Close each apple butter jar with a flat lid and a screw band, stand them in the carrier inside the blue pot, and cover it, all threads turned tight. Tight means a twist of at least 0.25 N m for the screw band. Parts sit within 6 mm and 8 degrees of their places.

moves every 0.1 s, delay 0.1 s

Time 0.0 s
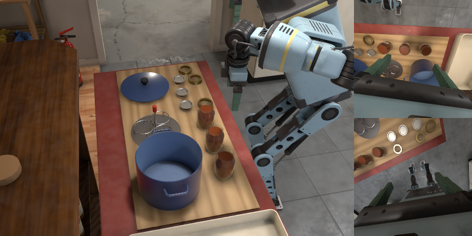C543 R553657566499600500499500600110e542617641 L543681471500600501501501400110e613633438

hold
R501496500e492510495 L500496500
R502489500500500501500e483521488 L501489500500500501500e501493499
R501483500e482521484 L500482500e501487498
R500483500e487517484 L500483500e500483499
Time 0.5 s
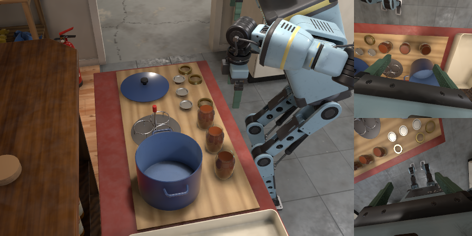C543 R553651566498600500499500600110e537624636 L543675471499600501501501400110e614630438

R499490500e490518486 L500490500500500499500e498486499
R498498500500500499500e492518489 L499499500e497495499
Re496511494 Le498500500
hold
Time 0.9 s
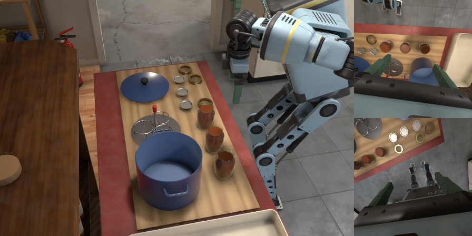C543 R552650566499600500499500600110e533630632 L543674471500600501501501400110e613626438

hold
R501500500
hold
L500500500 B500502501
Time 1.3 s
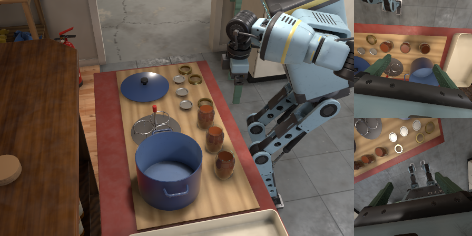C543 R553650566499600500499500600110e533630632 L543674471500600501501501400110e613626438

B500506503
B500509504
B501512506
B501515507
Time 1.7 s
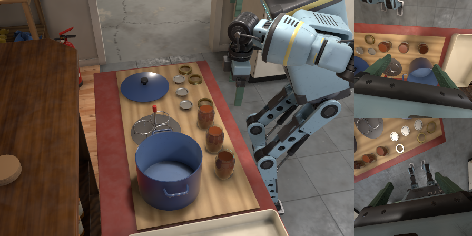C543 R553650562499600500498500600110e533630627 L545674466500600501502501400110e615626434

B501518509
B501521510
B501524511
B500526512
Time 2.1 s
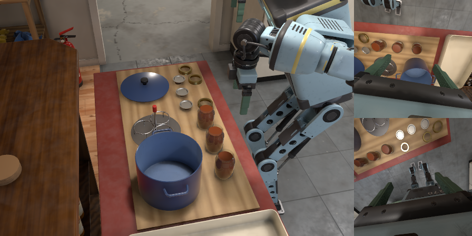C543 R553650549499600499494500600110e531630616 L548674453499600501506501400110e619626425

B500529514
B501531515
B501532515
B501534516
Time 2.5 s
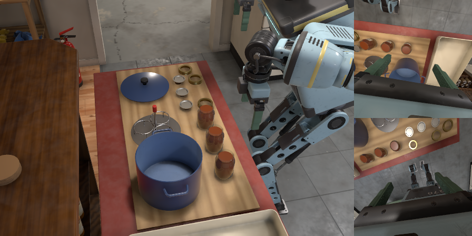C543 R554650534499600500490500600110e529630598 L553674438499600501510501400110e626626411

B501536517
B501537518
B501538518
B501539519
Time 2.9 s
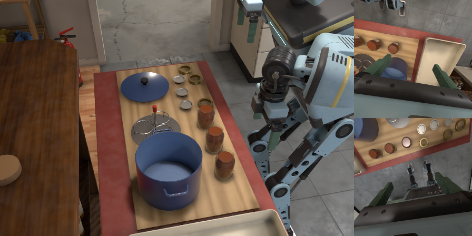C543 R557650514499600499485500599110e528630577 L561674418499600501515501401110e635626395

B501539519
B501539519
B501539518
B501539518
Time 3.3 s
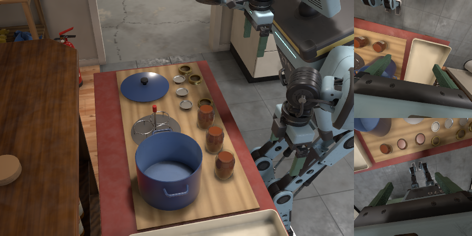C543 R561650491499600499479500598110e529630554 L571674395499600501521501402110e645626379

B501538518
B501538518
B501537517
B501535517
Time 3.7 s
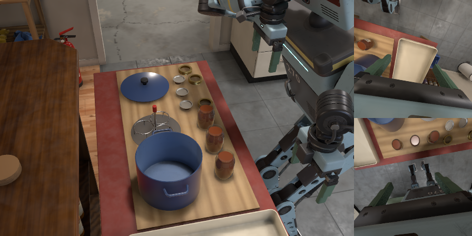C543 R565650473499600499474500597110e530630532 L580674378499600501526501403110e656626364

B501533516
B501531515
B501529514
B501526513
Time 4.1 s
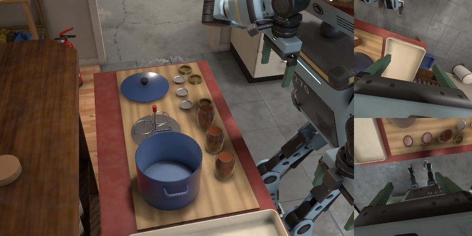C543 R571650455499600499469500595110e532630514 L590674361499600501531501405110e665626352

B501524511
B501522510
B501519509
B500516508
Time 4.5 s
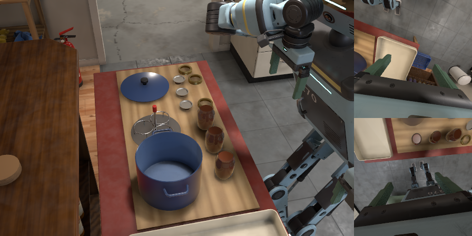C543 R574650444499600499466500594110e534630501 L596674351499600501534501406110e672626343

B500513506
B500509504
B501506503
hold
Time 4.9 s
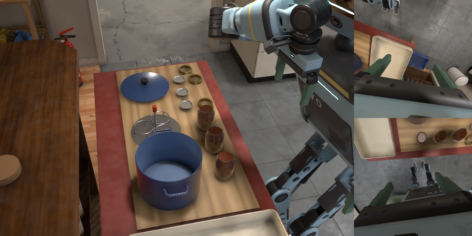C543 R576650440499600499465500594110e535630496 L599674347499600501535501406110e676626340

hold
hold
hold
hold
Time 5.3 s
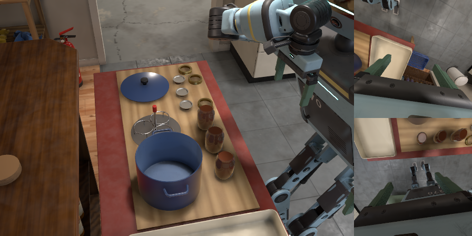C543 R576650440499600499465500594110e535630496 L599674347499600501535501406110e676626340

hold
hold
hold
R497504505500501500466e497496510 L496506504503499502476
R493508511500503500500e494492521 L491514509508497504500
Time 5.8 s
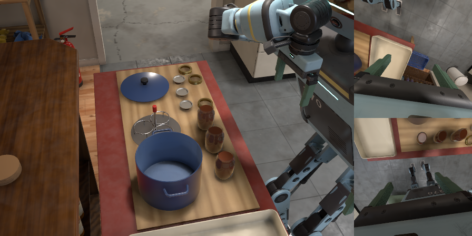C543 R576650440499600499465500594109e535630497 L599674347499600501535501406110e676627339

R486515520500506500500e491488536 L484525516514495507500
R480521528501508500500e490486549 L477534524519493509500
R476526535501509500500e491488557 L471538532524491511500
R474529539500510500500e489503555 L467537537528490512500e495550489
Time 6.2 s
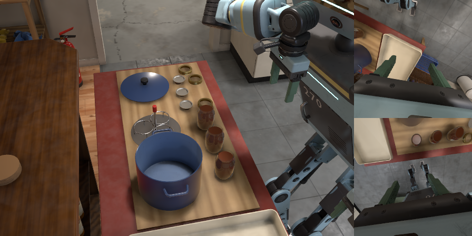C543 R567659452499600500476500597076e531624516 L589688358484595529542533415086e674643334

R473530540500511500500e488517551 L465532541529488512500e495548493
R473530540500511499500e490524550 L465528544530487511500
R473530539500511499500e494525549 L465521546530487509500
R473530539500511500500e499523550 L466516546530487508500
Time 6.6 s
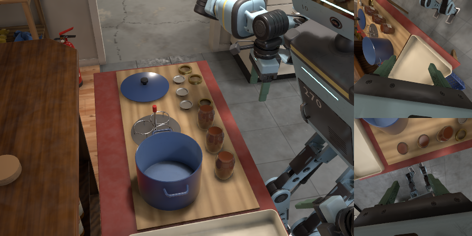C543 R557671467500600499490501600076e527634539 L576699374465574558547567443086e671664331

R473530539501511500500 L466510546530486507500
R474530540501511500500 L468506544530486505500
R474530540500511500500 L469502543531486503500
R473530539500511500500 L469499542531486502500
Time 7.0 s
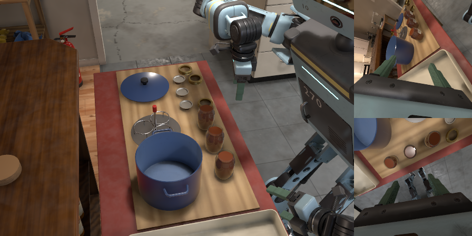C543 R545684484500600500507500600076e530645561 L562702394446538575547587489086e666690336

R473530539500511500500 L471496541531486501500
R473530539501511500500e522516542 L473494539531486499500
R473530539501511500500 L474494538530485497500
R474528537500510501500 L476494534528486495500
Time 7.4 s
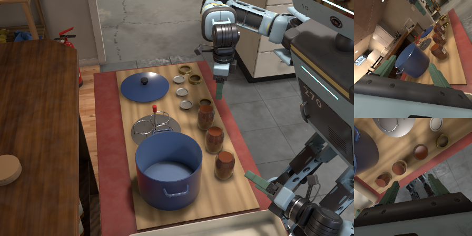C543 R533698502500600500524500597076e539653580 L549700411431504572545580540086e658709345

R481521528500508501500 L483495524521490496500
R488513517500505500500 L491496516514494498500
R492509511500503500500 L495498511510496498500
R493508511500503500500 L495499508508496497500
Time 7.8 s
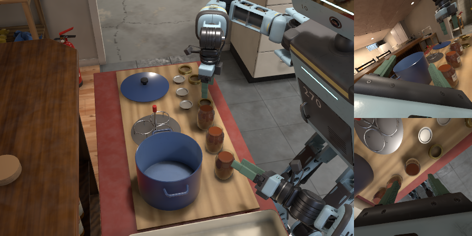C543 R526706512500600500534500594076e545657587 L543698422422487561542562566086e649708344

R492509512500503500500 L494499508508495497500
R491509512500503501500 L494500510508495497500
R489512516500505501500 L493499515512494496500
R482520526500508500500 L491499525519491492500
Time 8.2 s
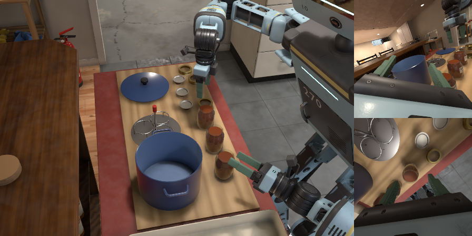C543 R522710518500600500538500592076e549659591 L541698426417484553540551577086e641706343

R476528535500510499500 L491503535524487487500
R473531539500510500500 L495508540524485484500
R475531537500510501500 L503514540521484481500e472540552
R480529529500508501500 L514521536515482478500e480539558
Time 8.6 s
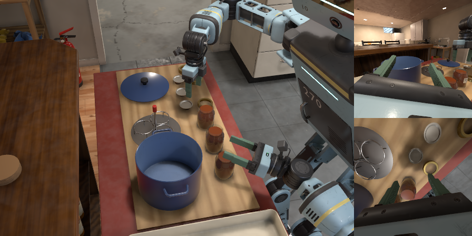C543 R512722533500600500551500586076e556662597 L538700441406487531530514595086e627721360

R486526521500506500500 L523527529509481478500e492537561
R492519511 L527532518503482480500
R497512505 L525534509498486484500
R499505501501501501500 L518537502497491490500
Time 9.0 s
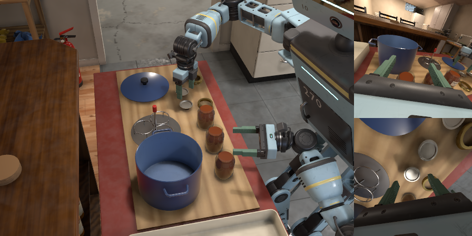C543 R507732541501600500557500582076e557663597 L549714452402518504503498600086e628734383

L510537499498495495500e516506504
R500500499500500500500 L504535498e512502496
L500529499e509500495
L500521499
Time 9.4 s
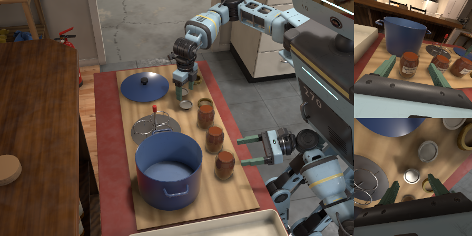C543 R507733541500600500558500582076e557663597 L551727452403522499499500600086e634736383

L500512500500500500500
hold
L500501500
hold
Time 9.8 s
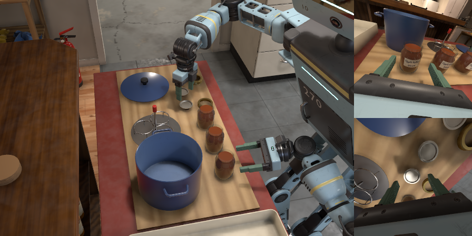C543 R507733541500600500558500582076e557663597 L551732452403522499499500600086e635736383

hold
R501502498 L499502498
R501506497 L496504497
R502511496 L491507495
R502515495 L485508495
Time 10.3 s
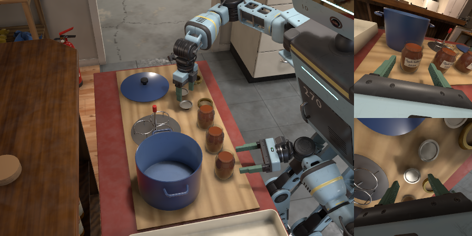C543 R507735540500600500558500582076e556664597 L550733451403522499499500600086e635736382

R502518496 L480508497
R502519498 L477507499e485497501
R501516499 L479505499
R500512499 L483503499
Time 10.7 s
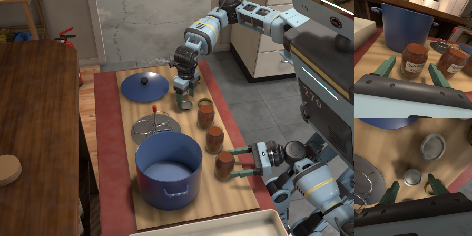C543 R508742538500600500558500582076e554666595 L541736450403522499499500600086e630734382

R500507500 L490502500
R500504500 L495502500
L498501500
hold
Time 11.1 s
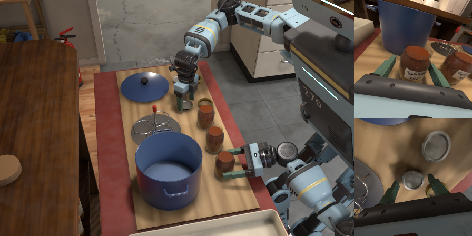C543 R508745538500600500558500582076e554667595 L537737450403522499499500600086e628734383

hold
R500500500500500500476 L500500500500500500470
hold
hold
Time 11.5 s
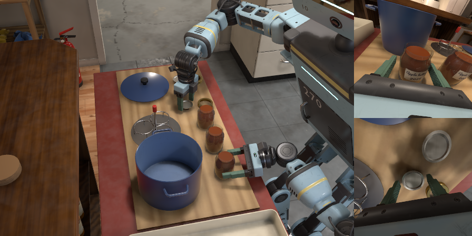C543 R508745538500600500558500582056e554667595 L537737450403522499499500600070e628734383

hold
hold
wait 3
R500494500
R501487498500499500500
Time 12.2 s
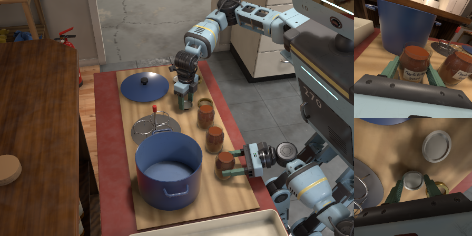C543 R508745538500600500558500582056e554666595 L537737450403522499499500600067e628734383

R503477492500495500500
R504469485500491500500
R506463477500487500500
R508460470500483500500
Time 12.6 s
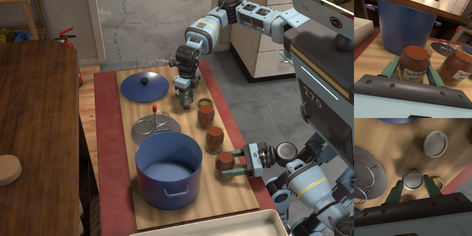C543 R510731532500600500547500588056e553664595 L537737450403522499499500600067e628734383

R510464465500480499500e482491485
R512471460500477499500
R513481456500474500500
R514490452500472500500
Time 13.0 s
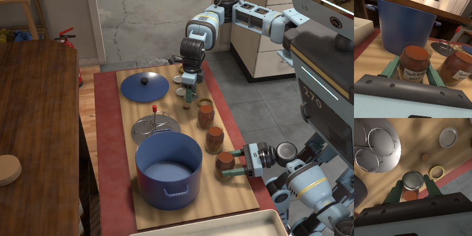C543 R514719518500600500520500598056e544661586 L537737450403522499499500600067e628734383

R515495449499470500500
R516498447499470500500e472499460
R516499448500470500500e473498455
R515499448500469500500e476500453
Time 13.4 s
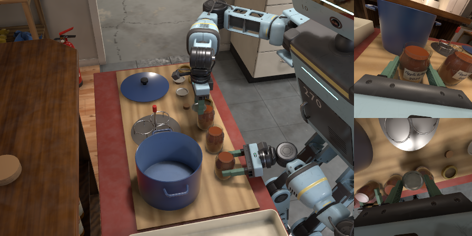C543 R521717496500600500475500597056e532661569 L537737450403522499499500600067e628734383

R516500447499469499500e479501451
R516499447499470499500
R516499448500470500500
R515499448499469501500
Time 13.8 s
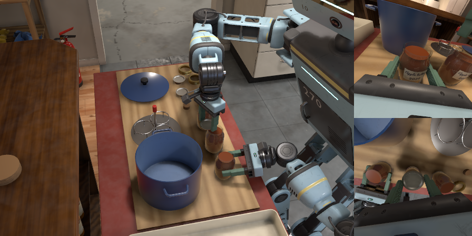C543 R527717472501600500434500575056e524662546 L537737450403522499499500600067e628734383

R515499448499469500500
R515499448499470500500
R514499452499472500500
R513499458499476500500
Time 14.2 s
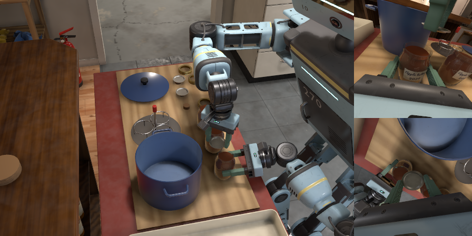C543 R534716450500600500407500538056e522662523 L537737450403522499499500600067e628734383

R509499470500482500500
R505500481500489500500
R502500491499495500500
hold
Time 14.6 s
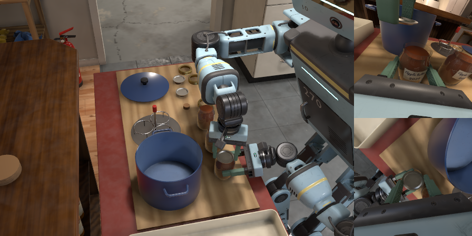C543 R537716438500600500401500515056e524662514 L537737450403522499499500600067e628734383

hold
hold
R501502503
R502504508e499498506
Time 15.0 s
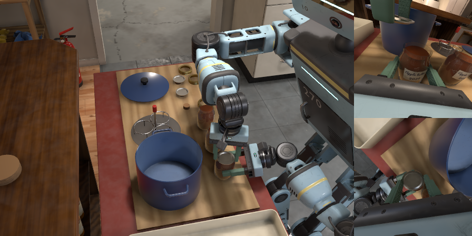C543 R537716438500600500401500515056e524663514 L537737450403522499499500600067e628734383

R502506514
R503508519
R504511520
R503512518
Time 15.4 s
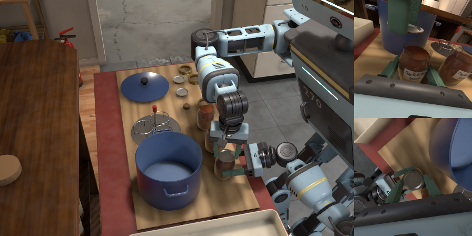C543 R539719445500600500401500515056e523664521 L537737450403522499499500600067e628734383

R502512512
R501510506501500500500
R500507502
R500504500
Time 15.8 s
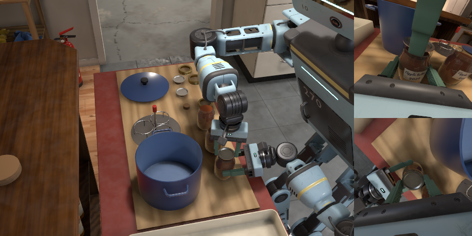C543 R539724449500600500401500515056e523666524 L537737450403522499499500600067e628734383

R500502500
R500501500500500500512
R500500500
hold
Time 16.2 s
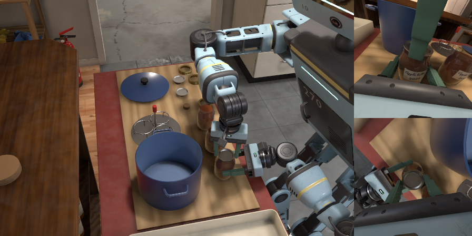C543 R539725449500600500401500515068e523666524 L537737450403522499499500600067e628734383

hold
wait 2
R500495501
R499490504500501500514
R498487512500505500500
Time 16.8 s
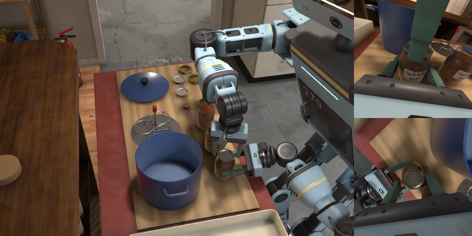C543 R539723449500600500401500515068e523665525 L537737450403522499499500600067e628734383

R497486523500509500500
R496489536500513500500
R494494546500517500500
R493498552500519500500
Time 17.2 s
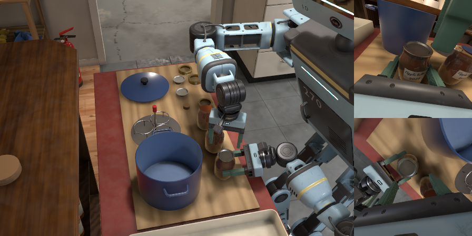C543 R538718464500600500406500534082e523663540 L537737450403522499499500600067e628734383

R494499554500520500500
R494500555501520500500e517496557
R493500555501520499500e522495557
R493500554501520499500
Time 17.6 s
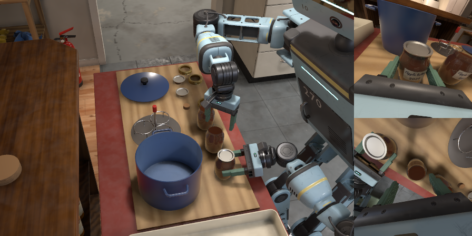C543 R535718485500600500418500557082e530662565 L537737450403522499499500600067e629734383

R494500554501520500500
R493499554500520500500
R493500555500520500500
R494500554501520500500
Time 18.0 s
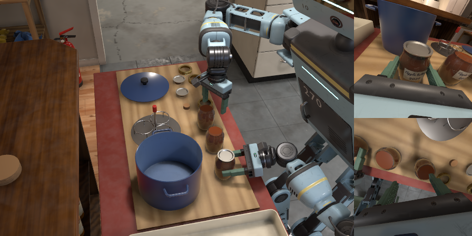C543 R532718509500600499439501579082e546661588 L537737450403522499499500600067e629734383

R493501552501519500500
R494503545500517500500
R495506538500514500500
R496515528501510500500
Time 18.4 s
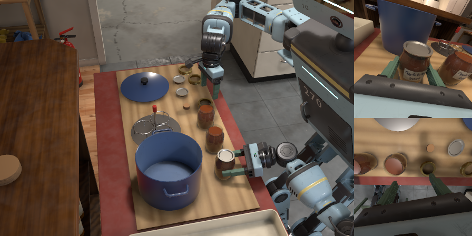C543 R530719532500600499465501594082e563660602 L537737450403522499499500600067e629734383

R497526521501507500500
R499534517501506500500
R499536515500506500500
R499529511500504500500
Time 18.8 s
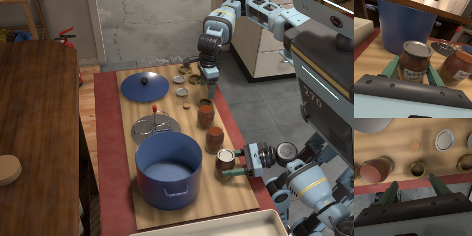C543 R529732540501600500475500597082e568661604 L537737450403522499499500600067e629734383

R499518507500503500500
R499508503
R500502501
hold
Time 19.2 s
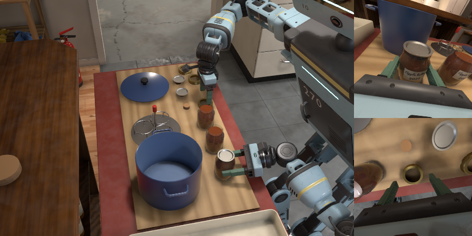C543 R528737542501600500477500597082e568662604 L537737450403522499499500600067e629734383

hold
R500504500
R499509500
R500515500
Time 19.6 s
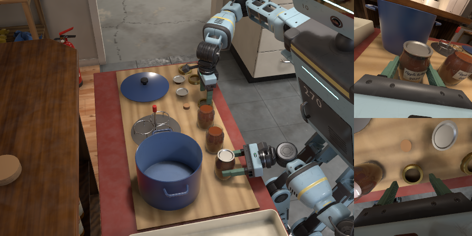C543 R528739542500600500477500597082e568662604 L537737450403522499499500600067e628734383

R500519499
R500519499
R500515500
R500510500
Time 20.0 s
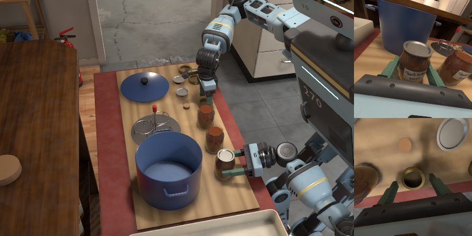C543 R528746542501600500477500597082e566664603 L537737450403522499499500600067e629734383

R500505500
hold
hold
R500500500500500500472
hold
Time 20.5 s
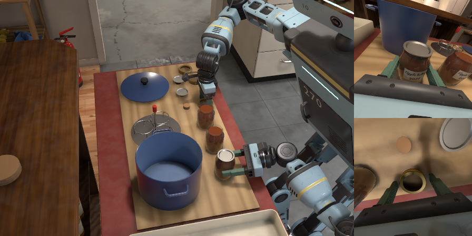C543 R528748542501600500477500597082e565664603 L537737450403522499499500600067e628734383

hold
hold
hold
hold
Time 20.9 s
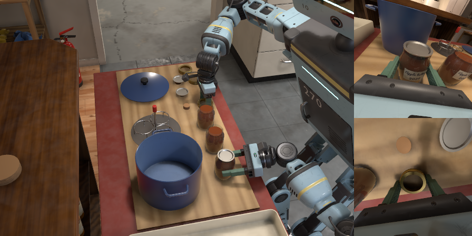C543 R528748542501600500477500597064e565664603 L537737450403522499499500600067e628734383

R500495500
R500487499500499500500
R500476495500498500500
R501467490500497500500
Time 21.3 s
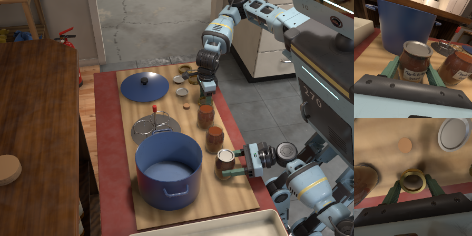C543 R528741541500600500475500597064e566663603 L537737450403522499499500600067e629734383

R502459484500495499500
R502456481501493499500
R502459480501492499500
R502466479500492498500e482494490
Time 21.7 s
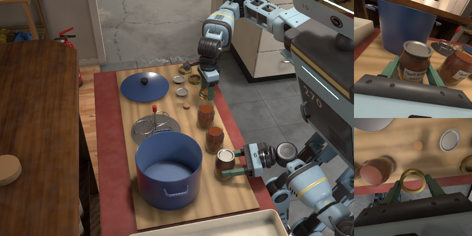C543 R529724534501600501467500594064e563662602 L537737450403522499499500600067e628734383

R502477476500491498500
R503485470501489499500
R505493462501487498500
R506498455501484498500
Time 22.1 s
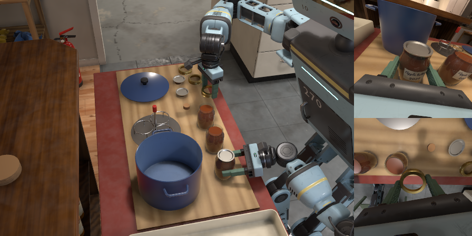C543 R531717518504600503449500586064e551660593 L537737450403522499499500600067e628734383

R506500450501482497500
R506500448501481497500
R506499447501481498500e463499446
R507499447502481499500
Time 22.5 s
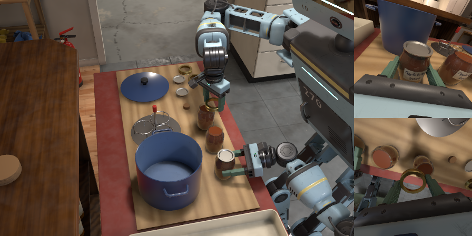C543 R533717498506600506429500571064e533661572 L537737450403522499499500600067e628734383

R507499448502481498500
R506500448501481498500
R505500448501481499500
R506500447502481499500e489498439
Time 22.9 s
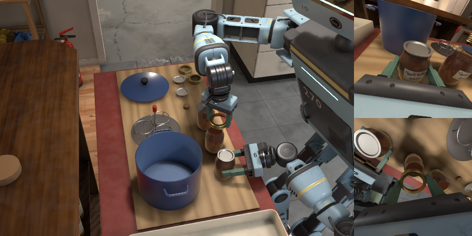C543 R536717475506599511412500548064e524662546 L537737450403522499499500600067e628735383

R506500448502481499500e494496439
R505501450502482499500
R504504458502484500500
R503507467501487500500
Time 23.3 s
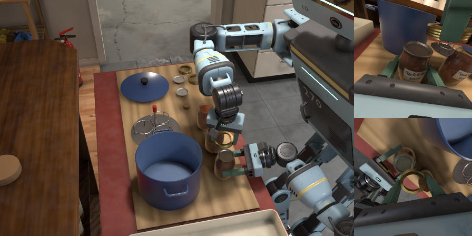C543 R538717454504599517403500522064e523661521 L537737450403522499499500600067e628734383

R502508480500492500500
R501507490500497500500
R500504496500499500500
hold
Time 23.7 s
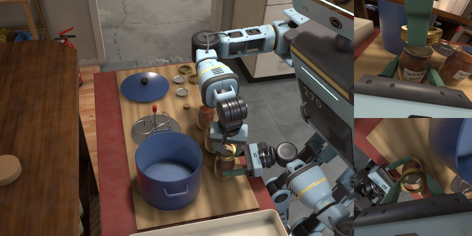C543 R539720448503598518401500515064e524663514 L537737450403522499499500600067e628734383

hold
R501503500
R501506500
R501508501
R501508502
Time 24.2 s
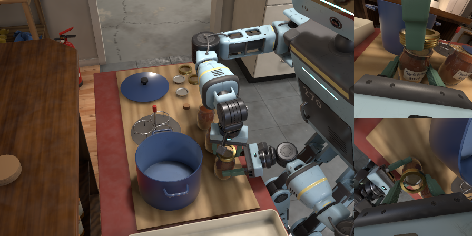C543 R539722448503598518401500515064e524664514 L537737450403522499499500600067e628734383

R501506504
R501502505
R501501504498500500500
R501502504496500501500
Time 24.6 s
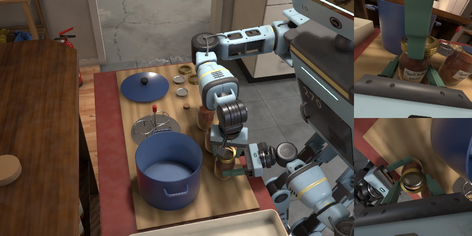C543 R540724449502599516401500515064e523665516 L537737450402522499499500600067e628734383

R501503504493500501500
R500503503491500501500
R500504502492500501500
R501504500494500501500
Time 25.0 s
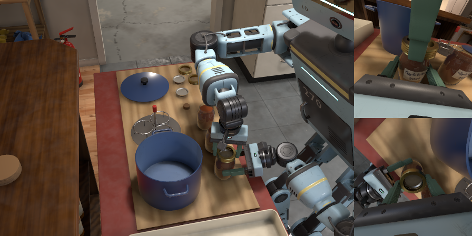C543 R539725450500600503401500515064e523667523 L537737450403522499499501600067e628734383

R500504499
R500504499
hold
hold
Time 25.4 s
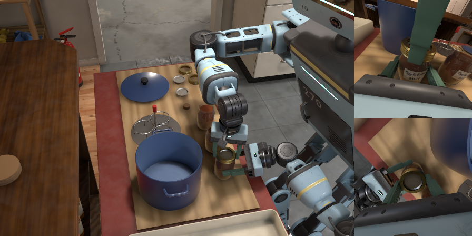C543 R539726449499600501401499515064e523667524 L537737450403522499499499600067e628734383

R500502499500510499500
R500502499500523499500
R501502499500537500500
R501502499500547500500
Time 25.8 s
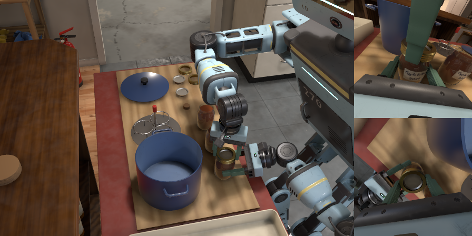C543 R540726449500600501411499545064e523668524 L537737450403522499499499600067e629734383

R501502499500552500500
R501502498500554500500e501503500
R501502498500554500500
R501502498500553500500
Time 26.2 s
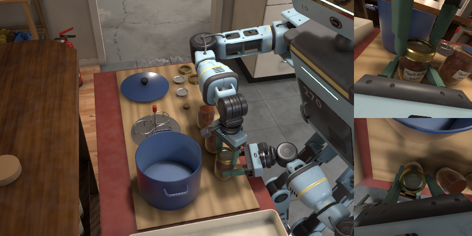C543 R540726449500600500468500595064e523670524 L537737450403522499499499600067e629734383

R500502499500553500500
R500502499500553500500
R500502498500554500500
R500502498501554500500
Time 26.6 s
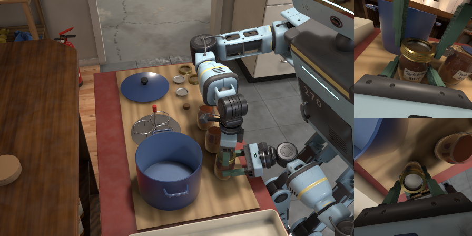C543 R540726449500600500536500593064e524673524 L537737450403522499499499600067e629734383

R500502498501554499500
R500502498500553499500e500504500
R500502499500553500500
R500502499500553500500
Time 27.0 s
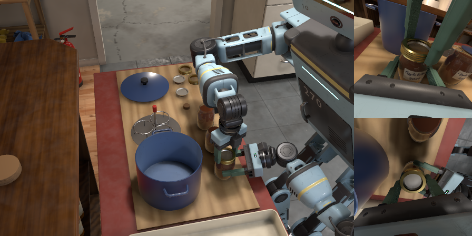C543 R539727449500600500595500531064e524674524 L537737450403522499499499600067e629734383

R499502499500554500500
R499502499500554500500
R499502499500554500500
R499502499500554500500
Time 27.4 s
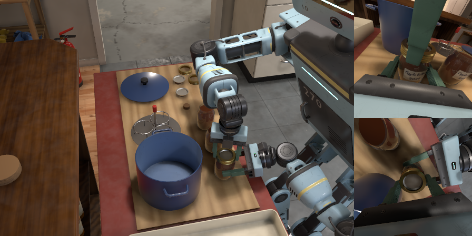C543 R539727449500600500593500463064e524678524 L537737450403522499499499600067e628734383

R499502499500553500500
R499502499500553500500
R499502500500553500500
R499502500501554500500
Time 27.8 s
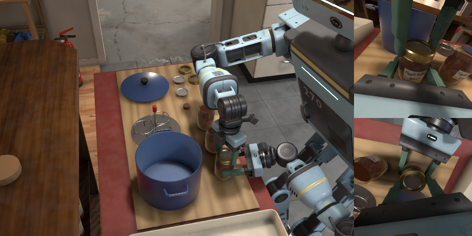C543 R539727449500600500530500405064e525682524 L537737450403522499499499600067e628734383

R500502500501554500500
R500502500501553500500e502507499
R500502500500553500500
R500502500501552499500
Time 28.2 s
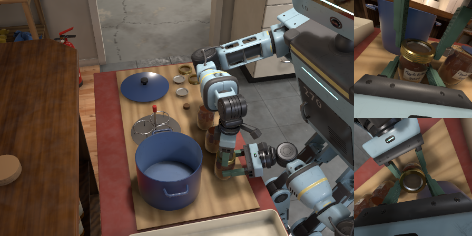C543 R539727449499600500462499408064e526685524 L537737450403522499499499600067e628734383

R500501500501543499500
R500501500500530499500
R500501500500516500500
hold
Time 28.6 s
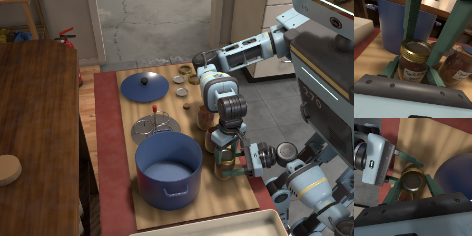C543 R539727449500600500419499441064e527688524 L537737450403523499499499600067e628734383

hold
R500501500501501499511
hold
R500501500500500500500
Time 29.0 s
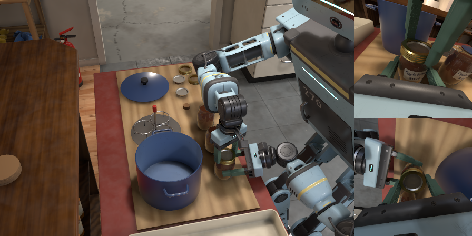C543 R539727449500600500418500443074e527688524 L537737450403523499499500600067e628734383

hold
R500500500500498500500
R500500500500490500500
R500500499500479500500
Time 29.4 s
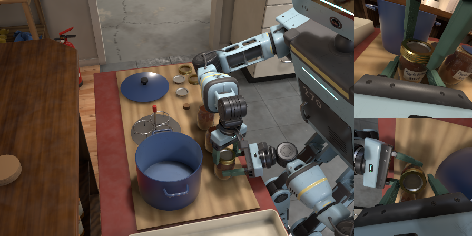C543 R539727449500600500421500438075e527688524 L537737450403522499499500600067e628734383

R500500500500466500500
R500500500500455500500
R500500500499450500500
R500500500499449500500
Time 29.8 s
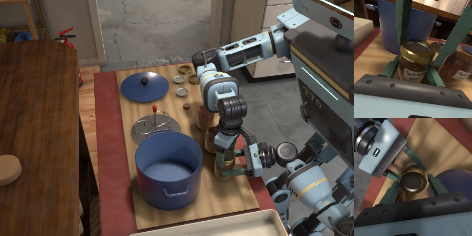C543 R539727449500600500472500404075e526685524 L537737450403522499499500600067e628734383

R499500500500448500500
R500500500500449500500
R500500500500449500500
R500499500499449500500e497489501
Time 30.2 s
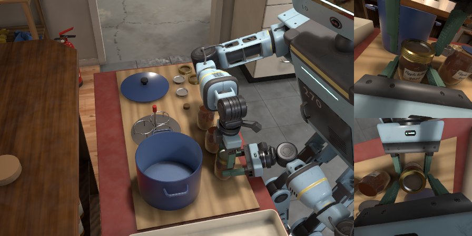C543 R539727449500600500538500407075e525681524 L537737450403522499499500600067e628734383

R500500500499449499500
R500500500500448500500
R500500500500449500500
R500499499499449500500
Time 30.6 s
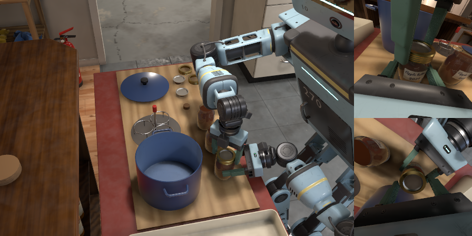C543 R539727449500600500595500469075e524677524 L537737450403522499499500600067e628735383

R500500500499449500500
R500500500500451500500
R500500500500460500500
R500500500500471500500
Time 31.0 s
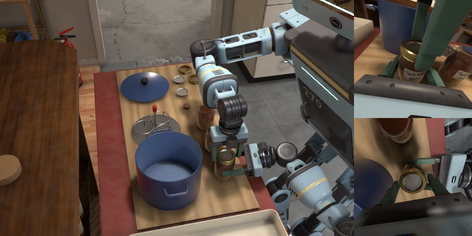C543 R539727449500600500595500532075e524675524 L537737450403522499499500600067e628734383

R500500500500485499500
hold
hold
R500500500500500500479
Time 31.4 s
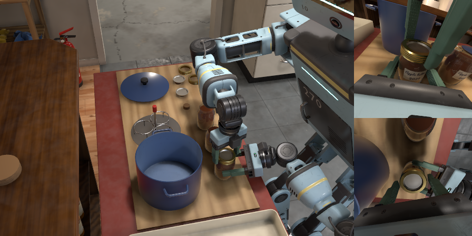C543 R539727449501600500587500549075e524675524 L537737450403522499499500600067e628734383

hold
hold
hold
R500500500500502501500
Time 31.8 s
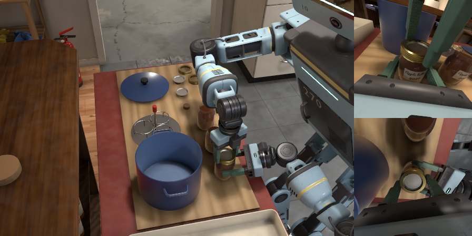C543 R539727449501600500587499550064e524675524 L537737450403522499499500600067e628734383

R500500500500511501500
R500500500500523500500
R500501500500537500500
R500501500500547500500e501503500
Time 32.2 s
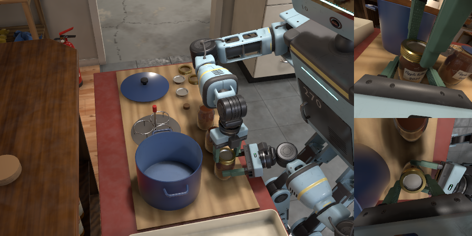C543 R539727449500600500598500519064e524676524 L537737450403522499499500600067e628734383

R500501500501552500500
R500501500501554500500
R500501500501554501500
R500501500501553501500
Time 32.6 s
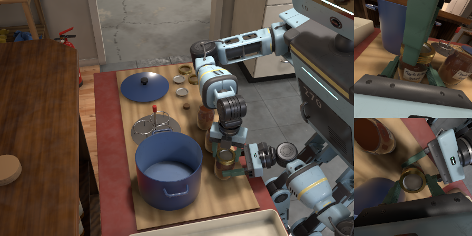C543 R539727449500600500582500443064e525678524 L537737450402522499499499600067e629734383

R500501500501553500500
R500501500501554500500
R501501500501553500500
R501501500501551500500
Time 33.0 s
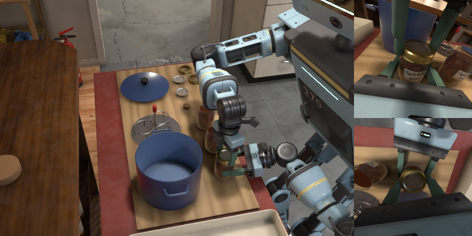C543 R539727449500600499526499403064e526682525 L537737450403522499499499600067e629734383

R501501499501544500500
R501501499501535500500
R501501499501525500500
R500501499501517499500
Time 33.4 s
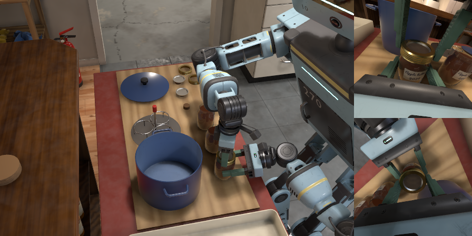C543 R540727449499600500465500406065e527685524 L537737450403522500500499600067e629734382

R499500499500509499500
hold
R500500499500501500500
hold
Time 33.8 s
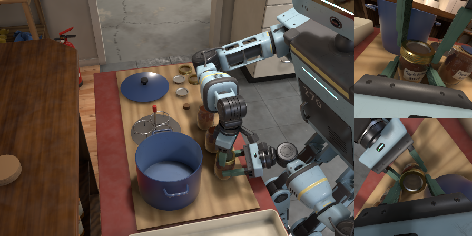C543 R539728449500600500457500410064e527686524 L537737450403522499499499600067e629734383

hold
R500500499500507500500
R500500499500513500500e500499500
R499500499500511500500
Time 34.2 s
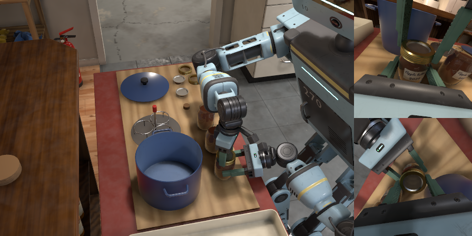C543 R540728449500600500453500412064e527686524 L537737450403522500500499600067e629734382

hold
hold
L500500500499497500519
hold
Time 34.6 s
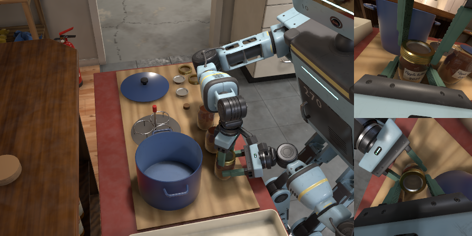C543 R540728449500600500448500414064e527685524 L537737450403523501501499600067e628734382

hold
R500500500
R500499500
R500494500e498493500 L503499500
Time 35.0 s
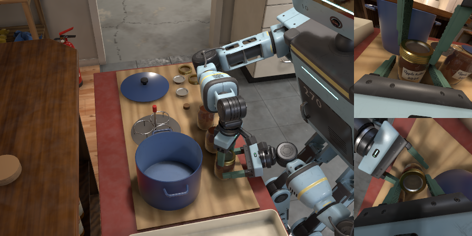C543 R539728449500600500446500416064e527686524 L537737450403523499499500600086e628734383

R500487500e495485500 L509498500
R499474500e493475499 L517496500
R499462501e492466499 L523495501
R497454502500499501500e492458501 L526493504500501500500
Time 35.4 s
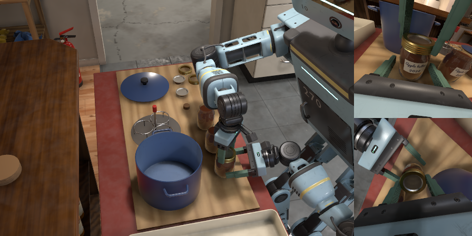C543 R539718449500600500446500416064e524676523 L544735450403523499499500600086e632735382

R493455504500498500500e493454505 L525494508500503500500
R486456508500496500500e496458509 L517496516500506500500
R479456513500494500500e498460517 L507498525500509500500
R473458517500492500500e500466519 L498499534500513500500
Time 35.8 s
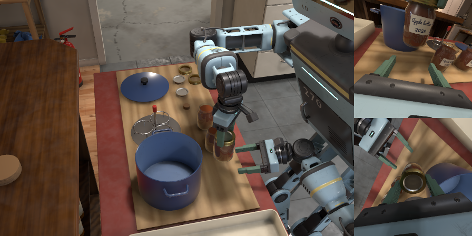C543 R534698452500600500451500413064e522657527 L551733457403523507507500600086e634736382

R470463519500491500500e502469521 L492501539500515500500
R466469520499490501500e504472522 L490500538501515500500
R462477521499489501500 L491501533500513500500
R458487522500488500500 L494500524500509500500e483498505
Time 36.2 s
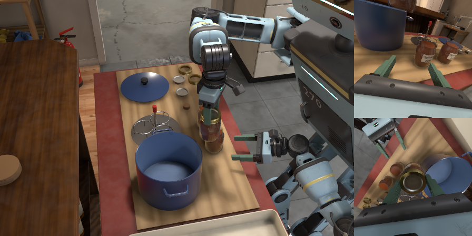C543 R521686460500600500463500407064e523647537 L548733471406522525526500597086e626734386

R454496522501487500500 L497501515500506500500
R451498521500487501500 L499500507
R451497519499487501500
R451501517500487500500 L500500500
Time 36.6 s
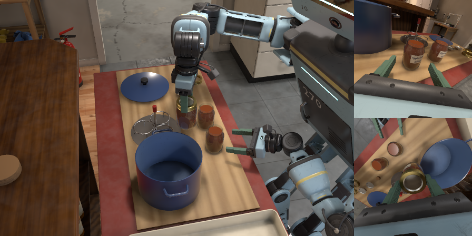C543 R501684470500600500481500402064e524648541 L547733477408522532533500594086e623734387

R450504516500487500500
R452509517500488501500
R456516518500488501500
R462524520500489501500
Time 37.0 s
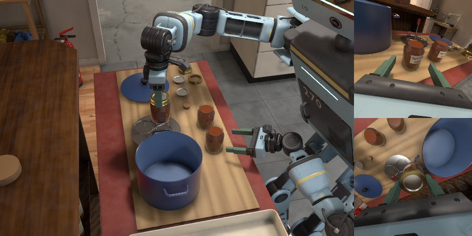C543 R480687477500600500500500400064e523650539 L547734477408522532533500594086e623734387

R468531522500490501500
R474535526500491501500
R481537528500491500500
R487534529500493500500
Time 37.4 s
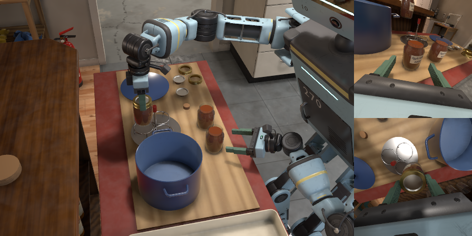C543 R467701488500600500515500401064e523657541 L547734477408522532533500594086e623734387

R491529526500495500500
R495521519500496500500
R499513511
R500504505500499500500
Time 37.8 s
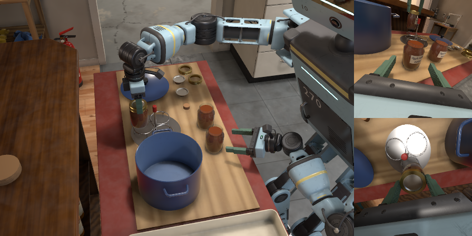C543 R464713498500600500522500403064e524662546 L547734477408522532533500594086e623734387

hold
hold
hold
hold
R502500500
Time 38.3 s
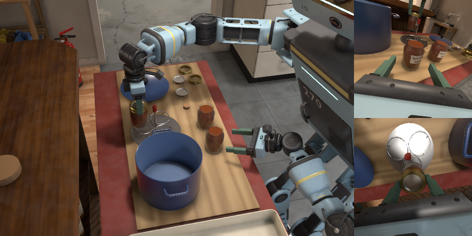C543 R464714499500600500523500403064e524662547 L547734477408522532533500594086e623734387

R504501500
R506504501e501499506
R506506501e501499506
R504509501
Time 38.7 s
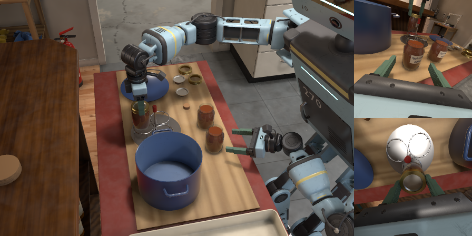C543 R466716499500600500523500403064e524662549 L547734477408522532533500594086e623734387

R502512500
R501515500
R501516500
R500516499
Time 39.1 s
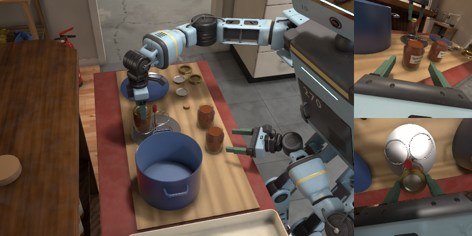C543 R466722499500600500523500403064e525665549 L547734477408522532533500594086e623734387

R500513499
R500507499
R500504499
hold
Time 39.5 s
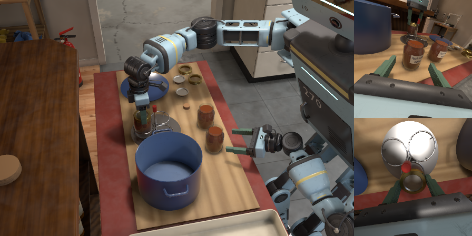C543 R466726499500600501523501403064e525667548 L547733477408522532533500594086e623734387

hold
hold
R500503500499500500517
hold
R500503500
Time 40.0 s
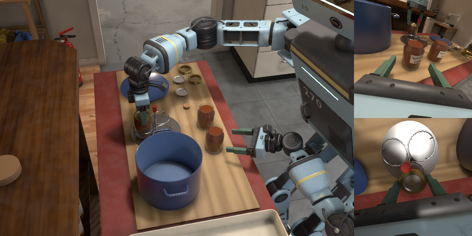C543 R466727499500600500523500403081e525667548 L547734477408522532533500594086e623734387

hold
R500497500
R500491500
R501482502500499500500
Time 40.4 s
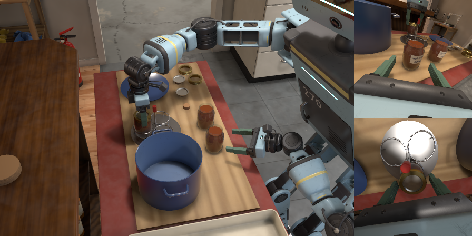C543 R466725499500600500523500403081e525667549 L547734477408522532533500594086e623734387

R502473505500496500500
R506468510500491500496
R511469517500484500500
R515478526500477500500
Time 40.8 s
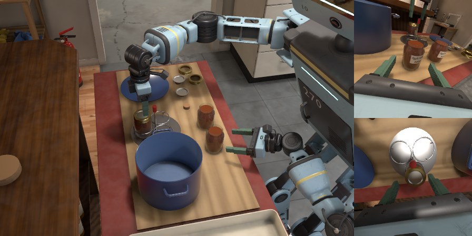C543 R470712505500600500540500408077e526661555 L547733477408522532533500594086e623734387

R519489532500471500500
R521499535500468500500
R522507535500467499500
R522514535500467499500
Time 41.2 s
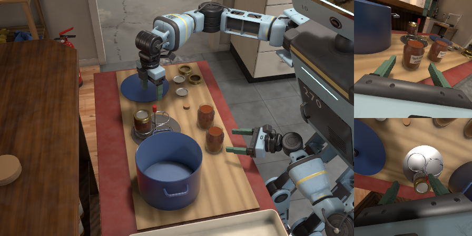C543 R478711518499600500574500433077e533661571 L547734477408522532533500594086e623734387

R521518535500467499500
R521520536500467500500
R522520536500467500500
R522519536500467499500e526498529
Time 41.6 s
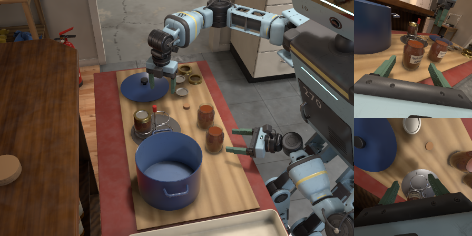C543 R487720533499600500597501476077e544663586 L547734477408522532533500594086e623734386

R522519536499467499500
R521519536499467500500
R522520536500467500500
R521519533500468500500
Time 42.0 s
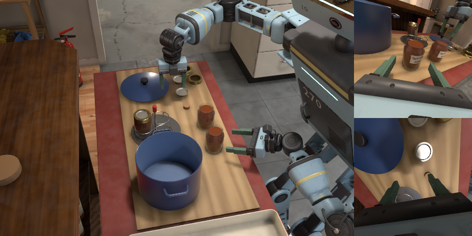C543 R498729551500600500595500531077e556663597 L547733477408522532533500594086e623734386

R519517530500471500500
R515513525500477500500
R510509517500484500500
R505505509500491499500
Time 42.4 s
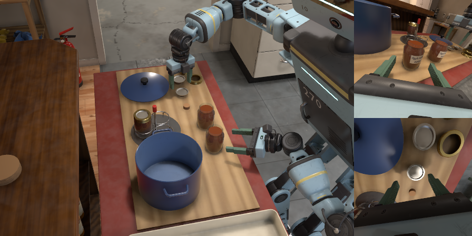C543 R503734560500600500582501557077e565662603 L547733477408522532533500594086e623734387

hold
hold
hold
R500503500 L497501501
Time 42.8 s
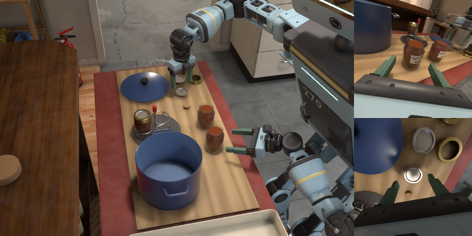C543 R504735560500600500580500560077e565662603 L547734477408522532533500594086e623734387

R500508500 L492502502
R501515500 L486503504
R501519500 L480504506
R501518500 L477505508
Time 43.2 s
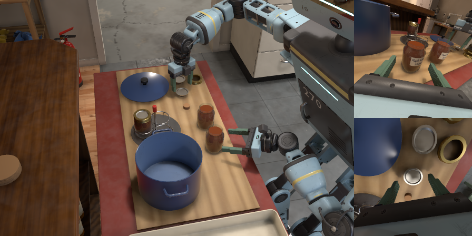C543 R504741560501600500580500560077e564663602 L540735479408522532533500594086e620734389

R500515500 L477504508e485494510
R500510500 L480504506
R500505500 L485504505
L491503503
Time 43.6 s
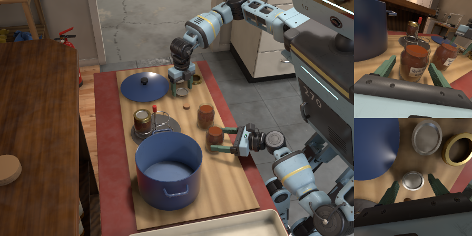C543 R504745560501600500580500560077e563664601 L533737481408522532533500594086e615732393

L495501502
hold
L499500500
R500500500500500501475 L500500499500500500470
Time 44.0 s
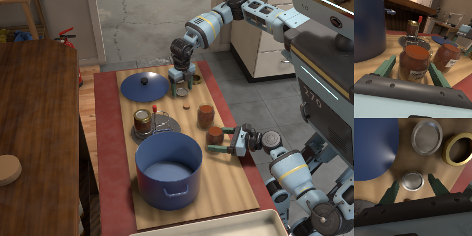C543 R504745560500600500580500560077e563664601 L531737482408522532533500594085e614732394

hold
R500500500500500500500 L500500500
hold
hold
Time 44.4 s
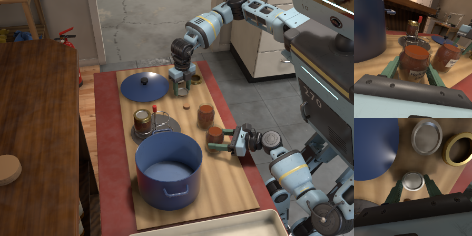C543 R504745560500600500580500560056e563664602 L531737482408522532533500594067e614732394

hold
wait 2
R500495499500499500500
R501489496500497500500
R503481488500492500500
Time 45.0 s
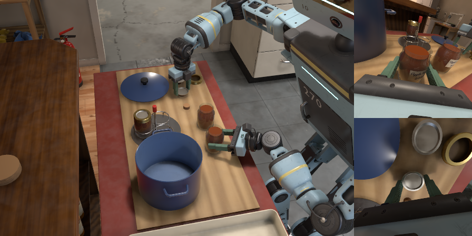C543 R504742559500600500578500562056e564663602 L531737482408522532533500594067e614732394

R506476478500485500500
R510474467500477500500
R512474458500471499500
R513475453500467499500
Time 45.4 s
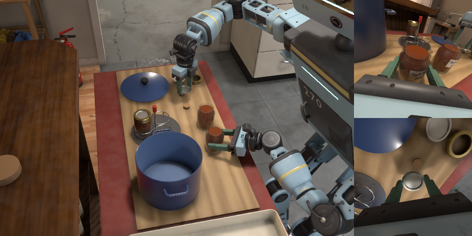C543 R508730544500600500550500586056e561663600 L531737482408522532533500594067e614732394

R513476451500466500500
R514478451499466500500e476498482
R514481452499467499500e474498479
R514485452500467499500e471499474
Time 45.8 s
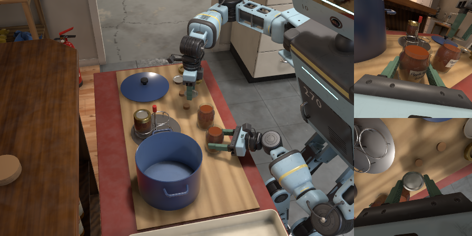C543 R514722525500600500507500600056e551663592 L531737482408522532533500594067e614732394

R514490452500466500500e471500471
R514493451499466500500e471499467
R514496451499466500500e472501464
R514497452500466500500
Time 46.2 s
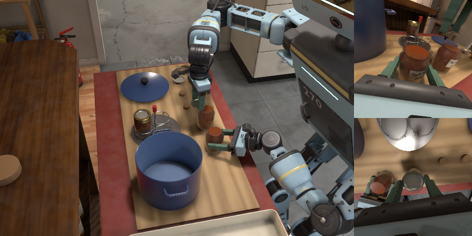C543 R521719501500600500451500587056e538663578 L531737482408522532533500594067e614732394

R513497452500467500500
R513497452499467500500
R513497452499467500500
R513497455499469500500
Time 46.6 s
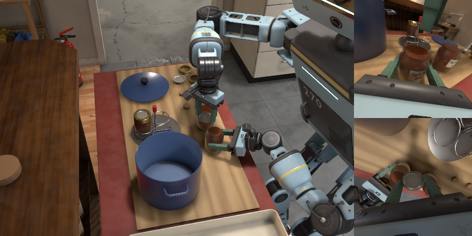C543 R526717483500600500419500558056e528664559 L531737482408522532533500594067e614732394

R511497460500473500500e487496460
R508498472500480500500
R505499483499487500500
R503499492499494500500
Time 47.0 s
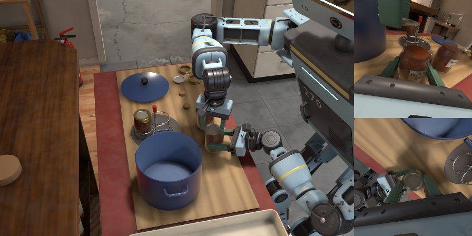C543 R529717470500600500404500530056e524663546 L531737482408522532533500594067e614732394

hold
hold
hold
R500502504
R502504508
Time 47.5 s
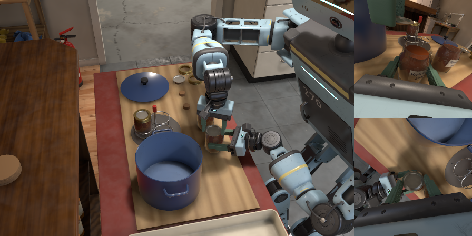C543 R530716469500600500404500528056e524663546 L531737482408522532533500594067e614732394

R504506514
R506508518
R506511519
R505513517
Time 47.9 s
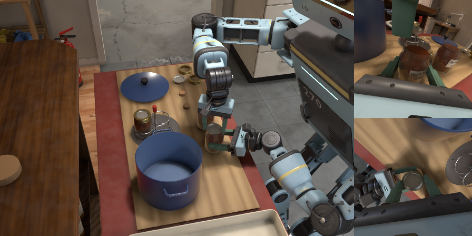C543 R531719475500600500404500529056e526665553 L531737482408522532533500594067e614732394

R503512512
R502510506
R501507502
R500504501
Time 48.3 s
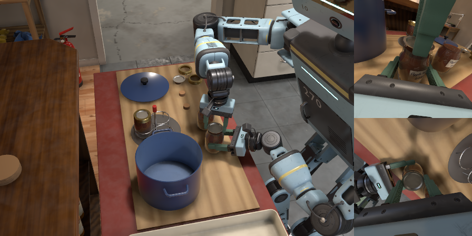C543 R533724480500600500404500528056e527667556 L531737482408522532533500594067e614732394

hold
R500501500500500499512
hold
hold
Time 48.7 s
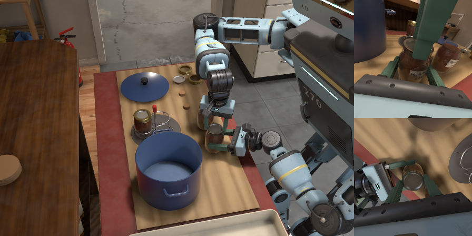C543 R533725480500600500404500528056e527667557 L531737482408522532533500594067e614732394

hold
hold
hold
hold
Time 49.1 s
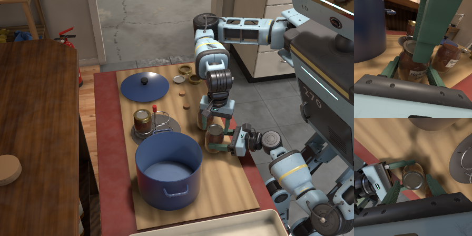C543 R533725480500600500404500529068e527667557 L531737482408522532533500594067e614732394

hold
R500495502
R500491505500502500514
R498489513500506501500
R497489522501510500500
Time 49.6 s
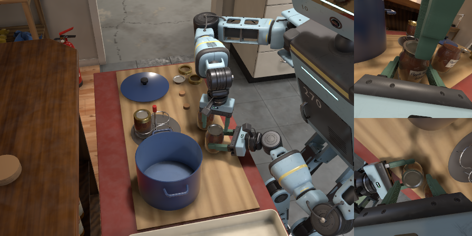C543 R533723481500600500405500531076e528666560 L531737482408522532533500594067e614732394

R495492535500515500500
R494496545500519500500
R494499551500522500500e529494548
R494500552501523500500e533493548
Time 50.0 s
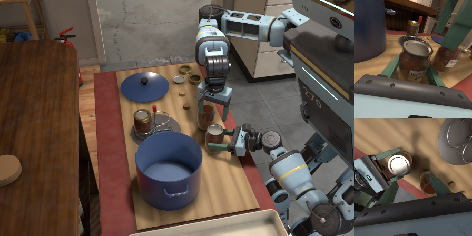C543 R530720501500600500418500557082e537664577 L531737482408522532533500594067e614732394

R493500552501523500500
R493501552500522500500
R493502552500522500500
R493504552501523500500
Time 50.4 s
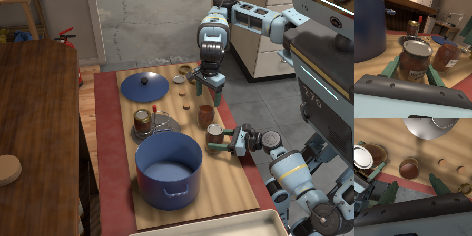C543 R528720521500600500438500578082e554662596 L531737482408522532533500594067e614732394

R493507551501523500500
R494510551500522500500
R493513551500522500500
R493515550501521500500
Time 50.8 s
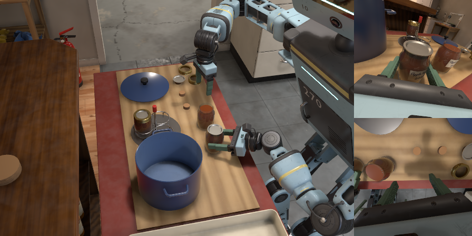C543 R524724546500600500472500596082e572660606 L531737482408522532533500594067e614732394

R493516549501521500500
R494516549500522500500e526497510
R494516550500522500500e522500507
R493516549500521500500
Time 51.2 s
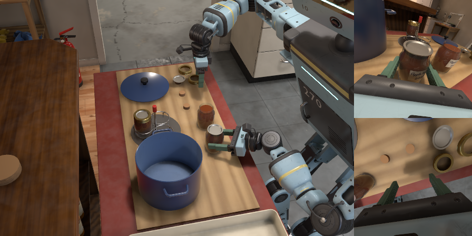C543 R522731568500600500505500600082e583658610 L531737482408522532533500594067e614732394

R494515545501519500500
R495513539501517500500
R497509528500512501500
R498505517500508501500
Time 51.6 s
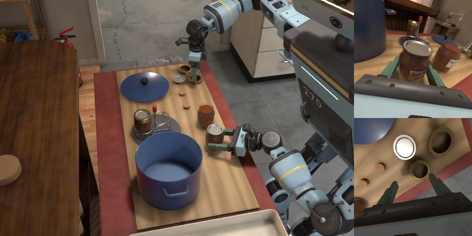C543 R520737584501600500528500596082e587657611 L531737482408522532533500594067e614732394

R499502508
R499501502
hold
hold
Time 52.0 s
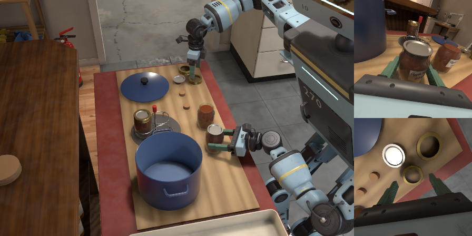C543 R519738587500600500532500595082e587657611 L531737482408522532533500594067e614732394

R500504500
R501508500
R501514499
R501519499
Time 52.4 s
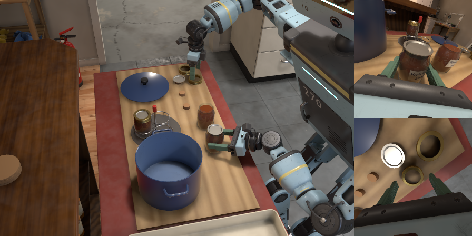C543 R519742586500600500532500595082e586657611 L531737482408522532533500594067e614732394

R501519499
R501515500
R500509500
R500504500
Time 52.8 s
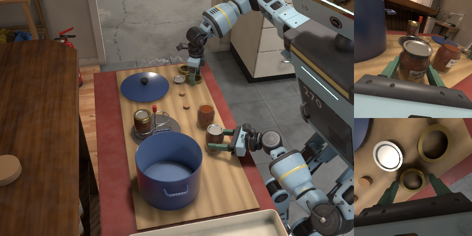C543 R519748586500600500532500595082e584658610 L531737482408522532533500594067e614732394

R500502500
hold
hold
R500500500500500500472
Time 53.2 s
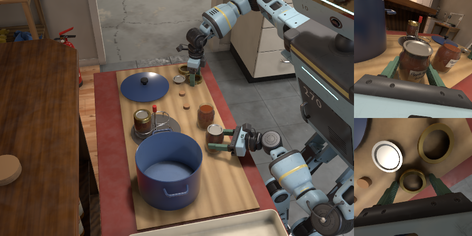C543 R519748586500600500532500595082e584658610 L531737482408522532533500594067e614732394

hold
hold
hold
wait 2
R500494499
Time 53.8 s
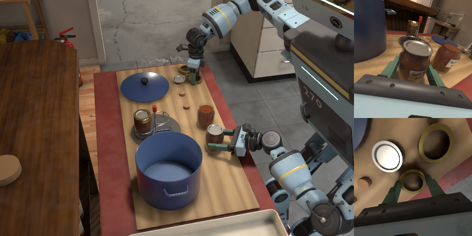C543 R519748586500600500532500595064e584658610 L531737482408522532533500594067e614732394

R501488496500499499500
R502482487500495499500
R503478477500490499500
R504477465500485498500
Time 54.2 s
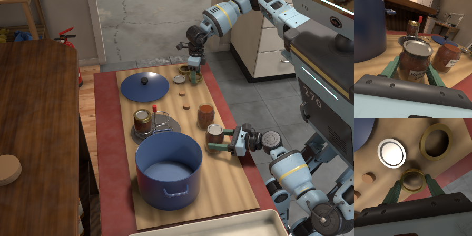C543 R520742582501600500527500596064e585657611 L531737482408522532533500594067e614732394

R505478456499481498500
R506479450499479498500
R507480449500478497500
R507480449500478497500
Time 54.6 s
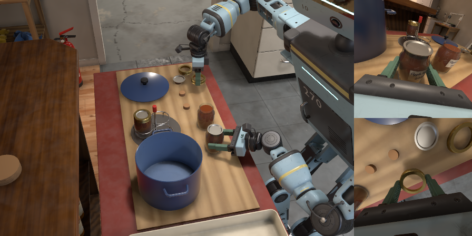C543 R523733563503600500499500600064e577659608 L531737482408522532533500594067e614732394

R506480449500478497500
R506481449500478497500
R507481448500478497500e460504479
R507483448501478498500
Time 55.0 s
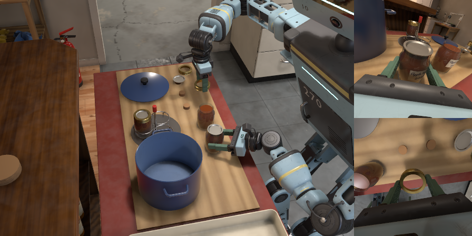C543 R526723538507600503462500592064e562661601 L531737482408522532533500594067e614732394

R506486448501477498500
R507492447501477497500
R506495447501477498500
R506497446501477498500e459501452
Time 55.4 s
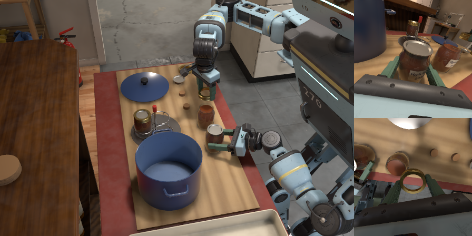C543 R528719518509599508436500577064e543663585 L531737482408522532533500594067e614732394

R506498446501477498500e463500448
R506499446502476498500e467501445
R507500447502477499500e472502442
R506502453501480499500e479502448
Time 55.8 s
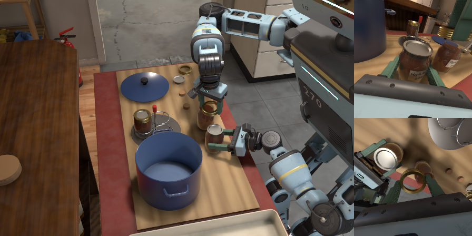C543 R531718494508599514413500549064e528663560 L531737482408522532533500594067e614732394

R504503462501483499500
R503505475501489500500
R501505486500494500500
hold
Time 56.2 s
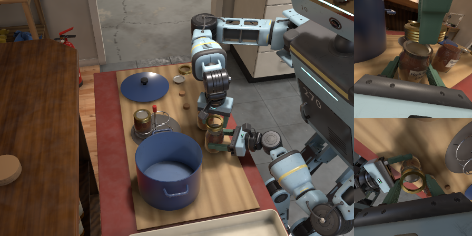C543 R532720479505598517404500529064e524664547 L531737482408522532533500594067e614732394

R500501499
hold
hold
R500503500
R500506501
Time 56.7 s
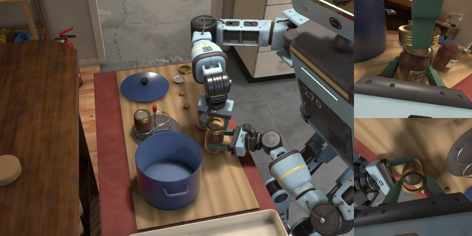C543 R532720479505598517404500528064e524665546 L531737482408522532533500594067e614732394

R501508501
R501508502
R501505504
R502502505
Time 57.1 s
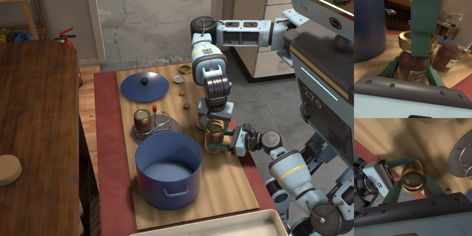C543 R533724480505598517404500529064e524666547 L531737482408522532533500594067e614732394

R502501504498500501500
R501502503496500501500
R501503503493500502500
R501503502491499503500
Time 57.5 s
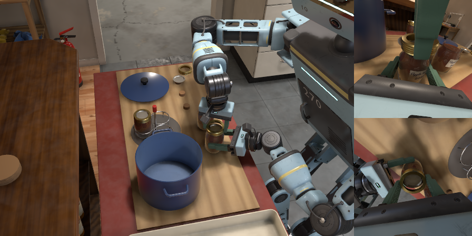C543 R533724480504599511404500529064e525667552 L531737482408522532533501594067e614732394

R501504501492500502500
R500504500494500501500
R500504499
R499504498
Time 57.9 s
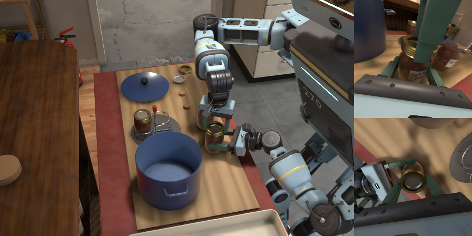C543 R533726480500600500404500528064e527668557 L531737482408522532533500594067e614732394

hold
hold
R500503499499511500500
R500503499499523500500
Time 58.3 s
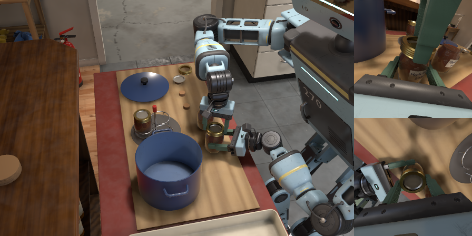C543 R533726480500600501406500534064e527669556 L531737482408522532533500594067e614732393

R500503499499537500500
R500503499500548500500e501502500
R500503498500553500500
R500502498500553500500
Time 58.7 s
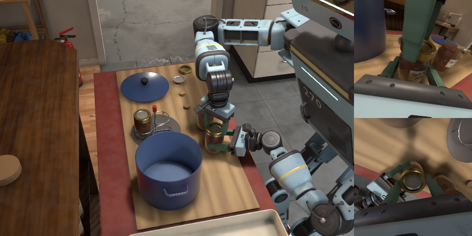C543 R533726480501600501446500584064e527670556 L531737482408522532533500594067e614732394

R500502499500553501500
R500502498500554501500
R499502498500554500500e500502500
R499502498500553500500
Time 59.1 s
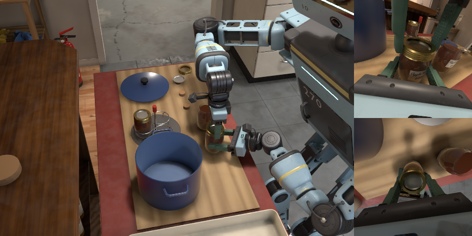C543 R533726480501600500522500598064e527671557 L531737482408522532533499594067e614732394

R499502499501553501500
R499502499501554501500 L500500500499500500500
R499502499501554500500
R499502499501554500500
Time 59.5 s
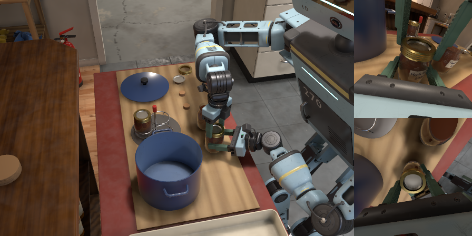C543 R533726480500600500579500561064e528674557 L531737482408522532533499594067e614732394

R499502499501553500500
R499502499501553500500e500502499
R499502499501554500500
R499502499500554499500
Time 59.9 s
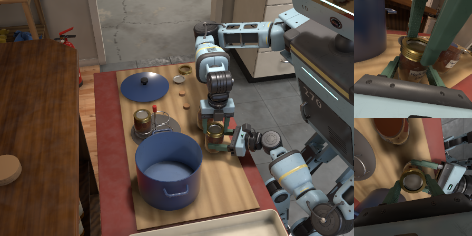C543 R533727480499600500599501487064e528675556 L531737482408523532533499594067e614732394

R499502499500554499500
R499502499500553499500
R499502499500553499500
R499502499500554499500
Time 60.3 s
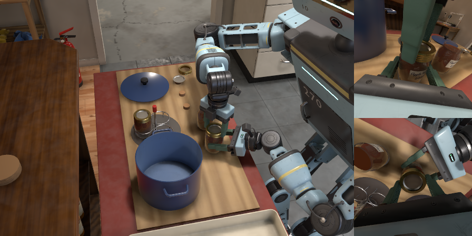C543 R532727480499600500552500415064e529678556 L531737482408523532533499594067e614732394

R499501500500554500500e501504500
R499501500500554500500
R499501500500554500500
R499501500500554500500
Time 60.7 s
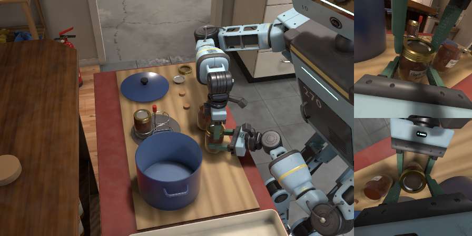C543 R533727480500600500485500401064e529680556 L531737482408523532533500594067e614732394

R499501500500554500500e502504500
R499501500500552500500
R499501500500542500500
R500501500500530500500
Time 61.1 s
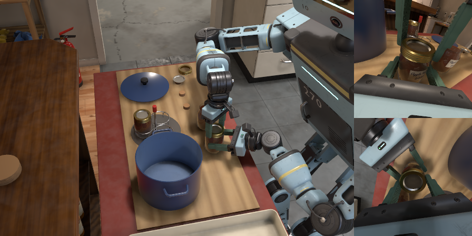C543 R533727480500600500417500444064e530683556 L531737482408523532533500594067e614732394

R500501500500516500500
hold
hold
R499501500500500500512
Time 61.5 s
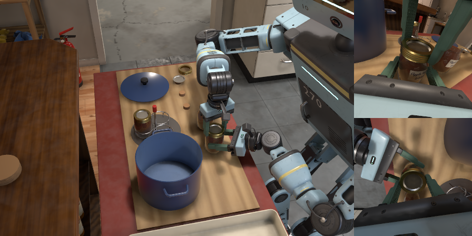C543 R533727480500600500410500456064e530683556 L531737482408523532533500594067e614732394

hold
hold
hold
R500499500500499499500
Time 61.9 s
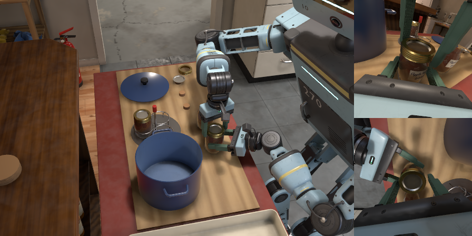C543 R532727480499600500410500456076e530683556 L531737482408522532533500594067e614732394

R500500500500490499500
R500500499500479500500
R500500499499466501500
R500499500499455500500
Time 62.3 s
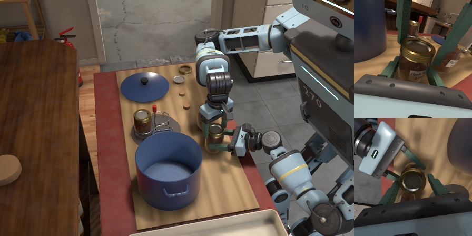C543 R532727480500600500427500431076e530683556 L531737482408522532533500594067e614732394

R500500501500450500500e497491501
R500500500500449500500
R501500499499449500500
R500500499499449500500
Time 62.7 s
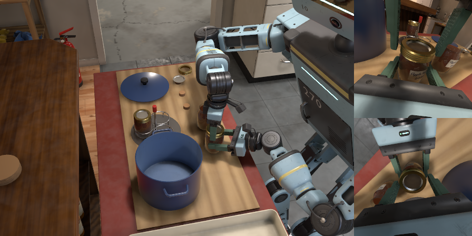C543 R533727480500600500504500400076e529680556 L531737482408522532533500594067e614732394

R500500500500449500500
R500500500500449500500
R500500500499449500500e499492501
R500500500499449500500
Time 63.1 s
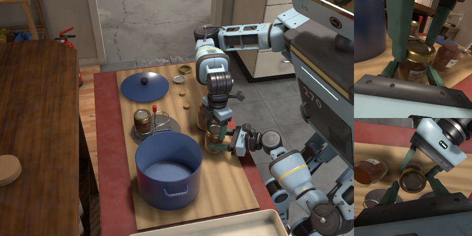C543 R533727480500600500565500424076e529678557 L531737482408522532533500594067e614732394

R500499500499449500500
R500500500500449500500
R500500500500449500500
R500500499500451500500
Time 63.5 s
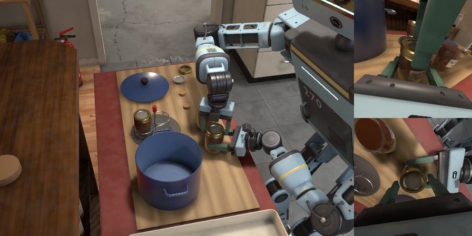C543 R533727480500600500600500500076e528676557 L531737482408522532533500594067e614732394

R500500500499460500500e499494500
R500500500499472500500
R500500500500485500500
hold
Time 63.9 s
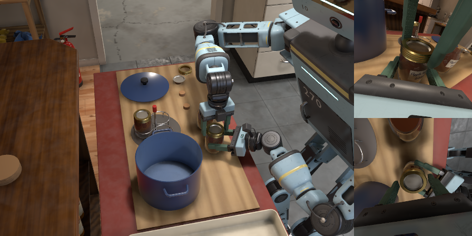C543 R533727480500600500594500534076e528674557 L531737482408522532533500594067e614732394

hold
R500500500500501500479
hold
hold
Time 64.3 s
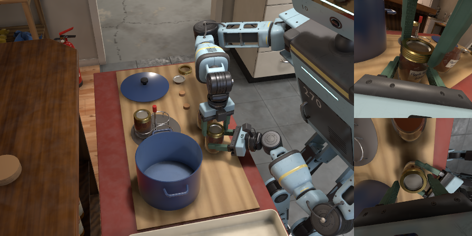C543 R533727480500600500594500534065e528674556 L531737482408522532533500594067e614732394

R499500500500500500500
R499500500500502500500
R499500500500511500500
R500500500500522500500
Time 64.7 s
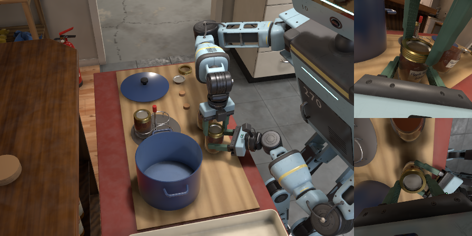C543 R533727480500600500596500528064e528674557 L531737482408523532533500594067e614732394

R500500500500536500500
R500500500500548500500
R500500500501553500500e501503500
R500500500501553500500
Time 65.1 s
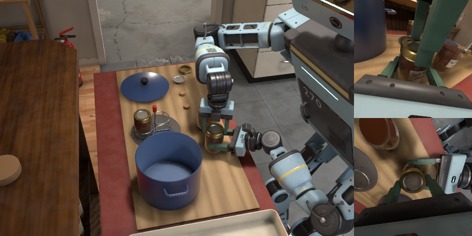C543 R533727480500600500589500455064e529676557 L531737482408523532533500594067e614732394

R500500500501553500500
R500501500501553500500
R500500500501554500500
R500500500501554500500e500503499
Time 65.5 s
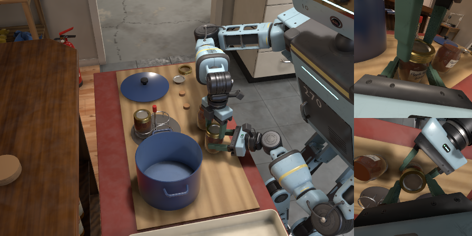C543 R532727480500600500539500408064e529679557 L531737482408522532533500594067e614732394

R500501500501553500500
R500501499501550500500
R500500499501543500500
R500500499501535500500
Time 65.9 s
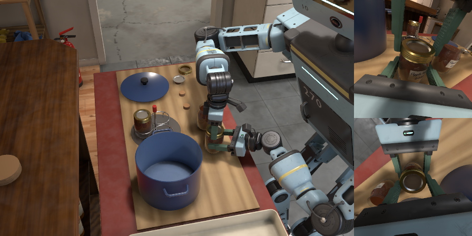C543 R532727480500600500462500408064e530681556 L531737482408522532533499594067e614732394

R500500499500525500500
R500500499500516500500
hold
R500500499
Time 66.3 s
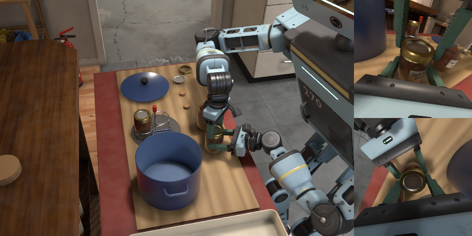C543 R532727480500600500444500417064e530682556 L531737482408522532533499594067e614732394

R500500499500500500500
hold
R500500499500501500500
R500500499501506500500
R500500499501511500500
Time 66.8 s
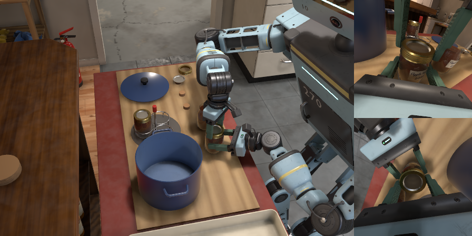C543 R532727480499600500440500420064e530682556 L531737482408522532533499594067e614732394

R500500499500509499500
hold
hold
R500500499500506500500e499497499
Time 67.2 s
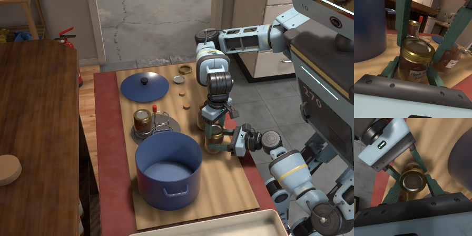C543 R532727480500600500433500426064e530683556 L531737482408523532533499594067e614732394

R500500499500512500500
R500500499500509499500
hold
hold
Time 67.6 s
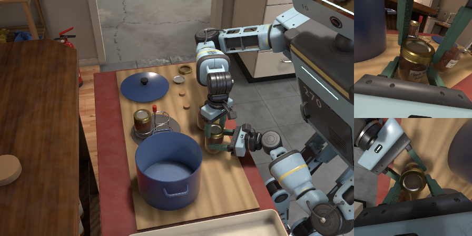C543 R532727480500600500426500433064e530682556 L531737482408523533533499594067e614732393

R500500499500507500500
R500500499500513500500
R500500499500511499500
hold
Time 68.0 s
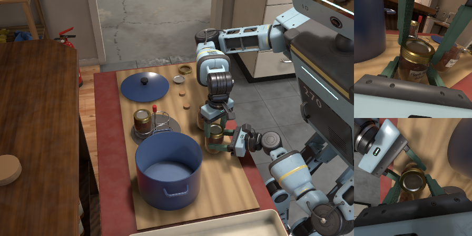C543 R533727480500600500419500441065e530683556 L531737482409522534534500594067e614732393

hold
L500500500500498500519
hold
hold
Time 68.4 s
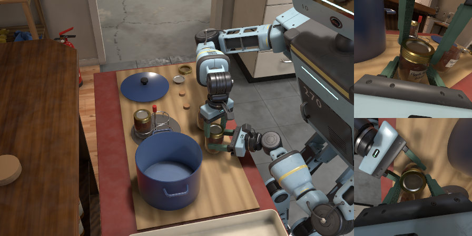C543 R533727480500600500418500443064e530683556 L531737482408522533534500594086e614732393

hold
R500499500 L500500499
R500495500 L504499498
R500487500 L509498497
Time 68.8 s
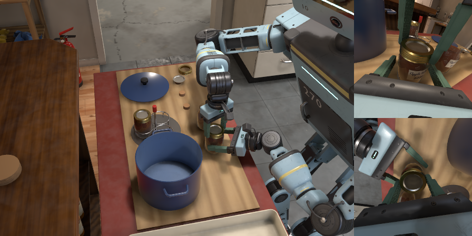C543 R533727480500600500418500443064e530683556 L532737482408523532533500594086e614732393

R500475500 L517496495
R500465500e494481496 L523494493
R499458499e491468497 L525493494500502500500
R499456500500499500500e492460498 L523494497500504500500e507499486
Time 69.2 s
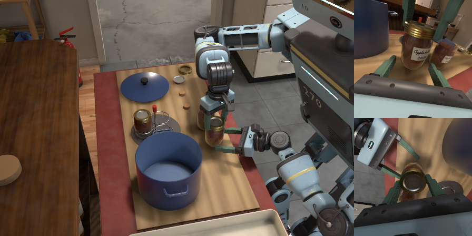C543 R533714480500600500418500443064e528674555 L541735479408523533534500594086e619733389

R497460502500496500500e496463501 L514495505500507500500
R493468504500492501500e499468504 L504496514500511500500
R488481508500486500500e501476509 L495500522500514500500
R484491511500481500500e503488511 L490500526500516500500
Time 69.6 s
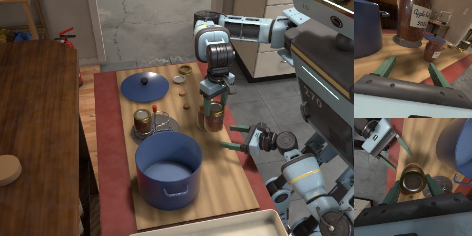C543 R529700482500600500428500430064e527661557 L543734486416523549550500587086e615730386

R481497514500477500500e505498513 L488499529500518500500
R479500514500474501500e506501515 L488499529500518500500
R480504515500474500500e506503515 L489501526500516499500
R480504515500474500500e505503513 L491500522500514499500
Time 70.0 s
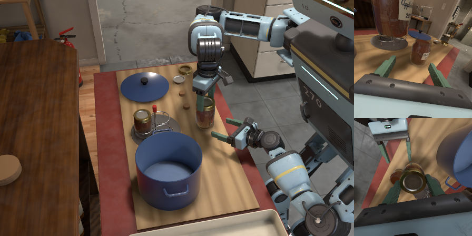C543 R520701489500600500459500409064e529661563 L538733498431523568570500571086e603722386

R480504515499474500500e506503513 L494499516500510500500e476483501
R481505516499473500500e506503513 L496499509500506500500e482484500
R481505517500473501500e506502512 L498499504e490490500
R481506517500474501500e506502511 L500501501500501500500e497496500
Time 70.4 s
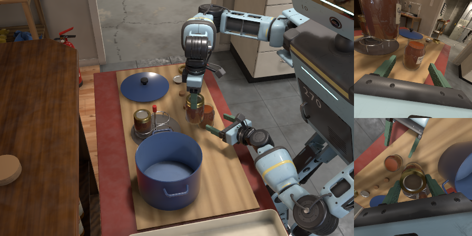C543 R513703495500600500493500400064e532662568 L537733502436523574576500565086e595716387

R482505517500474500500e506502511
R482505517500473500500e506501511
R482506518500473500500
R482506519500474500500
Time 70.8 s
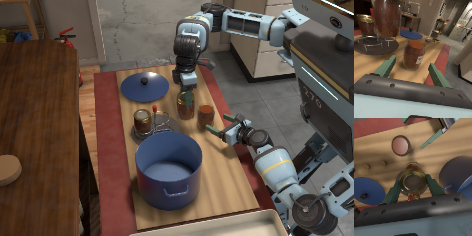C543 R505706503500600500533500405064e534663573 L537733502436523574576500565086e595716387

R482506518500474500500
R482505518500474500500
R481505516499473500500
R480505515499473500500
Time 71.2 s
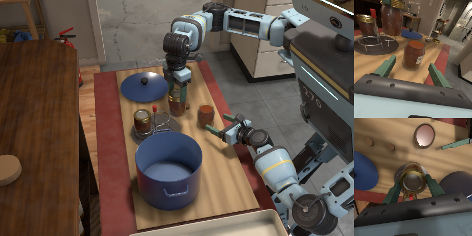C543 R495710511500600500570499429064e536664576 L537733502436523574576500565086e595716387

R479506513500474501500
R477505510500474501500
R477505506500476500500
R479504503500479500500
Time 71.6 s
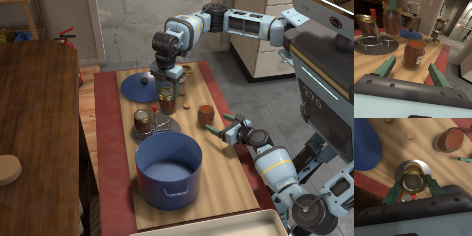C543 R486713515500600500591500459064e535665574 L537733502436523574576500565086e595716387

R484503501500484500500
R489501500500490500500
R495499500
R499498500500499501500
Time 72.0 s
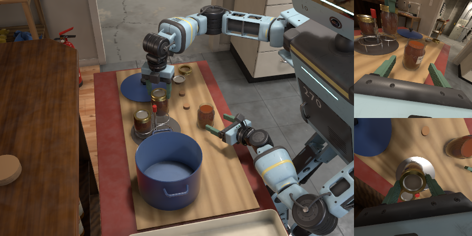C543 R482714515500600500596499471064e534666571 L537733502436523574576500565086e595716387

hold
hold
hold
R500500498
R499501496
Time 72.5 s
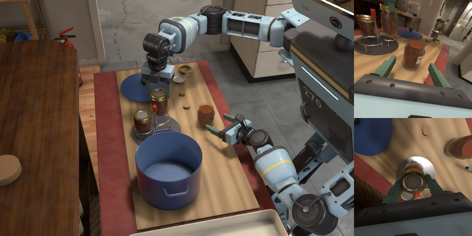C543 R482714515500600500596500471064e534666572 L537733502436523574576500565086e595716387

R499503494e497499495
R499505494e498499496
R499509496e498503496
R500512498e499504498
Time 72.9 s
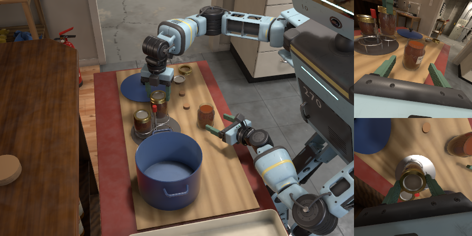C543 R481716513500600500596500471064e533666570 L537733501436523574576500565086e595716387

R501515499
R501517499
R500516500
R500513500
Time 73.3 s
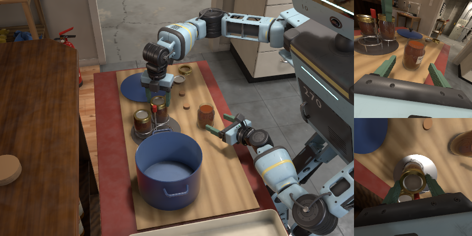C543 R481723513500600500596500471064e533669570 L537733502436523574576500565086e595716387

R500508500
R500503500
R500501500
hold
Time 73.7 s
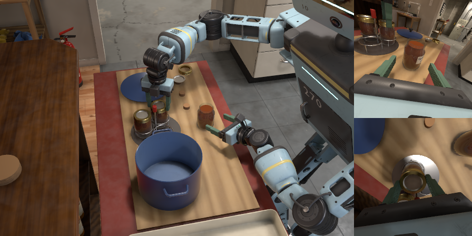C543 R481726513499600500596501471064e533670569 L537733502436523574576500565086e595716387

hold
R500502500500500499516
hold
hold
hold
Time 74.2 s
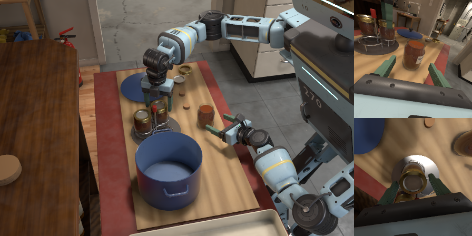C543 R481727513500600500596500471080e533670569 L537733502436523574576500565086e595716387

R500497500
R500491500
R501484503
R502478508
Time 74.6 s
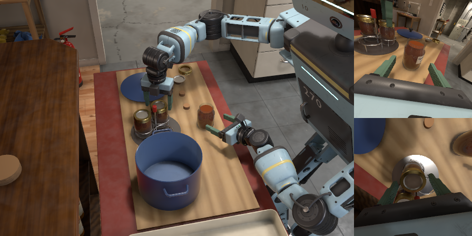C543 R481722513500600500596500471080e533669570 L537733501436523574576500565086e595716387

R505481518500502500496
R508490531500504500500
R511501542500504500500
R513510549500505500500
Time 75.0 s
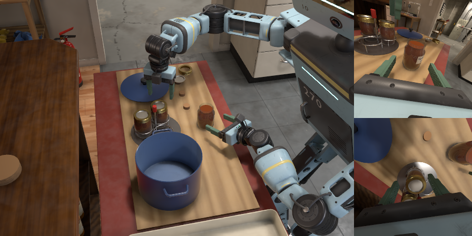C543 R485719528500600500594500466076e539666580 L537733502436523574576500565086e595716387

R514514552500506500500
R515515554500505500500
R515515554500505500500
R514515554500506500500
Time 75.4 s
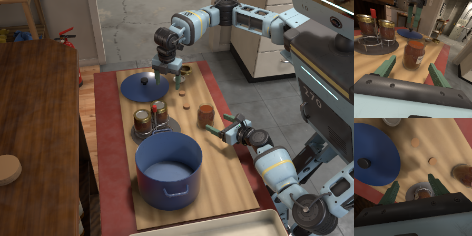C543 R491725548500600500591500459076e553665594 L537733502436523574576500565086e595716387

R514515553500506500500
R514515553500505500500
R514514552500505499500
R513513548500505500500
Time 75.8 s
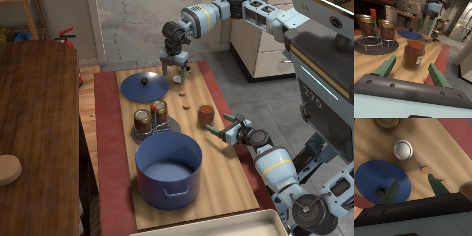C543 R497731571500600500588500452076e566662603 L537733502436523574576500565086e595716387

R510510538500504500500
R507507526500503500500
R503504514
R501501506
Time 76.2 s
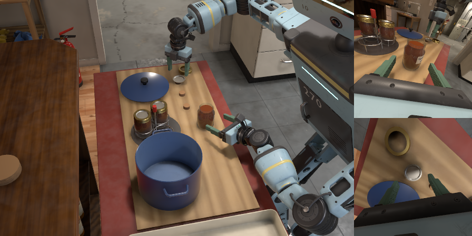C543 R500735584500600500585500448076e571660606 L537733502436523574576500565086e595716387

hold
hold
R500500499
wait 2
R500501499
hold
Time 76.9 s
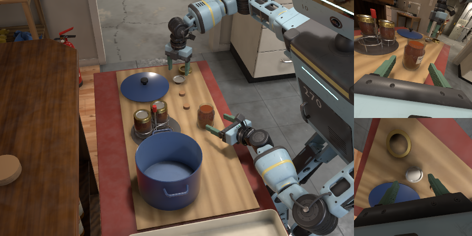C543 R500735584500600500585500448076e571660606 L537733502436523574576500565086e595716387

hold
hold
R500503500 L498501503
R501507500 L494502506e493496506
R501514500 L490504512e488493512
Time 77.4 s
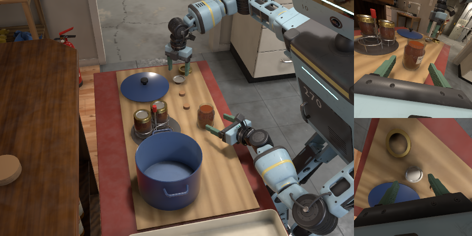C543 R500736584500600500585500448076e571660606 L536733502436523574576500565086e594716388

R502518500 L486505517e485491518
R501518500 L484506519e486492521
R501515500 L484506519e489495522
R501510500 L486506516
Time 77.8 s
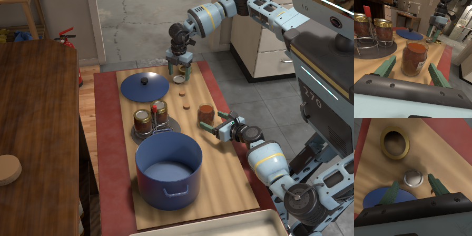C543 R501743584500600500585500448076e570662605 L530736510436522574576500565086e588713397

R500505500 L489504513
L493502508
L496501505
hold
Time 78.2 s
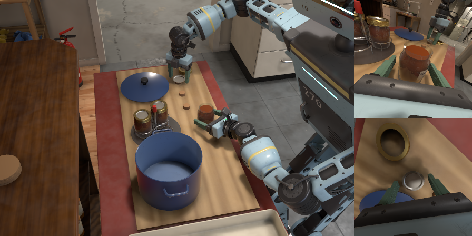C543 R501745584500600500585500448076e569662605 L526737515436522574576500565086e587713402

hold
R500500500500500500475 L500501499500500500470
hold
L500500500
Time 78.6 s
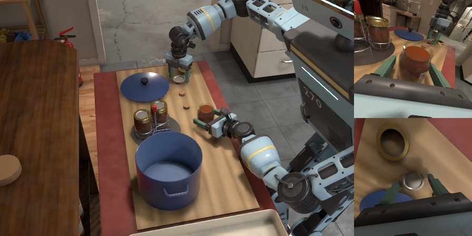C543 R501745584500600500585500448061e569662605 L526737515437522574576500565072e587713402

hold
hold
hold
R501495499
R501490498500498500500
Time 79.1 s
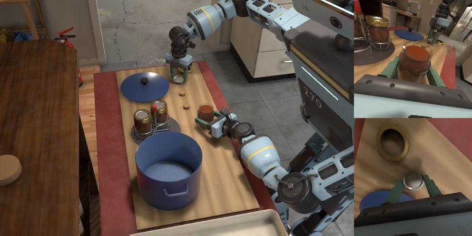C543 R501745584500600500585500448056e570662605 L526737515437523574576500565067e587713402

R501485493500492500500
R502483487500486500500
R505484480500479500500
R506487475500473500500
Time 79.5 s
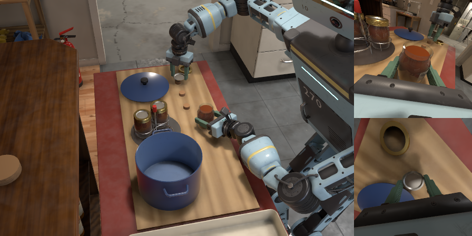C543 R502738578500600500594500466056e571661606 L526737515437523574576500565067e587713402

R507489471500469500500
R507490470500468499500
R507490470500468499500
R507491469499467500500
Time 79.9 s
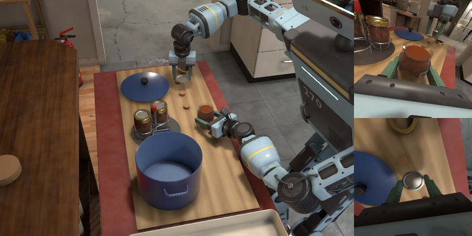C543 R505733567500600500600500507056e569661605 L526737515437523574576500565067e587713402

R507490469499467500500
R507490470500468500500
R507491470500468500500
R507491470500468499500e487501494
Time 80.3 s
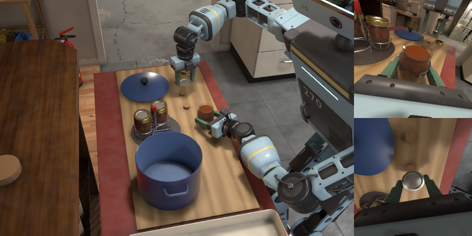C543 R508729554500600500584500554056e565663603 L526737515437523574576500565067e587713402

R507491469499467499500
R506490469499467500500
R508491470500468500500
R507490470500468500500
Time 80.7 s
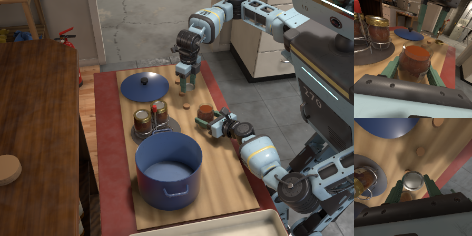C543 R511725540500600500549500587056e559664599 L526737515437523574576500565067e587713402

R507490470499468500500
R507491470499468500500
R507492470500467500500
R507493470500467500500e481501483
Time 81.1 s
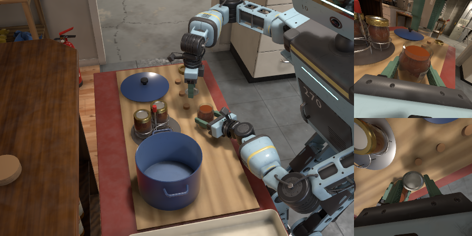C543 R514721527500600500502500600056e551665593 L526737515437523574576500565067e587713402

R507494470500468500500e481500482
R507495470499468500500e481501480
R507496470500467499500
R507496471500468500500
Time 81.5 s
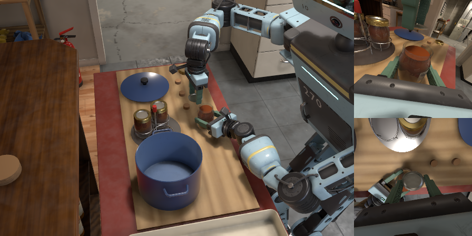C543 R517718512500600500448500586056e543666585 L526737515436523574576500565067e587713402

R507496472499471500500
R506496476499474500500
R504497483500481500500
R503498489500489500500
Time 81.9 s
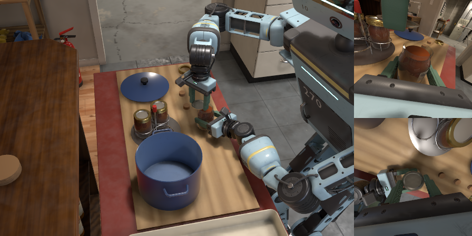C543 R520717502500600500420500560056e537667577 L526737515437523574576500565067e587713402

R501499495500495500500
hold
R500500500
hold
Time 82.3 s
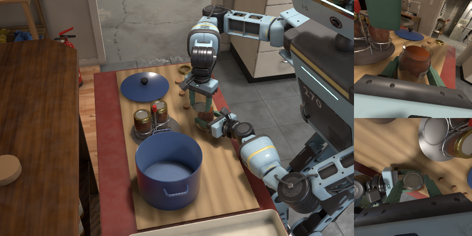C543 R520716501500600500417500556056e536667576 L526737515436523574576500565067e587713402

hold
hold
hold
R500500501
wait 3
R503502503
R505503507
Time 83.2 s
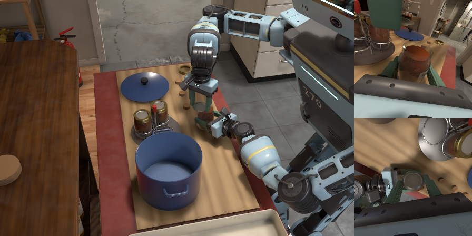C543 R520717502500600500417500556056e537667576 L526737515437522574576500565067e587713402

R509506512
R511508516
R512511517
R511512515
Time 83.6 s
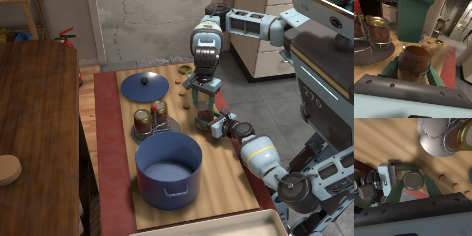C543 R524719507500600500417500556056e542668583 L526737515436523574576500565067e587713402

R508512511
R504510506
R502507502
R500504500
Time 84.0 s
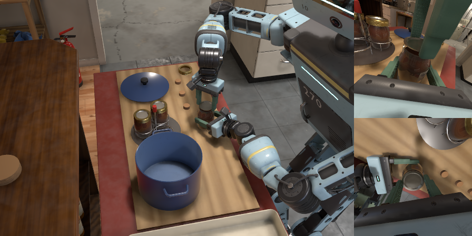C543 R527724511500600500417500556056e544669586 L526737515436523574576500565067e587713402

hold
R500501500500500500512
hold
hold
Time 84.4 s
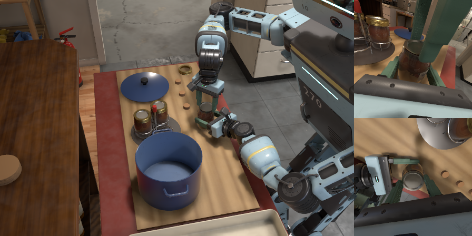C543 R527725511500600500417500556067e544669586 L526737515436523574576500565067e587713402

hold
hold
hold
R499495501
R499491504500502500514
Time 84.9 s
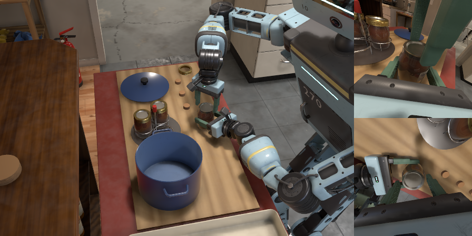C543 R526724511500600500418500557068e544669586 L526737515436522574576500565067e587713402

R498489513500506500500
R496490523500511500500
R493494535500517500500
R491499544500522500500
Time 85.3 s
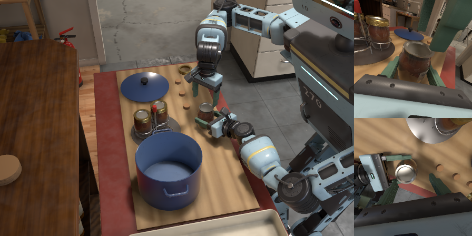C543 R525720521500600500428500569082e551666593 L526737515437522574576500565067e587713402

R490504549500524500500
R490507550500525500500
R489510551500525500500
R489511551501525500500
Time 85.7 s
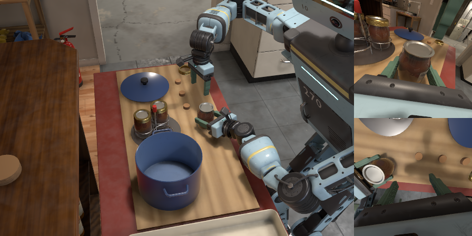C543 R520724545500600500462500593082e567661604 L526737515436523574576500565067e587713402

R490511551501525500500
R490511551500525500500
R490512551500525500500e520495509
R490512550501524500500e517498507
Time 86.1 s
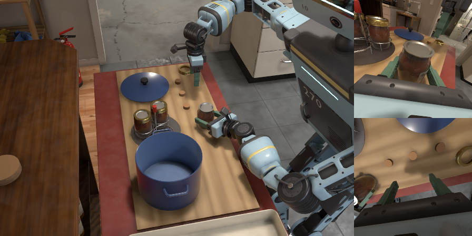C543 R515729567501600500499500600082e577657608 L526737515436523574576500565067e587713402

R489511550501524501500
R489511551501525501500
R491512551500525500500
R490511549500524500500
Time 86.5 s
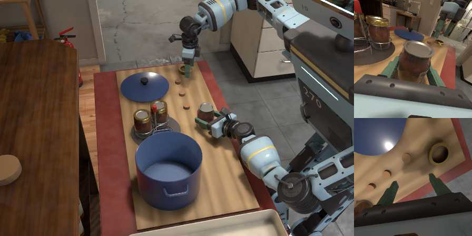C543 R512733587500600500531500595082e582656610 L526737515436523574576500565067e587713402

R491510545501522500500
R492509539501520500500
R494507529500514500500
R496504518500509501500
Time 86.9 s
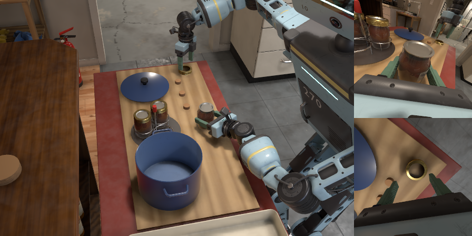C543 R508737604501600499557500582082e580657609 L526737515436523574576500565067e587713402

R498502508
hold
hold
R500503500
R501508500
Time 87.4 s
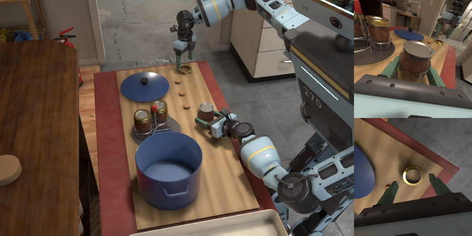C543 R508738606500600500560500580082e580657609 L526737515436523574576500565067e587713402

R501515499
R501519499
R501519499
R501515499
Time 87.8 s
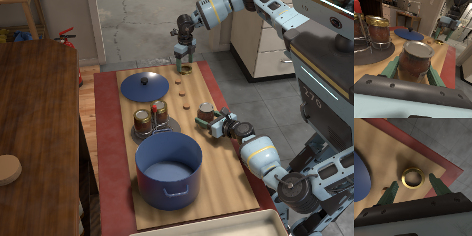C543 R508745606500600500560500580082e578658609 L526737515436523574576500565067e587713402

R501509500
R500505501
R500502500
hold
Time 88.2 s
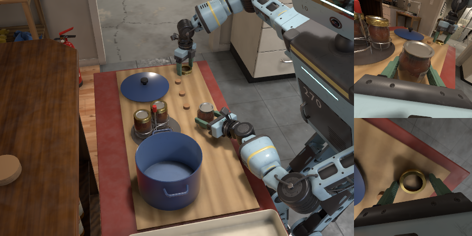C543 R508748606500600500560500580082e577659608 L526737515436523574576500565067e587713402

R500500500500500500472
hold
hold
hold
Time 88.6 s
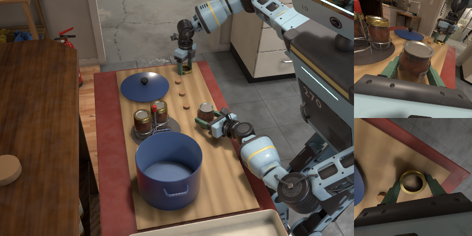C543 R508748606500600500560500580065e577659608 L526737515436523574576500565067e587713402

hold
hold
R501494498
R501489496500498499500
R502483488500494499500
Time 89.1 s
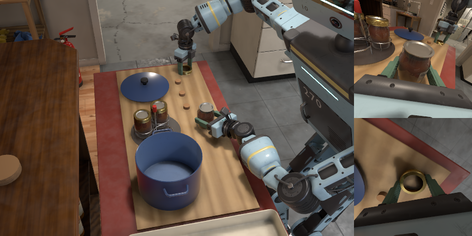C543 R508746605500600500559500581064e578658609 L526737515436523574576500565067e587713402

R504480477499489499500
R507480464499483498500
R509482454499478498500e502502502
R510484449499476497500
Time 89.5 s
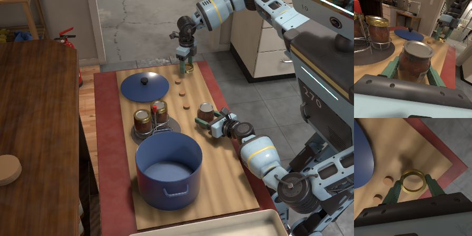C543 R511738590503600500538499592064e580657609 L526737515436522574576500565067e587713402

R510484447498475497500
R511485447499474497500
R510485447499474497500
R510485448500475497500
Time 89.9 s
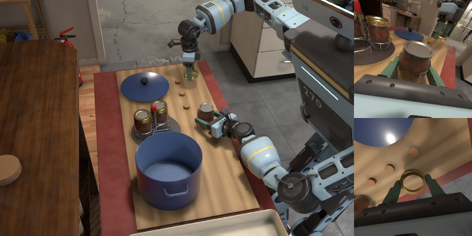C543 R516731567507600500500500600064e575659608 L526737515436522574576500565067e587713402

R510485448500475497500
R510485448500475497500
R510485448500474497500
R510486448501474497500
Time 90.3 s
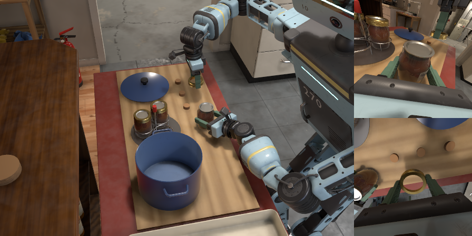C543 R520724545510599504463500593064e563662602 L526737515436522574576500565067e587713402

R510487448501475497500e461507472
R509488448501475497500e460505468
R509490449501475498500e461505464
R509496455501478498500
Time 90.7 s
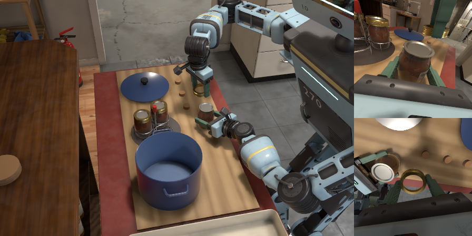C543 R523720525511599510434500575064e546665588 L526737515436522574576500565067e587713402

R507500463501482498500
R504503475501488499500
R503504486500493500500
R502503495500497500500
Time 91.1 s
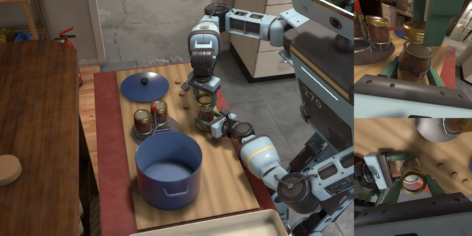C543 R526720511510598514418500557064e538668577 L526737515437522574576500565067e587713402

hold
hold
hold
R499503500
R499506500
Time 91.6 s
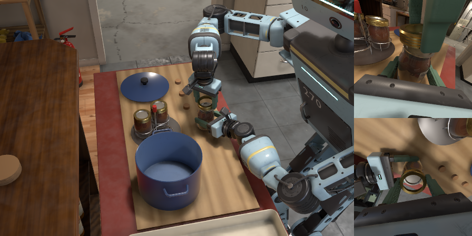C543 R526721510510598515417500556064e537668577 L526737515437522574576500565067e587713402

R500509501
R501509501
R502505503
R503502504
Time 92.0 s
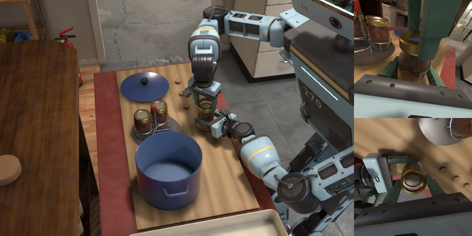C543 R526724510510598515417500556064e538669578 L526737515437522574576500565067e587713402

R503501504498500501500
R502502503497500502500
R502503502494500504500
R501503502492500505500
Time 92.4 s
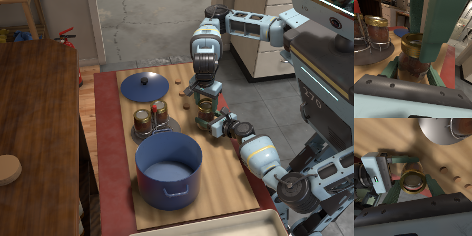C543 R527725511507599510417500556064e541669582 L526737515437523574576500565067e586713402

R501503501493500505500
R500504500495501503500
R499505499
R499504498499500500500
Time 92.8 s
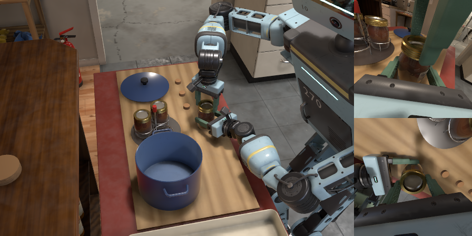C543 R527726511501600500417500556065e544669586 L526737515437523574576500565067e587713402

hold
hold
R500501499500511500500
R500502499500523500500
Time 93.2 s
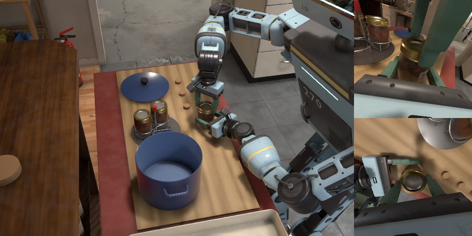C543 R527727511500600500421500561064e544669586 L526737515437522574576500565067e587713402

R500502499500537500500
R500502499500548500500e500499500
R500502499500552500500
R499502498500553500500
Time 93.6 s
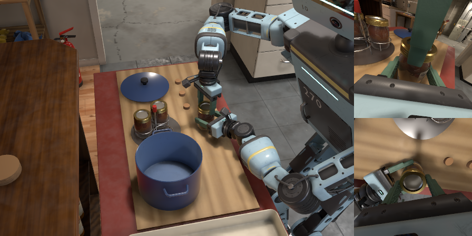C543 R527727511500600500473500596064e544669586 L526737515437522574576500565067e587713402

R499502498500554500500
R499502498500554500500
R499502499501554500500
R499502499501553500500e499500499
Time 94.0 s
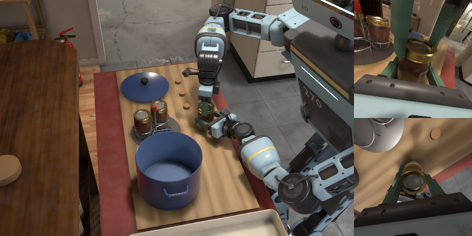C543 R526727511500600500541500591064e545671586 L526737515437522574576499565067e587713402

R499502499501554500500
R499502499501554500500
R499502499501554500500
R499502499501553500500
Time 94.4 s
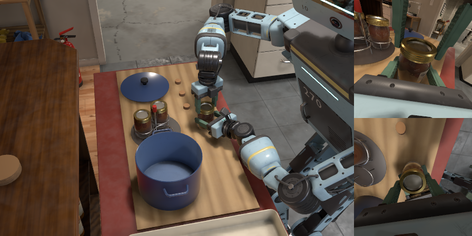C543 R526727511500600500594500534064e545671585 L526737515437522574576499565067e587713402

R499502499500553500500
R499502499500554500500e500500499
R499502499500554500500
R498502499500554500500
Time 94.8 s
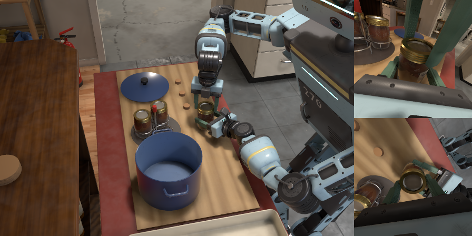C543 R526727511500600500586500449064e545672586 L526737515437522574576499565067e587713402

R499502499500554500500
R499502499500554500500
R499502499500553500500e499500499
R499502500500554500500
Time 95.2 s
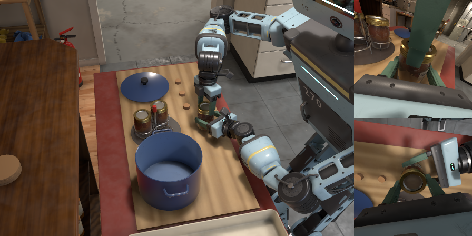C543 R526727511500600500524500403064e545673586 L526737515437522574576499565067e587713402

R499502500500554500500
R499502500500554500500
R499502500501554500500
R499502500501554500500
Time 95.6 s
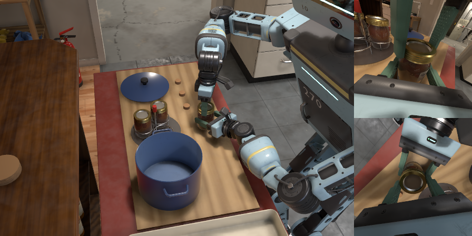C543 R526727511500600500456500410064e545674586 L526737515437523574576500565067e587713402

R499502500500554500500e500500499
R500502500500551500500
R500502500500542500500
R500502500501531500500
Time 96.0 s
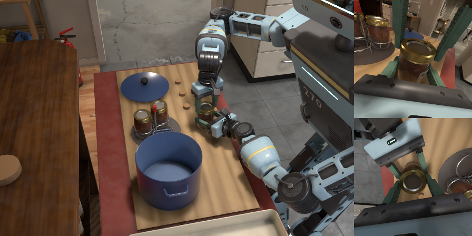C543 R526727511499600500406499465064e546674586 L526737515437522574576500565067e587713402

R500502500500517499500
hold
R500502500500501500500
hold
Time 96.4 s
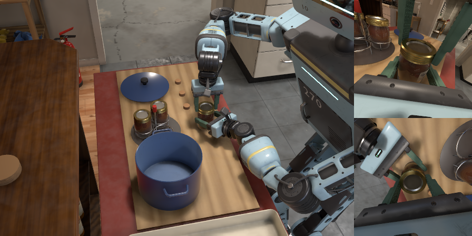C543 R526727511500600500401500486064e546675586 L526737515437523574576500565067e587713402

hold
R499502500500500499511
hold
hold
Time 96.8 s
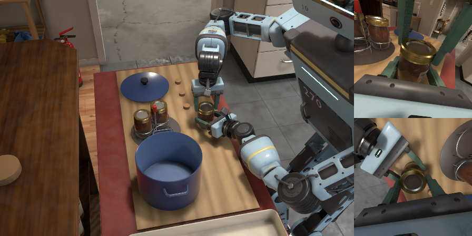C543 R526728511500600500401500486075e545675585 L526737515436523574576500565067e587713402

hold
R501499500500499500500
R500499500500490501500
R500500500500479501500
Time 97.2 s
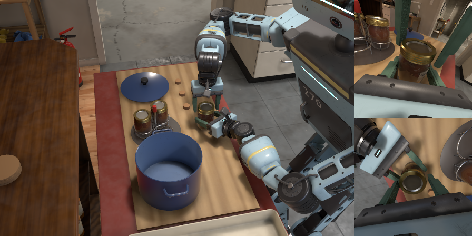C543 R526728511500600500402500480075e545675586 L526737515437523574576500565067e587713402

R500500500500466500500
R500500499500455500500e499496500
R500499499499450500500
R500500500499449500500
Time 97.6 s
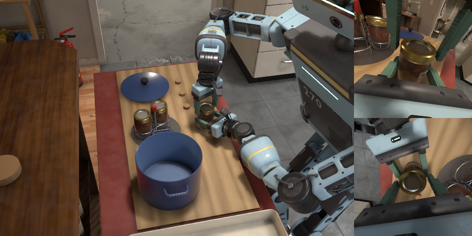C543 R526728511500600500432500427075e545674585 L525737515436523574576500565067e587713402

R500500501500449500500
R500500500500449500500
R500499499500449500500
R500500500499449500500e499495500
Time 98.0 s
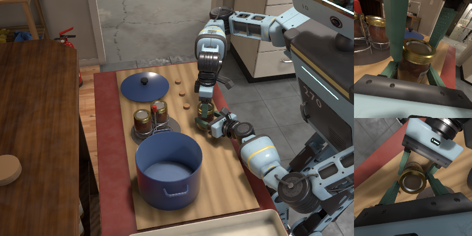C543 R526728511500600500501500400075e545674585 L526737515436522574576500565067e587713402

R500500500499449500500
R500499500499449500500
R501499500499449500500
R500500500500449500500
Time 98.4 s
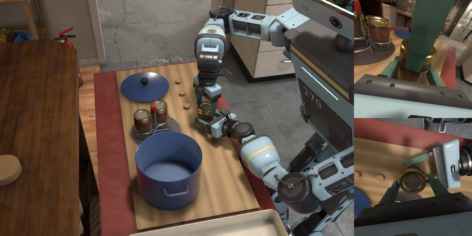C543 R526727511500600500570500429075e545672586 L526737515436523574576500565067e587713402

R500500500500449500500
R500500500499451500500e499495499
R500500500499460500500
R500500500499471501500
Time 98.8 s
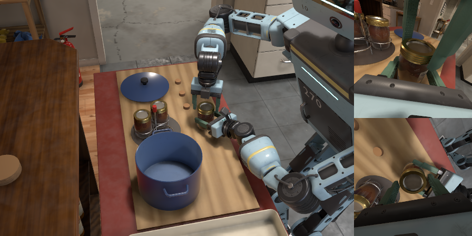C543 R526727511500600500600500496075e545671586 L526737515436522574576500565067e587713402

R500500500500485500500
hold
hold
R501500500500500500479
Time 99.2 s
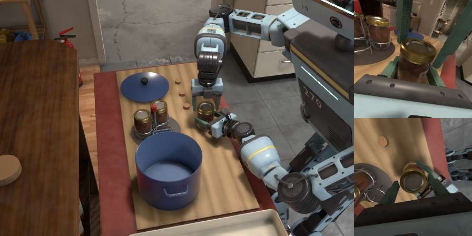C543 R526727511500600500600500504075e545671585 L526737515436522574576500565067e587713402

hold
R500500500
hold
R499500500500502500500
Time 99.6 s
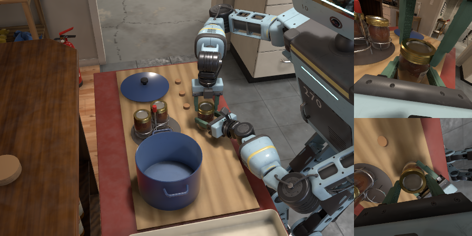C543 R526727511501600500600499504064e545671585 L526737515437523574576500565067e587713402

R499500500500511501500
R500500500500523501500
R500500500500537500500
R499500500501547500500
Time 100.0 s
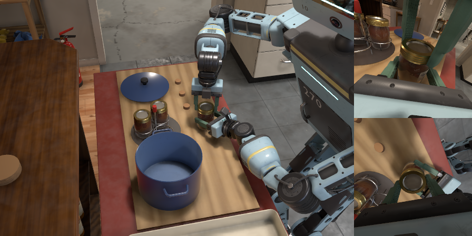C543 R526727511500600500596500472064e545672586 L526737515436522574576500565067e587713402

R500501500501552500500
R500501500501553501500e500500500
R500501500501554501500
R500501500501554500500
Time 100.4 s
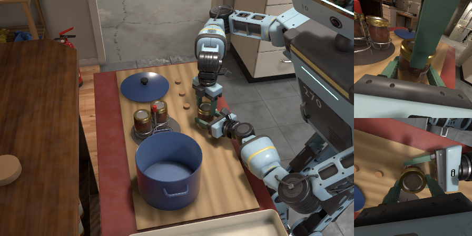C543 R526728511500600500538500408064e545672586 L526737515436522574576500565067e587713402

R500501500501553500500
R500501500501553500500
R500501500501553500500e499500499
R500501500501551500500
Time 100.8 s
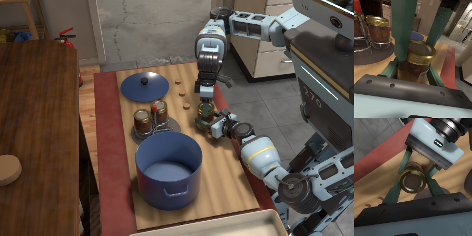C543 R526728511500600499470499405064e545673586 L526737515436522574576499565067e587713402

R500501499501544500500
R500500499501535500500
R500500499501524500500
R500500499500516500500
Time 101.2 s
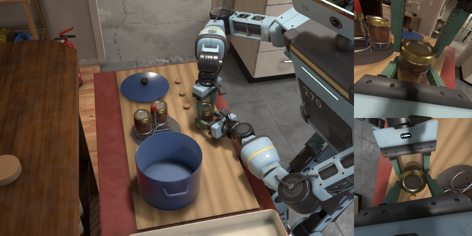C543 R526728511500600500427500432064e545674585 L526737515437522575576499564067e587713402

R500500499500509500500
hold
hold
L500500501499497500519
hold
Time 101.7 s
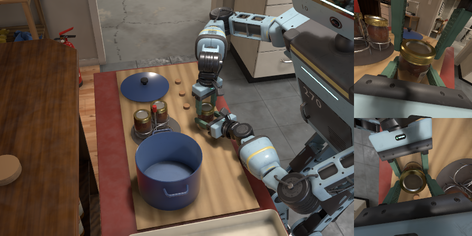C543 R526728511499600500423500436064e545674585 L526737515438522575577499563067e586712401

hold
hold
L500500498
R500495500 L502499496
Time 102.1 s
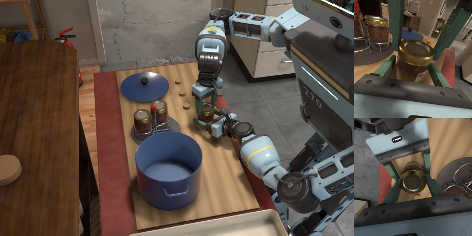C543 R526728511499600500421500438064e545674585 L526737515437523574576500565086e587712402

R500487500 L505499493
R500475500 L510497488
R500464500500500500500 L514495483
R499457499 L518493479
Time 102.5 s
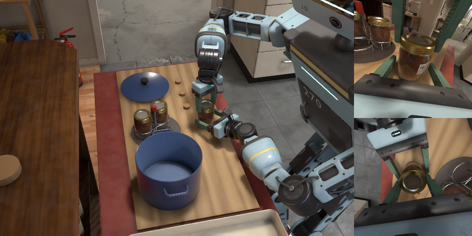C543 R526718511500600500421500438064e544672585 L530736510436523574576500565086e588713396

R497454498e493483495 L520493477
R491456495e490483491 L519493478
R484460491500499500500 L516494482
R475470485500498500500e483488480 L512496488
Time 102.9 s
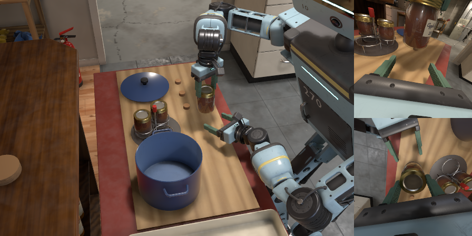C543 R524702509500600500421500438064e540665581 L537733502436523574576500565086e592712385

R466480480500497500500e481486475 L507498492
R462490475500497500500e481487472 L503499496
R460499471500497501500e481489468
R460508472e483496467
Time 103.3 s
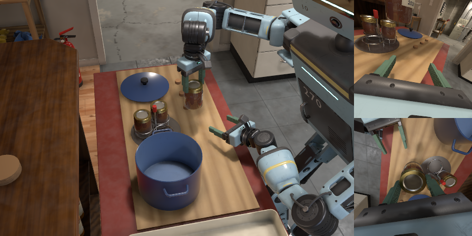C543 R509695500501600500424501435064e532660568 L540732499436523574576500565086e592712383

R461515476500498501500e486503469
R464521484500497500500e490507475
R468526491e494510483
R477528498499499501500e497511492
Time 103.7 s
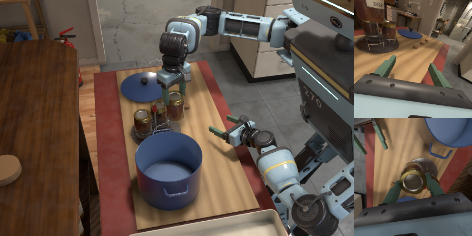C543 R493702491501600501427501432064e527662557 L540732499436523574576500565086e592712383

R486527501
R494522502
R498514501
R500507501
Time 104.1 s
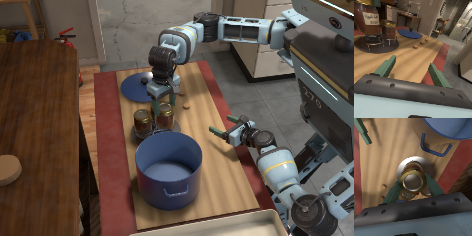C543 R487713491500600500427500432064e527666557 L540732499436523574576500565086e592712383

hold
hold
hold
R499500501
R498501502
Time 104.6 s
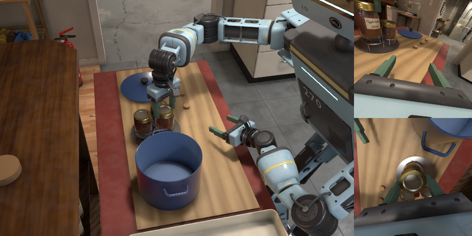C543 R487714492500600500427500432064e527667557 L540732499436523574576500565086e592712383

R498504503
R498506504
R498510503
R499512501
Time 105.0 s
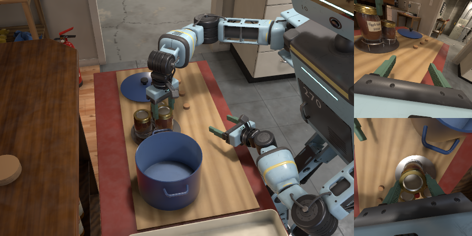C543 R486718493500600500427500432064e527668558 L540732499436523574576500565086e592712383

R500515500
R500517500
R501516500
R501512500
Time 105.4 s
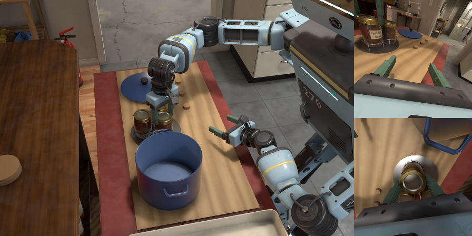C543 R486725493499600500427499432064e528671558 L540732499436523574576500565086e592712383

R501507500
R501503500
hold
hold
R501503500500500499517
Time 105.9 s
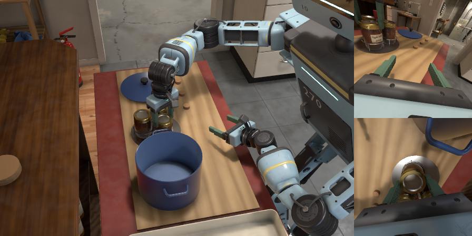C543 R486726493499600500427499432064e528672558 L540732499436523574576500565086e592712383

hold
hold
hold
R500496500
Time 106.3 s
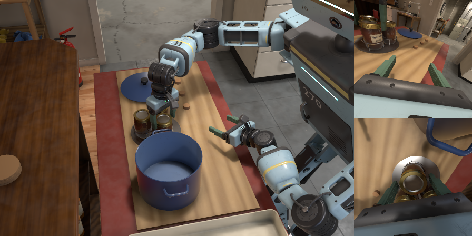C543 R486727493500600500427500432081e528672558 L540732499436523574576500565086e592712383

R500491500
R498483502
R495476505
R491473509500499500470
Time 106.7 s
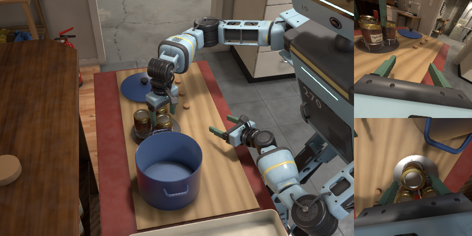C543 R485719494500600500427500432078e528670558 L540732499436523574576500565086e592712383

R485477515
R483484517500499500500
R486492515
R491497509500499500500
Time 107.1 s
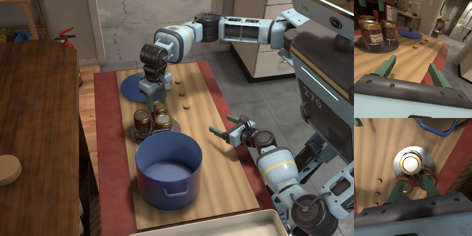C543 R479713500500600500428500431051e528666559 L540732499436523574576500565086e592712383

hold
hold
R500500500
hold
R500502501
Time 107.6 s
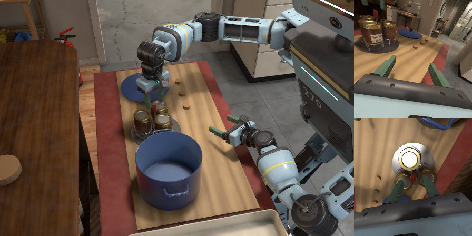C543 R478713501500600500428500430051e528666560 L540732499436523574576500565086e592712383

R500505501
R499511501
R499516501
R499517501
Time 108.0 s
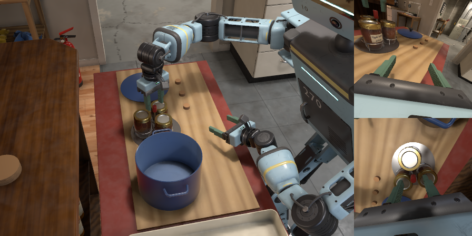C543 R478716502500600500428500430051e528668560 L540732499436523574576500565086e592712383

R499515500
R500511500
R500507500
R500503500
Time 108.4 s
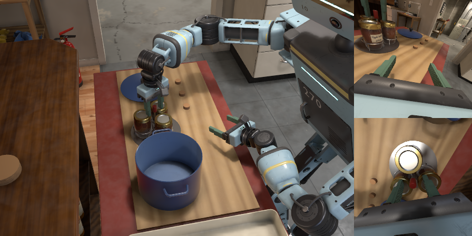C543 R478722502500600500428500430051e528670560 L540732499436523574576500565086e592712383

hold
R500500500500500500460
R500500500500500500460
R500500500500500500460
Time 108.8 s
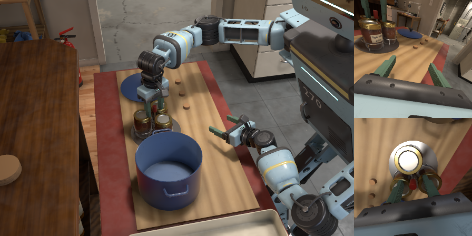C543 R478722502500600500428500430041e528670560 L540732499436523574576500565086e592712383

R500500500500500500466
hold
hold
hold
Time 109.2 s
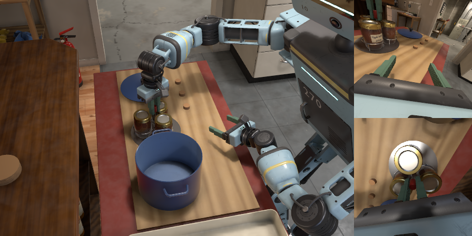C543 R478722502500600500428500430016e528670560 L540732499436523574576500565086e592712383

hold
R500494500
R500487500e499491500
R500473499500499500500
R500458497500498501500
R501450495500497501500
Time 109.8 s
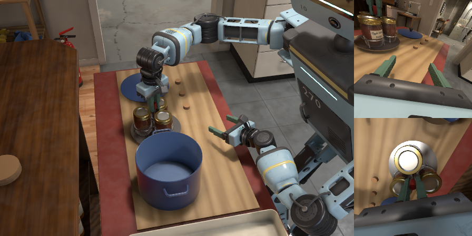C543 R477715502500600501429501429016e528666559 L539732499436523574576500565086e592712383

R501442495500497501500
R501441495499497501500
R501447495499497501500
R502457495500496500500e498479491
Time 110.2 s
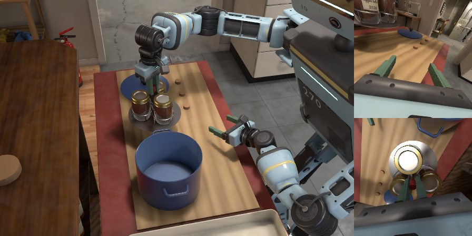C543 R478693500500600500433500426016e527657556 L539732499436523574576500565086e592712383

R501464494500495500500e500477493
R502473491500493500500e501480494
R504480487500490501500e500481492
R505484483500486501500e499483489
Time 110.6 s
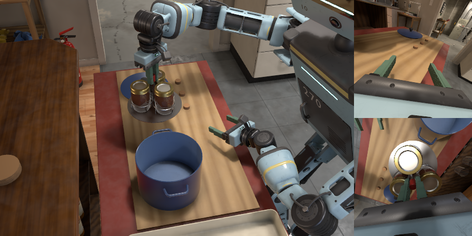C543 R479683496500600501441500419016e526649553 L539732499436523574576500565086e592712383

R505484480499484500500e498486485
R505488479499483500500
R505489479500482501500
R506494479500482500500
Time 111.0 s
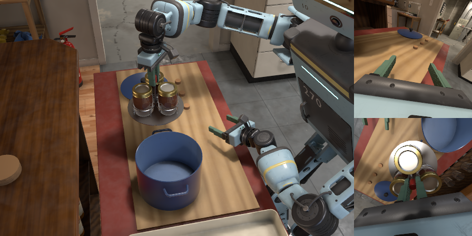C543 R481679487500600500465500407016e525645547 L540732499436523574576500565086e593712383

R506494478500483500500
R506494478500483500500
R506495479500482500500
R506495479499482500500
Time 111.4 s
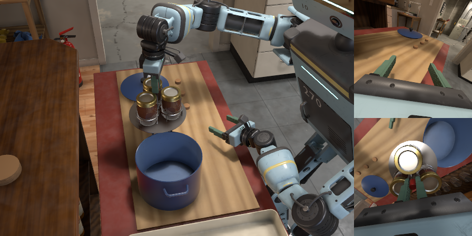C543 R483679477500600500495500400016e524645539 L539732499436523574576500565086e593712383

R506495480499483500500
R506494481500485500500
R505494483500486500500
R504494488500490500500
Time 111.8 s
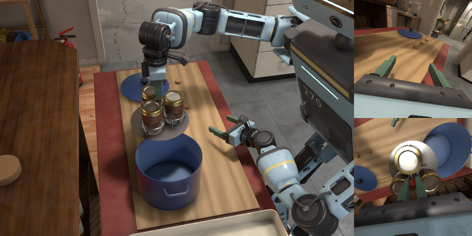C543 R485679469500600500517500402016e523645533 L539732499436523574576500565086e593712383

R503495493500494500500
R502495497
hold
R501494500500500501500
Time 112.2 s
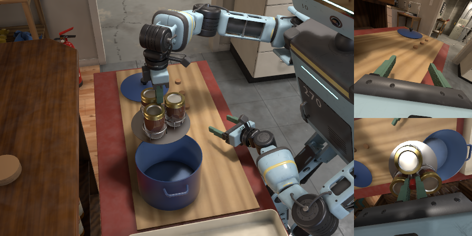C543 R485679467500600500521500402016e523645531 L539732499436523574576500565086e593712383

hold
hold
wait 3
R502494501
hold
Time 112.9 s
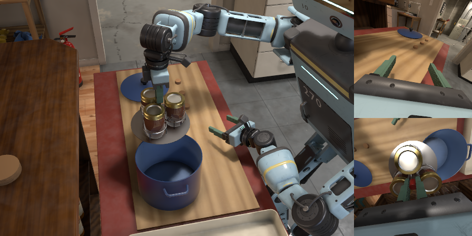C543 R485679468500600500521500402016e523645531 L539732499436523574576500565086e593712383

hold
hold
R502495494
R504495488
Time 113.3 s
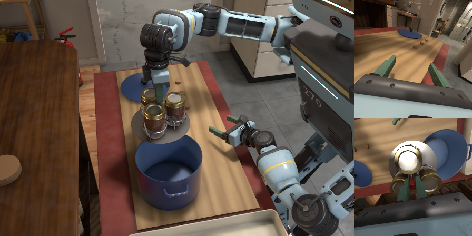C543 R485679467500600500521500402016e523645531 L539732499436523574576500565086e593712383

R507495478
R508496470
R510496463500499500500
R510496461
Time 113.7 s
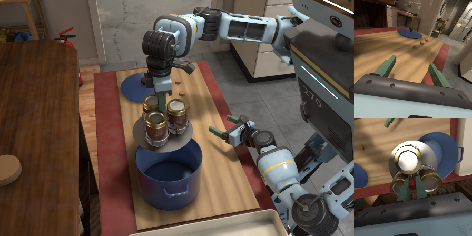C543 R488680455500600500521500402016e524644520 L539732499436523574576500565086e593712383

R510496463
R509496467
R507497475
R505499482
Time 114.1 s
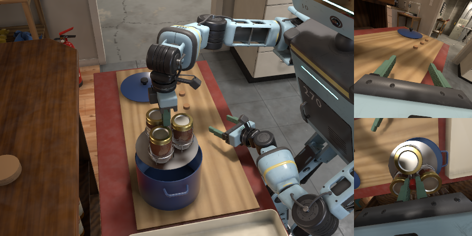C543 R492680440500600500521500402016e527644506 L540732499436523574576500565086e593712383

R503502491
R502505496
R501509499
R502514500
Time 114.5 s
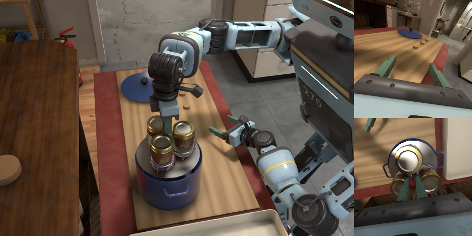C543 R492686437499600500521500402016e527646504 L540732499436523574576500565086e593712383

R502520501
R501524501
R501529501
R502532500
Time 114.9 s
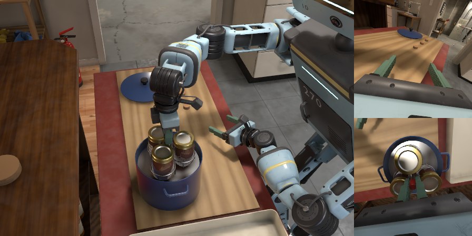C543 R492698438499600500521500402016e526653506 L540732499436523574576500565086e593712383

R502533500
R501532501
R501527501
R502522501500500499500
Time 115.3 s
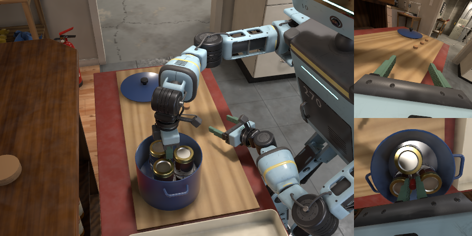C543 R492714438500600500521500402016e525661507 L539732499436523574576500565086e593712383

R501512500
R501505500
hold
hold
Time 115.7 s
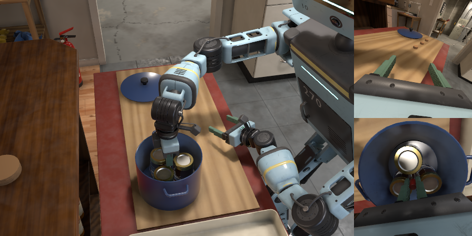C543 R492719437500600500521500402016e526664507 L539732499436523574576500565086e593712383

hold
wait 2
R501496500
R501497500
R501499500
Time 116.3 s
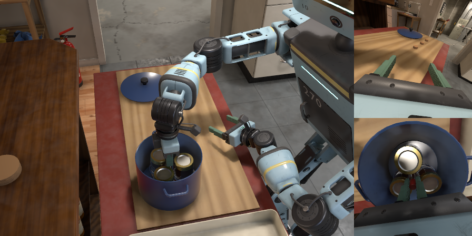C543 R492720438500600500521500402016e526664507 L540732499436523574576500565086e593712383

R501500500
R501500500
R501498500
hold
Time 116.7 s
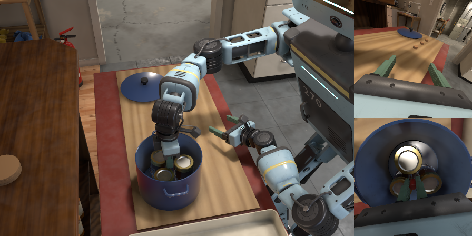C543 R492721437500600500521500402016e526665507 L540732499436523574576500565086e593712383

R500502500500500501535
hold
R501502501500500500500
hold
R500501501
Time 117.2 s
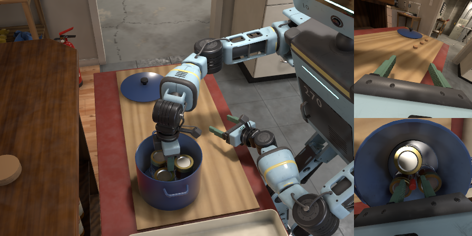C543 R492722437500600500521500402051e526665507 L540732499436523574576500565086e593712383

hold
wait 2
R500495500
R500488500
R499477502
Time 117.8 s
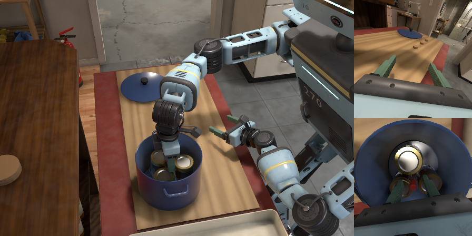C543 R492720438500600500521500402051e526664507 L540732499436523574576500565086e593712383

R498471506500500500512
R496472515
R494479526
R491487539
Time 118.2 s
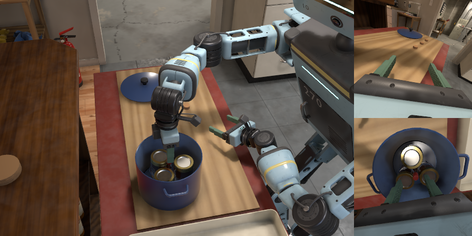C543 R491708444499600500521500402063e524659514 L540732499436523574576500565086e593712383

R489495548
R488499553
R488501554e499498547
R488503553
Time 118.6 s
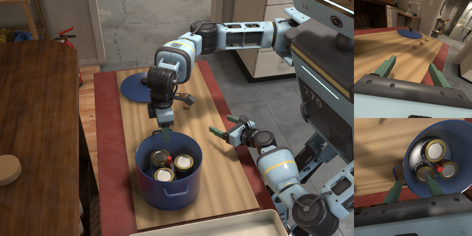C543 R486707463499600500521500402063e522658534 L540732499436523574576500565086e593712383

R488504553
R488507553
R488510553
R488512552
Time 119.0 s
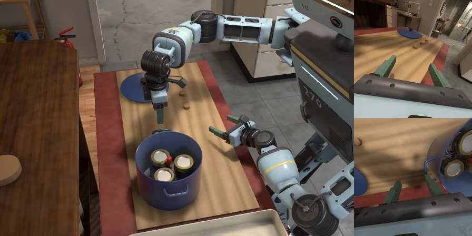C543 R481710486500600500521500402063e525660552 L540732499436523574576500565086e592712383

R488513552
R488513551
R488513552
R488512552
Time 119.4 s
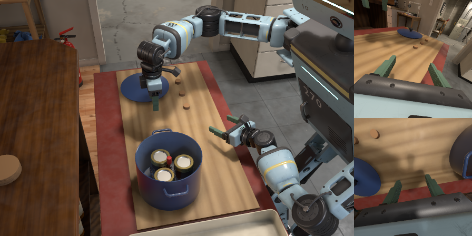C543 R476715509500600500521500402063e530662566 L540732499436523574576500565086e593712383

R488513552
R487513552
R487513552e511500518
R488513552
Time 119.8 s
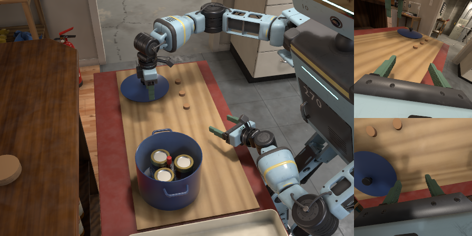C543 R471721532500600500521500402063e536664575 L540732499436523574576500565086e592712383

R488512552
R488512552
R488513551
R489512547
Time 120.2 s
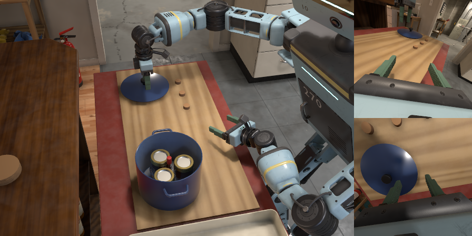C543 R465727557500600500521500402063e539665579 L540732499436523574576500565086e592712383

R491510541
R493507530
R495505519
R498503509
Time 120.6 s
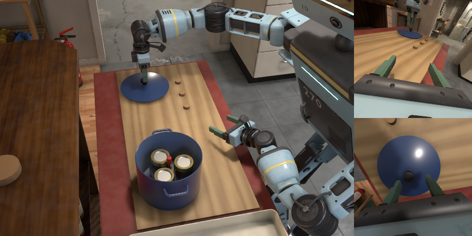C543 R462730570500600500521500402063e538667578 L540732499436523574576500565086e592712383

hold
hold
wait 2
R499500500
R498500499
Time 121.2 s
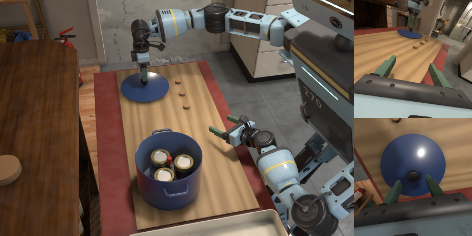C543 R462731572500600500521500402063e538667578 L540732499436523574576500565086e592712383

hold
hold
hold
R501504501
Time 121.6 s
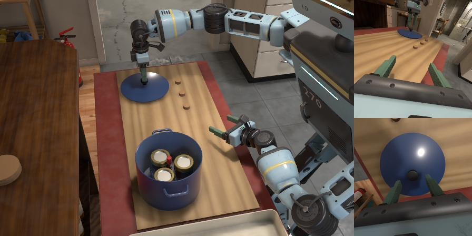C543 R462731571500600500521500402063e538667578 L540732499436523574576500565086e592712383

R502508501
R502515501
R502519501
R502519500
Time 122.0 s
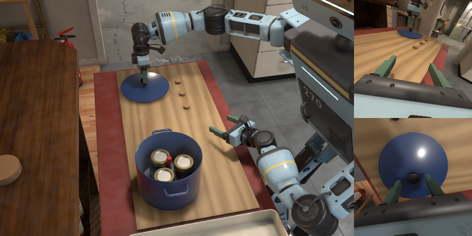C543 R462738572500600500521500402063e538669578 L540732499436523574576500565086e592712383

R501515500
R500510500
R500505500
hold
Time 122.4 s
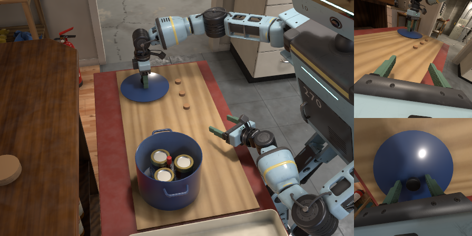C543 R463741572500600500521500402063e538671577 L540732499436523574576500565086e592712383

hold
R500500500500500500460
R500500500500500500460
R500500500500500500460
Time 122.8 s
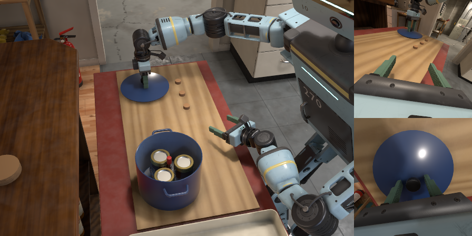C543 R463742572500600500521500402036e538671577 L540732499436523574576500565086e592712383

R500500500500500500467
hold
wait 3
R500494500
R500488498
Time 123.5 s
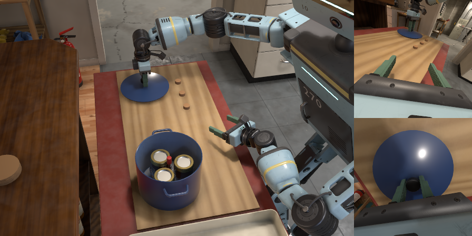C543 R463741572500600500521500402033e538671577 L540732499436523574576500565086e592712383

R501479491
R504474482
R506473471
R508476462e502488503
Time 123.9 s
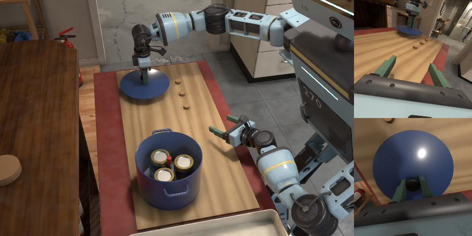C543 R464731565500600500521500402033e539667580 L540732499436523574576500565086e592712383

R510479457e499489500
R510480456
R510481455
R510480455
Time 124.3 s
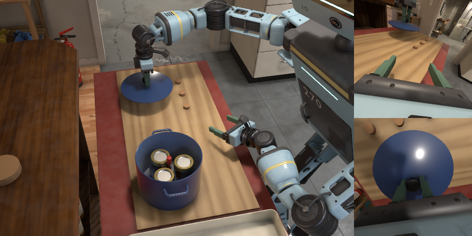C543 R468723546500600500521500402033e538664578 L540732499436523574576500565086e592712383

R511481455
R510480455
R510480455
R510480455
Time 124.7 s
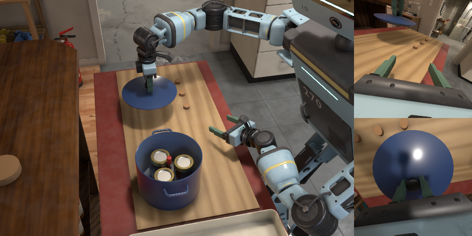C543 R473714524500600500521500402033e534662573 L540732499436523574576500565086e592712383

R510480455
R510481455e488490477
R510481455
R510481455
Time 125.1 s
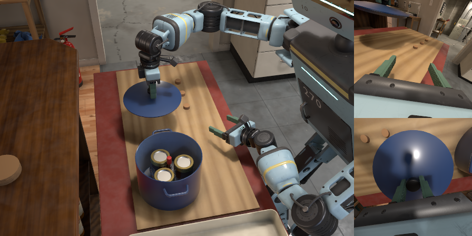C543 R477707507500600500521500402033e529658563 L540732499436523574576500565086e592712383

R510482454
R510484454
R510487453
R510491454
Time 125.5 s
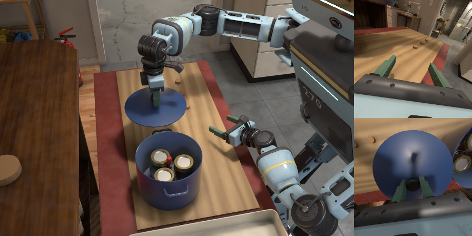C543 R481700486500600500521500402033e524656549 L540732499436523574576500565086e592712383

R510494457
R509495461
R506496472
R504497483
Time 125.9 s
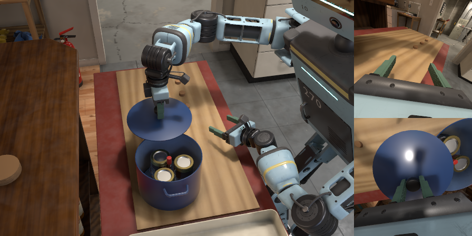C543 R485698470500600500521500402033e522654536 L540732499436523574576500565086e592712383

R502498493
R501499498
hold
hold
R501499496
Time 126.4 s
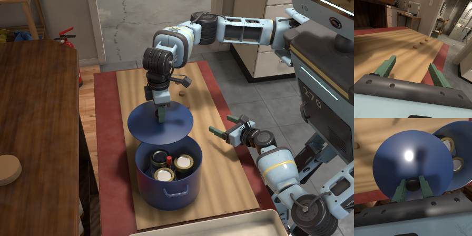C543 R485698468500600500521500402033e522654535 L540732499436523574576500565086e592712383

R502499490
R504500481
R506501474
R508501467
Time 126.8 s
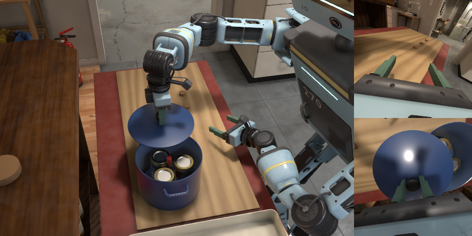C543 R487698462500600500521500402033e522654528 L540732499436523574576500565086e592712383

R509501464
R509501464
R508502466
R507502472
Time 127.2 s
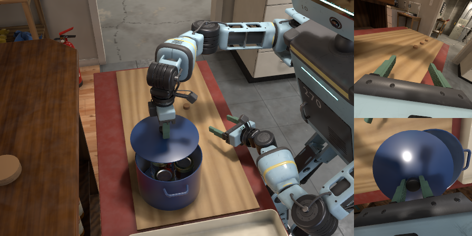C543 R490699447500600500521500402033e524654514 L540732499436523574576500565086e592712383

R506502478
R504503485
R502505491
R501508496
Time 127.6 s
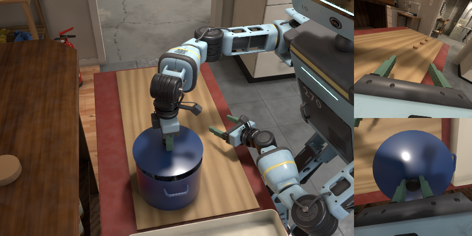C543 R492701438500600500521500402033e525655507 L540732499436523574576500565086e592712383

R500510499
R500509500
R500507501
R501505500
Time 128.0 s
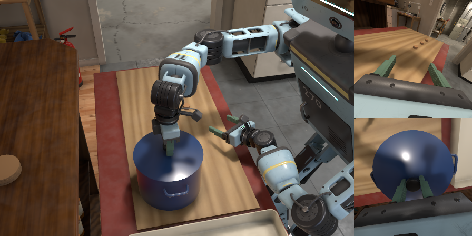C543 R492705437500600500521500402033e525657507 L540732499436523574576500565086e592712383

R500504500
hold
R500502500
hold
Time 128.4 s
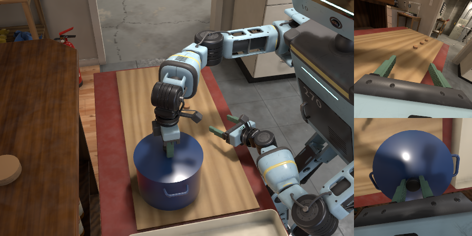C543 R492706437500600500521500402033e525658507 L540732499436523574576500565086e592712383

hold
R500503500500500500537
hold
L500500500
hold
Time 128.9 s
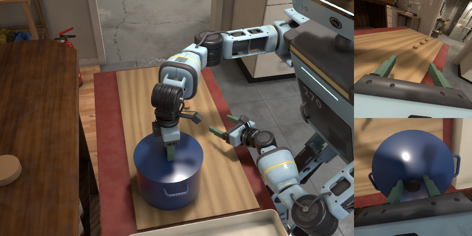C543 R492707437500600500521500402067e525658507 L540732499436523574576500565086e592712383

hold
hold
R500497500
R500491500
R500481500
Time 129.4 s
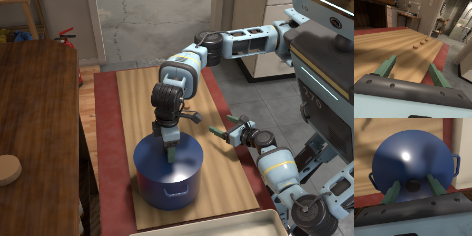C543 R492706437500600500521500402070e525657507 L540732499436523574576500565086e592712383

R500471500
R500464500
R500462500
R500467499
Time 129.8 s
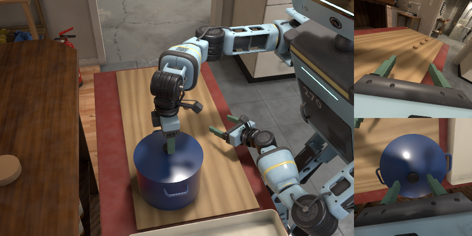C543 R492693438500600500521500402070e526650506 L540732499436523574576500565086e592712383

R500477499
R500488500
hold
hold
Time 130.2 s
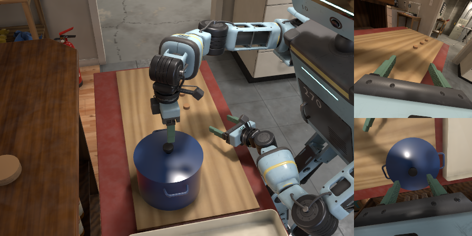C543 R492684437500600500521500402070e527646504 L540732499436523574576500565086e592712383

hold
hold
hold
hold
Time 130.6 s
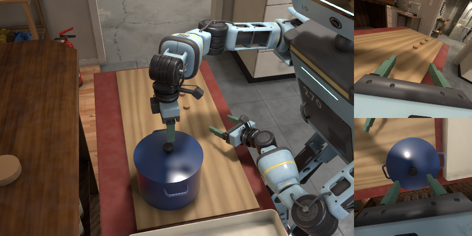C543 R492684437500600500521500402070e527646504 L540732499436523574576500565086e592712383

hold
hold
hold
hold
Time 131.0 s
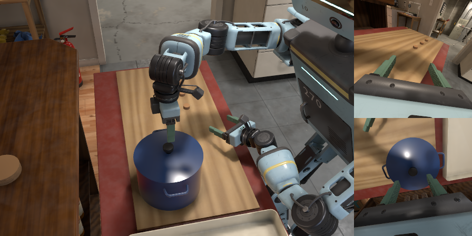C543 R492684437500600500521500402070e527646504 L540732499436523574576500565086e592712383

done
